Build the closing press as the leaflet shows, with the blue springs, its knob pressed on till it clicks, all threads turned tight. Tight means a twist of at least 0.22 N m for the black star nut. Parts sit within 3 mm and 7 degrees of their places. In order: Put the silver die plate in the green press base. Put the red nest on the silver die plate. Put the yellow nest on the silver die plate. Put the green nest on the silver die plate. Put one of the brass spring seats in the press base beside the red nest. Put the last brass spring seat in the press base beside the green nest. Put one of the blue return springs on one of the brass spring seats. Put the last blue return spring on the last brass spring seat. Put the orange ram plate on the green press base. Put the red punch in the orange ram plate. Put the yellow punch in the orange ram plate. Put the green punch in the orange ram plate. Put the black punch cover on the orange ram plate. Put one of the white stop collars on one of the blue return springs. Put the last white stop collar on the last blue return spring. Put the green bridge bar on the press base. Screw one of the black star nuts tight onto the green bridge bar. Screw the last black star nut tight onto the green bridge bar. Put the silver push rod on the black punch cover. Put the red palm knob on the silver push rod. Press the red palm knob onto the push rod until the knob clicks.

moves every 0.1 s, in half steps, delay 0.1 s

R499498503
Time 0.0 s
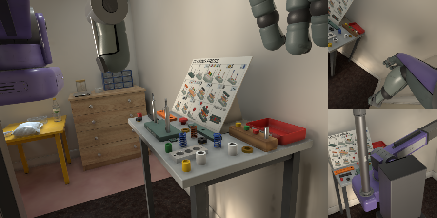C515 R512502281500600500593500537093t515490622i521603619m504605623r487605619l472601598e474455288

B498498500
B492493500
B484486500
B476479500
B469473501
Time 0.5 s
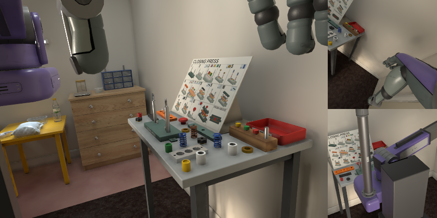C515 R510502276500600500593500537093t515490622i521603619m504605623r487605619l472602598e472455284

B464468501
B460465500
B457462500
B456461501
B456461501
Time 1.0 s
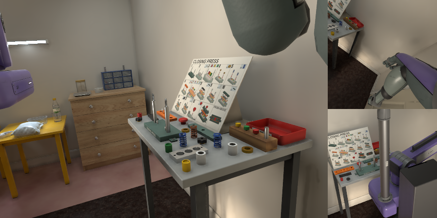C515 R497502251500600500593500537093t515490622i521603619m504605623r487605619l472602598e460455260

B458464500
B463468500
B468471501
B474476501
B481483500
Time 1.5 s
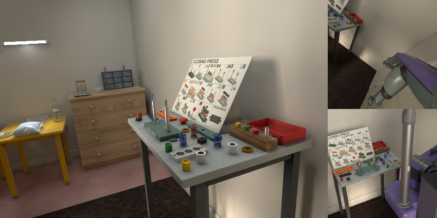C515 R485502226500600500593500538093t515490622i521603619m504605623r487605619l472602598e448455235

B489491500
hold
hold
hold
hold
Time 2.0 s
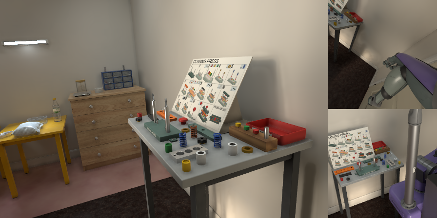C515 R483502222500600500593500538093t515490622i521603619m504605623r487605619l472602598e445455229

hold
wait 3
Ri498500500m500490501r500496501
Ri497500500m500468497r500473503l501488505
Ri495500500m501444480r501445490l504462505
Rm502447469r503438468l508441489
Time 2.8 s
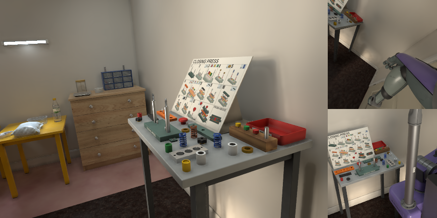C515 R483502222500600500593500538093t515490622i520603619m504593624r487598621l472599600e445455229

Rm502466473r504454457l509446470
Ri499500500m501487485r502480471l507470472
Rm501494492r501495489l504489480
Rm500497493r500499497
R502502515500504500500t500503500i500498501r501499495l502498494
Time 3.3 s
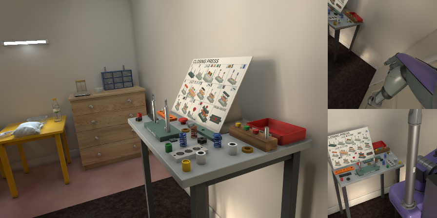C515 R483502222500600500593500538066t515490622i516603619m506538592r491532583l480534576e445455229

R509514550500512500500t500506500i500495502m500499497
R516524583500520500500t500509500i499492502
R522530602498524501500t500511500i499490503
R521532607498526501500t500511500i500490502
R522534609500528500500t500511500i500492502
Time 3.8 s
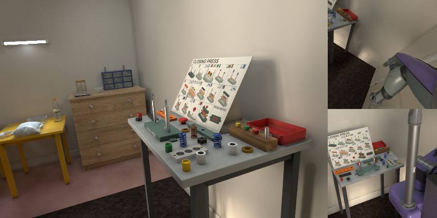C515 R486507237500600500597500526051t515499622i515595621m506536587r492532578l482532570e445459246

R522534609500528500500t500507500i500492501
R523532606499528498500t500515499i500486501m500500499r500499498l501500499
R523534606499528498500t500496500i500499500m500501500r499500500l500500501
R521534607498526501500t500496500i500501500m500500501
R521532607498526501500t500496500m500500501
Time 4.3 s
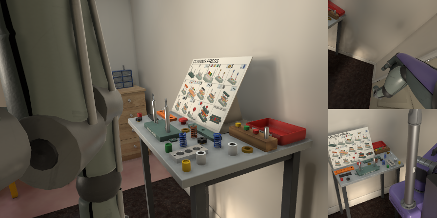C515 R492517265500600499600500499029t515514622i515581623m506536586r492531578l482532570e445467279

R523532606500526500500t501515499i501482500m500499499r500499498l501500499
R523534606500528500500t500501500i500499500m500500499r500500499l501501500
R523534604499528498500t500499500
R529534605499526498500m500500501
R534532602500526500500
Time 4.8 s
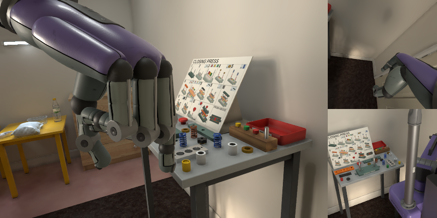C515 R497526294499600498597501474030t515513622i515580623m506536586r491531578l482532570e448475310

R534532602500528500500
R528532604502528499500i500501500
R520534606502526499500
R511532606500526500500
R507532606500528500500
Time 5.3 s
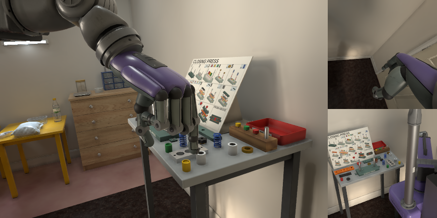C515 R505535322499600498587500451034t515511622i515584623m506536587r491532578l482532570e455482338

R513532605500528500500
R519534604500526500500
R523534606502528499500
R523534606503528501500
R522534605501528502500
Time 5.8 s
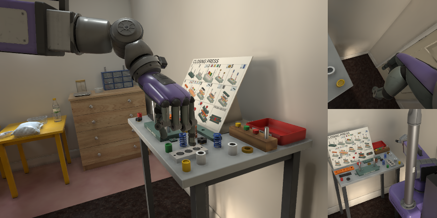C515 R508544351498600498572500431034t515511622i515584623m506536587r491532578l482532570e462490366

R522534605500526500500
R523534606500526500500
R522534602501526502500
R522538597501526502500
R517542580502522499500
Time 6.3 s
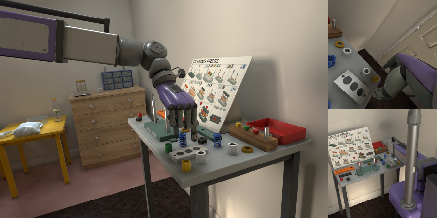C515 R514554379497600497553499415034t515511622i515584623m506536587r491532578l482532570e474498394

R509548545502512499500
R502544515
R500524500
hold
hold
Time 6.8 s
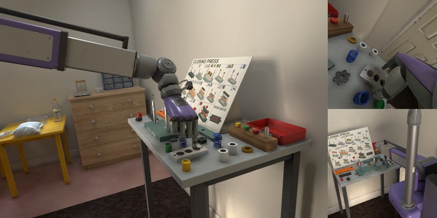C515 R516565391497600498544499410034t515511622i515584623m506536587r491532578l482532570e480508405

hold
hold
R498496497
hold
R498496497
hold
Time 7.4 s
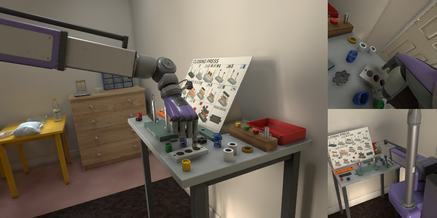C515 R516564390497600498544500410034t515511622i515584623m506536587r491532578l482532570e480507405

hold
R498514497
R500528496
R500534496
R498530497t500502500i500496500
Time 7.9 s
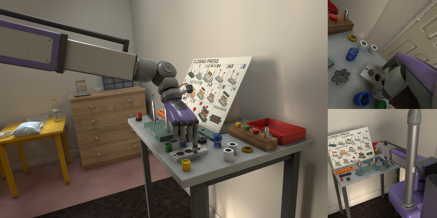C515 R516568390497600498544500410034t515511622i515584623m506536587r491532578l482532570e480510405

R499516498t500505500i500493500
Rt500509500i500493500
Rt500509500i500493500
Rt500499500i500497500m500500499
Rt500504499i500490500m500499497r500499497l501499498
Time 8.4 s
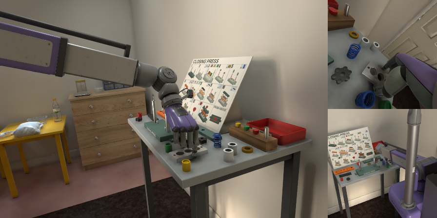C515 R516572390497600498544500410024t515518622i515578623m506536587r491532578l482532570e480514405

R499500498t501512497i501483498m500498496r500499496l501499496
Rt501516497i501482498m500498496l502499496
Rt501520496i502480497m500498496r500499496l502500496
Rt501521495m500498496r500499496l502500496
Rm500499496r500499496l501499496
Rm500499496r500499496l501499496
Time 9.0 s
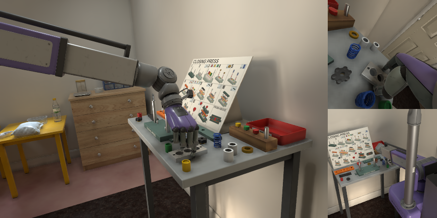C515 R516572390497600498544500410022t515517622i515574623m506533581r491530574l483531564e480514404

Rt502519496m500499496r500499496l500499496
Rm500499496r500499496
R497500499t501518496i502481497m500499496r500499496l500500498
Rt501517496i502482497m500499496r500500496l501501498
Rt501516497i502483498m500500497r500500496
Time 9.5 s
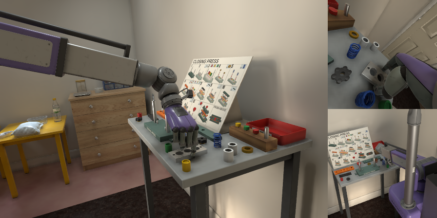C515 R516572390497600498544500410021t515517622i515574623m507532574r491529568l483530558e480514405

Ri502484498m500500497r500500496
Rt501520496i502481497
R499482498t501517496i502482497m500501498r500500497
R499448498t501514497i502485498
R500418500t500513498i502487499l500500501
R499404498t501518496i502483497
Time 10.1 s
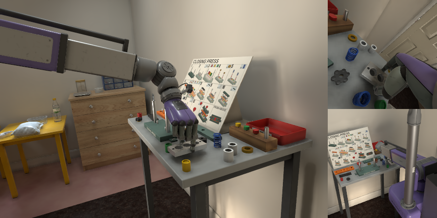C515 R516565390497600498544500410022t515517622i515574623m507532570r492529565l484531556e479510404

R499404503501498502500t501520496i502481497
R496404509501492502500t501515497i502485498
R491416521500482500500
R485432536499470498500t501520495i502481497
R481450545500464500500t502521495
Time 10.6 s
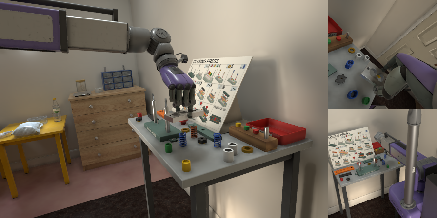C515 R515541393497600498552500415021t515517622i515574623m507533570r492529565l483531556e477489405

R481466547500462500500
R482474546500460500500t502519496
R481478547502460499500
R481478547502462499500
R482478549502462499500
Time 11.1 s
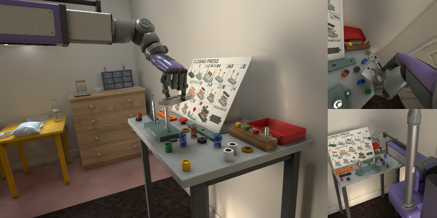C515 R510533406498600497579500439021t515517622i515574623m507533570r492529565l483531556e466481410

R482478546500462500500
R481476547500460500500
R481476547503462501500
R482476546503462501500
R482476546502460499500t501518496i503482497
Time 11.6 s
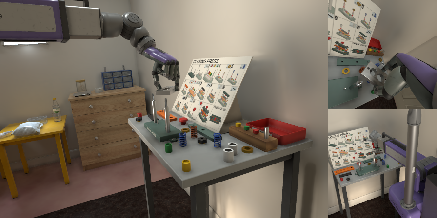C515 R505528420499600496595500470021t515517622i515574623m507533570r492529565l483531556e457477413

R481478547500460500500
R481478547500462500500
R482476546503462501500t501520496i502481497
R482476546503460501500
R481480545502462499500
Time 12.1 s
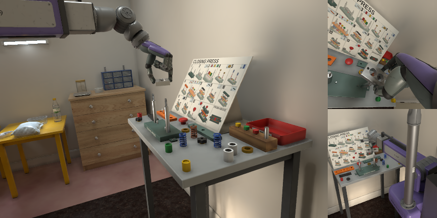C515 R500522433500600496600500507021t515517622i516574623m507533570r492529565l483531556e452472415

R481494545502462499500
R481514545501462502500
R485540536501470502500
R492568518502484499500
R497588504
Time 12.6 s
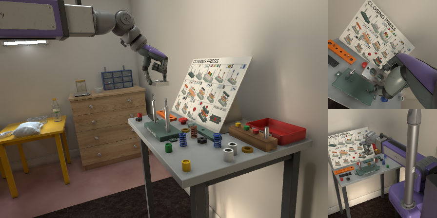C515 R496527444501600496593500537021t515518622i516575623m507533570r492529565l483531556e450474418

R499592498
R498592497501500502500
R499590498
R501586497t503520495i502479496
R498578497
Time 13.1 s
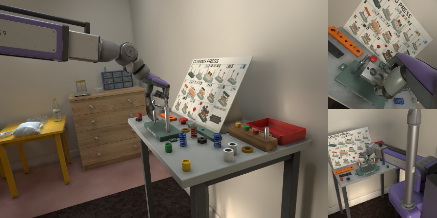C515 R496552445501600497592500538021t515518622i516575623m507533570r492529565l483531556e451494418

R498556497
R499524498t501519496i501480497
hold
hold
hold
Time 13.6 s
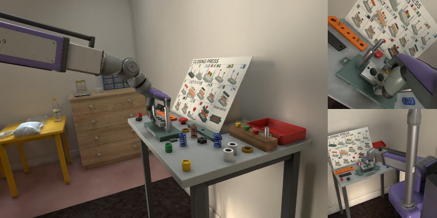C515 R496562444501600497592500538021t515517622i515575623m507533570r492529565l483531556e451504418

Rt501516497i502484498
Rt501513497i502487498
Rt501510498i502489499
Rt500509498i501490499
Rt501515497i502485498m500500501
Rt501520496i502481497
Ri502480497
Rt501521495m500500499
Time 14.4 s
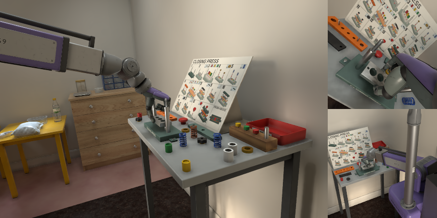C515 R496562444501600497592500538021t515517622i515574623m507533571r492529565l483531556e451504418

hold
R498498497t501519496
R498504497502498499500
R501508497t501517496i502482497
R501508497t501516497i502483498
R499508498t500515497i502485498
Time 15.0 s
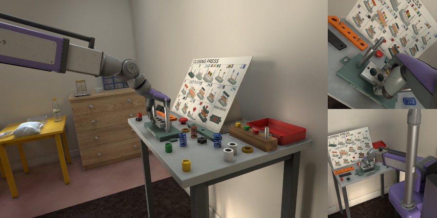C515 R496563444501600497592500539021t515517622i515574623m507532570r492529565l483531556e451505417

R499508498i502484498
R499508498t501514497i502485498
R499508498t501512498i502487499
R499508498
R499504498t500512498
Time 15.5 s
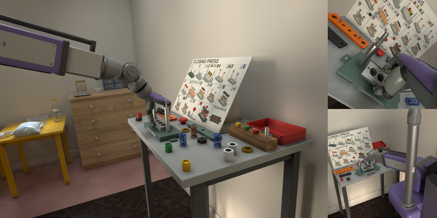C515 R496566444501600497592500539021t515517622i515575623m507532570r492529565l483531556e451508418

Rt500509499i500490499
Rt500507499i500492499m500500501
Rt500505499i500494499m500500503r500501500l501500503
Rt500504500i500496500l500500502
Rt500501500i500499500m500500499r500500499l500500501
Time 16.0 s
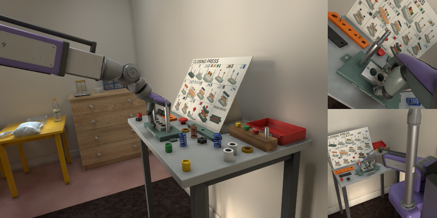C515 R496567444501600497592500539022t515516622i515575623m507532571r492529565l483531557e451508418

R499500498500502500500t500499500i501500500r500499499l500500499
hold
Rt500499500i500501500
Rt500499500
R501496497t500496500i500504500
R501494497t500494500i500507500m500501507r500500503l500500506
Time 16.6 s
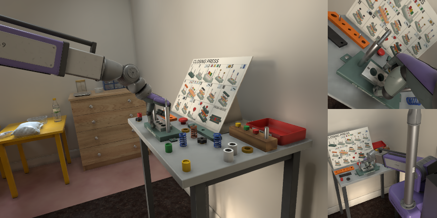C515 R496567444501600497592500538025t515515622i515578623m507532570r492528565l483531556e451509418

R499482498m500502509r499502509l500500505
R499454498t500498500i500503500m500502509l500501509
R499426498t500501500m500503509r500501505l500500505
R499410498t500502500m499502507r500501505l499501507
R497406499500498500500t500502500m499502506r500501503l499501504
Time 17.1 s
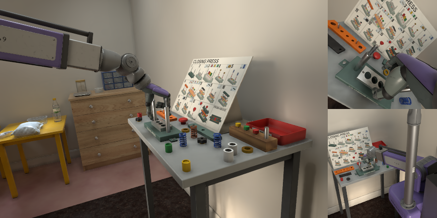C515 R496555444501600497592500538034t515510622i515584623m507535582r492530574l483531565e451501418

R495408507i500499500m500501503l500502504
R488420523500498500500t500502500m500500502r500501502l500501503
R473450554500496500500t500505500i499496500
R458480581502494499500t500508500i499493500m500500501
R451502596503492501500t500510500i500490500
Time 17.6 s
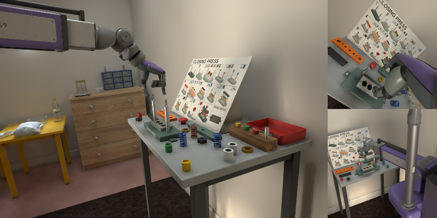C515 R491537453502600497591500540029t515514622i515581623m506536586r492531578l482532570e448484422

R451514596501492502500i500491500
R452518598501492502500t500505500i500497500
R450518599503492501500t500499500i500498500
R449518597504492503500t501500499i501493499m500500499r500500498l501500500
R450520594504492503500t500500499i500498500m500501500r500500499
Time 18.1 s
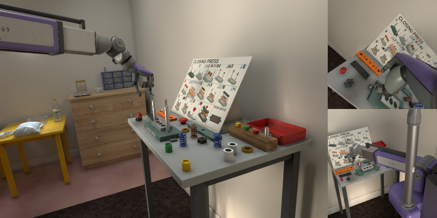C515 R478541479501600498588500547017t515522622i515572623m506536587r492531579l482532570e439487443

R451524593503492501500t500504499i500496500m499500500
R457536583503494501500t501510498i501492499m500499497r500499497l501500498
R474558551503496501500t500501500i500502500m500500501r499500500l500500501
R488576523m500500501
R497580506t499496501r500500501
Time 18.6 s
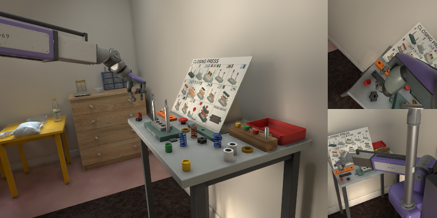C515 R467552499501600499586500551009t516527621i516566623m506536586r491531577l482532569e432495461

R499566498
R500534496
R498510497
hold
hold
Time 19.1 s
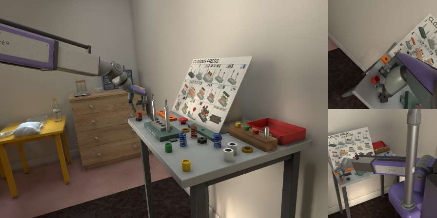C515 R467564500500600500586500551014t515524622i515571623m506536587r491531578l482532570e431507462

R501516497
R500532496t500502500i500499500
R501526497501498502500t500505501i500495500
Rt500508500i500492499
R499498498500500500500t500505500i500495500
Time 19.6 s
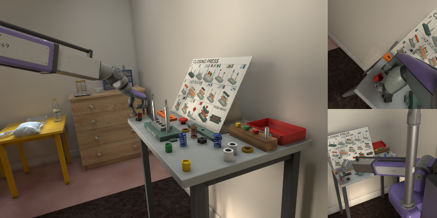C515 R467569500500600500585500552010t515527622i515568623m506536587r491531578l482532570e432511462

Rt500505500i500497500
R499498498t500501499i500501500
Rt501506498i501496499m500499498r500499498l501500499
Rt501509496i502491498m501498496r500499496l501499496
Rt501510497i502489498m501498496l502499496
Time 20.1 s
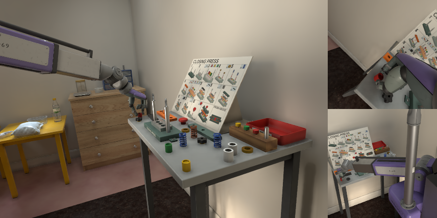C515 R467569500500600500585500552004t515532621i516565623m506536586r492531578l482532570e432511462

R499492498i501490498m500498496r500499496l502499496
R499462498m500498496r500499496l502500496
R500430496t501510497i501489498m500498496r500499496l501499496
R503412489m500499496r500499496l501499496
R508408482m500499496r500499496l501499496
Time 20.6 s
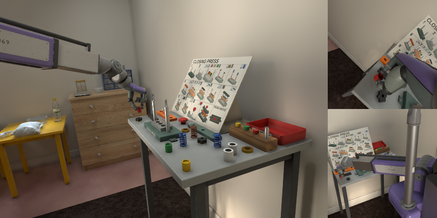C515 R467559499500600500585500552001t515532621i516564622m507533580r492529572l484530563e431505461

R521416456500498500500m500499496r500499496
R534428430500496500500i501491498m500499496r500499496
R543436417500496500500m500499496r500499496l500501499
R544440411500496500500
R544442411500496500500m500500497r500500497l500501499
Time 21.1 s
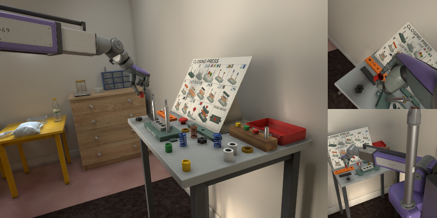C515 R475539484500600500584500554001t515531622i516563622m507531574r492528568l484530558e437487449

R544442411500496500500
R544442411500496500500
R545444408499496498500m500501498r500500497
R545454408499496498500
R542474415
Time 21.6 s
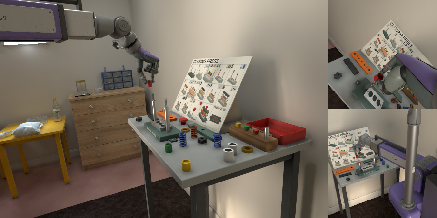C515 R487525461500600500582500557001t515531622i516563622m507532571r492528566l484531557e446475428

R530520440500498500500
R515566469
R505588488
R501590497
R499590498
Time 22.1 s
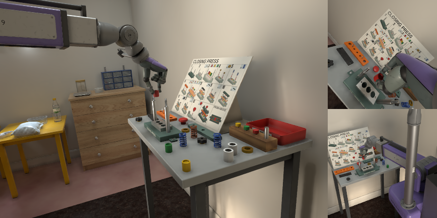C515 R493537450500600500581500559001t515531622i516563622m507532570r492528565l483531557e452482417

R499588498
R499582498
R499570498
R499540498
R499512498
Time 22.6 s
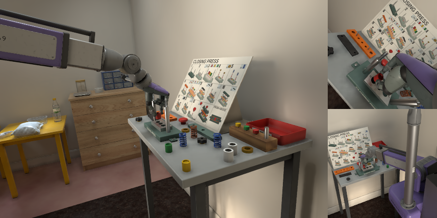C515 R493559450500600500581500559001t515531622i516563622m507532570r492528565l483531557e453501417

R499498498
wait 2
R498500497502500499500
R497504495503500496500
R498506497
R499508498
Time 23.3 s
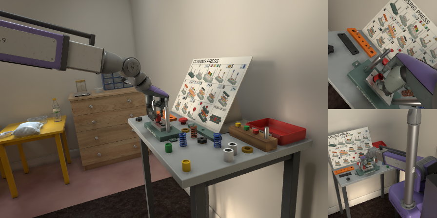C515 R493560450501600501581499559001t515531622i516563622m507532570r492528565l483531557e452503417

R499510498
R499510498
R499510498
R499506498
hold
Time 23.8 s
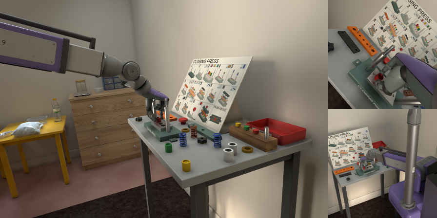C515 R493563450502600501581498559001t515531622i516563622m507532570r492528565l483531557e452506417

hold
Rt500508498i501493499
Rt500502500i500498500r500500499l500501500
Rt500499500i500501500r500500501l500500501
Rr500500501l500500501
Rt500500499i500501500r500500499l500499500
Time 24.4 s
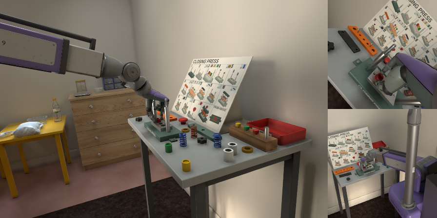C515 R493563450502600501581498559003t515530622i516564622m507532570r492528565l483531557e452506417

Rt501500499i500501500r500500499
R499496498t500497499i499504500
R499488498t500495500i499507500m500500503r500500503l500501504
R501460497i500505500m500501510r499501506l500500505
R501430497t500498501i500502500m500501507l500501510
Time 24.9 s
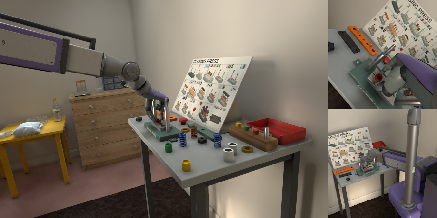C515 R493562450502600501581498559008t515527621i515568623m507533571r492528566l483530557e452505417

R498412497m500503510r499503507l500500505
R498408497m500502507l500500503
R499408498m499502507r500502504l500500502
R501408497t500499500i500501500m499501503r500501503l500502506
R501410490m500501503
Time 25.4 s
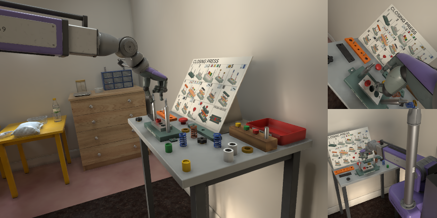C515 R493540450502600501581498558012t515525622i515570623m507535584r491531575l483531565e451487416

R504414475l500501502
R514448442l500500502
R521484410
R526510394
R525524392
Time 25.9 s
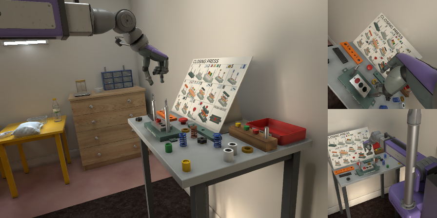C515 R496524439502600501581498559014t515524622i515571623m507536587r491532578l482532570e453474407

R525530392
R524530391498502501500l500501501
R524528391
R525528392498500501500
R526528394498500501500
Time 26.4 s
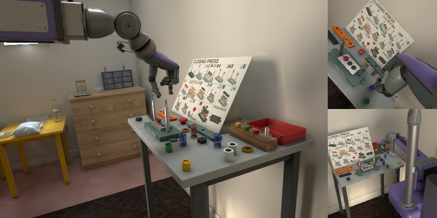C515 R503532411501600501581498558014t515524622i515571623m507536587r491532578l482532570e458480383

R525528392
R525528392
R524530395
R521538399498502501500
R520546409
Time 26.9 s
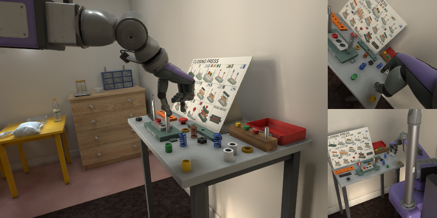C515 R510540382501600501581499558014t515524622i515571623m507536587r491532578l482532570e464487361

R514564442
R506580474
R501582493
R499572498
R498542501
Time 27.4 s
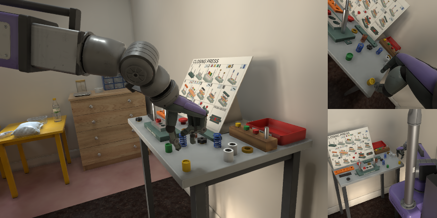C515 R513558369500600501582499558014t515524622i515571623m507536587r491532578l482532570e469502350

hold
R497498499
hold
R499500498
R500510500
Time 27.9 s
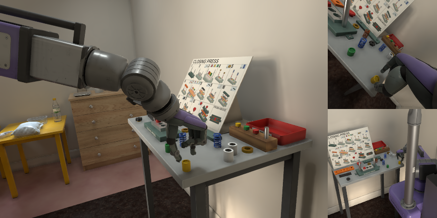C515 R513564369500600501582500558014t515524622i515571623m507536587r491532578l482532570e469506350

R498520501498500501500
R498522501
R497520499t500502500i500499500
R499512498t500506500i500495500
Ri501492500
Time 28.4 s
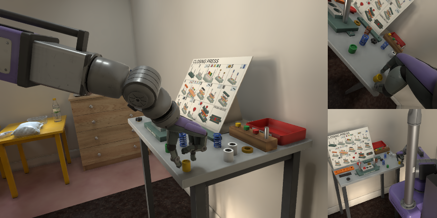C515 R513568369500600500582500558014t515524622i515571623m507536587r491532578l482532570e469510351

Rt500505500i500495500
Rt500505500i500496500
Ri500496500
Rt500503499m500500499
Rt500507497i501492498m500499497r500499497l501499498
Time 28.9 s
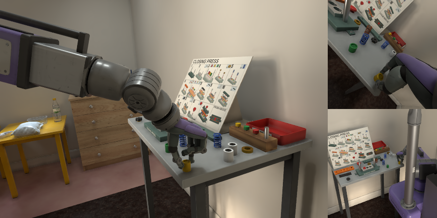C515 R513569369500600500582500558004t515531623i515565623m507536587r491532578l482532570e469510351

Rt501512495i502488497m500498496r500499496l501499496
Rm500498496r500499496l502499496
Rm500498496r500499496l502500496
R498500501m500498496r500499496l502500496
Rm500499496r500499496l501499496
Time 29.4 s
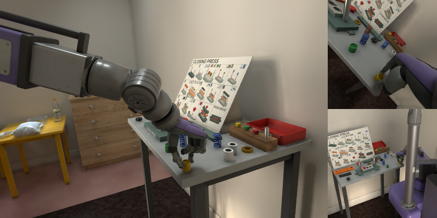C515 R513569369500600500582500558002t515531621i516563622m507534582r492530574l483531566e469510351

Rm500499496r500499496l501499496
Rm500499496r500499496l500499496
Rm500499496r500499496
Rm500499496r500499496l500500498
R500480500m500499496r500500496l500501498
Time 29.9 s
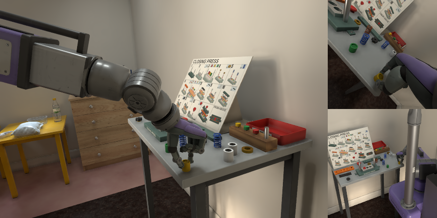C515 R513569369500600500582500558001t515531621i516563622m507532576r492529569l483530559e469510351

R500448500
R498422505m500500497r500500496
R496414514
R490420535
R484434566t502510497m500501498
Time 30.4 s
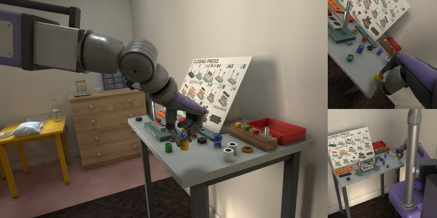C515 R513553371500600500582500557001t515531621i516563622m507532571r492528565l483531557e468499352

R480446587
R479454594
R478456597502502499500
R477456598
R477456598
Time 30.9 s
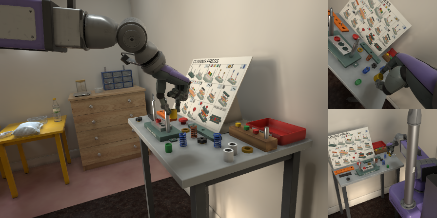C515 R507539395500600499582500557001t516531622i516563622m507533570r492528565l483531557e462487370

R477456598
R478456597
R479456594501502502500
R479454594
R477454598
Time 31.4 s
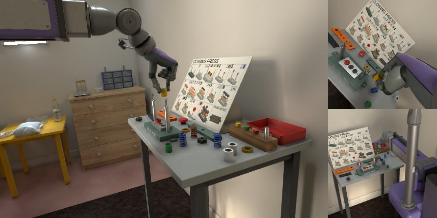C515 R501528421499600499583501556001t516531622i516563622m507533570r492528565l483531557e457477391

R478468592502500499500
R480488591
R484522571
R491558537
R496580509
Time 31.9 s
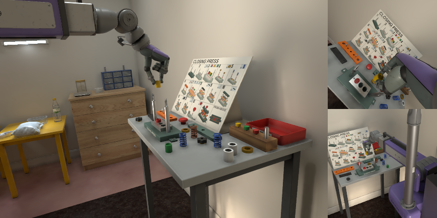C515 R496526444500600499583501556001t516531622i516563622m507533570r492528565l483531557e453474411

R499586498
R498586497
R499586498
R501582497
R501574497
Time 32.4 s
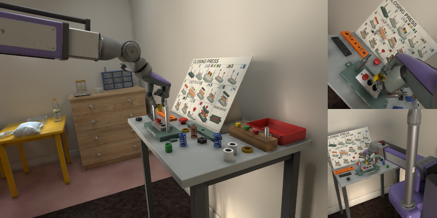C515 R495550444500600500583500556001t516531622i516563622m507533570r492528565l483531557e453493413

R498554497
R498524497
hold
hold
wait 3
R501496497
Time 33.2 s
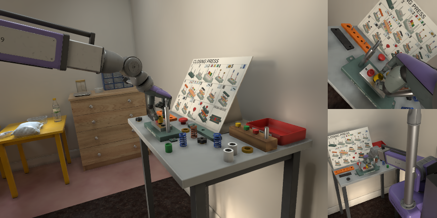C515 R495559444500600500583500556001t516531622i516563622m507533570r492528565l483531557e454502413

hold
hold
hold
R499500498500502500500
R501502497501502497500
R501506497
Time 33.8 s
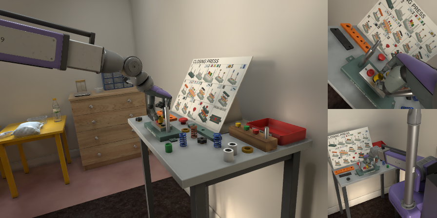C515 R495559444500600500583500555001t516531622i516563622m507533570r492528565l483531557e454502413

R498508497
R499510498
R499510498
R499510498
R499508498
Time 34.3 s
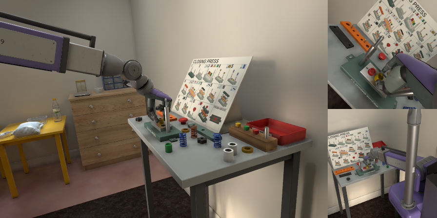C515 R495562444501600500584499555001t516531622i516563622m507533570r492528565l483531557e453505413

R501504497
hold
hold
R499498498t500510497
Rt500505499i500495499r500500499
Rt501500500i500501500r500500501
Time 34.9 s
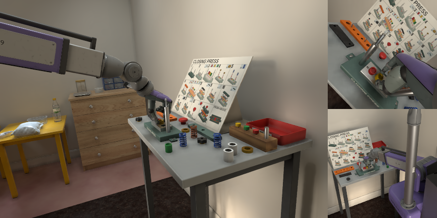C515 R496563444501600500584499555001t516531622i516563622m507533570r492528565l483531557e454506413

Rt501500500r499500500
Rt500499500r500500499
Ri500501500r500500499
Rt500498500
R499496498i500502500
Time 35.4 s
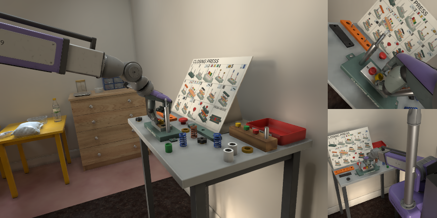C515 R496563444501600500584499555004t516529622i516565622m507533570r492528565l483531557e454506413

R499488498i500501500
R499460498t500497500i500502500m500500506r500501505l500500506
R499432498i499502501m500500509r500501506l500500505
R499418498t499498500i499503501m500502508l500501509
R499414498m500501505r499501503l500501505
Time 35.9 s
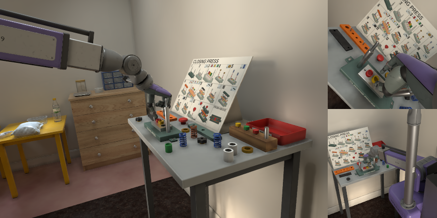C515 R496556444501600500584499555008t516526622i516568623m507532575r492529569l483531561e453499412

R499412498m500501503r499501503l499501505
R500414496m500501503r499501503l499501504
R501414490497500499500t500498500i500501500m500501503r500501503l500501502
R503418477494500497500m499501503r500501503l500501502
R505448447486502492500m499502506l501501502
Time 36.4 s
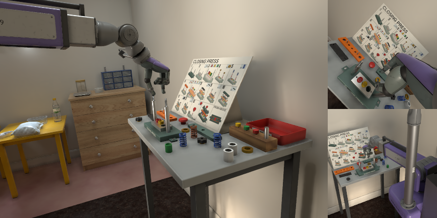C515 R496533443501600499584499555011t515525622i515570623m507534581r491531575l481532567e453480412

R507482418480502488500i500501500m500501503r500500502l500500503
R507508402476502486500m500501503r500500501
R510522398473502485500l500500501
R514528398472502483500l501500501
R519530402472502483500
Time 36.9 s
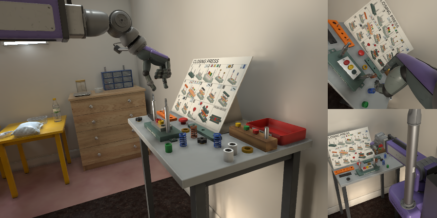C515 R498528422512598482584500554014t515524622i515571623m506536586r491531578l482532570e449477402

R523542409473502485500
R523554423477502488500
R511570446485500490500
R497582470492500493500
R487586484
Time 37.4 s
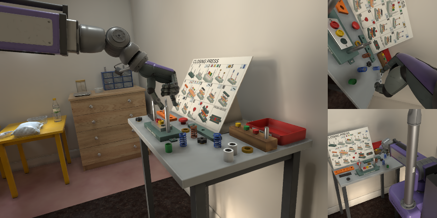C515 R504540401523590463585500553014t515524622i515571623m506536586r491531578l482532570e448489392

R483582491
R487578493
R494566497
R499540498
hold
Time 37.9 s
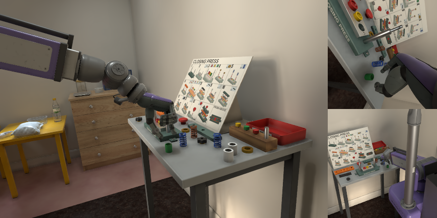C515 R501562398524589461585499552014t515524622i515571623m506536586r491531578l482532570e446507391

hold
hold
R500510500
R500522500501500502500
R500526500
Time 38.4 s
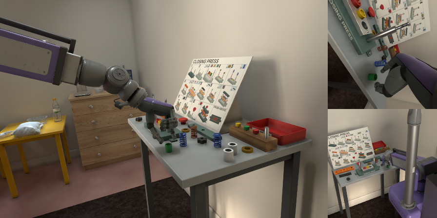C515 R501564398524589461585500552014t515524622i515571623m506536586r491531578l482532570e446509391

R501520497t500502500i500495499
R501512497t500505500i501492499
Rt500509500
Rt500504500i500499500
Rt500504500
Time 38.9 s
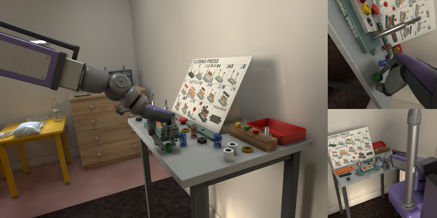C515 R502569398524589462585500552007t515528622i516564622m506536587r491531578l482532570e447513391

Rt500502499r500500499
Rt501507497i501495499m500499497r500499496l501500498
Rt501510496i501491498m500498496l501499496
Rm500498496r500499496l502499496
R500494500i501491498m500498496r500499496l502499496
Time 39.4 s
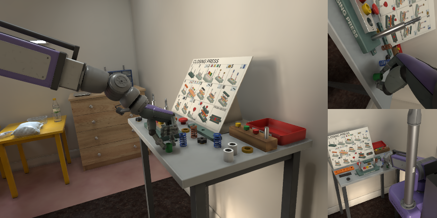C515 R502569398524589462585500552003t515532621i516565622m506535584r492531576l482532568e447513391

R500466500m500498496r500499496l501499496
R499436498m500499496r500499496l501499496
R502418499m500499496r500499496l501499496
R506414503m500499496r500499496l501500497
R510412513m500499496r500499496l500500497
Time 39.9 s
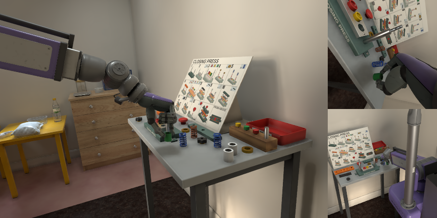C515 R502558398524589462585500552001t515532621i515565622m506533579r492529571l484530562e446503391

R508416523m500499496r500499496
R497422543m500499496r500499496l500501498
R486430565
R482436579t501508498m500500497r500500497
R486442586500502500500
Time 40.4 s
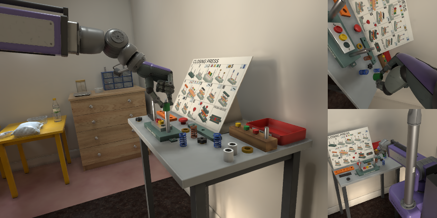C515 R502536408524589462585500552001t515532621i515565622m507532573r492528566l483531557e446486398

R488444589
R491450590m500501498r500501498
R493470586500500500500
R494500576
R497538548
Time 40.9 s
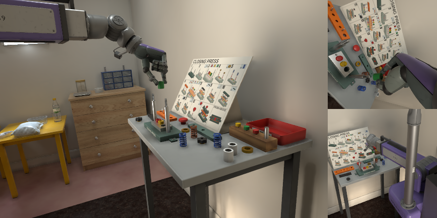C515 R498524432523589461586500551001t515532621i515564622m507533570r492528565l483531557e445476419

R497570520500500500500
R500584500
R498584497
R498584497
R498584497
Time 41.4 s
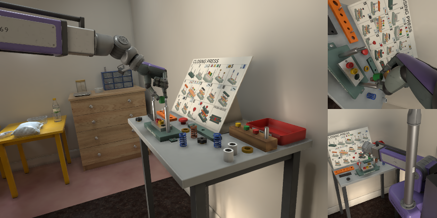C515 R498541438523589460586501551001t515532621i515564622m507533570r492529565l483531557e445490425

R501578497
R499564498
R499538498
R498512497
hold
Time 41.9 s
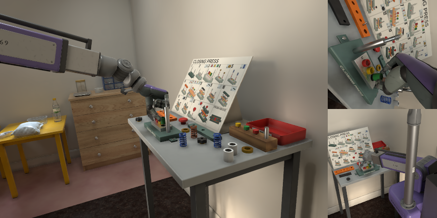C515 R498559438523589461586501551001t515532621i515564622m507533570r492529565l483531557e446506425

hold
R499498498502500499500
R500500496503500498500
R500502496505500497500
R498504497505500497500
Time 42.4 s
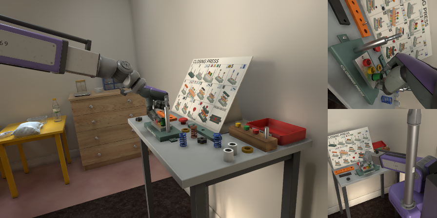C515 R498560438524589462586499551001t515532621i515564622m507533570r492529565l483531557e445506425

R498508497
R499510498
R501510497
R501510497
R499506498
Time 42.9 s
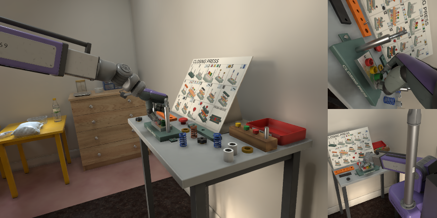C515 R498563438525590464586497551001t515532621i515564622m507533570r492529565l483531557e445508424

R499502498
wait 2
Rt500506499i501493499
Rt500502500i500498500r500500499
Rt500499500i500501500r500501500
Rr499500500
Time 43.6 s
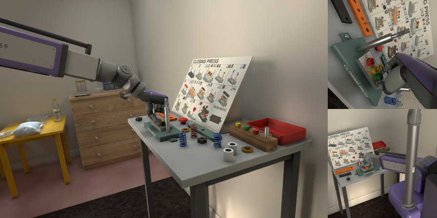C515 R498563438525590464586497551002t515532622i515565623m507533570r492529565l483531557e445509424

Rt500499500i500501500r500500499
Rt500499500r500500499
R499496498
R499490498t501499500
R499474498
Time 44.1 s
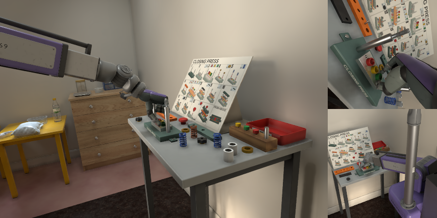C515 R498563438525590464586497551004t515530622i515567623m507533570r492529565l483531557e445509424

R501462497t500496500i500502500m500502505r500500504l500500502
R499472498t500496500i500503500m500501510r499501507l499500509
R499488498t500496500m500500510r499501505l499500506
Rm500502509r499500503l499501509
Rr500501503l500501506
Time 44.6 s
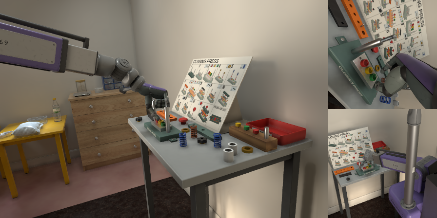C515 R497558438525590464586497551010t515526622i515569623m507533580r492530571l482531563e444504424

Rm500501503r500501503l501501502
Rt500496501i500505500r500501503l501500499
Rt499486503i499516500m500500501r500501503l501500499
Rt500474502i500527498m499501502l500500501
Rt500470500i500528496m499501503r500501502l500501503
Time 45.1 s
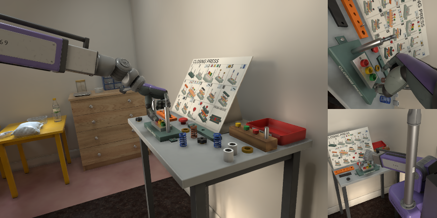C515 R498558438525590464586497551025t515517624i515580623m507535584r492531576l482531566e444504424

Rt501478498l500501504
Rt500488498
hold
hold
R501466497t500501500i500498501
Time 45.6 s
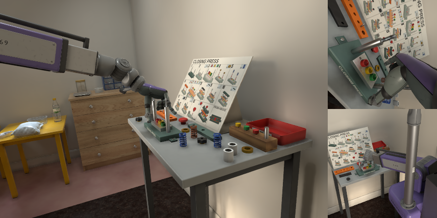C515 R497558438525590464586497551064t515490622i515603619m506536587r492532578l482532570e444504424

R501432497t500505500i500495502
R498414497t500509500i500492502
R499412498t500511499i500491502
R502414499501496502500t500510499i500491500
R506418499502490503500t500509494i500491495
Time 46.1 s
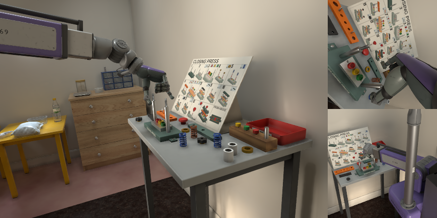C515 R498539438525590464586497552049t515500622i515594621m506536587r492532578l482532570e444491423

R514438497502480508500t500510488i500491489
R520460496504472511500t501509487i501491486
R523480496507468512500t501510490i501490489
R522490499507466512500t501506495i501496494
R524496498507466512500t500505497i500497498
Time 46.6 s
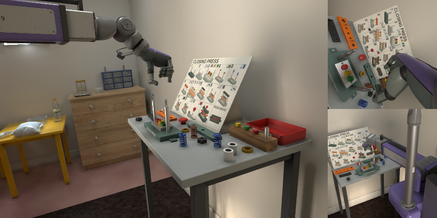C515 R502528438524593472572502570026t516516608i516578607m506536587r492532578l482532570e451478417

R523500496508466514500t500502499i500500499
R523502496506466515500t500505498i500495498m501499497r500499497l500500499
R521504497505466513500t500501500i500499500m500501500r500499500l500500501
R522504499507466512500t500503499i500496499m500500499r500499499l501500500
R524504498508468514500t500499500i500501501m500501502r500500501l500500502
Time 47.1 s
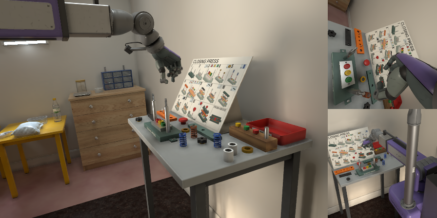C515 R508528439519597484546506589020t516521606i517576605m506536585r492531578l482532570e465476410

R524504498508466514500i500501500
R524504498507466512500
R523506496507468512500
R524510498505466513500
R522516499506466515500
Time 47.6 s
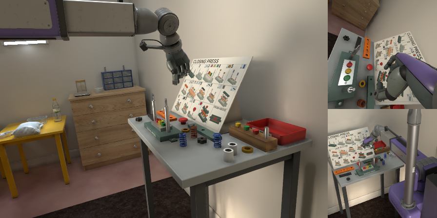C515 R514530439510599494516504599021t516520605i517576605m506536587r492531578l482532571e483477405

R522526499506468515500
R520548498506474510500
R515568498505480509500
R508580498501488506500
R501584497
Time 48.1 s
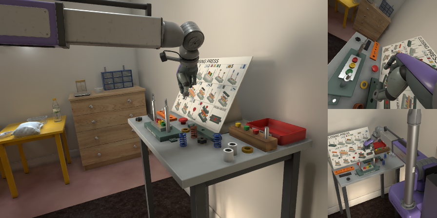C515 R519543440500600500491500600021t516520605i517576605m506536587r492531578l482532571e501488404

R498584497
R499582498
R499578498
R497566499
R499538498
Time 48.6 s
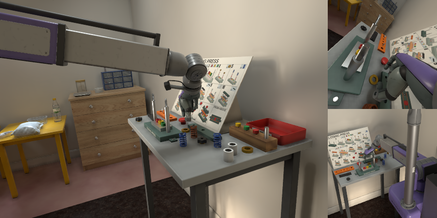C515 R519566440499600500490500600021t516520605i517576605m506536587r492531578l482532571e503508405

R499512498
hold
hold
hold
R499512498501500497500
R497528499
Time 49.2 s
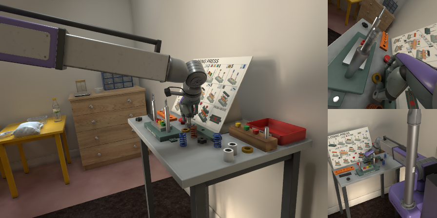C515 R519569440500600500490500600021t516520605i517576605m506536587r492531578l482532571e503512405

R497534499
R499532498t500501499i500498500
R499520498t501504498i501495500
Rt501504499i501492500
Rt501505499i500495500
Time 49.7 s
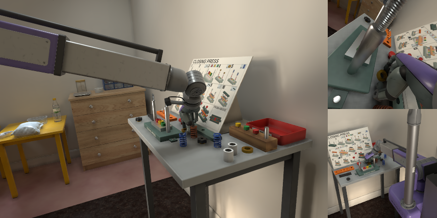C515 R519576440501600500490500600019t516521605i517575605m506536587r492531578l482532571e503519405

Rt500504500i500496500
Rt500503500i500496500
Rt500502500
Rt500499500i500500501
Rt500500499i500498499m500500499r500500498l501500499
R499494498t501503498i501496498m500498496r500499496l501500497
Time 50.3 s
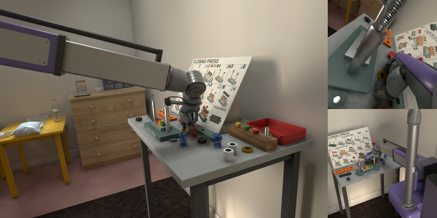C515 R519576440501600500490500600011t517526604i517569605m506536587r492531578l482532571e503519405

R499466498t501505498i501495498l502499496
R496434500500502500500t501506498i501494498m500498496r500499496l502499496
R485420506500512500500t500506499m500498496r500499496l502499496
R474422515500522500500m500498496r500499496l501499496
R466432521500530500500t500506498m500499496r500499496l501499496
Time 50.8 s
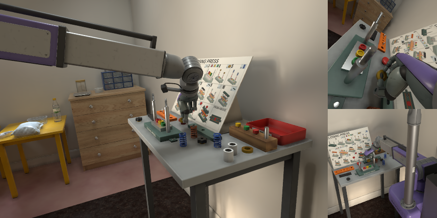C515 R517564441501600500496500600008t518527604i518567604m507533581r492530573l484530565e500509405

R463442523502534499500m500499496r500499496l501499496
R461450524502536499500m500499496r500499496l501500497
R459452525501536502500m500499496r500499496
R461452524500536500500m500499496r500499496l500501499
R461452524502536499500
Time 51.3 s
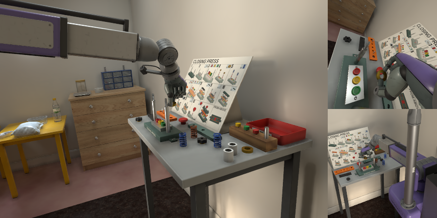C515 R507549448500600500528500596007t518527605i518567604m507532575r492528568l484530559e482496409

R461450524502536499500m500500497r500500496l500501499
R461450524500536500500
R461450524500536500500
R461452524500536500500t500506497m500501498r499500497l500500499
R459452525500536500500
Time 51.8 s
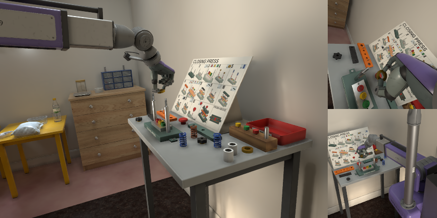C515 R497537454500600500558500581007t518527605i518567604m507532571r492528565l483531558e464485416

R463458523502534499500
R469484518502528499500
R477518513501520502500
R490538506501512502500
R497542499500504500500
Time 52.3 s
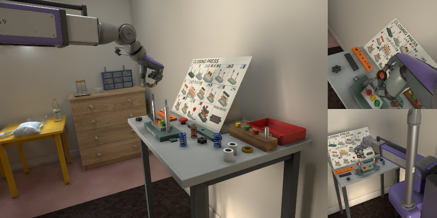C515 R489534460500600500577500564007t518527605i518567604m507533570r492528564l483531556e450480423

R498528497
R499508498
hold
hold
R501500497495500512500
R503502496491500521500
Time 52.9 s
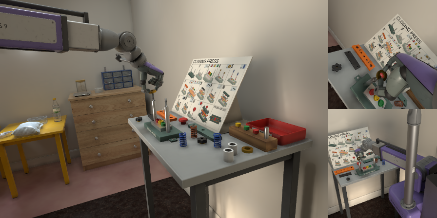C515 R489539460500600500577500564007t518527605i518567604m507533570r492528564l483531556e450485424

R503510498490500524500
R503518498492500518500
R501528497
R499536498499500503500
R499532498
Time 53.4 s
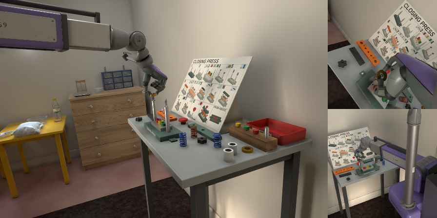C515 R489543460485599493576516563007t518527605i518567604m507533570r492528564l483531556e458486428

R499524498501500502500
R501518497505502504500
R500516496511502508500t500506496i500496499r500501499
R498516497518504513500
R498516497524506519500
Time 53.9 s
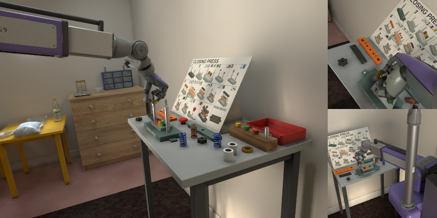C515 R489550460481598497576517563007t518527605i518567604m507533570r492528564l483531556e460492426

R501518497526506522500
R501518497528506521500
R501520497525506520500
R501522497521504518500
R501534497512502509500
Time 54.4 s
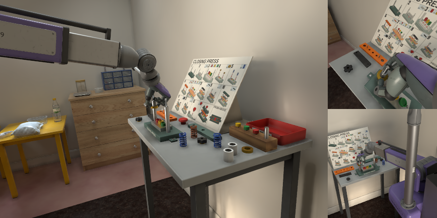C515 R488555460464591520576517563007t517528604i517568605m507533570r492529564l483531556e466500418

R501542497
R499548498
R499544498500500500500
R499528498
hold
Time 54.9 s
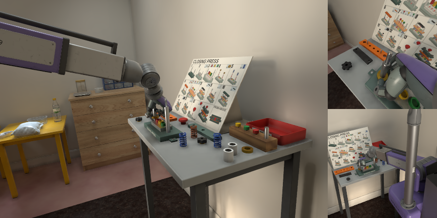C515 R488566460460588525576517563007t518528604i517568605m507533570r492529564l483531556e468511416

hold
hold
Rt500503499i501497499
Rt501500500i500500499r500500499
Rt500499500i500501500r500499500
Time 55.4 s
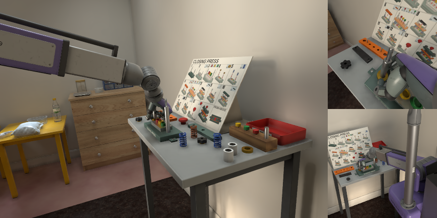C515 R488568460460588525576517563007t517528604i518568605m507533570r492529564l483531556e468513416

Rr499500500
Rt500498499i500501500r500501500
Rt499497500i499503500m500500505r500500503l500500502
R499496498t499494501i499506500m500502509r500499505l500500505
R499488498t499495502m500502509r499501509l500501510
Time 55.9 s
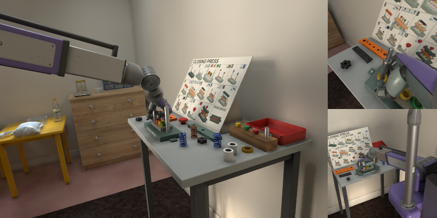C515 R488568460460588525576517563012t517525603i517571605m507533572r492529566l483530557e468512416

R499458498m500503509l500501506
R499430498m500502507
R499412498m500502507r500501503l500500505
R499408498r500501503l500500505
R499408498r500501503l500501505
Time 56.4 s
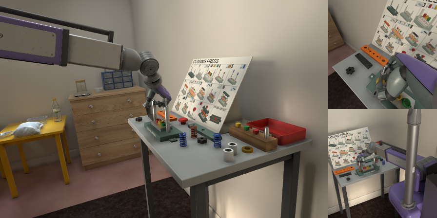C515 R488553460460588525576517563020t517521605i517575605m507536585r491530575l482531567e468502416

R502410495t500499500i500501500r500501502
R514414483500508500500
R526424469497516499500
R542456452494526497500
R555490438491532496500
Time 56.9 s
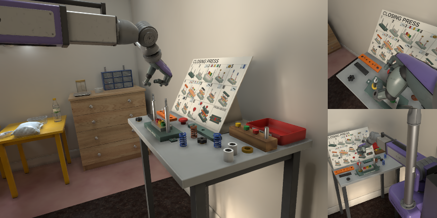C515 R492531456463589526581517556021t517520605i517576605m507536587r491531578l482532570e468482413

R561508434491536496500
R561514434491536496500
R561518432491536496500
R562518431490538494500
R563516433490538494500
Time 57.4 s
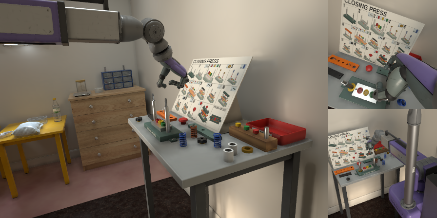C515 R509534439475592529595518525021t517520605i517576605m507536587r491531578l482532570e472482405

R563516433490536494500
R561518432490536494500
R560518435490538494500
R561518434488538495500
R563518433488536495500
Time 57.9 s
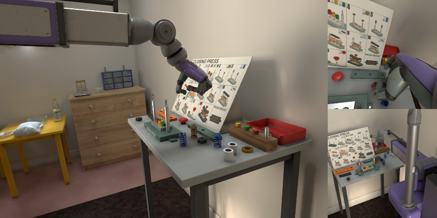C515 R527538422489596527599514490021t517520605i517576605m507536587r491531578l482532570e480485399

R561516434490536494500
R563516433490538494500
R562518435490538494500
R562518435488536495500
R561518434488536495500
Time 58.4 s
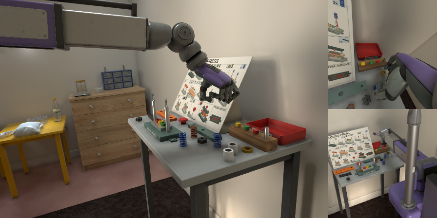C515 R544543405501598520590508457021t517520605i517576605m507536587r491531578l482532570e492489396

R561522436490536494500
R553540443490534494500
R543560453491528496500
R527576471495516498500
R509586488
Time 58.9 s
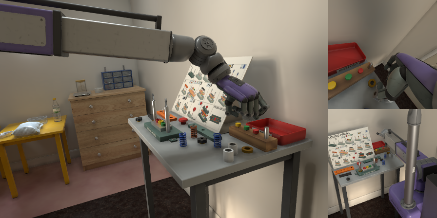C515 R559554390509599511574501433021t517520605i517576605m507536587r491531578l482532570e506498394

R499582498
R497570499
R497542499
hold
hold
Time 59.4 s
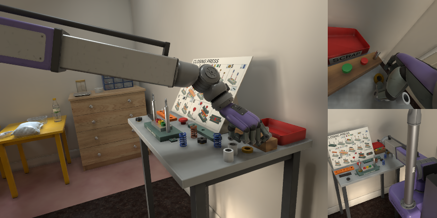C515 R560571390509599510574500432021t517520605i517576605m507536587r491531578l482532570e509515394

hold
R500510500
R498522501499502498500
R497526499
R499522498500500500500t500502499i500498500
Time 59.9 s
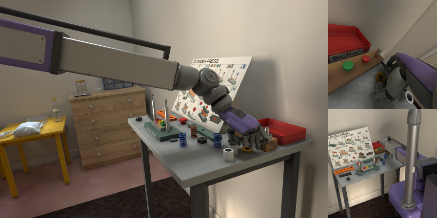C515 R559574390510599510573500432021t517520605i517576605m507536587r491531578l482532570e508517394

R499512498t500505499i500495500
Ri501492500
Rt501504499i501495500
Ri501495500
Rt500502500i500496500
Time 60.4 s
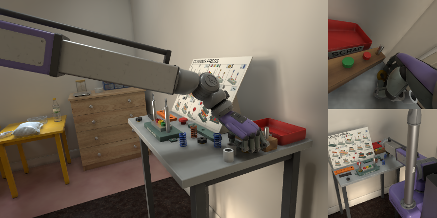C515 R559577390509599510573500432013t517525604i518570605m507536587r491531578l482532570e509520394

Rt500502500
Rt500499500i500499500
Rt500502499i500497499m500499498r500499497l501500499
R499494498t500505498i501495497m500498496r500499496l501499496
R499464498m500498496r500499496l502499496
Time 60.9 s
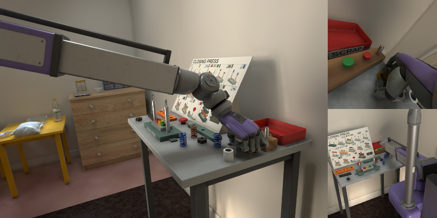C515 R559577390509599510573500432011t517526604i518567605m507536586r491531577l482532569e509520394

R494432501500498500500t500506498i501493497m500498496r500499496l502499496
R476420514500490500500i501494498m500498496r500499496l501500496
R457424529500478500500m500498496r500499496l501499496
R437436542500470500500m500499496r500499496l501499496
R426448548500464500500m500499496r500499496l501500496
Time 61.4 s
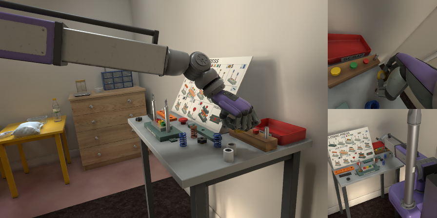C515 R553560394508599511580500440008t517527605i518566604m507533579r492530572l484530562e503507395

R421454551500462500500m500499496r500499496
R422456553502462499500t501505497m500499496r500499496
R422456553503462501500m500499496r500499496l500500498
R420456554501462502500
R421454551501462502500m500500497r500500497l500501499
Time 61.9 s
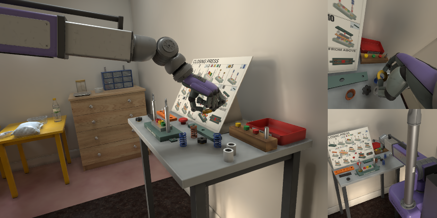C515 R532548408504599513596500471007t518527605i518566604m507531573r492528567l484530557e481496397

R422454553501460502500
R420456554500460500500
R422456553502462499500i501495499m500501499r500501498
R424458552503462501500
R430468546501464502500
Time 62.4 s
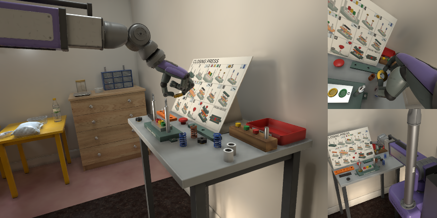C515 R511536422500599513600499506007t518527605i518567605m507532570r492529565l484531556e462485399

R453500531501476502500
R478530514
R493528504501496502500
hold
hold
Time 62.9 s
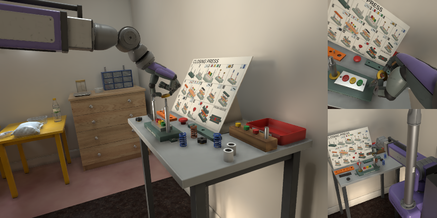C515 R502538428498599513598500521007t518527604i518567605m507532570r492529565l484531556e454486401

hold
R501504497502502512500
R503508496504502523500
R503518496503500521500
R501528497501500513500
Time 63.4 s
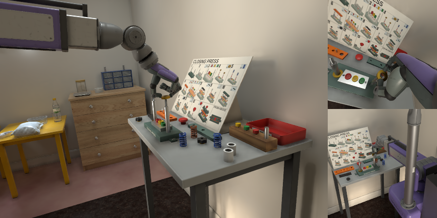C515 R502540428487598515597509521007t518527604i518567605m507532570r492529565l484531556e458485401

R499534498499500507500
R499532498
R499528498
R499524498503500501500
R499520498513502502500
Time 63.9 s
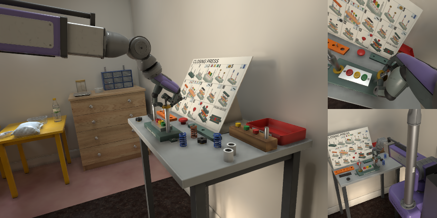C515 R502549428483597515597514521007t518527604i518567605m507532570r492529565l484531556e462491401

R500520496520504503500
R498524497528504505500
R499528498531504506500
R499532498525504504500
R501536497518504504500
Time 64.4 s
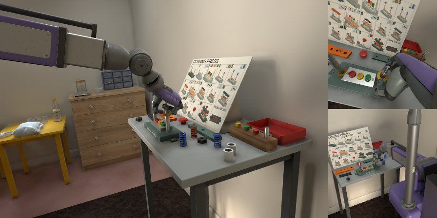C515 R502555428479591535597514521007t518527604i518567605m507532570r492529565l484531556e463500394

R499542498510502501500
R499548498
R499550498
R499546498
R499526498
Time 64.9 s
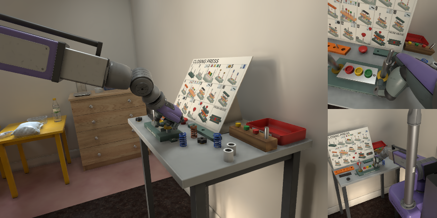C515 R502568429479589541597514520007t518527604i518567605m507532570r492529565l484531556e464511391

R499508498
hold
hold
Rt500504498i501495499
Rt500501499i500498499r500500499
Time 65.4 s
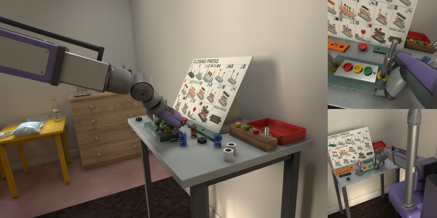C515 R502570429479589541597514520007t518527604i518567605m507532570r492529565l484531556e464514391

Rt500499500i500501500r500499500
R500498500r499500500
Rt500498500i500501500r500500499
Ri500501500r500501500
R499496498t500497500i500503500
R499490498t499495501i499507500m500501508r500501504l500500506
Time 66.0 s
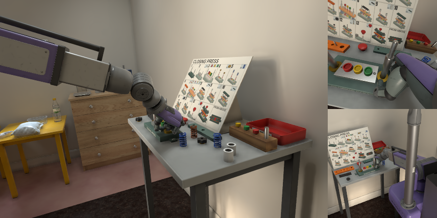C515 R502570429479589541597514520010t518525604i518569606m507532570r492529565l484531556e464514391

R499472498m500502509r499501506l500499507
R499456498m500502509r499501506l499500506
R499452498m499503508r499502505l499501508
R499458498m499502507r500501503
R499474498m500502506r500501503l500501506
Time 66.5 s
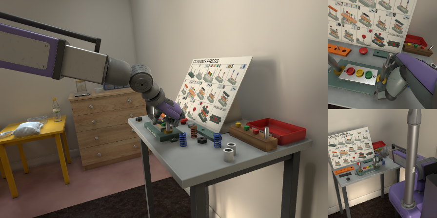C515 R502563429479589541597514520019t517521605i517576606m507535581r491530573l483531564e463508391

R499490498m500501503r500500502
Rr500500502
Rl500501502
hold
Rt500498503i499503504
Rt501491510i498512511l500500501
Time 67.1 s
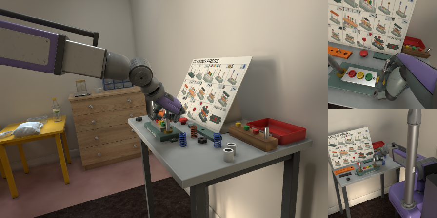C515 R502559429479589541597514520021t517520605i517576606m506536586r491531578l482532570e463505391

Rt500480515i498522513
Rt500475513i500523508
Rt499480507
Rt500488502
hold
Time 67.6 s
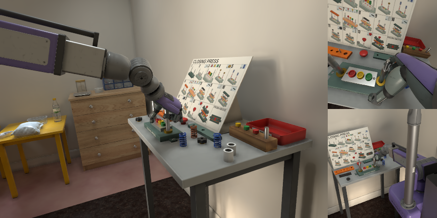C515 R502559429479589541597514520061t517493622i516602619m506536586r491531578l482532570e463505391

Rt498498500
R499494498t498501499i500499500
R499468498t498505499i499496501
R500438500t499508500i499493502
R499420498t500510500i500491502
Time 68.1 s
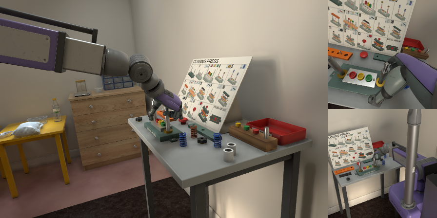C515 R502555429479589541597514520059t515494622i515601619m506536586r491531578l482532570e463503391

R502420492500498500500t500511500i500493502
R513446470502496495500t500511500i500493502
R527478446501492490500t500511500i500494501
R534514430502490487500t500509500i500492501
R538540424502490487500t500507500i500491501
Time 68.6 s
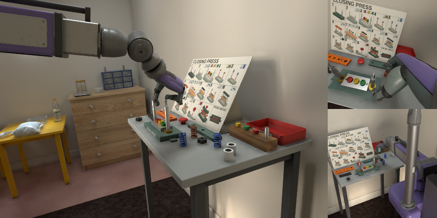C515 R506542421481590540597509524038t515510622i515589622m506536586r491531578l482532570e464491386

R538554424500490488500t500505500i500490501
R535556432500490488500t500504500i500491500
R520554457501494493500t500504500
R506548483t500505500i500494500
R500528496499500498500t500506500i500498500
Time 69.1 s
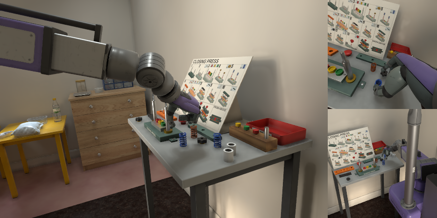C515 R514556406486590540595500532023t515518622i515576623m506537586r491531578l482532570e472504370

Rt500496500
R497500499t500502499i500493499m500499498r500499498l501500499
Rt500501500i500498500m500500501r499500500l501500500
Ri499500500m500500501r499500500
Rt500506499i500497500m500499499r500500498l501500499
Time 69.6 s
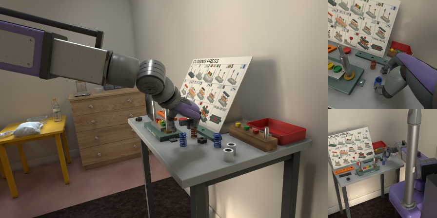C515 R514559405487591540595500532017t515521622i516571623m506536586r491531578l482532570e472508370

R500504500t500501500i500501500m500500501r501500500l500500501
R500516500t500503500i500498500m500501500
R498524501t500499500i500503500m500501501
R497526499
R499520498t500502500i500499500
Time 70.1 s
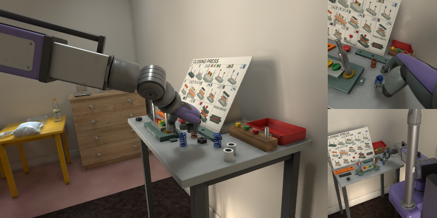C515 R514563406487591540595500532015t515524622i515571623m506537587r492531578l482532570e472510370

Rt500506500i500494500
R500502500t500510500i501491499
Rt500503500i500498500m500499499r499500499
Rt500507498i500494499m500498497r500499497l501500498
Rt501511496i501490498m500498496r500499496l502499496
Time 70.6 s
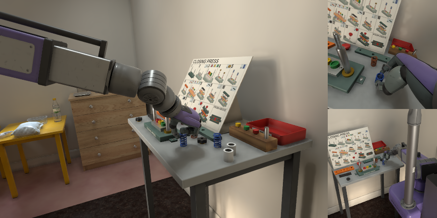C515 R514565406487591540595500532007t515529622i516567623m506536586r491531578l482532570e472513370

Rt501510497m500498496r500499496
Rt501510497i502489498m500498496r500499496l502500496
Rt500508498i501491498m500498496r500499496l502500496
R499480498t500503499i500497499m500499496r500499496l501499496
R499448498m500499496r500499496l500500497
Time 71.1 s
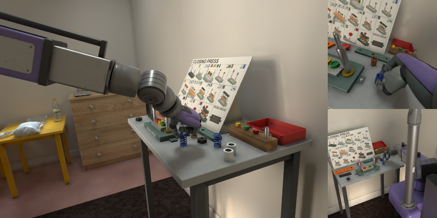C515 R514565406487591540595500532003t515531621i515565622m506533580r492530573l484531564e472513370

R497422499r500499496
R497412499m500500497r500500497
R498410501t501504499i501496500
R499408503t501506499i501494500r500500498
R493412516t501507498i501493499m500500498r500500497l501500499
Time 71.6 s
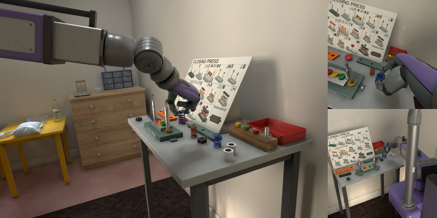C515 R514544406487591540595500532004t515530621i516566623m507533576r492529569l483531561e471497370

R484416537t501508498i501491498m500500496r500500496l501500498
R471426559t501509497i501490498l501500498
R463440578500502500500t501510497i501490498m500499496r500500496l500500498
R459450587
R458452590t501511497i502489498r500500497
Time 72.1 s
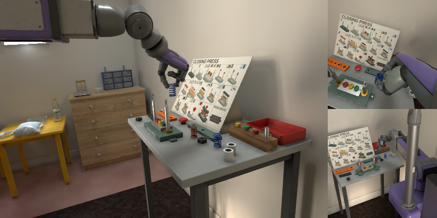C515 R507525420487591539595500531003t515531621i515565623m507533571r492529566l483531558e465480380

R458454590503500501500
R458454590503502501500
R458452590
R458452590
R461464586
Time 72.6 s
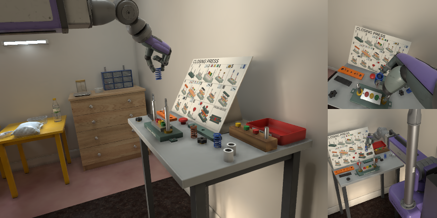C515 R496512444487591540596500529002t515530622i516564622m507532570r492529564l483531557e455470400

R462488580
R471522559
R486558528
R496576505500502500500
R500578496
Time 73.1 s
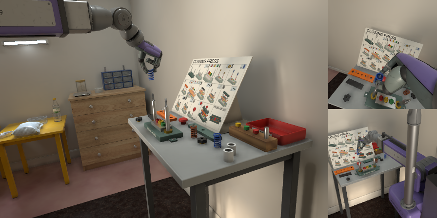C515 R489518460487591540596500529002t515530622i516564622m507532570r492529564l483531557e449471414

R500556496
R500524496
Rt502510497i501493499l501500500
Rt502507498i500497499l501500501
R499498498t501505499i499498500m500501502r499501500l501500503
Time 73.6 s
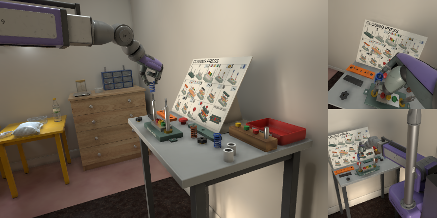C515 R489527460488591540596500529002t515530622i516564623m507532570r492529564l483531557e449481414

R501506497501500502500m500501504r499501502l501500504
R502520495501498506500m500501505
R502532495i500496499r500500501l501500503
R503538496501500502500
R501534497t500506498i501494499m500500501r499500500l500500502
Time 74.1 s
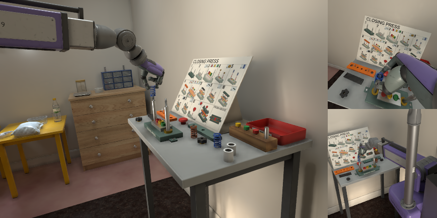C515 R489533459485590540595503530004t516530622i515565623m507533575r492529568l483531560e450484414

R499526498
R499524498
R499532498
R499538498
R499544498
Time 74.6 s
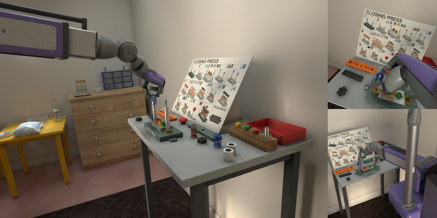C515 R489542459485590541596503529003t516531622i515565623m507533576r491529568l482531561e451492414

R499546498
R501546497
R501546497
R499546498
R499536498
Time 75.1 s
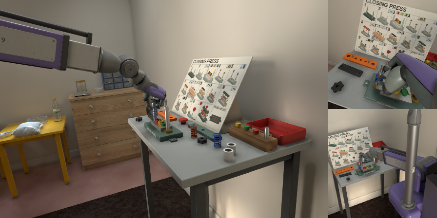C515 R489554459485590541596503529004t515530622i516565623m507533576r491529568l482531561e451502414

hold
hold
hold
hold
Rt500504499i500497499r500500499
Rt501500500i500501500r500500499l500500499
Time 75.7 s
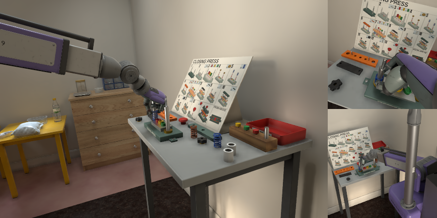C515 R489558459485590541596503529004t515530622i516565623m507533576r491529568l482531561e451506414

Rt500499500r499500500l499500500
Rt500499500r499500500l500500501
Rt500499500i500501500r500500501l501500501
Rt500499500r501500500l501500500
R499496498t500497500i500503500
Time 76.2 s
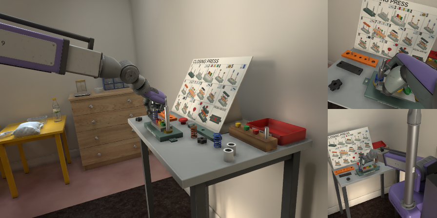C515 R489558459485590541596503529006t515529622i516566623m507533576r491529569l482530561e451506414

R499488498r500500499
R499460498t500496500m500501503r500500502l500500502
R501432497i500502500r500500504l501500505
R499416498m500501503r500500505l501500505
R501412497m500501503r500500504l501500505
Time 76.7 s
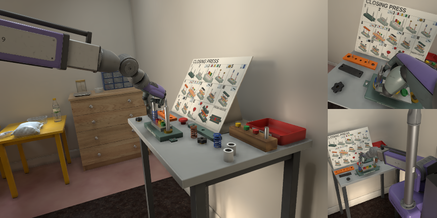C515 R489550459485590541596503529012t515525622i516569623m507534578r492529571l482530563e451500414

R501410497i499501500m500501503r500501503
R506414490t500499500i499502500m500501503r500501502
R524432469m500501503r500501502l500501502
R544454443500502500500m500501503r499501502
R559484426m499501503
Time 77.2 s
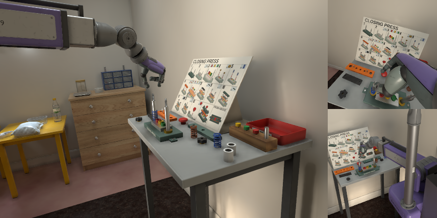C515 R492528457485590540596503529015t515524622i515572623m507535582r492530576l483530567e452482412

R564508418502502499500l500501502
R569520414m500501502
R567520415499502498500m500500502
R570522415499504498500l500501501
R568522416l500501501
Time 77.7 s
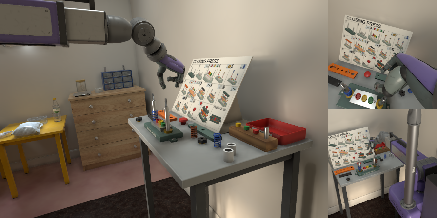C515 R509529436486590541596502528016t515523622i515572623m506536586r491531578l482531569e467483395

R567520415499502498500
R567520415499502498500
R567520415499504498500
R568522416
R562528422499502498500
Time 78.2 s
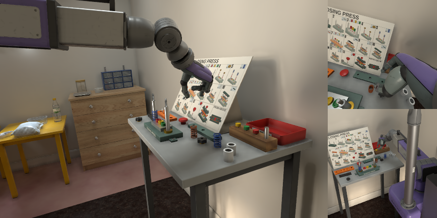C515 R528536414488590541597502525016t515523622i515572623m506536587r491531578l482532570e484488378

R554540429498502497500
R535560453
R516576480
R503578494
R499568498
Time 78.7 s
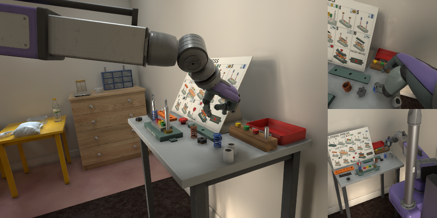C515 R540549399489591541597500524016t515523622i515572623m506536587r491531578l482532570e495500367

R497540499
R497512499
hold
hold
hold
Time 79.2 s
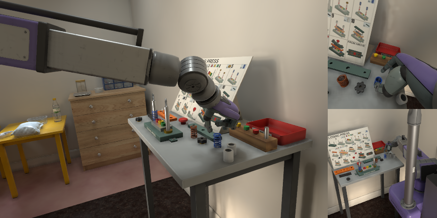C515 R540559399490591541597500524016t515523622i515572623m506536587r491531578l482532570e495509366

hold
hold
R498498501
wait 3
R497510499
R496522497
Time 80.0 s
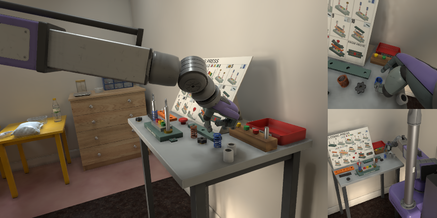C515 R540559399490591541597500524016t515523622i515572623m506536587r491531578l482532570e495508367

R497528499502500499500
R497524499t500502500i500501500
R497516499t500505500i500498500
R499504498t500509500i500494500
Rt500505500i501491500
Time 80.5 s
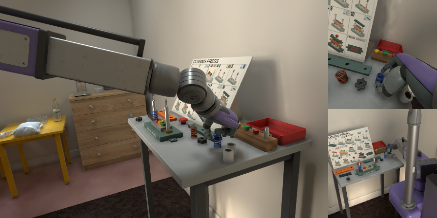C515 R540565399490590541597500524012t515526622i515571623m506536587r491531578l482532570e495514367

Rt500504500i501492499
Rt500501500i500499500
Rt500505499i500499500m500500499r500500499
Rt501510497i501495499m500499496r501499496l501500498
Rt501512496i501489498m500498496l502499496
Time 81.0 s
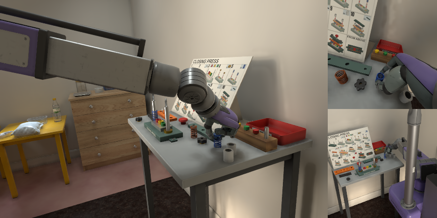C515 R540565399490590541597500524005t515531622i515567623m506536586r491531578l482532570e495514366

R497492499t501510496m500498496r500499496
R491466505t501510497i502488498m500498496r500499496l501499496
R484438511m501498496r500499496l501499496
R463428528500498500500m501499496r500499496l501499496
R443430541500494500500t501512496i501490498m500499496r500499496l501500496
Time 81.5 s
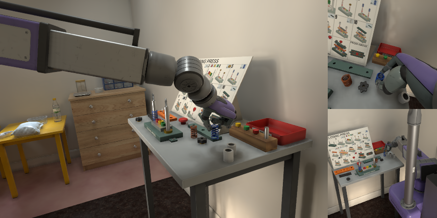C515 R538557401490591541597500524002t515531622i516564623m507533580r492530573l483530563e493508367

R435432548500494500500m500499496r500499496
R433430549501494502500m500499496r500499496l500500497
R433432549501494502500i501491498m500499496r500499496l500500498
R434432550500494500500
R434432550500494500500i501490498m500500497r500500496l500501499
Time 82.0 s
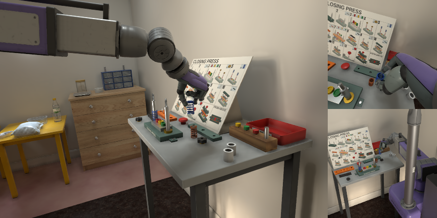C515 R520539414488591540596500529002t515532622i515565623m507532574r492528567l483530558e478492377

R433434549
R435436548503496501500
R442446544503494501500m500501498r500501497
R461484529
R482522512
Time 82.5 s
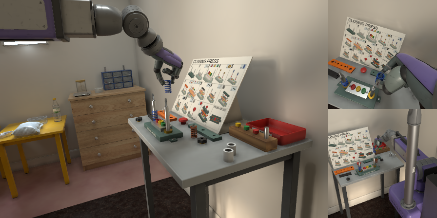C515 R504523426486591540594500533002t515532622i515566623m507532571r492529564l483531557e462478386

R494524501
R499508498
R499500498
hold
hold
hold
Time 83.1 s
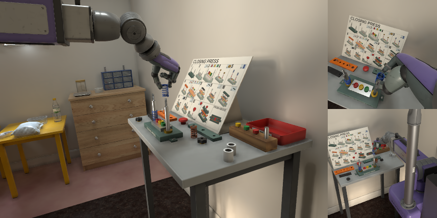C515 R502527427486590540594500533002t515532622i515566623m507533570r492529564l483531556e460481387

R501498497
R501500497
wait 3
R498514497498500501500
R496530497
R497538499498500501500
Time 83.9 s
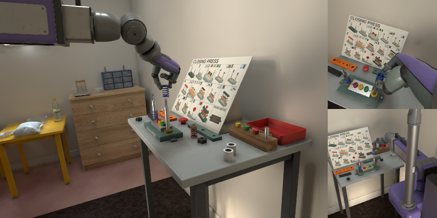C515 R502529427485591540594500533002t515532622i515566623m507533570r492529564l483531556e461482387

R499534498
R499528498
R499522498
R499528498
R499536498
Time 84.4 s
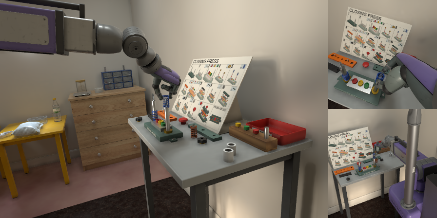C515 R502538427485591539594501533002t515532622i515566623m507533570r492529564l483531556e461489387

R499542498
R499546498
R499546498
R498546497
R499546498
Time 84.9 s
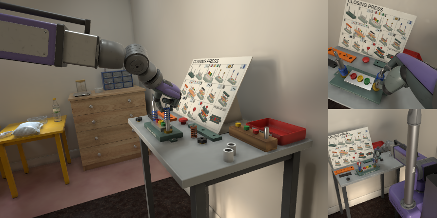C515 R502549427485591539594501534002t515532622i515566623m507533570r492529564l483531556e461499387

R499542498
R499526498
hold
hold
hold
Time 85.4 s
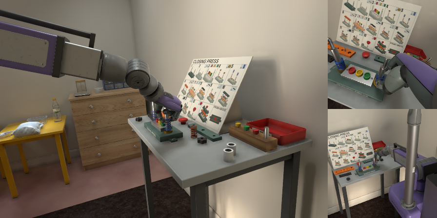C515 R502558427485591539594501533002t515532622i515566623m507533570r492529564l483531556e462506387

Rt501505498i501494499r500500499
Rt500499500i500499500r500500501l500500501
Ri500501500r499500500l499500500
Rr500500499l500500499
Rt500499500i500501500r500500499l501500500
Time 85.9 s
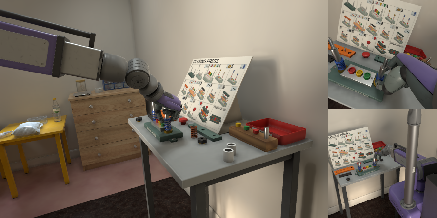C515 R502558427485591539594501533004t515530622i515567623m507533570r492529565l482531557e462506387

Ri500501500l501500500
R499496498t500495500i500505500m500500501r500500501l500500501
R499488498t500494500m500502505r500501507l500499505
R499460498i500503500m500501510r499501506l500500509
R499432498t500498500m500500509l500501510
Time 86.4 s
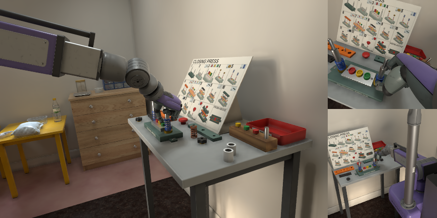C515 R502557427485591539594501533010t515526622i515571623m507533572r492529566l483531558e462505387

R499418498m499502509r499501507l500502509
R500414500m499502507l500501506
R499412503m499502506r500501504
R498414508499498498500t500498500i500502500m500501503r500501502l500501502
R498428533494498497500t500494500i500505500l500501502
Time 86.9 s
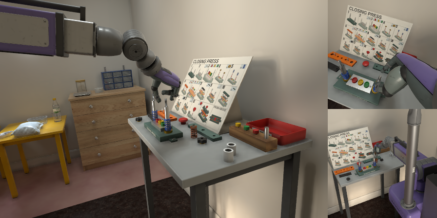C515 R502537427485591539594501533014t515524622i515571623m506536585r491531577l482532569e461488387

R498448563489500497500t500491500i500508500
R497480589486500496500t500491500i500509500
R496504603484498493500
R496516608484498493500
R498516607484498493500
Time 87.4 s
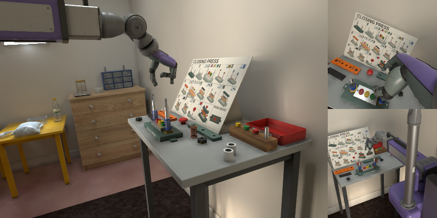C515 R501527445489595529594501534029t515515622i515581623m506536586r491532578l481532570e460478406

R497516605483500494500t500499500
R495518606483500494500
R495518606484498493500
R497516605484498493500
R497518605483500494500
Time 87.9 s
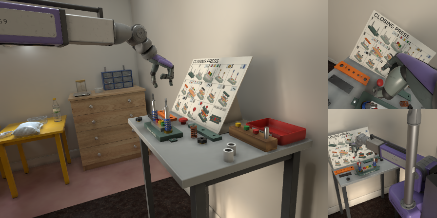C515 R500532474494599513594501535031t515513622i515582623m506536586r491532578l481532570e459481437

R496526600484500493500
R497546577487498493500
R496566550493498495500
R498578522
R500580504500500500500
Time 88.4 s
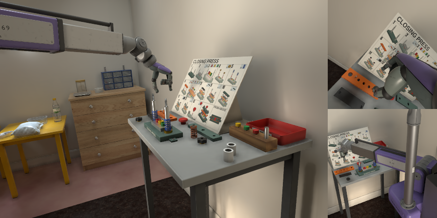C515 R499543496500600500593500536031t515513622i515582623m506536586r491532578l481532570e458490464

R499576498
R498568497
R498538497
R500510496
hold
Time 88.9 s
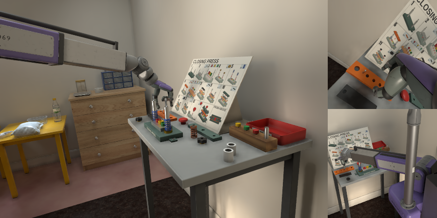C515 R499561497500600499593500536031t515513622i515582623m506536586r491532578l481532570e459505465

hold
R499498498
hold
R499508498
R500528500
R502542499502502499500
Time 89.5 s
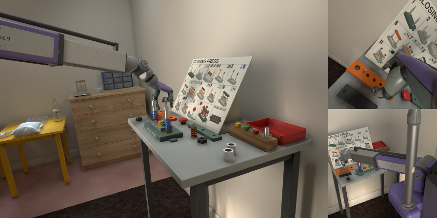C515 R499563497500600499593500536031t515513622i515582623m506536586r491532578l481532570e459506465

R502544499
R498532497500500500500t500503500i499497500
R499514498t500506500i499494500
Rt500510500i500490500
Rt500501500i500499500l501500500
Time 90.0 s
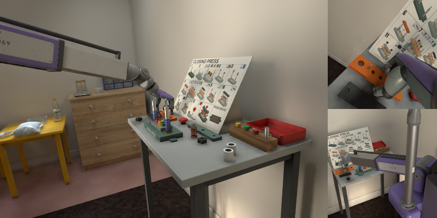C515 R500572497500600500594500535025t515517622i515578623m506536586r491532578l481532570e459515466

Rt501505499i501496500m500499497r500499497l501500498
Rt501511497i501489499m500498496r500499496l502499496
Rt501515496i501486498m500498496r500499496
Rt501517496i502482497m500498496r500499496l502499496
Rt501520496i502481497m500498496r500499496l501499496
Rm500499496r500499496l501499496
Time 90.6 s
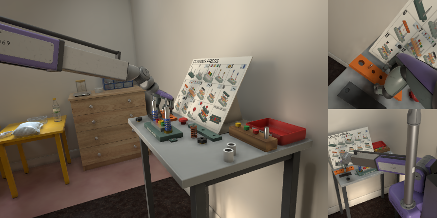C515 R500572497500600500594500535018t515520621i515574623m506534581r492530574l483531565e459515466

Rm500499496r500499496l501500496
R498496497m500499496r500499496l501500496
Rm500499496r500499496
R499496498i502480496m500499496r500499496l500500497
Rm500499496r500500496
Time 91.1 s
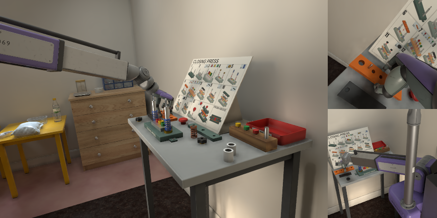C515 R500572497500600500594500535017t515521622i515574623m507532575r492529568l484530559e459514466

hold
R499490498t502519495m500500497r500500497
R499460498
R499428494
R498406480
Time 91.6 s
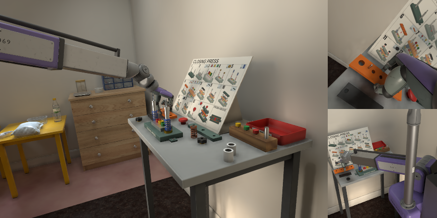C515 R500567497500600500594500535017t515521622i515574623m507532571r492528565l483530557e459512466

R496404463
R494412439
R492420420500498500500
R491422409
R491424409
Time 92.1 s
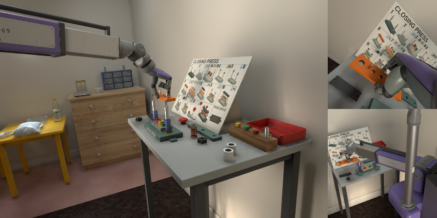C515 R499544483500600500593500536017t515521622i515574623m507532570r492528565l483530557e457492454

R491424409500498500500
R493424410
R493424410
R492426411
R490434407500498500500
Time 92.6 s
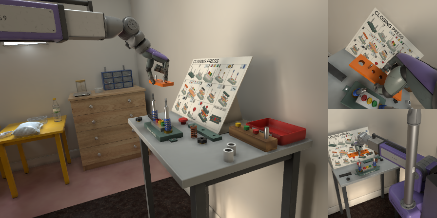C515 R497524459500600500593499537017t515521622i515574623m507532570r492528565l483530557e453475431

R493454413
R495508441
R498560471
R499580494498500501500t500519495i503481497m500501499r500500498
R499572498
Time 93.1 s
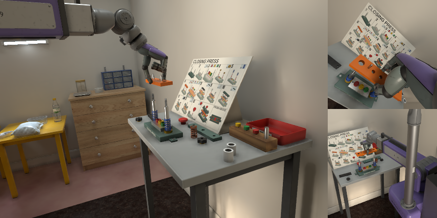C515 R496526444500600500593500538017t515520622i515574623m507532570r492528565l483530557e450473415

R499544498
hold
hold
hold
R497510499501504502500
R497524499499508503500t503519495
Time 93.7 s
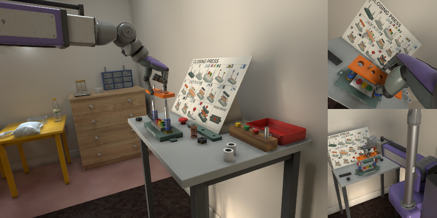C515 R496534444500600500593500538017t514521622i516574623m507532570r492528565l483530557e451481416

R497534499
R497536499500504500500
R499530498
R498522497
R498524497
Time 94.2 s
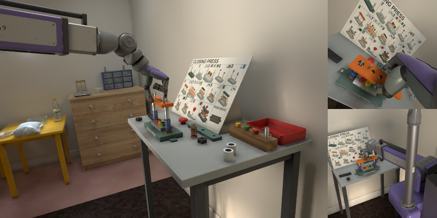C515 R495543444499600500594501534017t515521622i516574623m507532570r492528564l483530557e451488417

R499532498
R499538498
R499538498
R499526498
hold
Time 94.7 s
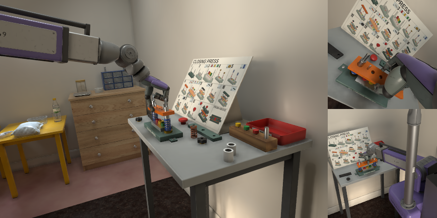C515 R495552444499600500594501534017t514521622i516574623m507532570r492528564l483530557e451496417

Rt503519495
hold
R499498498t503515496i501485498
Rt501505499i500495500r500500499
Rt500499500i500501500r500500499
Rr499500500
Rt500499500r499500500
Rt500499500i500501500r500500499
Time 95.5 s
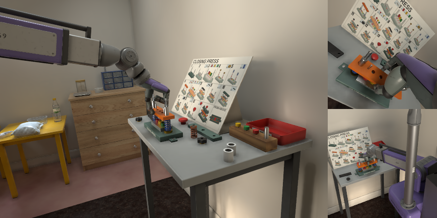C515 R495553444499600500594501534020t514519622i516576623m507532570r492528565l483530557e451497417

R501496497t500497500i500503500r500500499
R501494497t500494500i500506500m500500505r500500503l500500503
R499488498t501495500i500504500m500501511r500501506l500500505
R499462498t501497500m500501511l500501510
R499434498i499500500m500503510r499503506l500501506
R499418498m500503507r499502505l500501504
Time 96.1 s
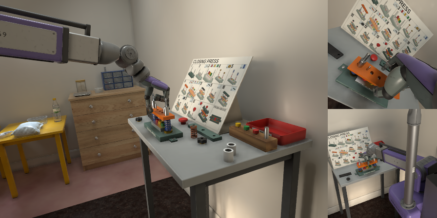C515 R495550444499600500594501534028t515513622i516581623m507533579r492529570l483530562e451494417

R503416496t500501500r499502504l500501502
R517420486m500501503l500501502
R536434475t500502500i500502500r500500503l500501505
R560468464t500505500i500498500
R578502452t500508500i500495500
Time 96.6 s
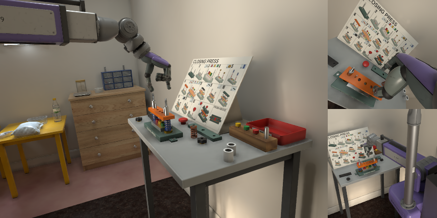C515 R499529442499600500594501534029t515514622i515582623m507536586r491532576l482532567e454478415

R589520446t500510500i500491500
R589524446i500491500
R589524446i500493500
R589524446t500496500i500494500
R588524444501500497500t500502499i501491499m500500499r500500498l501500500
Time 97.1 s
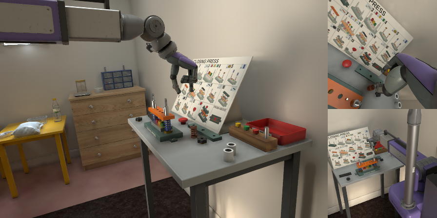C515 R522534429498600500594502534014t515525622i515571623m507536587r491531578l482532570e475481406

R586524445t500502500i500499500m499500500r500500499l500500501
R589524446t500503500
R587524447
R585522448
R587522447
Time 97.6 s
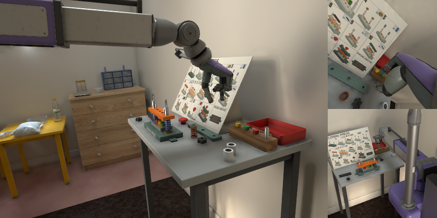C515 R546541416499600500594501534011t515526622i515568623m506536586r491531578l482532570e498487395

R589524446
R582526450
R561536461
R536548475
R516550489499498498500
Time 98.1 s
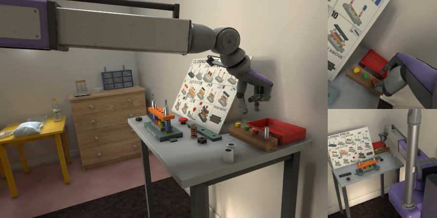C515 R568549403499600500594501534011t515526622i515569623m506536586r491531578l482532570e519495385

R503544496
R497528499
hold
hold
hold
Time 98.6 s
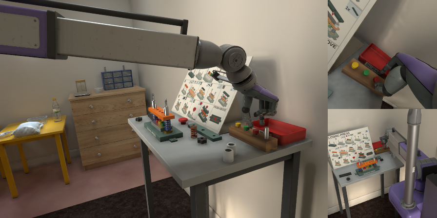C515 R571558402500600500594500535011t515526622i515569623m506536586r491531578l482532570e522503384

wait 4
R497510499
R495520498502502499500
R497524499
R499518498t500502500i500497500
R499510498t500505500i501494499
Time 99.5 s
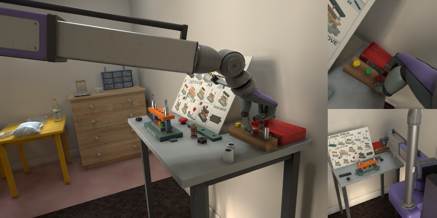C515 R570562402500600501594500534011t515526622i515569623m506536586r491531578l482532570e521507384

Rt500509500i501494499
Rt499505500
Rt500505500
Rt500502499i499504501
Rt501506498i500499500m501500498r500499498l501500498
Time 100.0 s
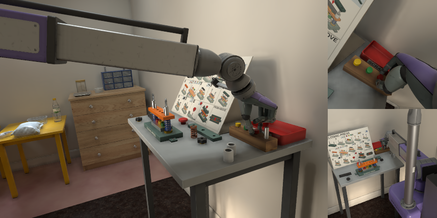C515 R570564402500600501594500534002t515532622i516563622m506536586r491531578l482532570e521508384

Rt501505498i500499500m501498496r500499496l502499497
Rt500505498i500497499m501498496l502499496
Rt500503499i500499500m500498496r500499496l501499496
Rt500505499i500497500m500498496r500499496l501500497
Rm500499496r500499496l501500497
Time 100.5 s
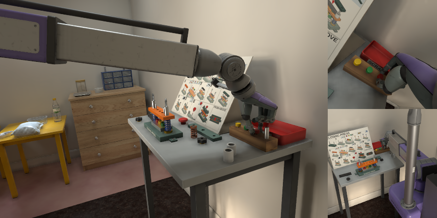C515 R570564402500600501594500534000t515534621i515564622m507534582r492530575l483531566e521508384

Rt501506498i501496499m500499496r500499496
Rt501508498i501494499r500499496l501500498
Rm500500497r500499496l501500498
Rm500500497
Ri501493499m500500497r500500497l501501499
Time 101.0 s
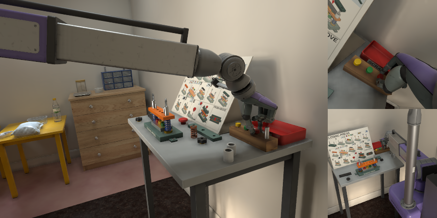C515 R570564402500600501594500534000t515535622i516564622m507533577r492529570l483530562e521508384

R499492498t501508498m500500497r500500497l500501499
R497466499t501509497r500500497
R494438501m500500498r500500497l500500499
R479424512r500500497l501500499
R461432524i501493499m500500498
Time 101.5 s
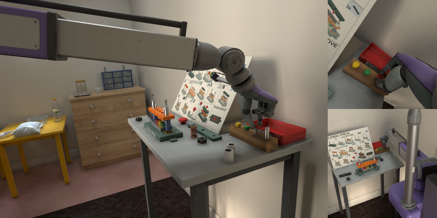C515 R570557402500600501594500534000t515535622i516563622m507533573r492529567l483531559e521502384

R439452539t501511496i501492498r500500497l501500499
R421472551t501512496i501490498m500500498
R414478555500498500500t501512495i501489497
R410480557
R411482554i502488497
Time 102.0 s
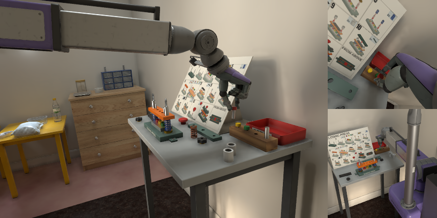C515 R553546413500600500594500534000t515536622i516564622m507533571r492529565l483531557e504492393

R411482554
R413482553
R411482554
R412482556500498500500
R412482556
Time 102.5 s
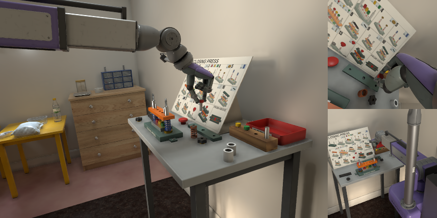C515 R529541427501600500594499535000t515536621i516564622m507533570r492529564l483531557e481488404

R412480556
R413480553
R411482554
R413484553
R422496548
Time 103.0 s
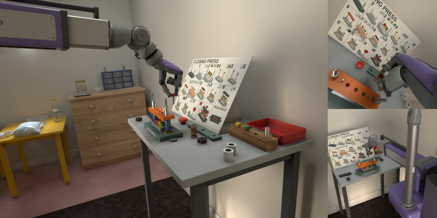C515 R506537442501600500594499535000t515536621i516564622m507533570r492529564l483531557e459484416

R437512540
R464530522
R488538507
R499526498
hold
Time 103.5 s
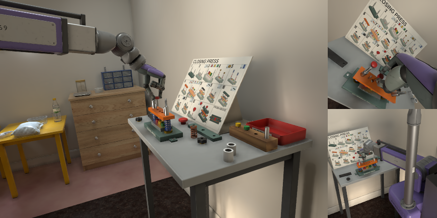C515 R493542451501600500594499535000t515536621i516564622m507533570r492529564l483531557e448488422

hold
R498498497t502511496
hold
hold
R501498497
hold
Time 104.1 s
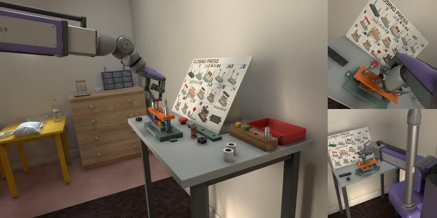C515 R492543451500600500594499535000t516536621i516564622m507533570r492529564l483531557e448489422

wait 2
R498500497501500497500
R496502497501498493500
R495504498502498492500
R496508497
R498510497
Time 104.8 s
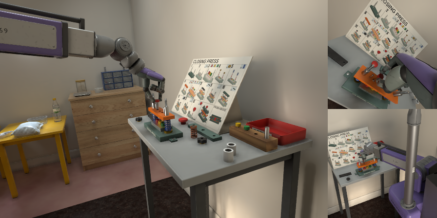C515 R492544450504600501593496536000t516536621i516564622m507533570r492529564l483531557e446490421

R499510498
R499508498
R499508498
R499510498
R499510498
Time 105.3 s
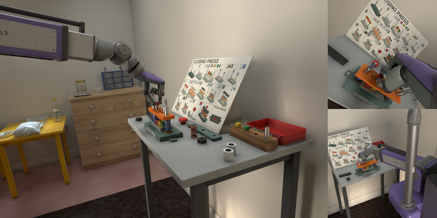C515 R492547450505600501593495536000t516536621i516564622m507533570r492529564l483531557e446493421

R499510498
R501508497
R501508497
R499510498
hold
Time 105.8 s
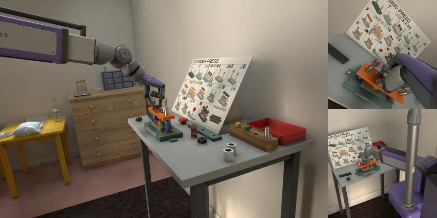C515 R492550450505600501593495536000t516536621i516564622m507533570r492529564l483531557e446496421

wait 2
Rt502509497i501491498
Rt500503499i500497499r500500499
Rt500499500i500501500r500500499
Rr499500500
Rt500499500r499500500
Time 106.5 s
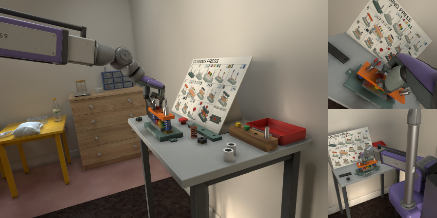C515 R492551451505600501593495536000t516536621i516565622m507533570r493529564l483531557e446496421

Rt500498500i500501500r500500499
R500496496t500497500r500500499
R501488497i500501500
R506462494
R519440489t500497500i500502500m500500503r500500503l500500502
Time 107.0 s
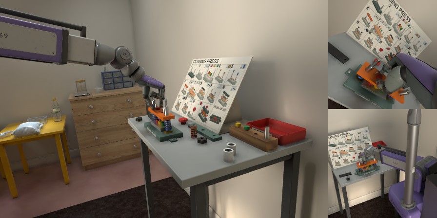C515 R492550450505600501593495536001t515533621i516567622m507533570r492528565l483531557e446496421

R552454474501502502500t500495500i499502500m500501510r499501506l500500509
R585482459m500501507l500500506
R600502453499502503500m499502509l500500506
R602506452498504501500t500497500m499502506r500502506l500502507
R602506452500504500500m500503505r500502507
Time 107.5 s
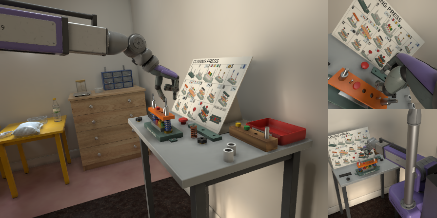C515 R508542443503600501594497535008t515528621i515569623m507534579r492529571l482531563e461489416

R603506451500502500500t500498501m500501503r500501503
R602506452500502500500m500501503r499500502
R602504452500504500500l500500502
R601504451498504501500m500500502
R601506451
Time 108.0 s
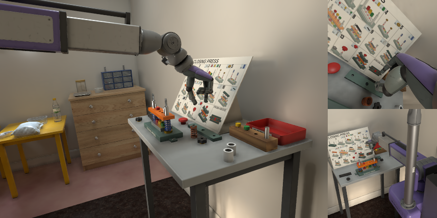C515 R536544432501600501595498532012t515526622i515569623m506536585r491531578l482532570e487491409

R600508453500502500500m500500501r500500499
R595512456500502500500
R568528467500502500500
R538546481500502500500
R513552490
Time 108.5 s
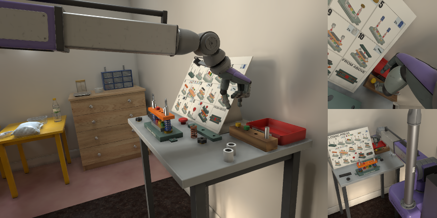C515 R561549421500600500595500531012t515526622i515569623m506536587r491531579l482532570e512495401

R503548496
R497528499
R497508499
hold
hold
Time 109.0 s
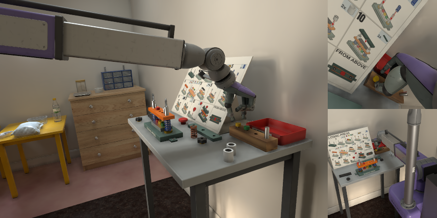C515 R563559420500600500595500530012t515526622i515569623m506536587r491531579l482532570e514503400

hold
hold
R498496501
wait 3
R497508499
R497520499
R497522499
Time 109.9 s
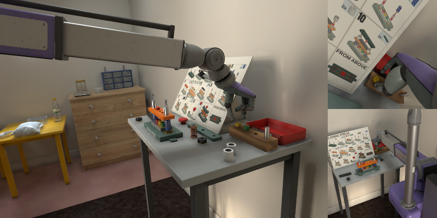C515 R563559420500600500595500530012t515526622i515569623m506536587r491531579l482532570e514504401

R499518498t500503500i500502501
R499510498t500506500i500499501
R499504498i500495500
Rt500505499i501494499
Rt500505499i501494499
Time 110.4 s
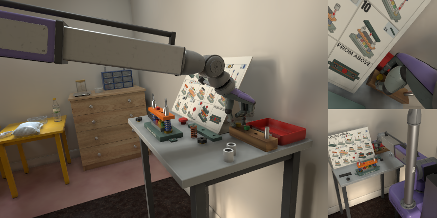C515 R563564420500600500595500530007t515530622i515568623m506536587r491531579l482532570e514508401

Rt500504500i500497500
Ri500497500
Rt500502499i499502500m500500499
Rt501506497i501497499m500499497r500499496l501500497
R499492498t501510495i501493498m500498496l502499496
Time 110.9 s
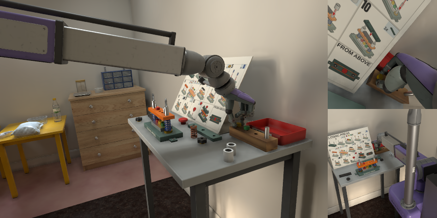C515 R563564420500600500595500530001t515533622i515564622m506536587r491531579l482532570e514508401

R499466498m500498496r501499496
R496436500t501509497i501491498m500498496r501499496l502500496
R478424505m500498496r500499496l501499496
R458430514m500499496r500499496l501499496
R431448525m500499496r500499496l501499496
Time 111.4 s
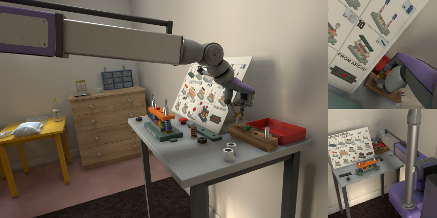C515 R561553421500600500595500530000t515536621i516564622m506533581r492530573l483531564e512499401

R412470531m500499496r500499496l501500497
R402478534500498500500m500499496r500499496l501500497
R402480534m500499496r500499496l500500498
R404480533m500499496r500499496
R404480533
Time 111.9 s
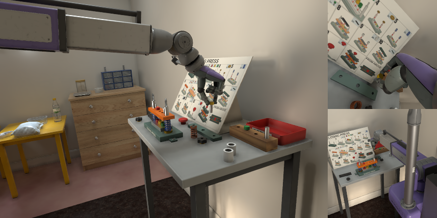C515 R539544429500600500595500531000t515536621i516564622m507532575r492528568l484530559e490491407

R402480534m500500497r500500497l500501499
R402480534
R402480534
R404482533
R408484533m500501499r500501498
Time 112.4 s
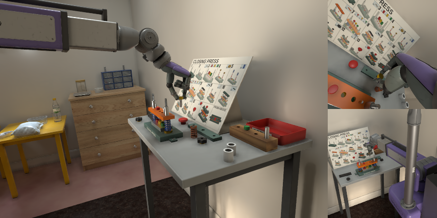C515 R513540438501600500595499531000t515536621i516564622m507532571r492528565l483531557e465486413

R416492531
R446514519
R478534505
R495528498
R499508498500498500500
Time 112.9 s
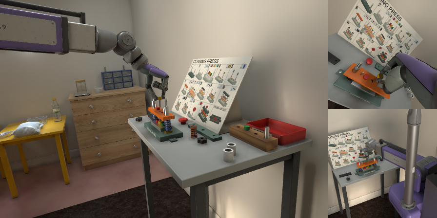C515 R495542444500600500595500531000t515536621i516564622m507533570r492529564l483531557e450488417

hold
hold
R498500497501500497500
R495502496505500493500
R494504497506500490500
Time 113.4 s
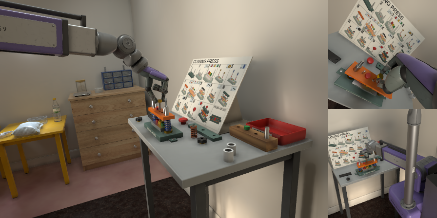C515 R495543444501600500595499532000t515536621i516564622m507533570r492529564l483531557e449489417

R496508497
R499510498
R501510497
R499510498
R499510498
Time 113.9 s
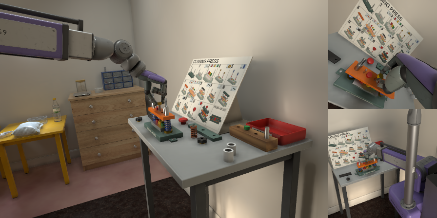C515 R495545444506600502595494532000t515536621i516564622m507533570r492529564l483531557e447492416

R499510498
R500508496
R501508497
R499508498
R499510498
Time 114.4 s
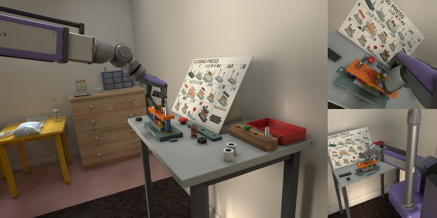C515 R495549444505600502595494532000t515536621i516564622m507533570r492529564l483531557e447495416

R499510498
Rt500508498
hold
hold
Rt501504498i501495499
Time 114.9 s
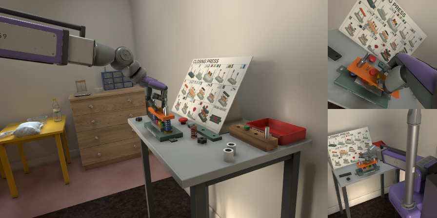C515 R495551444505600502595494532000t515535621i516564622m507533570r492529564l483531557e447497416

Rt501500500i500499500r500500499
Ri500501500r500500501
Rt500499500r499500500
Ri500501500r500500499
Rr500500499
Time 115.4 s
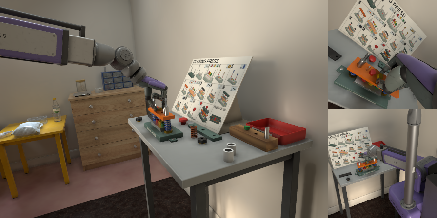C515 R495551444505600502595494532000t515534622i516565622m507533570r492528565l483531557e447496416

R499496498
R499488498
R499462498m500500501r500500501
R503438496t500495500i500502500m500500503r499501506l500500502
R516428489498500501500t500494500i499503500m500500508l500500509
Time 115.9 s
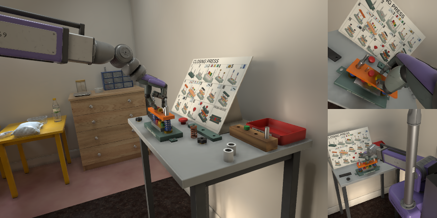C515 R495547444505600502595494532001t515534621i516565622m507533570r493528565l483531557e447494416

R535436481496500500500m500502512l499500506
R561468470495498498500i499501501m500502507r500501504l499500506
R582502461492498498500t500498501i500501501m500501506r500502507l500502508
R592518456490498499500m499501505
R594520455490498499500r500501503
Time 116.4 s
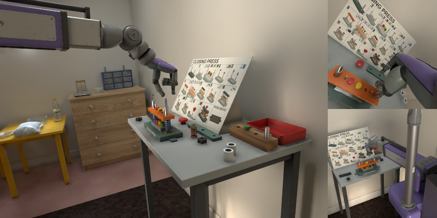C515 R507536438506600498594495533009t515527622i515569623m507534582r492530574l482531566e458485414

R592520456489498497500m500501503r500500501
R592520456489498497500m500501502l500500501
R590520457489498497500m500501501
R591520454489498497500
R589520455489498497500
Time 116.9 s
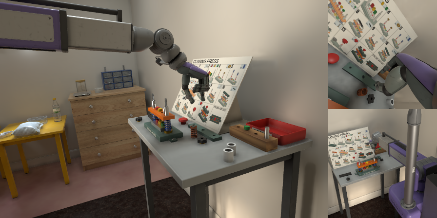C515 R532542427507599488594498535011t515526622i515569623m506536587r492531579l482532570e481489409

R590520457490498499500
R590520457492498498500
R591520454491498496500
R579526461491498496500
R565536468492498498500
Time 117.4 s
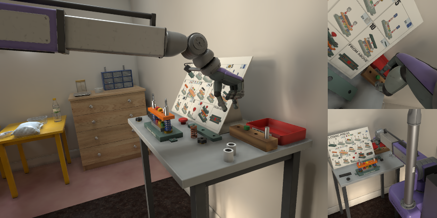C515 R557548415509598480593500537011t515526622i515569623m506536587r492531579l482532570e505495404

R538542481
R511542491
R499524498
R497508499
hold
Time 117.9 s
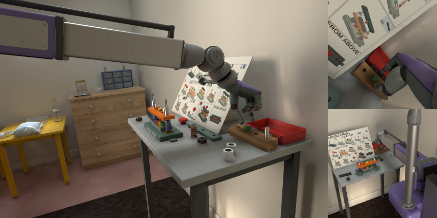C515 R567558411510597476592500538011t515526622i515569623m506536587r492531579l482532570e514504402

hold
R498508501
R498518501
R498522501499498498500
R497518499t500503500i500496500
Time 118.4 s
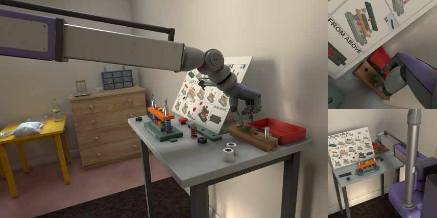C515 R567561411510597476592500538011t515526622i515569623m506536587r492531579l482532570e514506402

R499512498500500500500t500506499i500493499
hold
Rt500505500i501496500
Rt500504500i500499500
Rt500499500i499504500
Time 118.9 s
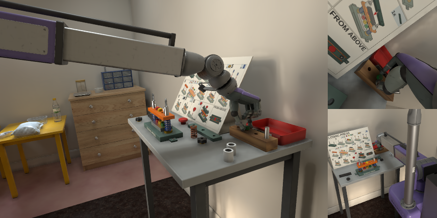C515 R567564411510597476592500539003t515532622i516563622m506536587r492531579l482532570e514509402

Rt501503499i500498500m500500499r500500498l500500499
Rt501508497i501493499m500498496r500499496l501499497
Rt501513496i502487497m500498496l502499496
R497492499m500498496r500499496l502499496
R497464499t501512496i502489497m500498496r500499496l502499496
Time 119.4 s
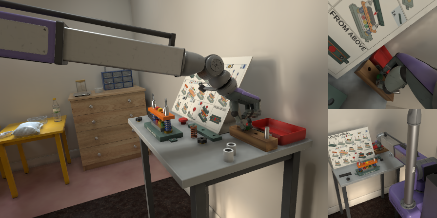C515 R567564411510597476592500539000t515534621i516562622m506535584r492531576l483531568e514509402

R496434500m501498496r500499496l501499496
R481418506500498500500m501499496r500499496l501499496
R461422512m500499496r500499496l501500497
R433440524500496500500m500499496r500499496l501500497
R411460534500494500500m500499496r500499496l500500498
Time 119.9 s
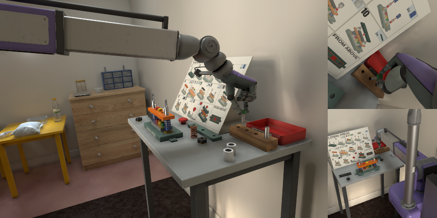C515 R563549413510597476592500539000t515534621i516562622m507532578r492529571l484530561e509495403

R401468539500494500500t502512496m500499496r500499496l500500498
R400470538500494500500r500499496l500501499
R401472537501494502500m500500497l500501499
R401472539501494502500
R401470539501494502500
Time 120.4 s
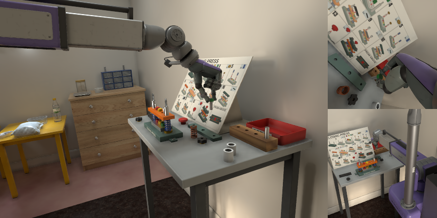C515 R537540423512596477590500544000t515534621i516562622m507531573r492528566l483530558e485487408

R400470538501494502500m500501498r499501498
R401472537500494500500
R401474537500494500500
R404480537499494503500
R413490533499496503500r500501497
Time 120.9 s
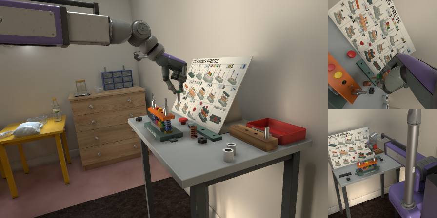C515 R511532433514596477587499549000t515535622i516562622m507532570r492528565l483531557e460481414

R443518520501496502500
R474542507
R492552502
R499548498
R501530497
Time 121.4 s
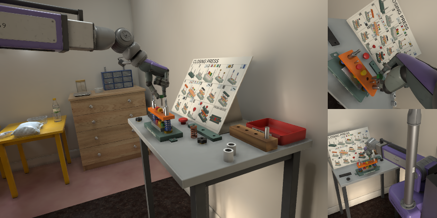C515 R498539438513597478586500552000t515535621i516562622m507533570r492529564l483531557e449486417

hold
R499498498
hold
hold
R498500497502502499500
R498504497503502501500
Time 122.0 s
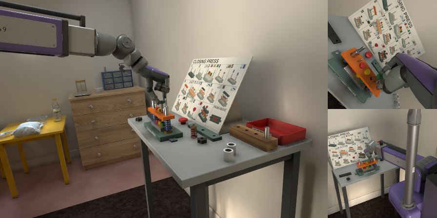C515 R498543438513597478586500552000t515535622i516562622m507533570r492529564l483531557e449489417

R498506497503500501500
R501508497
R499510498
R499510498
R499508498
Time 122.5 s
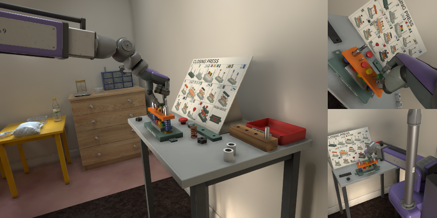C515 R497545438513597479586500551000t515535622i516562622m507533570r492529564l483531557e449491416

R499508498
R499510498t503512496l501500500
R499510498
R501510497
R501510497
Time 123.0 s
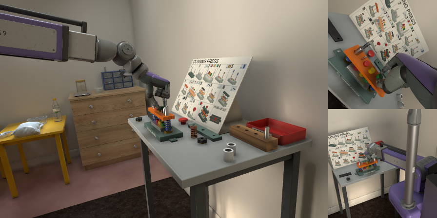C515 R497548438513597479586500551000t516535622i516562622m507533570r492529564l483531556e449494416

R499510498
R499506498
R499502498
hold
hold
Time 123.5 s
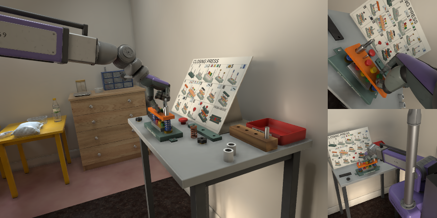C515 R498550438513597479586500551000t517535622i516562622m507533570r492529564l483531556e449496417

Rt501510497i501491498r500500499l500500501
Rt500504499i500497499l500500501
Rt500499500i500501500r499500500l501500500
Rr499500500l501500500
Rt500499500r500500499
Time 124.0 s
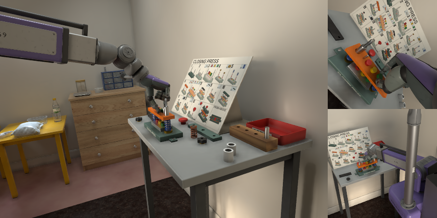C515 R497550438513597479586500551000t517534622i516564622m507533570r492529564l483531556e449496417

Rt500499500i500501500r500500499
R499496498t500499500
R499488498
R499460498t500497500i500502500m500500503r500500503l500500502
R501432497t499495500i499503501m500502506r500501507l500500505
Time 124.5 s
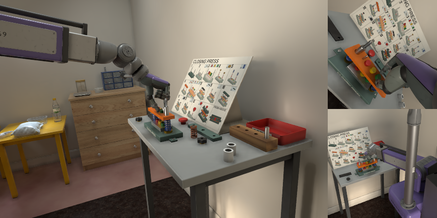C515 R497549438513597479586500551001t516532622i516565622m507533570r492529564l483531556e449495417

R501416497m500502508r499501505l500501510
R499412498m500500509r499502509l500501507
R497412504m499502509r499501503l500501505
R496420514503502501500t499499500m499502507r500501503
R489450543505506502500t499495500i500504500r500501503l500501502
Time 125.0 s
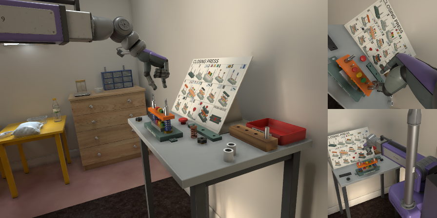C515 R497527439513597479586499551008t516527622i515568623m506534583r491531574l482531565e448478417

R482484574509508504500t500494500i500506500m500501503l500501502
R478514592510510506500t500495500l500501502
R477532595512512505500r500500502l500500504
R477538595512512505500
R477538595512510505500l500500502
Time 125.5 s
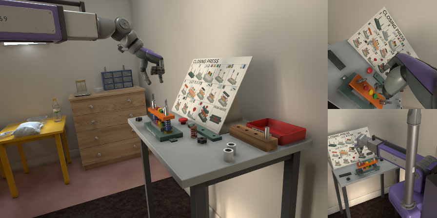C515 R492527460507599487590499543018t515522622i515574623m506536587r491531578l482532569e447475432

R477538595513510507500l500500501
R476536593513510507500
R477540591512510505500
R480546584511510503500
R485562563511508503500
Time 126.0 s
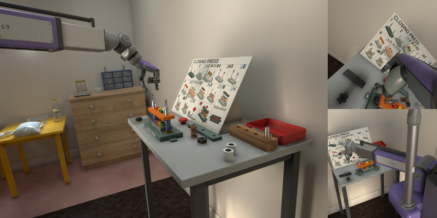C515 R485538486502600496594500534018t515521622i515574623m506536587r491531578l482532570e444484453

R489576538
R496584514
R499582503
R499578498
R498564497
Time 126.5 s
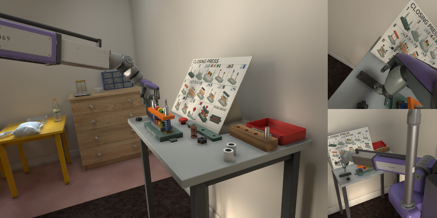C515 R484560494500600500595500531018t515521622i515574623m506536587r492531578l482532570e443502462

R498538497
hold
R501498497
hold
hold
hold
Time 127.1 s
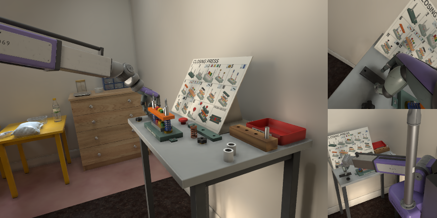C515 R484567494500600500595500532018t515521622i515574623m506536587r491531578l482532570e443510462

hold
hold
R499498498
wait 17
R499508498501502502500
R499520498
R499524498
R499520498t500502500i500492499
R499512498t500505500i500490499
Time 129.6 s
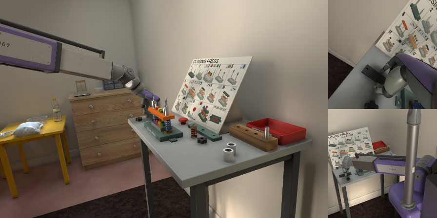C515 R483571494500600500595500531018t515521622i515573623m506536587r491531578l482532570e444513462

Rt500505500
Ri500497500
Rt500505500i500503500
Rt500503499i501500500r500500499
Rt501508498i501495499m500499498r500499497l501500499
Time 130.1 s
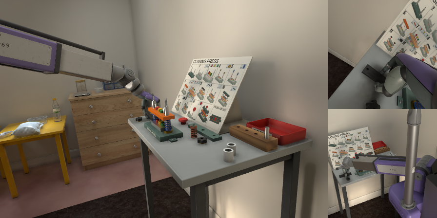C515 R483572494499600500595501531012t515524622i515567623m506536587r492531578l482532570e444514462

Rt501511497i501489498m500498496r500499496l501499496
Rt501511497m500498496r500499496l502499496
R499494498t501511497m500498496r500499496l502499496
R499466498m500498496r500499496l502500496
R501434497i502490498m500499496r500499496l501499496
R501416497m500499496r500499496l501499496
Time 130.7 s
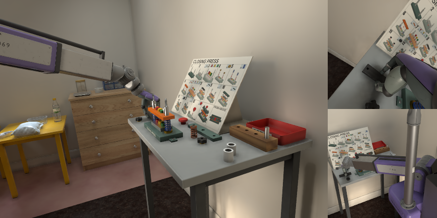C515 R483570494499600500595501531007t515527621i515565622m506533581r492530574l484531564e444512462

R499412498m500499496r500499496l500500497
R498412497m500499496r500499496
R501412493m501499496r500499496l500500498
R504412479m501499496r500499496l500500498
R508416461500498500500
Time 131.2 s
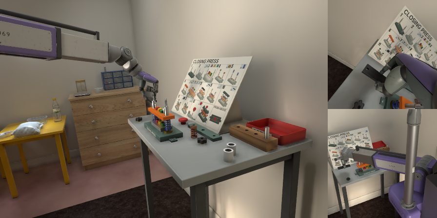C515 R484547493500600500595500531007t515527621i516565623m507532575r492528568l484530559e443493461

R513424438m500500497r500500497l500501499
R516436422502496499500
R519444411500496500500
R519446407500496500500m500501498r500501498
R519446407500496500500
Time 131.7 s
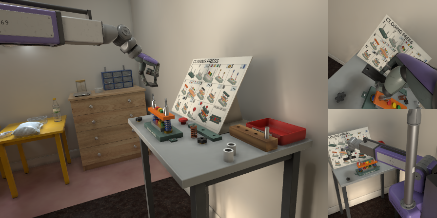C515 R487529477500600500594500533007t515527621i516565623m507532571r492528565l483531557e445477445

R519448407500496500500
R519448407
R519454411499496498500
R517488420
R513524433498498501500
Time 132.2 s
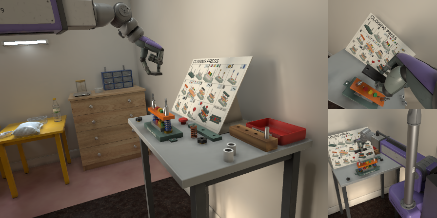C515 R493515453500600501593500537007t515527621i516565623m507533570r492529565l483531557e449466423

R508556461
R504574486500500500500
R501582497
R499582498
R499576498
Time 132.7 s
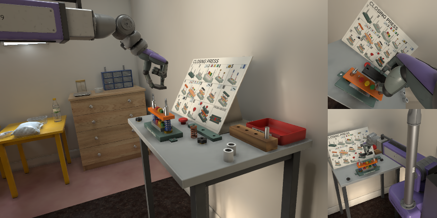C515 R495530444500600500593500538007t515527621i516565623m507533570r492529565l483531557e451478416

R499566498
R499538498
hold
hold
hold
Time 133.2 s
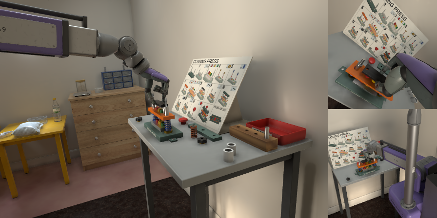C515 R495544444500600500593500538007t515527621i516565623m507533570r492529565l483531557e451490416

R499500498
R499502498499502498500
R499504498
R499506498
R499508498
R499510498
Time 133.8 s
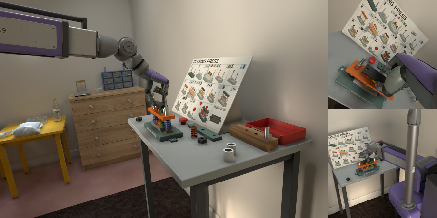C515 R495545444501600500593500537007t515527621i516565623m507533570r492529565l483531557e450491416

R499510498
R499510498
R499508498
R499504498
hold
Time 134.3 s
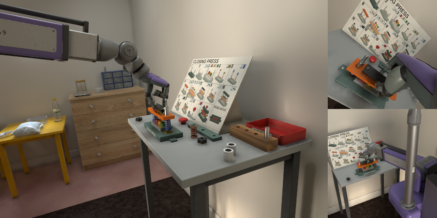C515 R495548444501600500593500537007t515527621i516565623m507533570r492529565l483531557e450493416

hold
Rt501507499i501492499
Rt500502500i500498500
Rt500499500i500501500r500500501
Rr500500501
R499500498502502499500t500499500i500501500r500500499
Rt500499500i500501500r500500499
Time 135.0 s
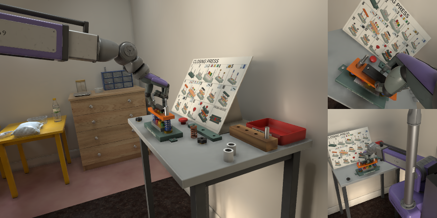C515 R495549444501600500593500537009t515525622i516567623m507533570r492529565l483531557e450494416

R499496498500500500500t500497500i500503500
R501486497t500498500i500502500
R501458497i500502500m500500503r500500502l500500502
R499430498t500499500i499503500m500502506r500500505l499501505
R499414498m499502508r499502509l499500506
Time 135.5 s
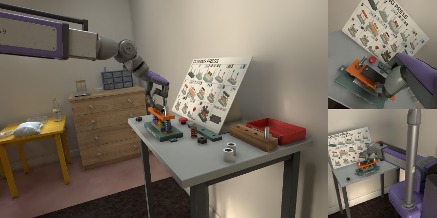C515 R495545444501600500593499536013t515523622i516569623m507533570r492529566l483531557e450491416

R502412495i499503500m499502511l500501509
R519424476503498501500r499502507l500501508
R537446456508498502500m500501504l500501506
R555486435512498505500m500501503l500501502
R565520423512498505500m500501503r500500501l500500502
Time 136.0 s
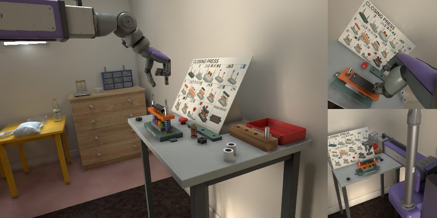C515 R499525440500600502593499537016t515522622i515573623m506535583r491531577l482532568e453475412

R571538417512498505500
R571540417512498505500m500501502
R571538417512498505500l500500501
R571538417512498505500
R569538418512498505500
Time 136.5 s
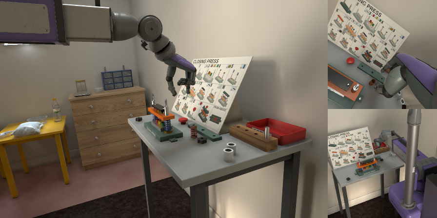C515 R518534420494599514592500539017t515522622i515573623m507536586r491531578l482532570e473482391

R571540417512500505500
R569538418514500504500
R567540419514498504500
R569540418512498505500
R565542423510498506500
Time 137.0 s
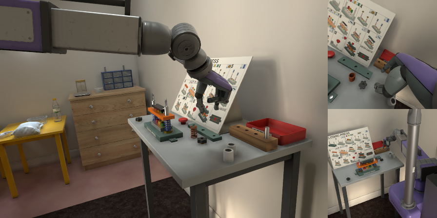C515 R537545399489596525591500541017t515522622i515573623m507536586r491531578l482532570e494494369

R548548443508498502500
R527554467505500502500
R510556485
R503548496
R497528499
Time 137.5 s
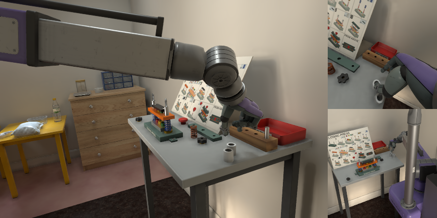C515 R548559386485594532591500542017t515522622i515573623m507536586r491531578l482532570e507507355

hold
hold
hold
R496510500
R493522499499500498500
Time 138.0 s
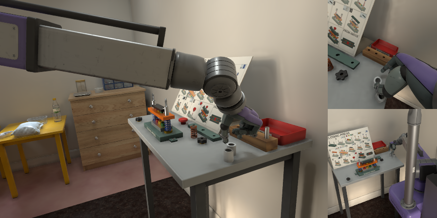C515 R548562386486594532591500542017t515522622i515573623m507536586r491531578l482532570e507510356

R493528499
R496524500t500501500i500497500
R497514499t500505501i500494500
Rt500508500i500493499
R499498498t500505500i500493499
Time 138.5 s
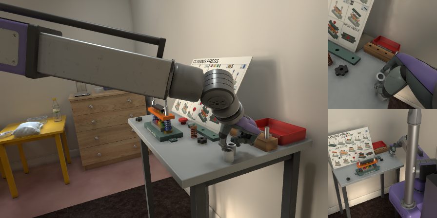C515 R547569386486594531591500542015t515524622i515570623m507536586r491531578l482532570e506515356

Rt500505500
Rt500501499i500503500
Rt501507498i501498500m500499499r500500498
Rt501511496i501491498m500498496r500499496l501499497
Rt501513495i502486497l502499496
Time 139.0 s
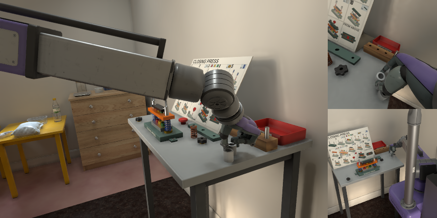C515 R547569386486594531591500542007t515529622i515567623m507536586r491531578l482532570e506515356

R498492501t501512496m500498496r500499496
R498464501i502487497m500498496r500499496l502500496
R496436505m500499496r500499496l501499496
R480426525t502512496m500499496r500499496l501499496
R460432547m500499496r500499496l501499496
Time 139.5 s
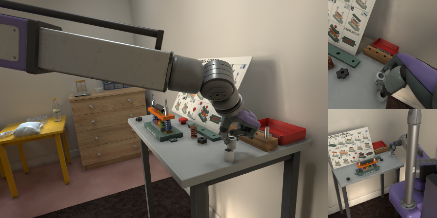C515 R547562387486594531591500542003t515531621i516565622m507533580r492530573l484531563e506510356

R446442564m500499496r500499496
R439452575m500499496r500499496
R438456578m500499496r500499496l500501499
R438456578m500499496r500500496l500501499
R438456578
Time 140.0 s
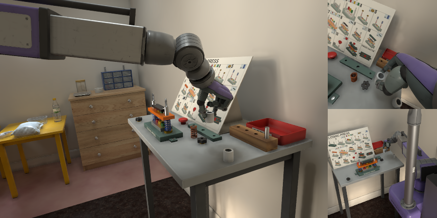C515 R533547404487594531591499541002t515531621i516565622m507532574r492528568l484530559e492497371

R438456578m500500497r500500497l500501499
R438456578
R436456579
R438456578r500501498
R438456578
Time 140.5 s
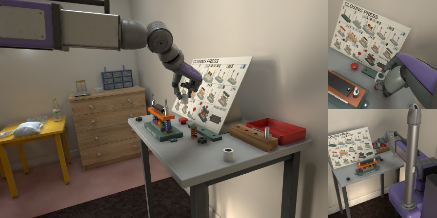C515 R517536425487594531591499541002t515531621i516565622m507532570r492528565l483531557e475487388

R440456577501500502500
R438456578
R439456575
R437458576
R441468574
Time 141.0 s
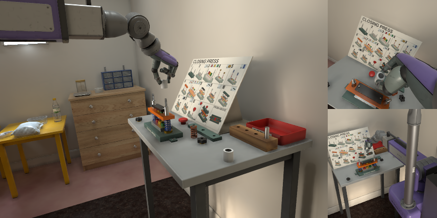C515 R500524446486594531591500541002t515531621i516565622m507532570r492529565l483531556e460477405

R446484567
R468514541
R487540514
R498550501
R499546498
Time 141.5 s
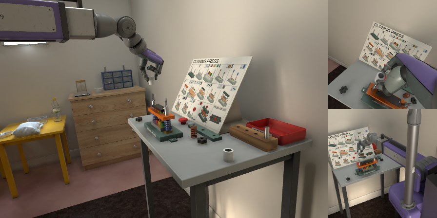C515 R489525460486594531591500541002t515531621i516565622m507532570r492529565l483531556e451477416

R498528497
hold
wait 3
R501498497
hold
hold
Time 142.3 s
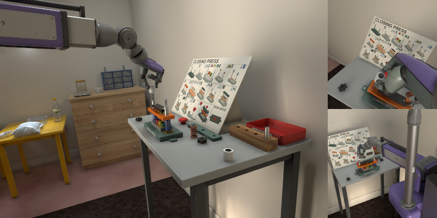C515 R489531460486594531591500541002t515531621i516565622m507532570r492529565l483531556e451483416

hold
R500512496502500495500
R499528494504500491500
R498538497
R499538498501500497500
R499532498
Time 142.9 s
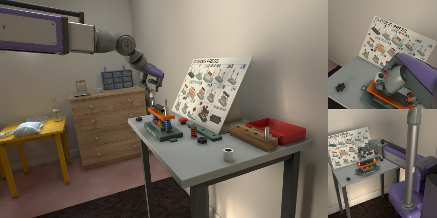C515 R489537460489594533591496541002t515531621i516565622m507532570r492529565l483531556e450488414

R498528497
R501532497
R501538497
R499526498
hold
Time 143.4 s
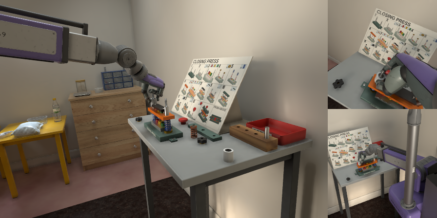C515 R489546460490594532591496542002t515531621i516565622m507532570r492529565l483531556e450496415

hold
hold
Rt501506499i501493499
Rt500501500i501500500r500500501
Rt500499500i500501500r500500501
Rr500500499
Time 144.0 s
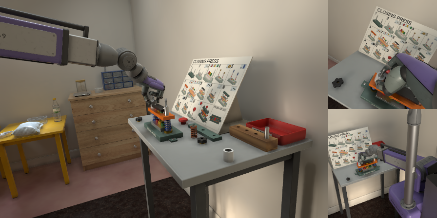C515 R489547460490594532591496542003t515530621i516566623m507532570r492529565l483531556e450497415

Rt500499500i499500500r500500499
Rt500499500i500501500
R501496497t500498500i500502500
R501488497
R499460498t500497500m500500503r500500503l500500502
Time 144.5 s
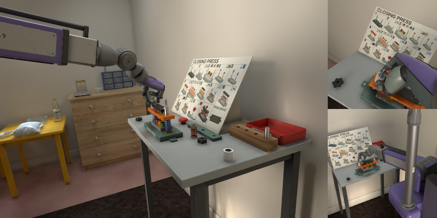C515 R489547460490594532591496542006t515528621i516568623m507532570r492529565l483531557e450497415

R499432498t500496500i499502500m500502510l500500508
R499414498m500502508r499502509l499500506
R500410496m500501506l499501508
R507412484i500501500m500501506r499501506
R517422470t500498500i500502500m499501506r500501504l500501506
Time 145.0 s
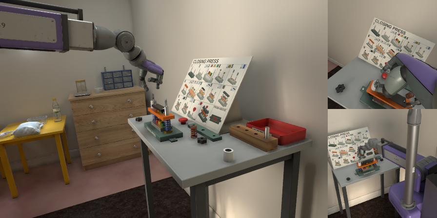C515 R489530459490594532591496542013t515524621i515571623m507533578r492530573l482531564e449483414

R535460444r500501503
R548500423501502502500m500501503l500501503
R557522409m500501502
R558528406m500501502
R558528406498502501500m500501502l500500501
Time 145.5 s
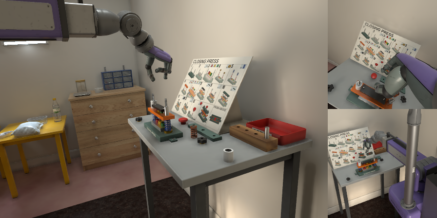C515 R499523444489594533591496541016t515523621i515573623m507535585r491531578l482532570e458477402

R556528407m500501501
R556530407498502501500m500501501
R558530406
R557528409498502501500
R555528410
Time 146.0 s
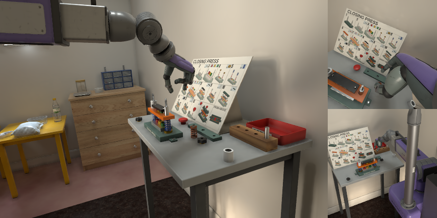C515 R515531420489594532592497540017t515522621i515573623m506536587r491532578l482532570e472483383

R555528410498502501500
R557528409
R557528409499502503500
R556530407
R553530411
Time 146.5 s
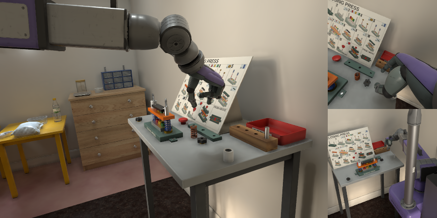C515 R531539396487594532592499539017t515522621i515573623m506536587r491532578l482532570e488490364

R552536416
R537554438498502501500
R522574462
R508576486
R500568496
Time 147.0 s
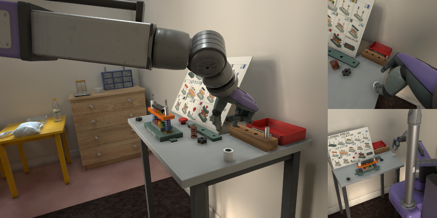C515 R542552378487594532593500538017t515522621i515573623m506536587r491532578l482532570e500501349

R497540499
hold
hold
hold
hold
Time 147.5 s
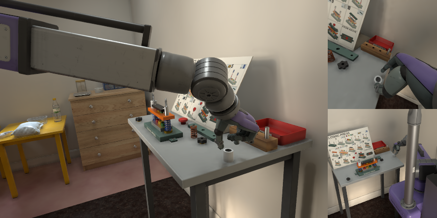C515 R543562377487594532593500538017t515522621i515573623m506536587r491532578l482532570e500510349

hold
R498498501
hold
R498498501
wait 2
R498510501
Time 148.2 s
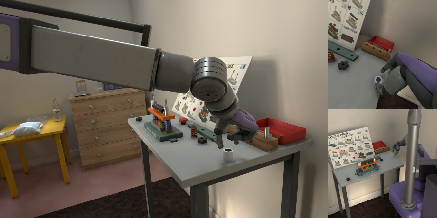C515 R543562377487594531593500538017t515522621i515573623m506536587r491532578l482532570e500510349

R498524501
R497528499
R499526498
R499514498t500504500i500497500
R500504500t500507501i500493500
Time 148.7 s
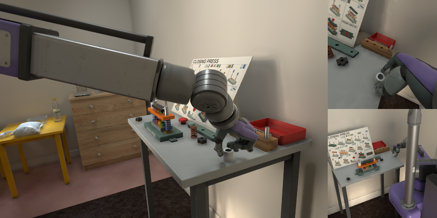C515 R542568378487594532593500538017t515522621i515573623m506536587r491532578l482532570e500514349

Rt500510501i500491500
Rt500502500i500499500
Rt501508498i501493499m500499498r500499498l501500499
Rt501512496i502488498m500498496r500499496l501499496
Rt502516495i503484497m500498496l502499496
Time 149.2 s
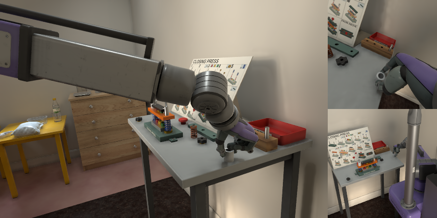C515 R543569378487594531593500538005t515530622i515566623m506536586r492531577l482532570e501515349

R497498499502500499500m500498496r500499496l502499496
Rt502516495i502486497m500498496r500499496l502500496
Rm500498496r500499496l501499496
R498492501m500499496r500499496l501499496
R493466508m500499496r500499496l500499496
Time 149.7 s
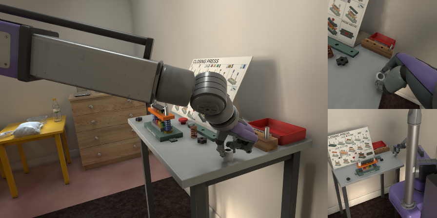C515 R542568378487594532593500538003t515530622i517564623m506532580r492530572l484531562e500515349

R483440519i501487497m500499496r500499496
R463434541500498500500m500499496r500499496l500500498
R448438563500496500500m500500496r500500496l501501498
R442444573500496500500
R442444573500496500500m500500497r500500496l500501499
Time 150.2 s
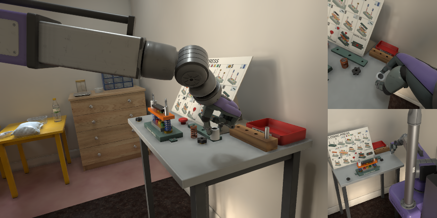C515 R534554388487594531592500539002t515530622i516564622m507532574r492529567l484531558e493504356

R442444573500496500500
R441442574500496500500m500501498
R441444572501496502500
R442444573503496501500
R442446573502496499500
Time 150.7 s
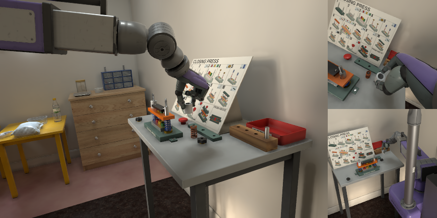C515 R518539408486594530591500542003t515530622i516564622m507533571r492528564l483531557e478491372

R442446573500496500500
R441446572501496502500
R447454566501496502500
R464490543
R482524521
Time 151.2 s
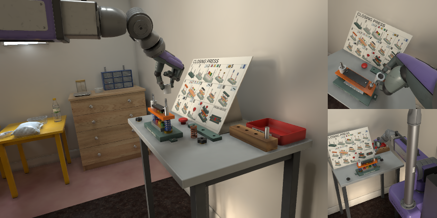C515 R503527426485594530589500545003t515530622i516564622m507533571r492528564l483531557e465479387

R496526505
R499510498502498499500
hold
hold
hold
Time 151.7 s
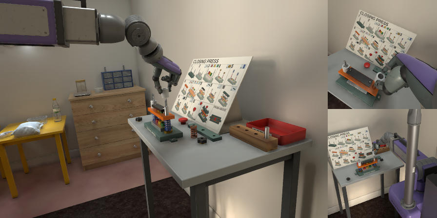C515 R502531428485594530589500546003t515530622i516564622m507533571r492528564l483531557e463483389

hold
hold
Rt503517494m500500499
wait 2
R499518498499500503500
R501534497
R501538497
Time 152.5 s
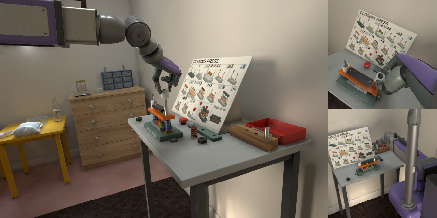C515 R502533427484594530589501546003t516530622i516564622m507533570r492528564l483531557e463484389

R499534498
R499530498
R499526498
R499532498
R499538498
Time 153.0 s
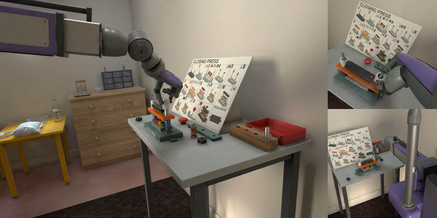C515 R502542427484594530589501546003t516530622i516564622m507533570r492528564l483531557e464491389

R499526498
hold
hold
hold
Rt501509498i501494499
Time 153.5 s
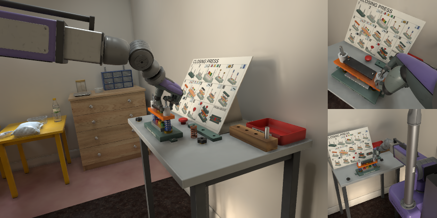C515 R502547427484594530589501546003t516530622i516564622m507533570r492528564l483531557e464496389

Rt499500500i501500500r500500499
Rt500499500i500501500r500499500
Rr499500500
Rt500500499i499501500r500501500
Rt500499500r500501500
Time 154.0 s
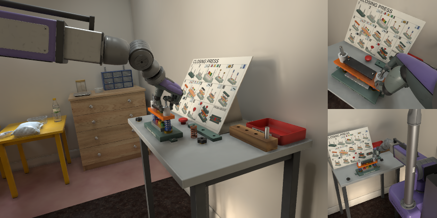C515 R502547427484594530589501546006t516528622i516565623m507533570r492528565l483531557e464496389

R499496498t500495499i499505500m500500501
R499488498t500493500i500507500m500502505r500501504l499501504
R499462498t500496500m500501510r499501506l500500506
R500434500i500503500m500502512l500500510
R500418500m500501507r499501508l500500506
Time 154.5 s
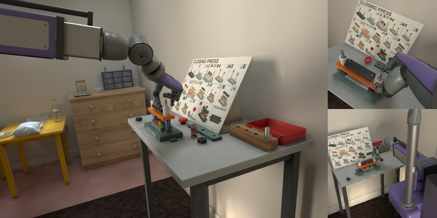C515 R502542427484594530589501546015t516522622i515572623m507534577r492530570l482531561e464493389

R502418499498500501500m500502504r500501507l500500506
R520434503494502497500m500501503r500501503l500500504
R541462507488504495500t500499500i500501500m500501504r500501502l500501504
R559508511483504491500t500496500i500505500
R570550511481506490500t499495500i500506500
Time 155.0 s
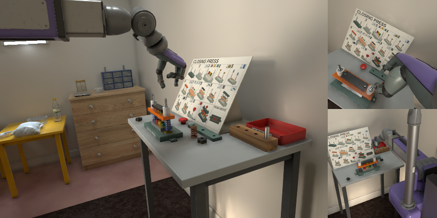C515 R508527428486596524590502544017t516522622i515573623m507536585r491531577l482532569e467478392

R575570511478506489500
R572574510478506489500
R570576511480506488500
R568576510480506488500
R548582508483504491500l500500501
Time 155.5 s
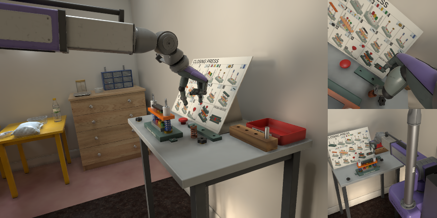C515 R528546431496600506592501539024t515518622i515578623m507536586r491531578l482532570e482490403

R527586503490502494500
R511580499
R503566498
R499538498
R498512497
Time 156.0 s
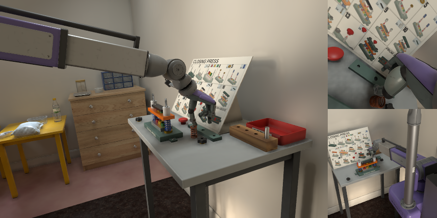C515 R534566432499600499593501538025t515517622i515578623m507536586r491531578l482532570e488508409

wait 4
R497498499
hold
R498502501502500499500
R500506500
R499510498
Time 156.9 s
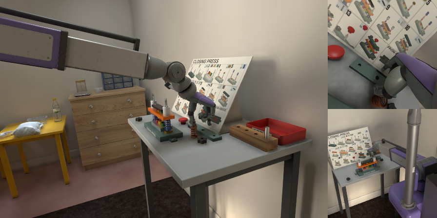C515 R534567432500600500593500538025t515517622i515578623m507536586r491531578l482532570e487510409

R498510497
R499510498
R499510498
R499510498
R499508498
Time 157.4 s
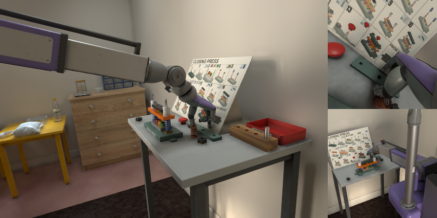C515 R534570432500600500593500538025t515517622i515578623m507536586r491531578l482532570e487513409

R499506498
hold
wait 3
Rt500501500i500499500
R499498498t500505500i500495500
Rt500508500i500492500
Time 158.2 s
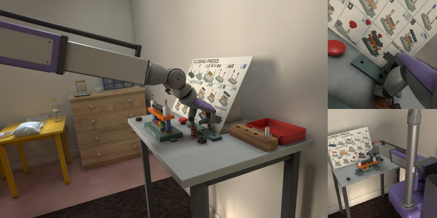C515 R534572432500600500593500538024t515518622i515578623m507536586r491531578l482532570e487514409

R499498498500498500500t500501500i500496500
Rt501505499i501494500m500500499r500500498l501500499
Rt501510497i501490498m500498496r500499496l501500497
Rt502515496i502485497l502499496
Rt501514496m500498496r500499496l502499496
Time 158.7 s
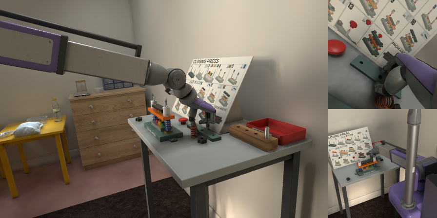C515 R534572432500600500592500538014t515524621i516571623m507535584r491531576l482532568e488514409

Rt501516496i502483497m500498496r500499496l502500496
Rm500499496r500499496l501499496
Rm500499496r500499496l501499496
R499492498m500499496r500499496l501499496
R499466498m500499496r500499496
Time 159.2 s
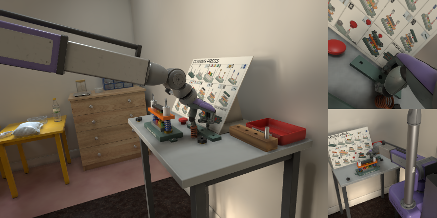C515 R534572432500600500592500538012t515525622i516570623m507533578r492529571l484530561e488514409

R496434500m500499496r500499496
R483414503m500499496r500499496l500501499
R467410507
R447416516m500500497r500500496l500501499
R432424522
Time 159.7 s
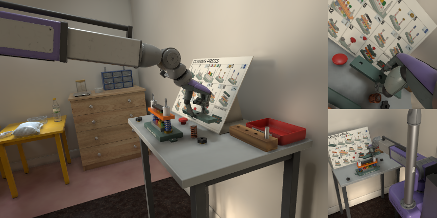C515 R529554434500600500592500538011t515524622i516570623m507531573r492528567l483531558e484500409

R424424524
R423424522
R425426521
R425428521
R425428521
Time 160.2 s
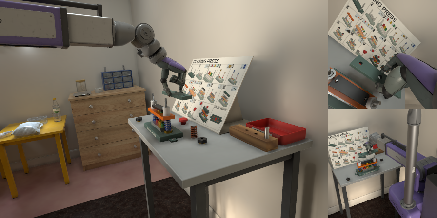C515 R509534440500600500592500538011t515524622i516570623m507532571r492528565l483531557e465483413

R429436521
R449478515
R470522508
R488544502
R497544499
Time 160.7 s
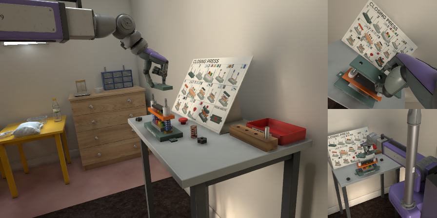C515 R496529444500600500592500538011t515524622i516570623m507532571r492528565l483531557e451476416

R499526498
hold
hold
hold
R501498497t502516496i501484497m500501499r500501497
R501500497500502500500
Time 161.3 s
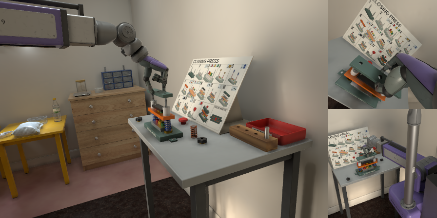C515 R495534444500600500592500538011t515524622i516570623m507532571r492528565l483531557e450481416

R500502496500504500500
R498504497
R499508498
R499510498
R498510497
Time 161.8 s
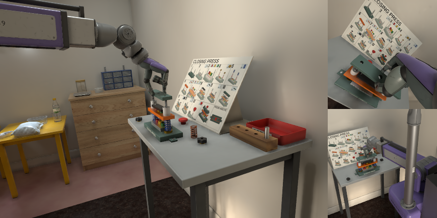C515 R496536444500600500593500537011t515525622i515571623m507533570r492529564l483531557e450483416

R498508497
R499508498
R499508498
R501508497
R501508497
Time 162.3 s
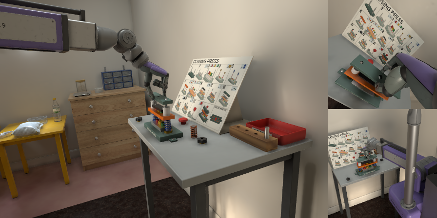C515 R495539444500600500593500537012t515525622i515570623m507533570r492529564l483531557e450485416

R499510498
R499510498
R499508498
R501508497
R499506498
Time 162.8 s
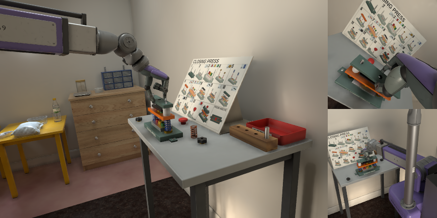C515 R495542444500600500593500537012t515525622i515570623m507533570r492529564l483531557e451488416

hold
hold
R501500497500502500500t502513497i502487498
Rt501505499i501495500r500500499l501500500
Rt500499500i500501500r500500499l501500500
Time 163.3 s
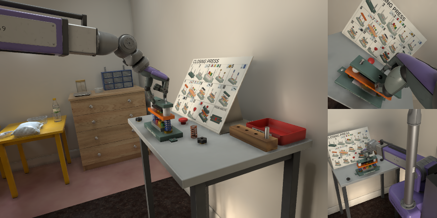C515 R496543444500600500593500536012t515525622i515571623m507533570r492529564l483531557e451489416

R499500498r499500500l500500501
Rt500499500r499500500l500500501
Rt500499500i500501500r500500499
R499496498t500497500i500503500r500500499
R499494498t501494500i500506500m500500503r500500503l500500502
R499494498t501496500i500504500m500501510l500499506
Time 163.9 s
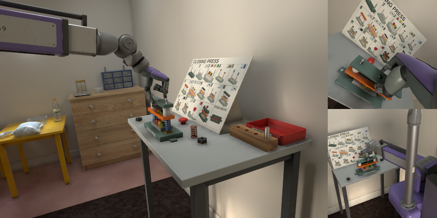C515 R496543444500600500593500536016t514522622i515573623m507533570r492529565l483531557e451489416

Rm500501507r499501509l500501507
Rm499502510l500501510
Rm499502507
Rm499502507r500501503l500501506
Rm500501503r500501502l500501502
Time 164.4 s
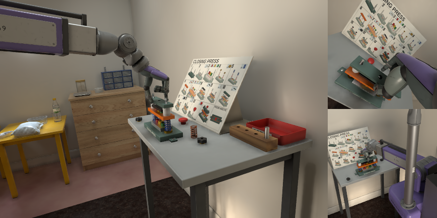C515 R495542444500600500593500536022t515518622i515577623m506534582r491530575l482531567e450488416

Rt500497501i500503500m500501505l500500502
Rt500490501i502512499m499509516
Rt500480501i503520497m498531533r500500501
Rt500477499i506521496m498560533l500501501
Rt500481499i506515497m501557521l500501502
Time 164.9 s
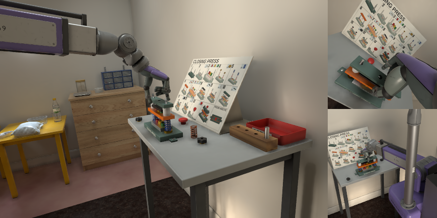C515 R495542444500600500593500536043t515509623i517588623m505545602r491531577l482531569e450488416

Rt500490499i505508498m501544508
Rm502524499
R501498497m501508499
R498494497t500501500i501499501m501499500
R499470498t500505500i500495502m500493501
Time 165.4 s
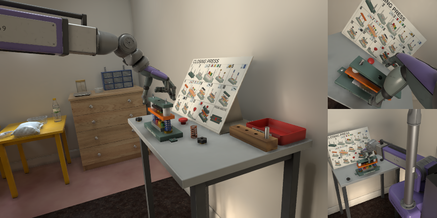C515 R496542444500600500593500536093t515490622i523604619m506605623r491531578l482532570e451488416

R497444502500496500500t500508500i500492502m500490500
R482452526500486500500t500510500i500491503m500489500
R465482552501476502500t500510499i500490502m500489499
R454510569501470502500t500511500m500489500
R450526574500466500500t500511500i500492501m500489500
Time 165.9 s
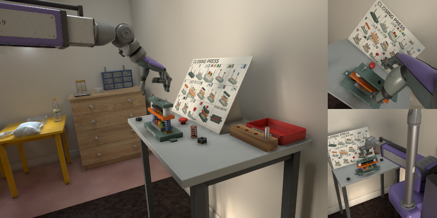C515 R492534450500600500589501545076t515501622i524593622m506592623r491531578l482532570e449482419

R448532575502464499500t500510500i500491500m500489500
R450532574503464501500t500507500i500490500m500493500
R450532574503466501500t500506500m500495500
R450536574501466502500t500505500i500494500m500496500
R451536573501466502500t500502500i500499500m500499500
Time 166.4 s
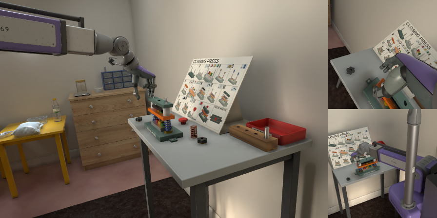C515 R478542470500600500571500571049t515515622i524580623m506578623r491531578l482532570e443488431

R452540570503468501500i500496500m500496499r500500498l501500499
R463554553502476499500t500497500i500499500m500499500r500500499l501500500
R478570531502484499500t500501500i500498500
R491574512t500500499i500501500
R497566499501498502500t500508499i500497500m500497499r500500499l500500499
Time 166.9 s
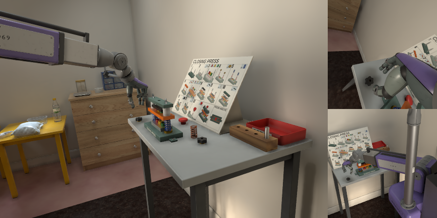C515 R467556486500600500551500586044t515516622i524576623m506575623r492531578l482532570e440500442

R498540497t500501500i500500501m500501500r499500500l500501501
R501512497t500499500i500501500m500501500
Rt500500501i500501500
Rt500501500i500499499
R499500498i500499500r501500500
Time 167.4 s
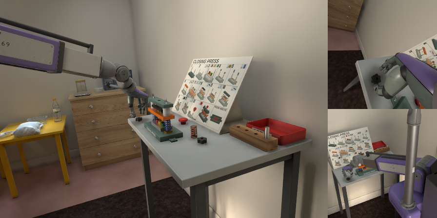C515 R467566486500600500551500586042t515519622i524576623m506575623r491531578l481532570e440508442

R499508498
R501520497500502500500
R501524497r500500499
R501522497t500501500i500498500m500499500
R501514497t500504500i500495500m500496500
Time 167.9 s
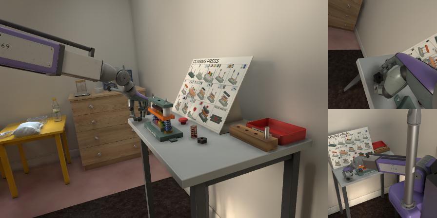C515 R467570486500600500551500586040t515520622i524575623m506575623r492531578l482533571e440511442

Rt500508500i500492500m500492500
R499498498t500510500i500490500m500490500
Rt500510500i500494500m500493500
Rt500498500i500498500m500498500
Rt500504498i500496499m500499499l501500500
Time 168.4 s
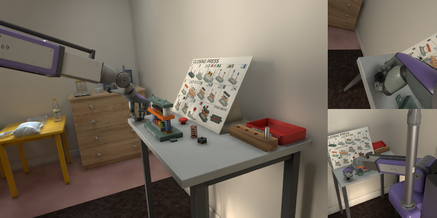C515 R467571486500600500551500586025t515527623i524567623m506567623r492531578l482533571e440513442

Rt501509497i499494499m500496498r500499496l501499497
Rt501514496i499493498m500495498l501499496
R499494498r500499496l502499496
R501470497i499492498m500494498r500499496l502499496
R502440495502498499500i499492499r500499496l502500496
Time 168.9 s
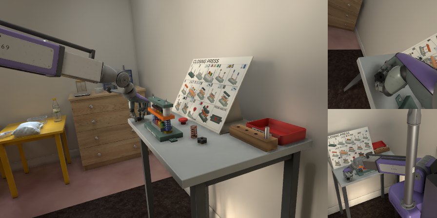C515 R467571486500600500551501586024t515527622i524566623m506566622r492530575l483531566e440513442

R510420485502488499500r500499496l501499496
R521416472500478500500t502513497r500499496l501499496
R530422460500472500500r500499496l500499496
R535426455500468500500
R535428453500466500500r500499496
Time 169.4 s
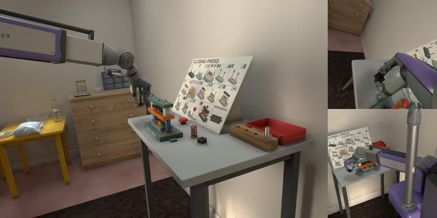C515 R472551480500600500536500593024t515527622i524565623m507566622r492529569l484530559e446497436

R535428453500464500500r500499496l500501499
R535430453500466500500
R538428454500466500500
R538428454500466500500t503513496m499495499r500501497l501500499
R535432453500466500500
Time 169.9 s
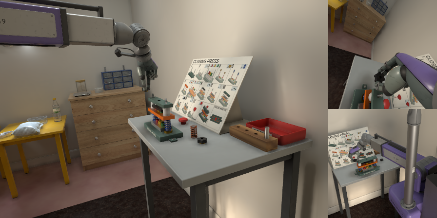C515 R482532468501600501505499600024t515527622i524565623m507566622r492528566l483531557e462481426

R529464458498470501500
R525504468498476501500
R514536481500486500500
R505552493
R499540498
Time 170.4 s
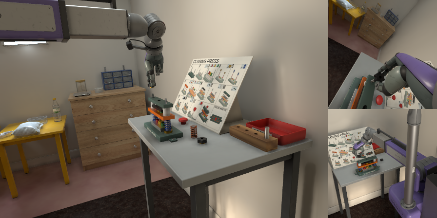C515 R489530460501600501484499599023t516527622i524565623m506565623r492529564l484531556e475477420

R499514498498500501500
hold
R499496498500500500500
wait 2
R499498498
R500500500502500503500
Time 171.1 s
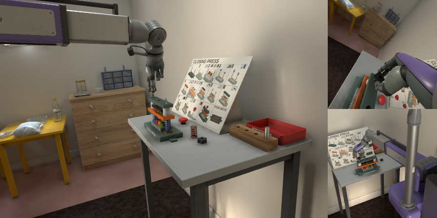C515 R489534460500600500484500599023t516527622i524565623m506565623r492529564l484531556e475482421

R501504502
R503506501
R499508498
R498510497
R499510498
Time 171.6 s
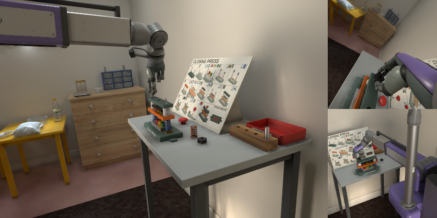C515 R489536461499600501484499599023t516527622i524565623m506565623r492529564l484531556e476483421

R501510497
R499508498
R498506497
Rt501513496m500497498r499500498
hold
hold
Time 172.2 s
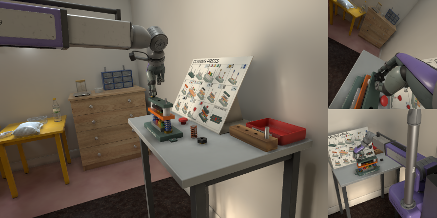C515 R489538461499600501484499599023t516527622i524565623m506565622r492528564l484531556e476486421

R499500498t501512496l500500501
Rt500506499i499497500m500498500r500500499
Rt500500501i500501500m500500501r501500500l501500500
Rt500499500m500501500r501500500l501500500
Ri500501500r499500500
Rt500500499i500501500m500501499r499500500
Rt500499500i500502500m500502500
R496498505t500495500i500505500m500506500r500500501l500500502
R492500511499500498500t500492500i500509500m500507501r500500503l500500508
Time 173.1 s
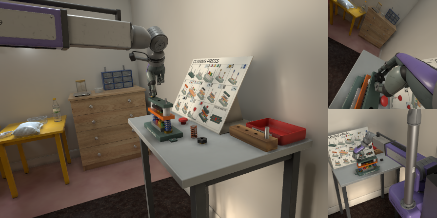C515 R489539461499600501484499599029t515524622i524568624m506568622r492528565l483530556e476486421

R483500514t500493499i500507499r499502507l500500507
R472498516r499502507l499501510
R474496519502500499500t502500500m501502500r500501504
R480498522t502502500i500499500r500501503
R494498526t501504499i500499500r500501503l500502504
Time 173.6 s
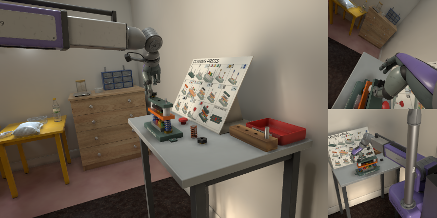C515 R484539465500600500484500599047t516512622i524576623m506575623r492530574l482531567e472486424

R507498528t500506499l501501502
R520498523t497507499r500501503l501501502
R530498513t492508499l500501502
R535498501t489507499
R537500488t486502500l500500501
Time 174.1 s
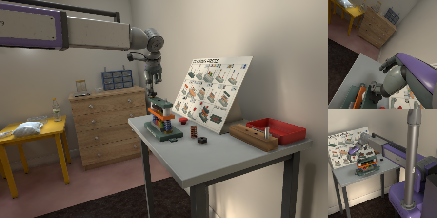C515 R487538471500600500484500599036t525524621i524575623m507575623r492532578l482532570e474486430

R528502475t486495500
R515502469t490490501
R499502469t494488502
R486500471t499488502
R475498480t503491502
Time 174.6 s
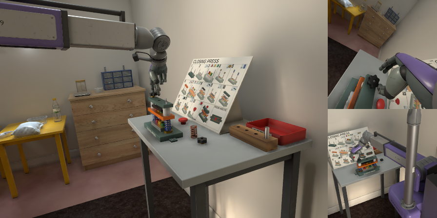C515 R491539466500600501484499599039t506521621i524575623m507575623r492532578l482532571e478486426

R471498489t506495501
R470498500t507500501
R472498511t509502501
R479498521t509505500
R491498528t507508499
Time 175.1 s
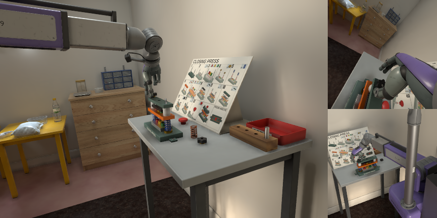C515 R484539465500600500484500599049t513511623i524575623m507575623r492532578l482532571e472486424

R507498528t504510499
R518498524t500510499
R528498514t495510499
R534498504t491507499
R535500489t489502499
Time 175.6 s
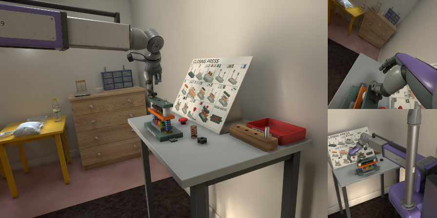C515 R486539471500600500484500599035t525524621i524575623m507575623r492532578l482532571e473486430

R529500477t487496500
R516502471t489490502
R502502467t492485503
R490502469t497484503
R477500476t502485502
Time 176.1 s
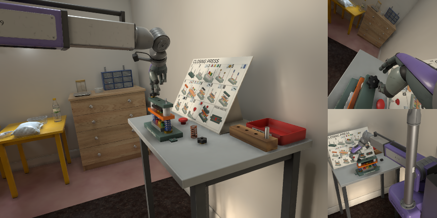C515 R491539466500600501484499599035t507525620i524575623m507575623r492532578l482532571e478486426

R470498487t505490501
R468498500t507494501
R472498511t509499501
R479498521t509503500
R492498527t507506500
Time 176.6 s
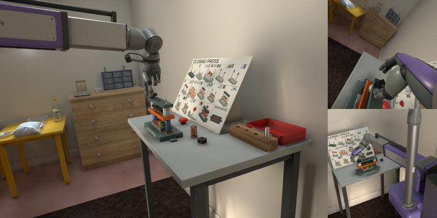C515 R484539465500600500484500599050t513510623i524575623m507575623r492532578l482532571e472486424

R504498528t504507499
R517498523t501508499
R528498517t496510499
R535498506t492509499
R537498493t487507499
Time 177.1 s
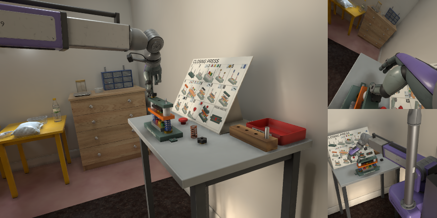C515 R486539471500600500484500599041t528519622i524575623m507575623r492532578l482532571e473487430

R531500478t485500500
R520502470t485492501
R505502468t488486503
R491502468t493482503
R479500475t499482503
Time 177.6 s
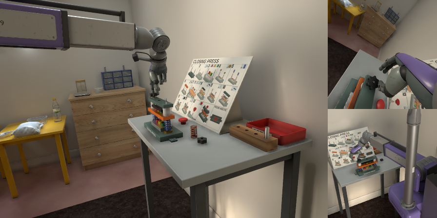C515 R491539466500600501484499599032t507528619i524575623m507575623r492532578l482532571e478486426

R471498484t504486502
R468498500t507492502
R471498509t509498501
R481498520t507502500
R491498525t507505500
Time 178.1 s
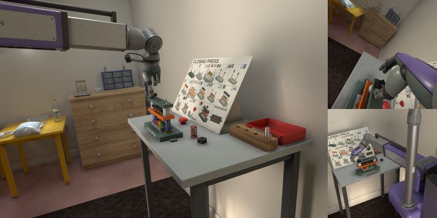C515 R484539465500600501484500599050t511509623i524575623m507575623r492532578l482532571e472486424

R504498528t504507499
R515498523t501509499
R527498515t496510498
R535498506t491510498
R536498491t490506499
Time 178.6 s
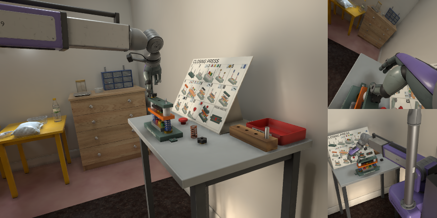C515 R486539471500600500484500599040t527520621i524575623m507575623r492532578l482532571e473487430

R534500479t487499500
R520502470t487493502
R507502467t489488503
R491502468t493485503
R478502473t499484503
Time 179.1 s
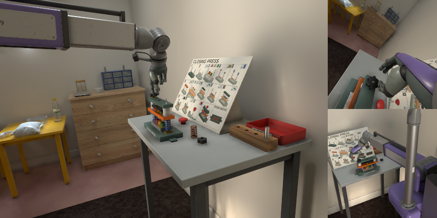C515 R491539466500600501484499599032t508528620i524575623m507575623r492532578l482532571e478486426

R471500484t503487502
R469498497t507492501
R471496509t509496501
R477496517t510501501
R490498524t508505500
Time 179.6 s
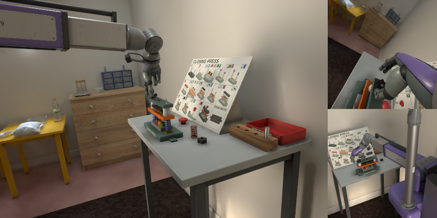C515 R484539465500600501484500599050t511510622i524575623m507575623r492532578l482532571e472486424

R499498528t506508499
R492498527t502509498
R485498518t498509498
R482498476t497507499
R491498439t497503500
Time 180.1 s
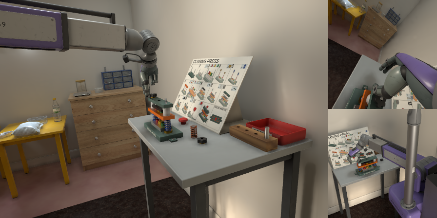C515 R481539471500600500484500599041t518519621i524575623m507575623r492532578l482532571e469486429

R523498439t497501501
R555498463
R546500484
R519498494
hold
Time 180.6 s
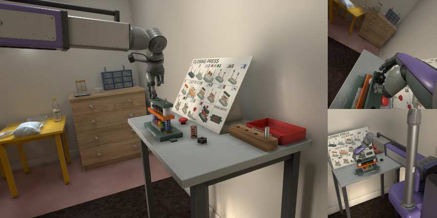C515 R489540460500600501484499599040t515520622i524575623m507575623r492532578l482532571e475487420

hold
Rt500502500i500499500m500498500
Rt500505500i500496500m500495500
Rt500508500i500493500m500492500
Rt500511500i500490500m500490500
R499498498t500502500i500490500m500489500
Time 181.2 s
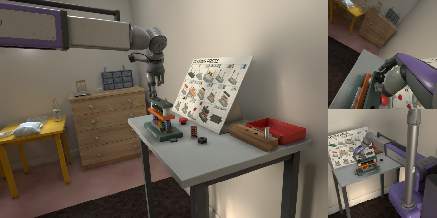C515 R489539460500600501484499599031t515524622i524571623m507571623r492532578l482532571e475487420

R499498498500508500500t500502499i500495500m499500500
R499500498500548500500t503526490i498491497m499489495r500499497l501500498
R499500498500590500500t507547473i496479492m499478487r500499496l502499496
R499498498500610500500t509554462i495473488m499473484r500499496
R497498499500612500500t510554458i495469486m497471482r500499496l502499496
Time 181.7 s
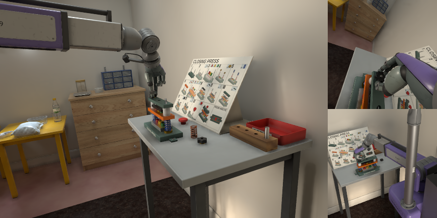C515 R489540460500600500517500598022t515528622i524565623m507564622r492531576l482532569e467486419

R496496500501610497500i494471487r500499496l501499496
R498496501501606497500t514553458i493472487m497470481r500499496l501499496
R502498499500604500500r500499496l501499496
R502496499500608500500r500499496l501500496
R502496499499596498500r500499496
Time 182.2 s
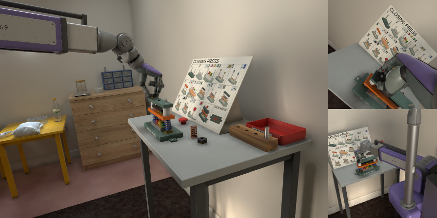C515 R488540460499600501592501540020t512529621i524563622m507565622r492529571l483530562e446486429

R502496499499574498500t515553457r500499496
R503496496499562498500t517553457m497468480r500499496l500501498
R502496495498560501500
R502496495498560501500t521553457i495476489m497466479r500500497
R501496493498558501500
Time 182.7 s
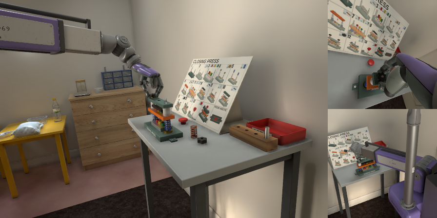C515 R488540461500600501596500473018t506530620i525560621m508567623r492528566l483531558e444486445

R500496491498548501500
R499496489498534501500t514549460i496477489m497468482r499501498
R496496489498526501500
R498496497500492500500
hold
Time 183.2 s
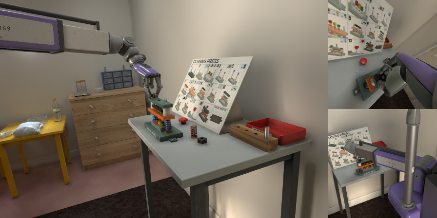C515 R489540462501600501581500441015t509533620i523558621m507567623r492529565l483531557e448487455

hold
hold
hold
R499498498500500500500
hold
hold
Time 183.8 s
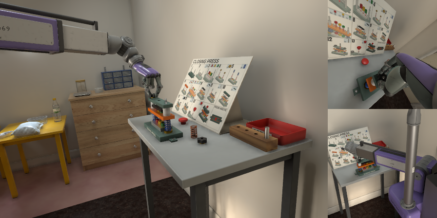C515 R489540462502600501585499448015t509533620i522559621m507567623r492529565l483531557e446487454

hold
R499498498500500500500
Rt515549461i498476488m498469482r500500498l501500500
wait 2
R499498494501502502500t511541474i498481492m499475488r500500499
R498496492t503516494i500493498m500491497l500500501
Rt501500500i501500500m501500500r500500501l500500501
R495496491501502502500t502500500i501501500m502500500r499500500
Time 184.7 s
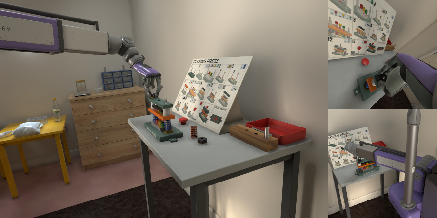C515 R489540462501600501585499448016t507532620i520559621m503568623r492529564l483531556e447487454

Rt500500499i500501500m501500500
Rt500500499i499501500m500500499r500500499
Rt500498499i500503500m500502499
Rt502493500i500510501m500506499r500500503l500500504
R498494492t504487501i500519501m500511499
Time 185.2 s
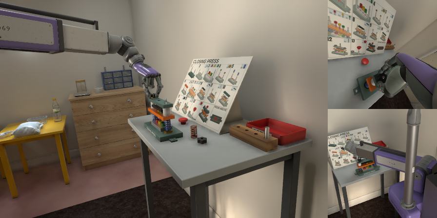C515 R489540462501600501585500447022t509529620i522562621m506571623r492528565l483531557e447486454

R498486492t504490502i500524501m500509500r499502509l500501509
R498458497t503494501i501518500m500504500l500500505
R499430498t502499501i501503501m500499501r500501505l500500506
R501412497500498500500i501495501m500497501r500501503l500500505
R505412493500496500500i500493500r500501503
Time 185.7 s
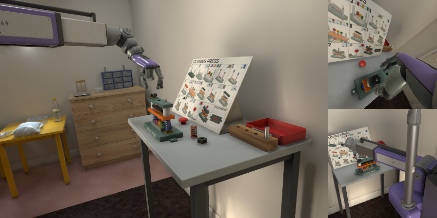C515 R489529461501600501585500447049t514518622i523584623m506579623r492530574l482531566e447480453

R516436475500484500500i500495500r500501503
R529468458500470500500t501499500i500502500m500498500l500502503
R537496447500462500500t501501500i501500500
R537514447499462498500t500502500i500496500
R536524446499462498500t500505499i500496500m500496499r500500499l501500500
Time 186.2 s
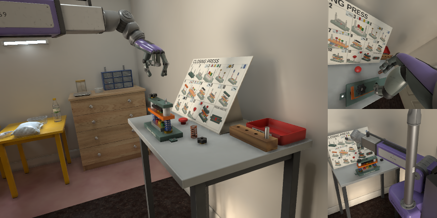C515 R496519453500600501595500468044t515518622i524580623m506576623r492531578l482532570e449469442

R537524447500462500500t502522494i499488499m500487496r500499496l501499497
R537522447500460500500t500500501i500498500m500500499r499500500l500500501
R536522446502462499500t500495501m500504501l500500501
R536524446502462499500
R537522447500462500500i500502500
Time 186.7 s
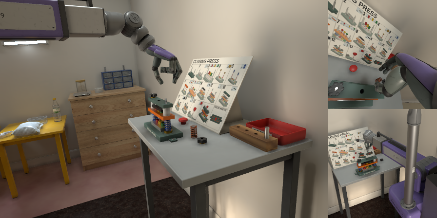C515 R506526440500600501600500503036t515523622i524574623m506574622r491531578l482532570e457474422

R537522447499462498500
R536524446499462498500r500500499
R534522447500460500500
R537522447500460500500
R537524447500462500500
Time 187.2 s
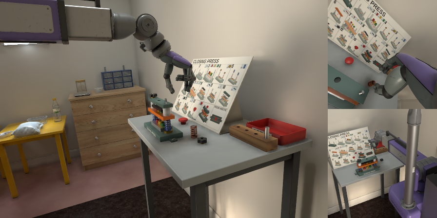C515 R516532426499600500592501538039t515520622i524575623m506575623r491531578l482532570e468480404

R537524447500462500500
R537524447500460500500
R535528448500462500500
R533546452500466500500
R526566460500470500500
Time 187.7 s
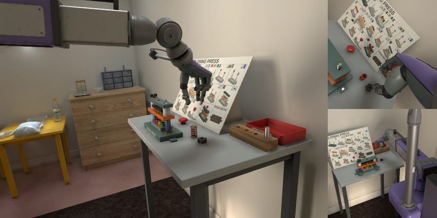C515 R526540413499600500574501568040t515520622i524575623m506575623r491531578l482532570e483486387

R516582475499482498500
R505588488499492498500
R499582498
R497570499500500500500
R497542499
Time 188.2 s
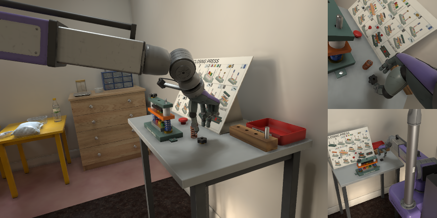C515 R529562409499600500565501576040t515520622i524575623m506575623r491531578l482532570e490504380

R497514499
hold
hold
hold
hold
R501508502
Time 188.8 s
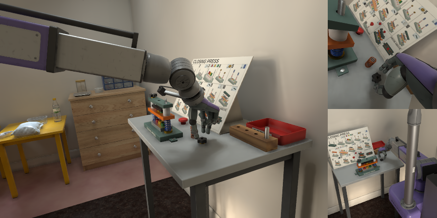C515 R529566409499600500565501576040t515520622i524575623m506575623r491531578l482532570e490509380

R505520504
R505526504
R500524500t500501500i500498500m500498500
R499514498t500505500i500495500m500494500
Rt500508500i500492500m500491500
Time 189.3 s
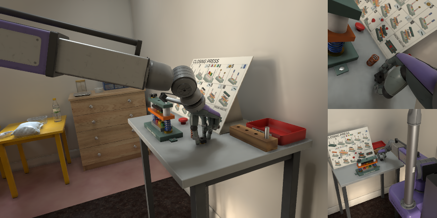C515 R530571410499600500565501576038t515521622i524574623m506574623r491531578l482532570e491513381

Rt500510500i500490500m500490500
Rt500509500i500495500m500495500
Rt500499500i500499500m500499500
Rt500505498i499497499m500497498r500500498l501500499
Rt501509496i499494498m500494497r501499496l501499497
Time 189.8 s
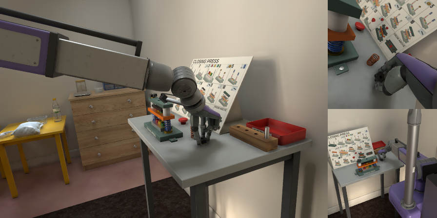C515 R530571410499600500565501576026t515526622i524567624m506567624r491531578l482532570e491514381

Rt501512496m500494497l502499496
R497492499r500499496l502500496
R497464499t501512497i499494499m500494498r500499496l502500496
R496432500502498499500r500499496l501499496
R484414509501490497500r500499496l501499496
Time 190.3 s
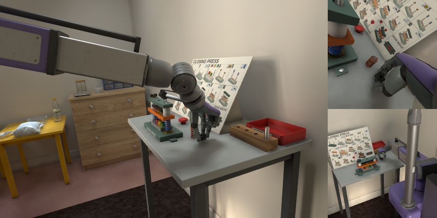C515 R530567410500600500565500576024t515527621i523566623m507566622r492530573l483531564e491511381

R470412519500480500500r500499496l501499496
R456416527500470500500m499493498r500499496
R449422531500466500500r500499496l500500498
R446424535500464500500r500499496
R445424537501462502500
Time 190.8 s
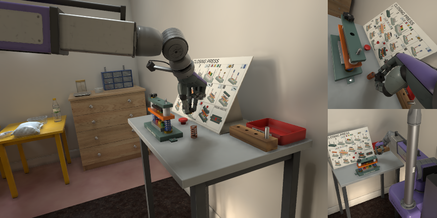C515 R520545416501600500546500589024t515527621i523566623m506566623r492528568l484530559e486493383

R444424536501462502500t502512497m500494498r500500496l500501499
R444424536501462502500
R446430535500462500500
R450444533500466500500
R464486522501476502500
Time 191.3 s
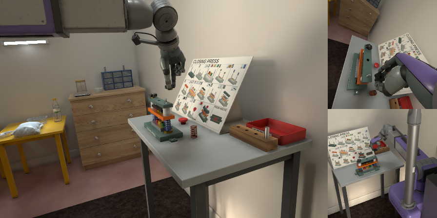C515 R505526426501600500514500599024t516527622i523566623m506566623r492528565l483531557e481476390

R483528510501488502500
R495548503501496502500
R497548499
R499528498
R499510498
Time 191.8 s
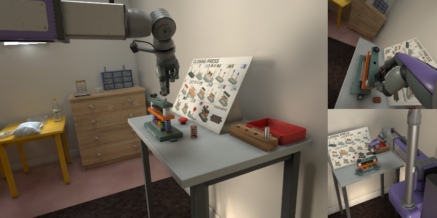C515 R502534428500600500505500600024t516527622i523566623m506566623r492528565l483531557e480481392

hold
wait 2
R502500499t500512497r500501498l501500500
R504502500498498501500
R503506501
R500508500
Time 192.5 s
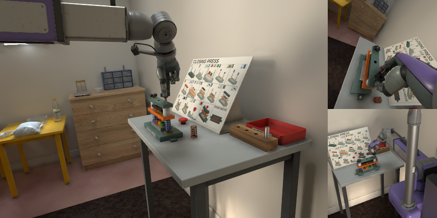C515 R502535428500600499505501600024t515527622i523566623m506566623r492529564l483531557e481482393

R499510498
R499510498
R499510498
R498510497
R498508497
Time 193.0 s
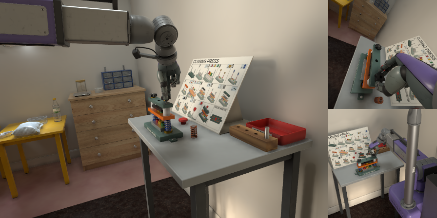C515 R502537428500600499505501600024t515527622i523566623m506566623r492529564l483531556e481485393

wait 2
Rt501508498i500496499m500496499
Rt500502500i500499500m500499500r500500499
Rt500499500i500501500m500501500r500500501
Rr499500500
Rt500499500i500501500m500501500r500500499
R500500500t500499500i500501500m500501500r500500499
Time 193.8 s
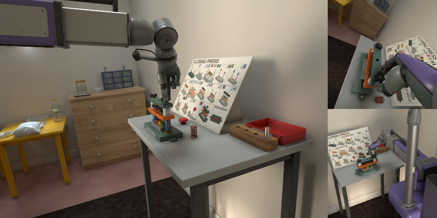C515 R502539428500600499505501600027t515526622i524568623m506568623r492529565l483531557e481485393

R498498505t500496500i500504500m500504500
R496496514502500499500t500493500i500506500m500507500r500500503l500499504
R486496519t500493500r499501507l499500508
R478498522i500503500r499501505l499500506
R477498524t502500499r499500503l500502509
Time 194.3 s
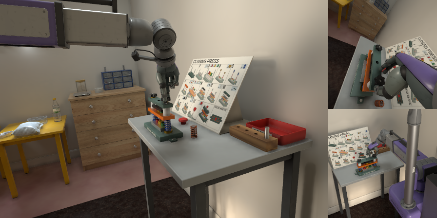C515 R501539431500600500504500600044t513515622i524574623m506574623r492529570l482530562e480486395

R485498527t503504499i500501500r500501503
R499498528t502506499r500501503
R513500527t500507499r500501503l500501503
R526500518t497508499r499501503l500501502
R533500507t493509499r499501503l500501502
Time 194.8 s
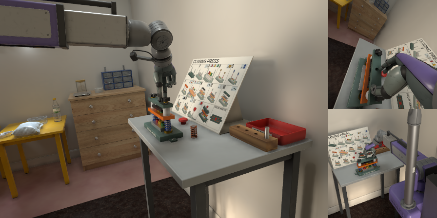C515 R499539438500600500505500600045t523515622i524575623m506575623r492531575l482532568e478486401

R535500492t489506499l501501502
R530500481t487501500r500500501
R521500472t488495501
R508502468t492491501
R492502470t496489502
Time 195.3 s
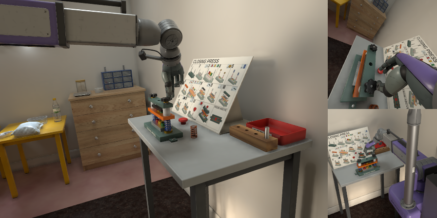C515 R506538436500600500505500600031t511529620i524575623m506575623r491532578l482532570e485485400

R481500474t500489502
R472498483t503490502
R468498495t505493501
R470498508t507495501
R476498518t509500501
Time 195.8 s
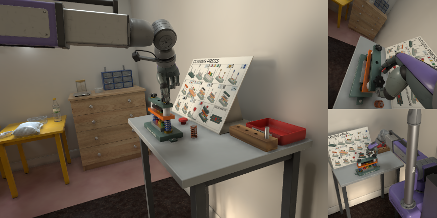C515 R501539432500600500504500600046t507514622i524575623m506575623r491532578l482532570e480486395

R487498526t509503500
R498498529t507507499
R510498526t504509499
R522498520t499510498
R532498508t495510499
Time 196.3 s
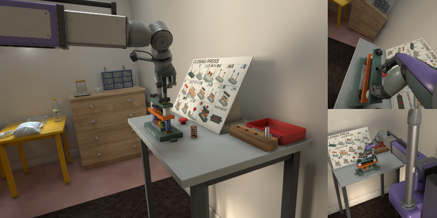C515 R499539438500600500505500600047t524513622i524575623m506575623r491532578l482532570e478486400

R535500497t492509499
R532500484t490503500
R524502473t487497500
R509502467t488491501
R496502468t490487502
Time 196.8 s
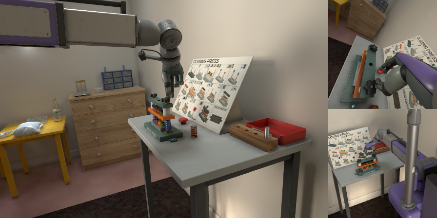C515 R506539436500600500505500600027t516533619i524575623m506575623r491532578l482532570e485486400

R483502473t495484503
R473500481t500484503
R468498495t504488503
R469498506t507493502
R475498516t509499501
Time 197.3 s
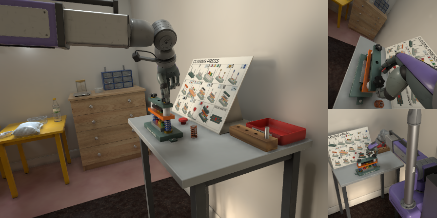C515 R501539432500600500504500600047t506513622i524575623m506575623r491532578l482532570e480486395

R484498525t510503500
R498498529t508506500
R510498526t505508499
R522498520t501510499
R531498510t496512498
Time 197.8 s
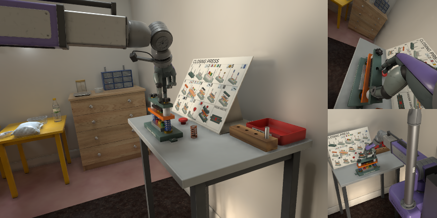C515 R499539438500600500505500600049t523511623i524575623m506575623r491532578l482532570e478486400

R536498498t492511498
R535500485t490507499
R525502475t488500500
R512502468t487493502
R498502467t488488503
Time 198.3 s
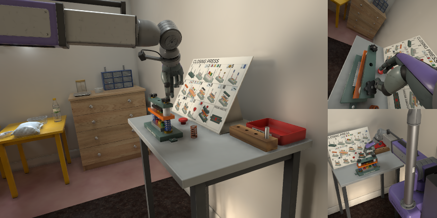C515 R506539436500600500505500600026t518534618i524575623m506575623r491532578l482532570e485486400

R485502469t492484504
R473500481t498483503
R468498492t504486502
R469498506t507491501
R474498515t509495501
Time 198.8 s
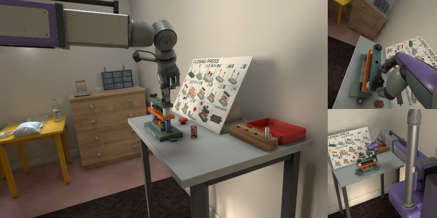C515 R501539432500600500504500600045t505514622i524575623m506575623r491532578l482532570e481486395

R483498523t510500501
R495498528t509504500
R510498526t506508499
R522498522t502510499
R531498510t497511498
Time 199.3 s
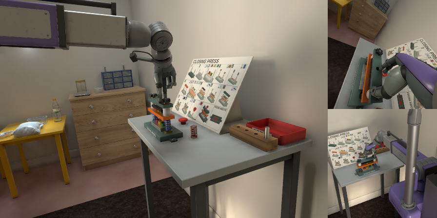C515 R499539437500600500505500600049t523511623i524575623m506575623r491532578l482532570e478486400

R536498498t492511499
R533498486t488507499
R527500474t486500500
R512502468t487494501
R498502467t490489502
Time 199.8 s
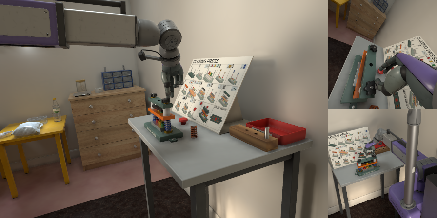C515 R506539436500600500505500600028t517532619i524575623m506575623r491532578l482532570e484486400

R484502472t494486503
R477500479t499484503
R470500491t505485503
R468498504t508490502
R474498515t509495501
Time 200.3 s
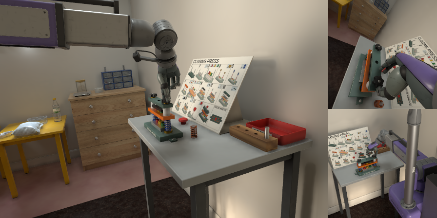C515 R501539432500600500504500600045t506515622i524575623m506575623r491532578l482532570e481486395

R483498523t510500501
R495498528t509504500
R503498530t507508499
R497498531t505512498
R485498527t502517497
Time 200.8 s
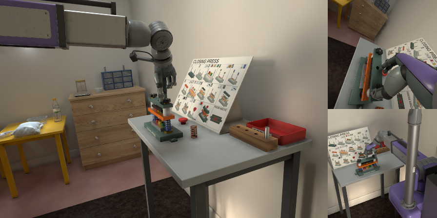C515 R499539437500600499504501600055t520505624i524575623m506575623r491532578l482532570e478486400

R477500488t496517497
R478500444t496505500
R512498436t496500501
R549498452
R544500473
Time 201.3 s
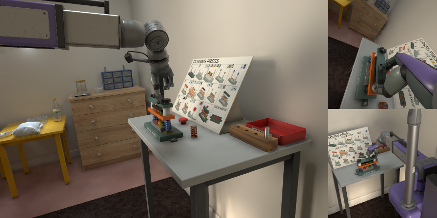C515 R498539430500600500505500600039t516521622i524575623m506575623r491532578l482532570e475486395

hold
hold
hold
Rt500502500i500498500m500498500
R500498500t500505500i500494500m500494500
Rt500509500i500491500m500491500
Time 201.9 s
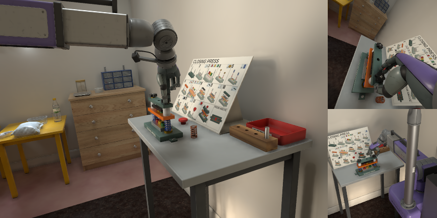C515 R502539428500600500505500600037t515521622i524574623m506574623r491532578l482532570e481486392

Rt500511500i500489500m500489500
Rt500511500i500489499m500489500
R499498498500504500500t501511496i499493498m500493497
R498498497500524500500t505535482i497481494m499482490r500499496l501499497
R498498497500546500500t510552462i495470488m498471482l501499496
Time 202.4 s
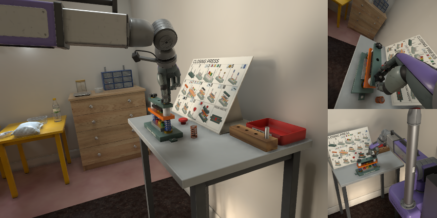C515 R502539428500600500508500600023t514528623i524566623m506566624r491532578l482532570e481486393

R496496497502556499500t512554456i495466485m499470481r500499496l502499496
R496496500502556499500t514553457i494464484m499473484r500499496l502500496
R496496500500558500500t517552456m498472483r500499496l502500496
R499496498499558498500m499471483r500499496l501499496
R498496497499556498500t522551459i494470486m498471483r500499496l500499496
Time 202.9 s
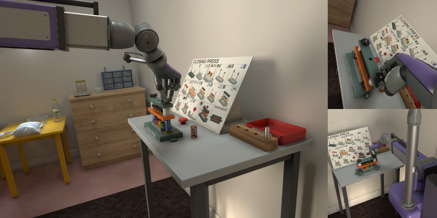C515 R502540428500600500555500584013t504533620i525560622m506562622r492530573l484531563e468486393

R498496497500554500500t523548462i494473488m498473484r500499496l500499496
R500496496500542500500t525546466i494475489m498473485r500499496
R500494496499530498500t526545468i495476490m498474486r500499496l501500498
R500494496499522498500t527543470i494478491m498475487r500500496
R498496497498520501500t527542472i495479491m498477488r500500496l500501499
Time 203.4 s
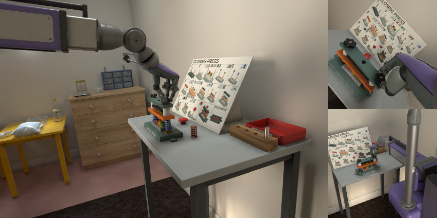C515 R502540428501600501582499558012t502533620i524560622m506563622r492528567l484530558e459486398

R499498498500500500500t527539475i495480492m499479489l500501499
Ri494479492m499478489r500500497
Ri497478492
Rt525543473i497475490m502477489
Ri496474490m504478491
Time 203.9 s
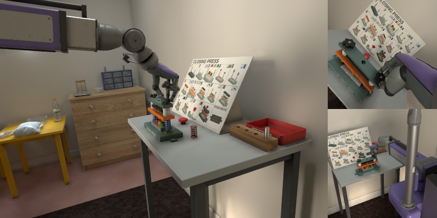C515 R502540428501600501582499558014t505533620i524561623m501562622r492528565l483531556e458486398

R499498498500500500500t524542475m504479491
Ri494473489m501477488
hold
Rm504480490
hold
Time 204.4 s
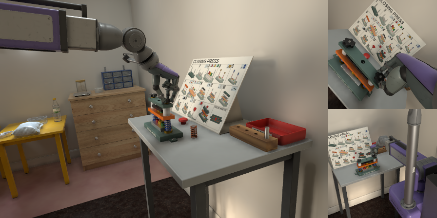C515 R502540428501600501581499559014t507532621i525561623m502561623r492528565l483531556e459486398

R499498498500500500500t523542474i494472488m501478488
Rm495475486
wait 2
Ri495473489m498476487
R499498498t519532485i496481493m499483492
R497498499500506500500t506510498i499494499m499495498r500500499
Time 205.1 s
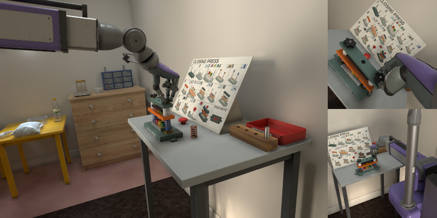C515 R502540428501600501580499560014t506532621i524561623m507562623r492528565l483531556e459486398

R498498501500508500500t500499500i500501500m499500500r500500501
Rm500501500r499500500
Rt501499500i500501500r500500499
Rt503499500i500501500m500501500r500500499
Rt503497500i499504500m500503500
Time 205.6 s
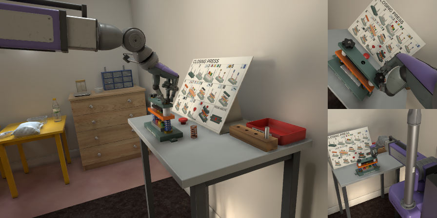C515 R502539428501600501582499557018t503530621i525562623m507564624r492528565l483531556e458486399

Rt507493500i499508499m500507499r500500503l500500502
Rt511491501i499513499m500509499r500499505l499500508
R499496498t513489500i499515499m500509499r499502509l499500506
R499486498t510491500i499510500m500508500l500501509
R506462494t502497500i500503501m500504500r500501504l500501505
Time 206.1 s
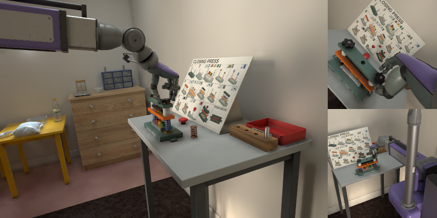C515 R502539428501600501582499557043t516518621i524578622m507575623r492529572l482531563e458486399

R518448488t498501501i500498501r500502504l500501506
R548470471r500501503
R577502457501502502500l500501504
R591518449
R591520449500502500500i500498500m500498500
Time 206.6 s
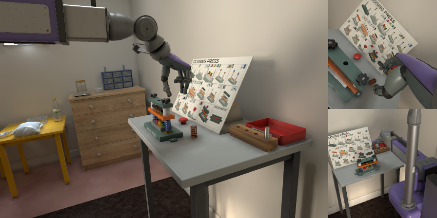C515 R514533422500600501583499556044t515518622i524577623m507577623r491531578l482532570e468481395

R588520449499502498500t500504500i500495500m500494500
R586520450499502498500t500507500i500491500m500491500
R588522449t500510500i500494500m500495500
R589522450500502500500t500504500i500494500m500495500
R589520450499504498500t500504500m500496500
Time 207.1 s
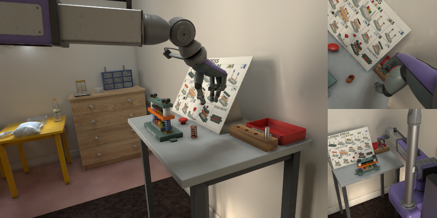C515 R539540409500600501583500556029t515525622i524569623m507570623r491531578l482532570e491486385

R588520449t500505498i500496499m500497499
R586520450499502498500t502520493i499489497m499490496r500499496l501499498
R587520451500502500500t500502500i500499500m500499500r500500499l500500501
R586520452t501506498i500497499m500496499r500500498l500500499
R580524455499502498500t499491503i501506501m500505502r500501501l500501502
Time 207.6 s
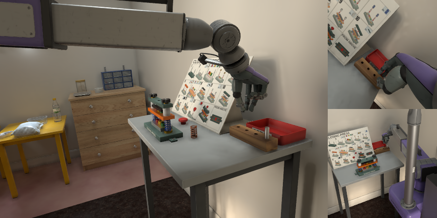C515 R563546396499600501584500554011t516536620i523562622m506562621r491531577l482532569e515492376

R551534469499502498500r500500501
R523538485i500504501
R504522495
R499506498
hold
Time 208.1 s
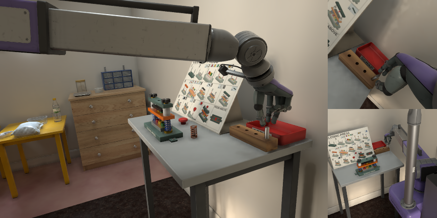C515 R573553391500600500585500553022t515529622i524566623m506566623r491531579l482532571e527499370

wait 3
R498496501
hold
hold
R497500499
R498512501
R501524502
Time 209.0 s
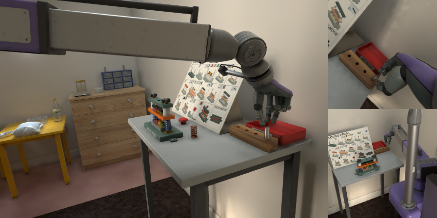C515 R573553391500600500585500553022t515529622i523566623m506566623r491531579l482532571e527499371

R501528502
R498524501t500501500i500499500m500499500
R497514499t500505500i500496500m500496500
R497504499i500496500
Rt500504500i500495499m500496500
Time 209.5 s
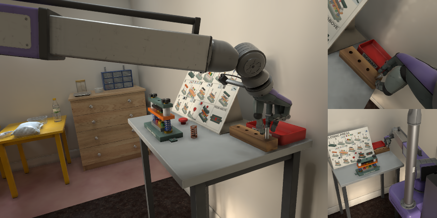C515 R573560392500600500585500553020t515530622i524565623m506565623r491531579l482532571e527505371

Rt500504500i500495499m500496500
Rm500496500
Rt500503500i500499500m500496500
R499498498t500503500m500495500
Rt500504500i500499500m500495500
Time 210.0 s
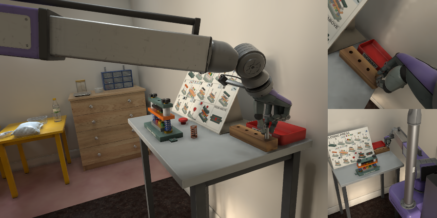C515 R573560392500600500585500553008t515536622i524559622m506559623r491531579l482532571e527505371

Rt500499500i500497499m500501500
Ri500499500
Rt500506498i500498500m500496499r500500498l501500499
Rt501511496i499496499m500493497r500499496l501499496
Rt500508497i499497499m500495498l502499496
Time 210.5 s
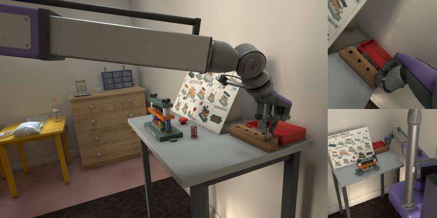C515 R574560392500600500585500553006t515537622i524559622m506558623r491531578l482532570e527505371

Rt500507497i499496499m500496498r500499496l502499496
Rt500508497i499494499r500499496l502499496
Rt501509497r500499496l501499496
Rm500496498r500499496l501499496
R498492501r500499496l501499496
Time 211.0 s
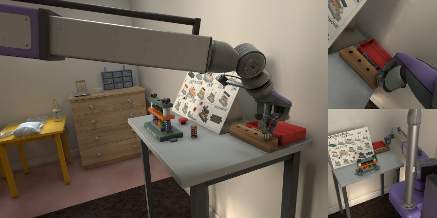C515 R573560392500600500585500553003t515539621i524558622m506555622r492530573l484531563e527505371

R498466501r500499496
R496436500r500499496l500500498
R481424511r500499496
R463428523
R440444540498498501500t501511495i498494498m499495498r500500496l500501499
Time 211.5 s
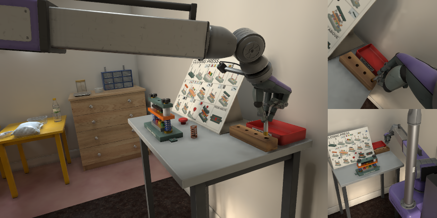C515 R572549393500600500585500553003t515539621i524558622m506555622r492528568l484530559e525496372

R421462551t501513495i498493498m499494498
R414472555i498492498l500501499
R415472557r500501497
R415472557i498490497m500496498
R412472556t501512495i498490497m500498499
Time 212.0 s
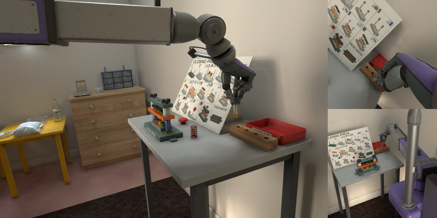C515 R552539406500600499584500554000t515540621i524559622m506552622r492528565l483531557e506486383

R414472555
R415472557501498502500
R415472557
R414472555
R414474555500498500500
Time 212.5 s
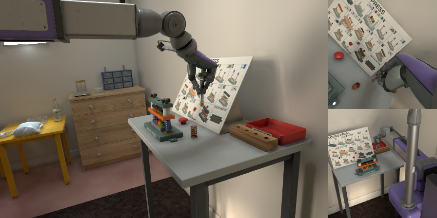C515 R529532421500600499584501554000t515540621i524559622m505552622r492529564l483531556e484480395

R416474554
R415472557
R415472557
R416476554
R424484549
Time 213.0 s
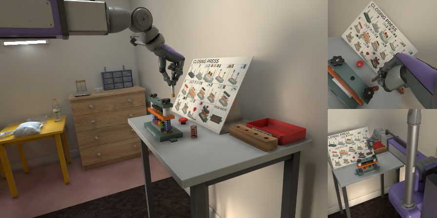C515 R506525436500600499584500555000t515540621i524559622m505552622r492529564l483531556e462474407

R450510530
R479532512
R496526500503498501500
R499510498t501507498i499491498m501501501
hold
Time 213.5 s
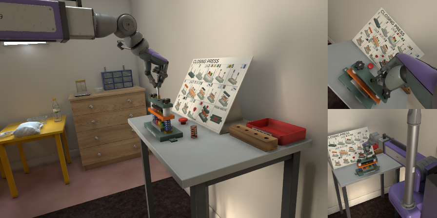C515 R495528443500600500583500555000t515540621i524559622m505552622r492529564l483531556e452477412

hold
Rt501508497i498493498
hold
R500498496
R502498495
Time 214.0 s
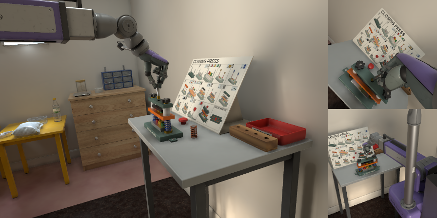C515 R495529443500600500583500555001t515539622i524558622m506553622r492529564l483531556e452477411

hold
hold
hold
R499498498498500501500
R500502500496500500500
R500504500
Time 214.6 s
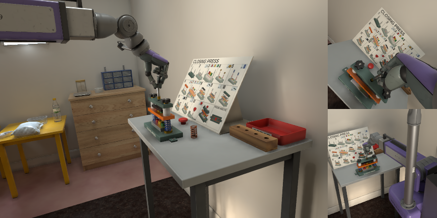C515 R495529443500600499583501555001t515539622i524558622m506553622r492529564l483531556e453477411

R499508498
R501508497
R501510497
R499510498
R498510497
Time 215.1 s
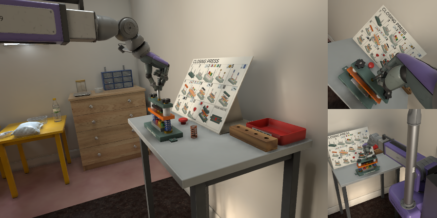C515 R495531443500600498583501555001t515539622i524558622m506553623r492529564l483531556e453479412

R498510497t502509497
R499510498
R499508498
R499508498
R501510497
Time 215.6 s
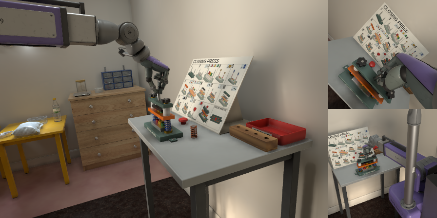C515 R495534443500600498583501555001t515540622i524558622m506553623r492529564l483531556e453481412

R501508497
hold
Rt503510496i498492498
R499500498t503511495i498491497m500499499
Rt503513495i497490497m500498499
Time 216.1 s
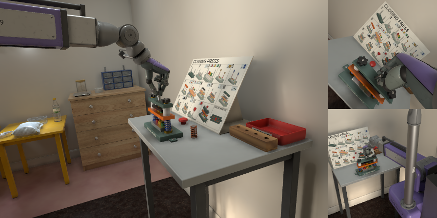C515 R495536443500600498583501555001t515540622i524558622m506553623r492529564l483531556e453483412

Rt501506498i498495499m500499500r500500499
Rt500499500i500499500m500500501r500500499
R499500498498502501500t500499500i501500500m500501500r499500500
Rt500499500i500501500r499500500
R499500498500500500500t500499500m500502500r500500499
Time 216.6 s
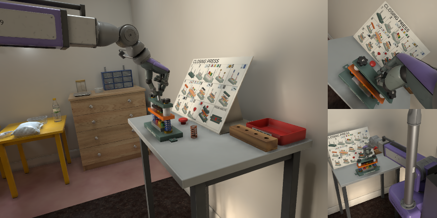C515 R495536443500600497584502555003t515538622i525559622m506553623r492529564l483531556e453483412

Rt500499500i499501500m500503500r500500499
R499496498t500495500i500504501m500507501r500500501
R499494498t500491500i499508501m500513500r500501507l500500502
R499476498t500493500i500506500m500509500r500501506l500500509
R501446497t500497500i500501500r499502509l500500510
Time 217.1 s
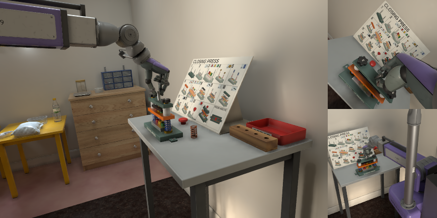C515 R495536443499600497584502555014t515533622i524564623m506561623r492529566l483531557e453482413

R501424497r499502507l499501510
R499414498r499501503l500500505
R512438509500506500500r500501503l500501502
R533486527502516499500r500500502l500501502
R550532541502522499500t500496500i500504500m500503500
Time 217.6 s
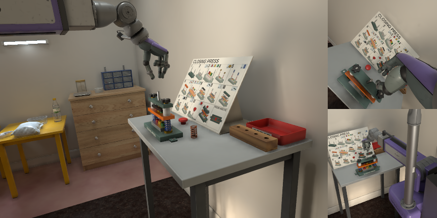C515 R496519444500600497584502554020t515530622i524565623m506565623r491531576l482531568e454469414

R555560545502524499500t500493500i500507500m500507500l500501502
R555574545502524499500t500490500i499510500m500510500
R554580543502524499500t500489500i499511500m500511500
R551580542502524499500t500491500i500508500m500508500l500500501
R549582539501524497500
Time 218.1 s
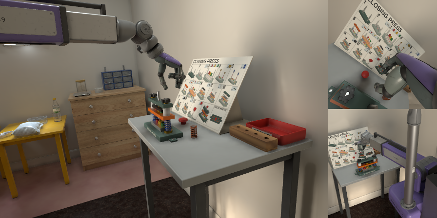C515 R510534456499600499594501534039t515521622i523575623m506575623r491531578l482532570e465482429

R537584530501518497500
R520584516502510499500
R508582507
R502574499502502499500
R498552497
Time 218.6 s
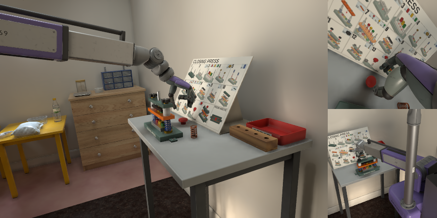C515 R518557463499600500598501521049t515515622i524580623m506580623r491531578l482532570e473501439

R498522497
hold
hold
hold
R501508497
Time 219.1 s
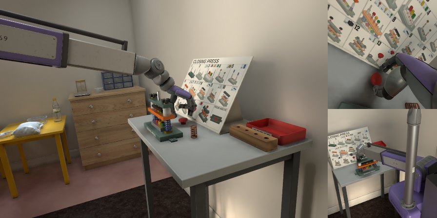C515 R518564463500600500598500521049t515515622i524580623m506580623r491531578l482532570e473508439

R501520497
R499524498
R499520498t500503500i500499500m500499500
R499512498t500506500i500496500m500495500
Ri500492500m500492500
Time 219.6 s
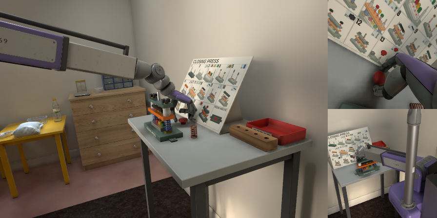C515 R518569463500600500598500521048t515516622i524579623m506579623r491531578l482532570e473512439

R498498497499500498500t500505500i500495500m500496500
Rt500506500i500494500m500496500
Rt500503500m500496500
Rt500499500m500499500
Rt501506498i499495499m500498499r500500498l501500499
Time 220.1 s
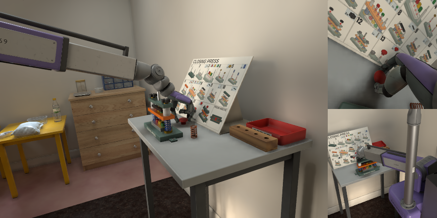C515 R518570463500600499598500521035t515522622i524572623m506572623r491531578l482532570e473512439

Rt502514496i499492498m500496498r500499496l501499497
R499492498t502519494i499490498m500492497l502499496
R499466498t502517495m500493498r500499496l502499496
R498436497t502517495i498489498m500492498r500499496l502500496
R493418492i498489498r500499496l501500496
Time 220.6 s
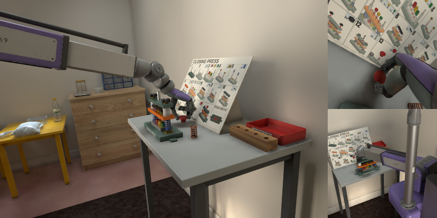C515 R518565463500600499598500521032t515524621i524571623m506571622r492530574l483531566e472510439

R485412485r500499496l501499496
R473412476r500499496l501499496
R463412466501502502500r500499496
R455412461r500499496l500500498
R454414462r500499496l500501498
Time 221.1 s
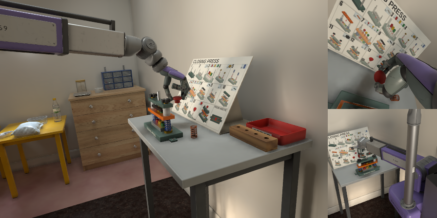C515 R512543458500600500598500520032t515524621i524571623m506571622r492529569l484530559e467491434

R454412462
R455414461r500500496l500501499
R455414461500502500500
R456422463
R462466469
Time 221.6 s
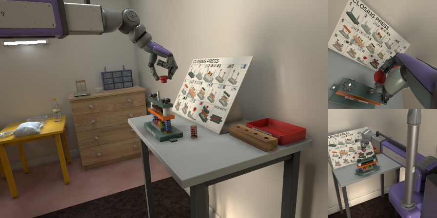C515 R500520448500600500598500519032t515524621i524571623m506571622r492528565l483531557e455472424

R473516476
R486550487
R497556495
R499538498
hold
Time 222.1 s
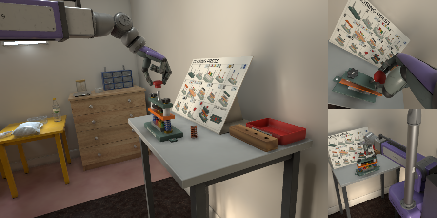C515 R496527444500600500598500519032t515524621i524571623m506571622r492528565l483531557e449475420

R499500498
hold
hold
R500502496503500498500
R500504496508500498500
R500506496
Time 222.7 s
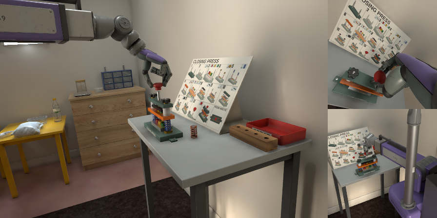C515 R496528444501600501598499519032t515524621i524571623m506571622r492528565l483531557e449477419

R500508496
R499508498
R499508498
R498508497
R498508497
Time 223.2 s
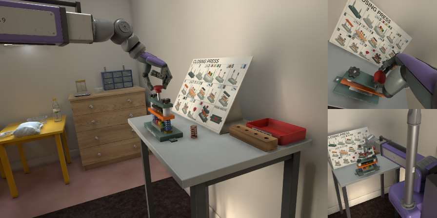C515 R496530444501600503598498519032t515524621i524571623m506571622r492528565l483531557e448479418

hold
R499502498
hold
hold
R499498498
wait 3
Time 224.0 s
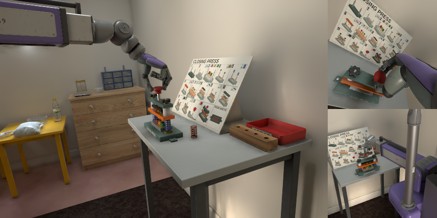C515 R495531444501600503598498519032t515524621i524571623m506571622r492528565l483531557e448480418

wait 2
Rt501509498i499494499m500496499
R501500497500502500500t500501500i500499500m500499500r500500499
Rt500499500i500501500m500501500r500500499
Rr499500500
Rt500500499i500501500m500501500r499500500
R499496498t500499500i500501500m500501500r500500499
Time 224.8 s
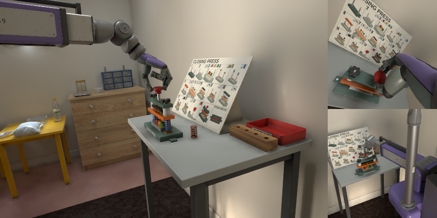C515 R495531444501600503598499518035t515521622i524572623m506572622r492528565l483531557e448480418

R499478498497500499500t500496500i500505500m500505500r501500500
R496462497496500500500t500493500i500508500m500508500r500501505l500499505
R482468496497498502500t500495500i500506500m500506500r500501506l500499507
R467484493l499501507
R464498493t500499501r500501503l500501505
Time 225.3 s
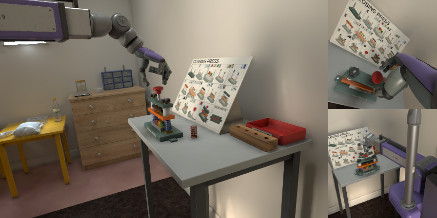C515 R493526443500600501598500519049t515516621i524579623m506579622r492529571l483530562e447475419

R468506492r499501503
R481506495r499501503l500501502
Rr500501503l500501502
Rr500501503l500501502
Rr500501503l500501505
hold
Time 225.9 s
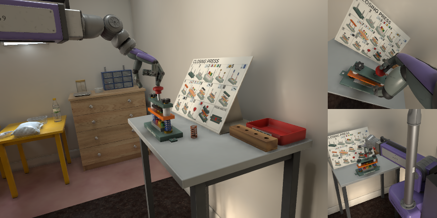C515 R487527442500600501598500519049t515515622i524580623m506579622r492531576l482532567e441476417

R501504497498500501500l500500502
R501510497l500500501
R501514497m500501501
R499518498
R499520498
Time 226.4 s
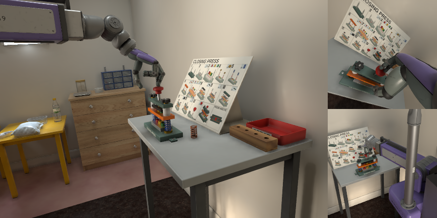C515 R488527442501600500598499519050t515515622i524580623m506579622r491531578l482532570e441476418

R500524500
R500526500m500501502
Ri499500500
R499526498m500502503
R501528497
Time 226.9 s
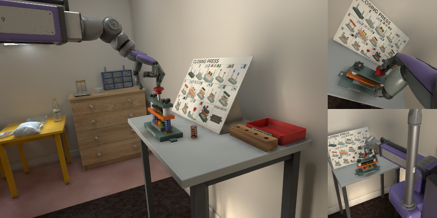C515 R488528442503600501598497519050t515515622i524581623m506579622r491531578l482532570e440477418

Ri500499500
R500530500
hold
hold
R500500500m500503504
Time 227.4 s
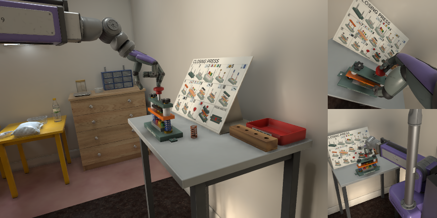C515 R488528442505600501598495519050t515515622i524580623m506579622r491531578l482532570e440478418

R499470498
R503440489
R503422477m500499499
R505424456m500498498
R509432438m500498498
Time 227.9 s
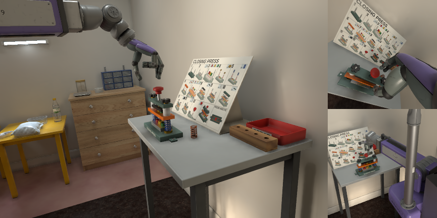C515 R488517440501600500598500519051t515515622i524580623m506582625r491531578l482532570e441468416

R510434428m500499498
R510438428m500500499
R509446433
R508460448
R506476469
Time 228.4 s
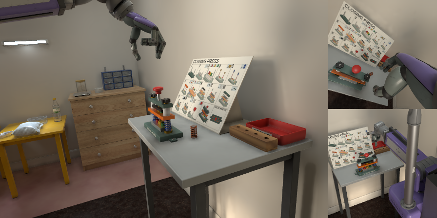C515 R491500423500600500598500519050t515515622i524580623m506580623r491531578l482532570e443455402

hold
hold
hold
hold
hold
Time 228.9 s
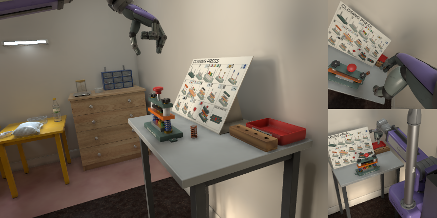C515 R492497420500600500598500519050t515515622i524580623m506580623r491531578l482532570e444452399

R499500498
hold
hold
hold
hold
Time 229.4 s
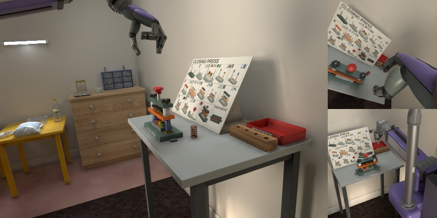C515 R492498420500600500598500519050t515515622i524580623m506580623r491531578l482532570e444452399

hold
hold
hold
hold
hold
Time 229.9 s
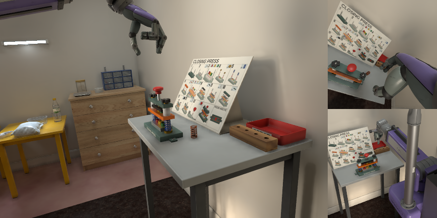C515 R492498420500600500598500519050t515515622i524580623m506580623r491531578l482532570e444452399

done
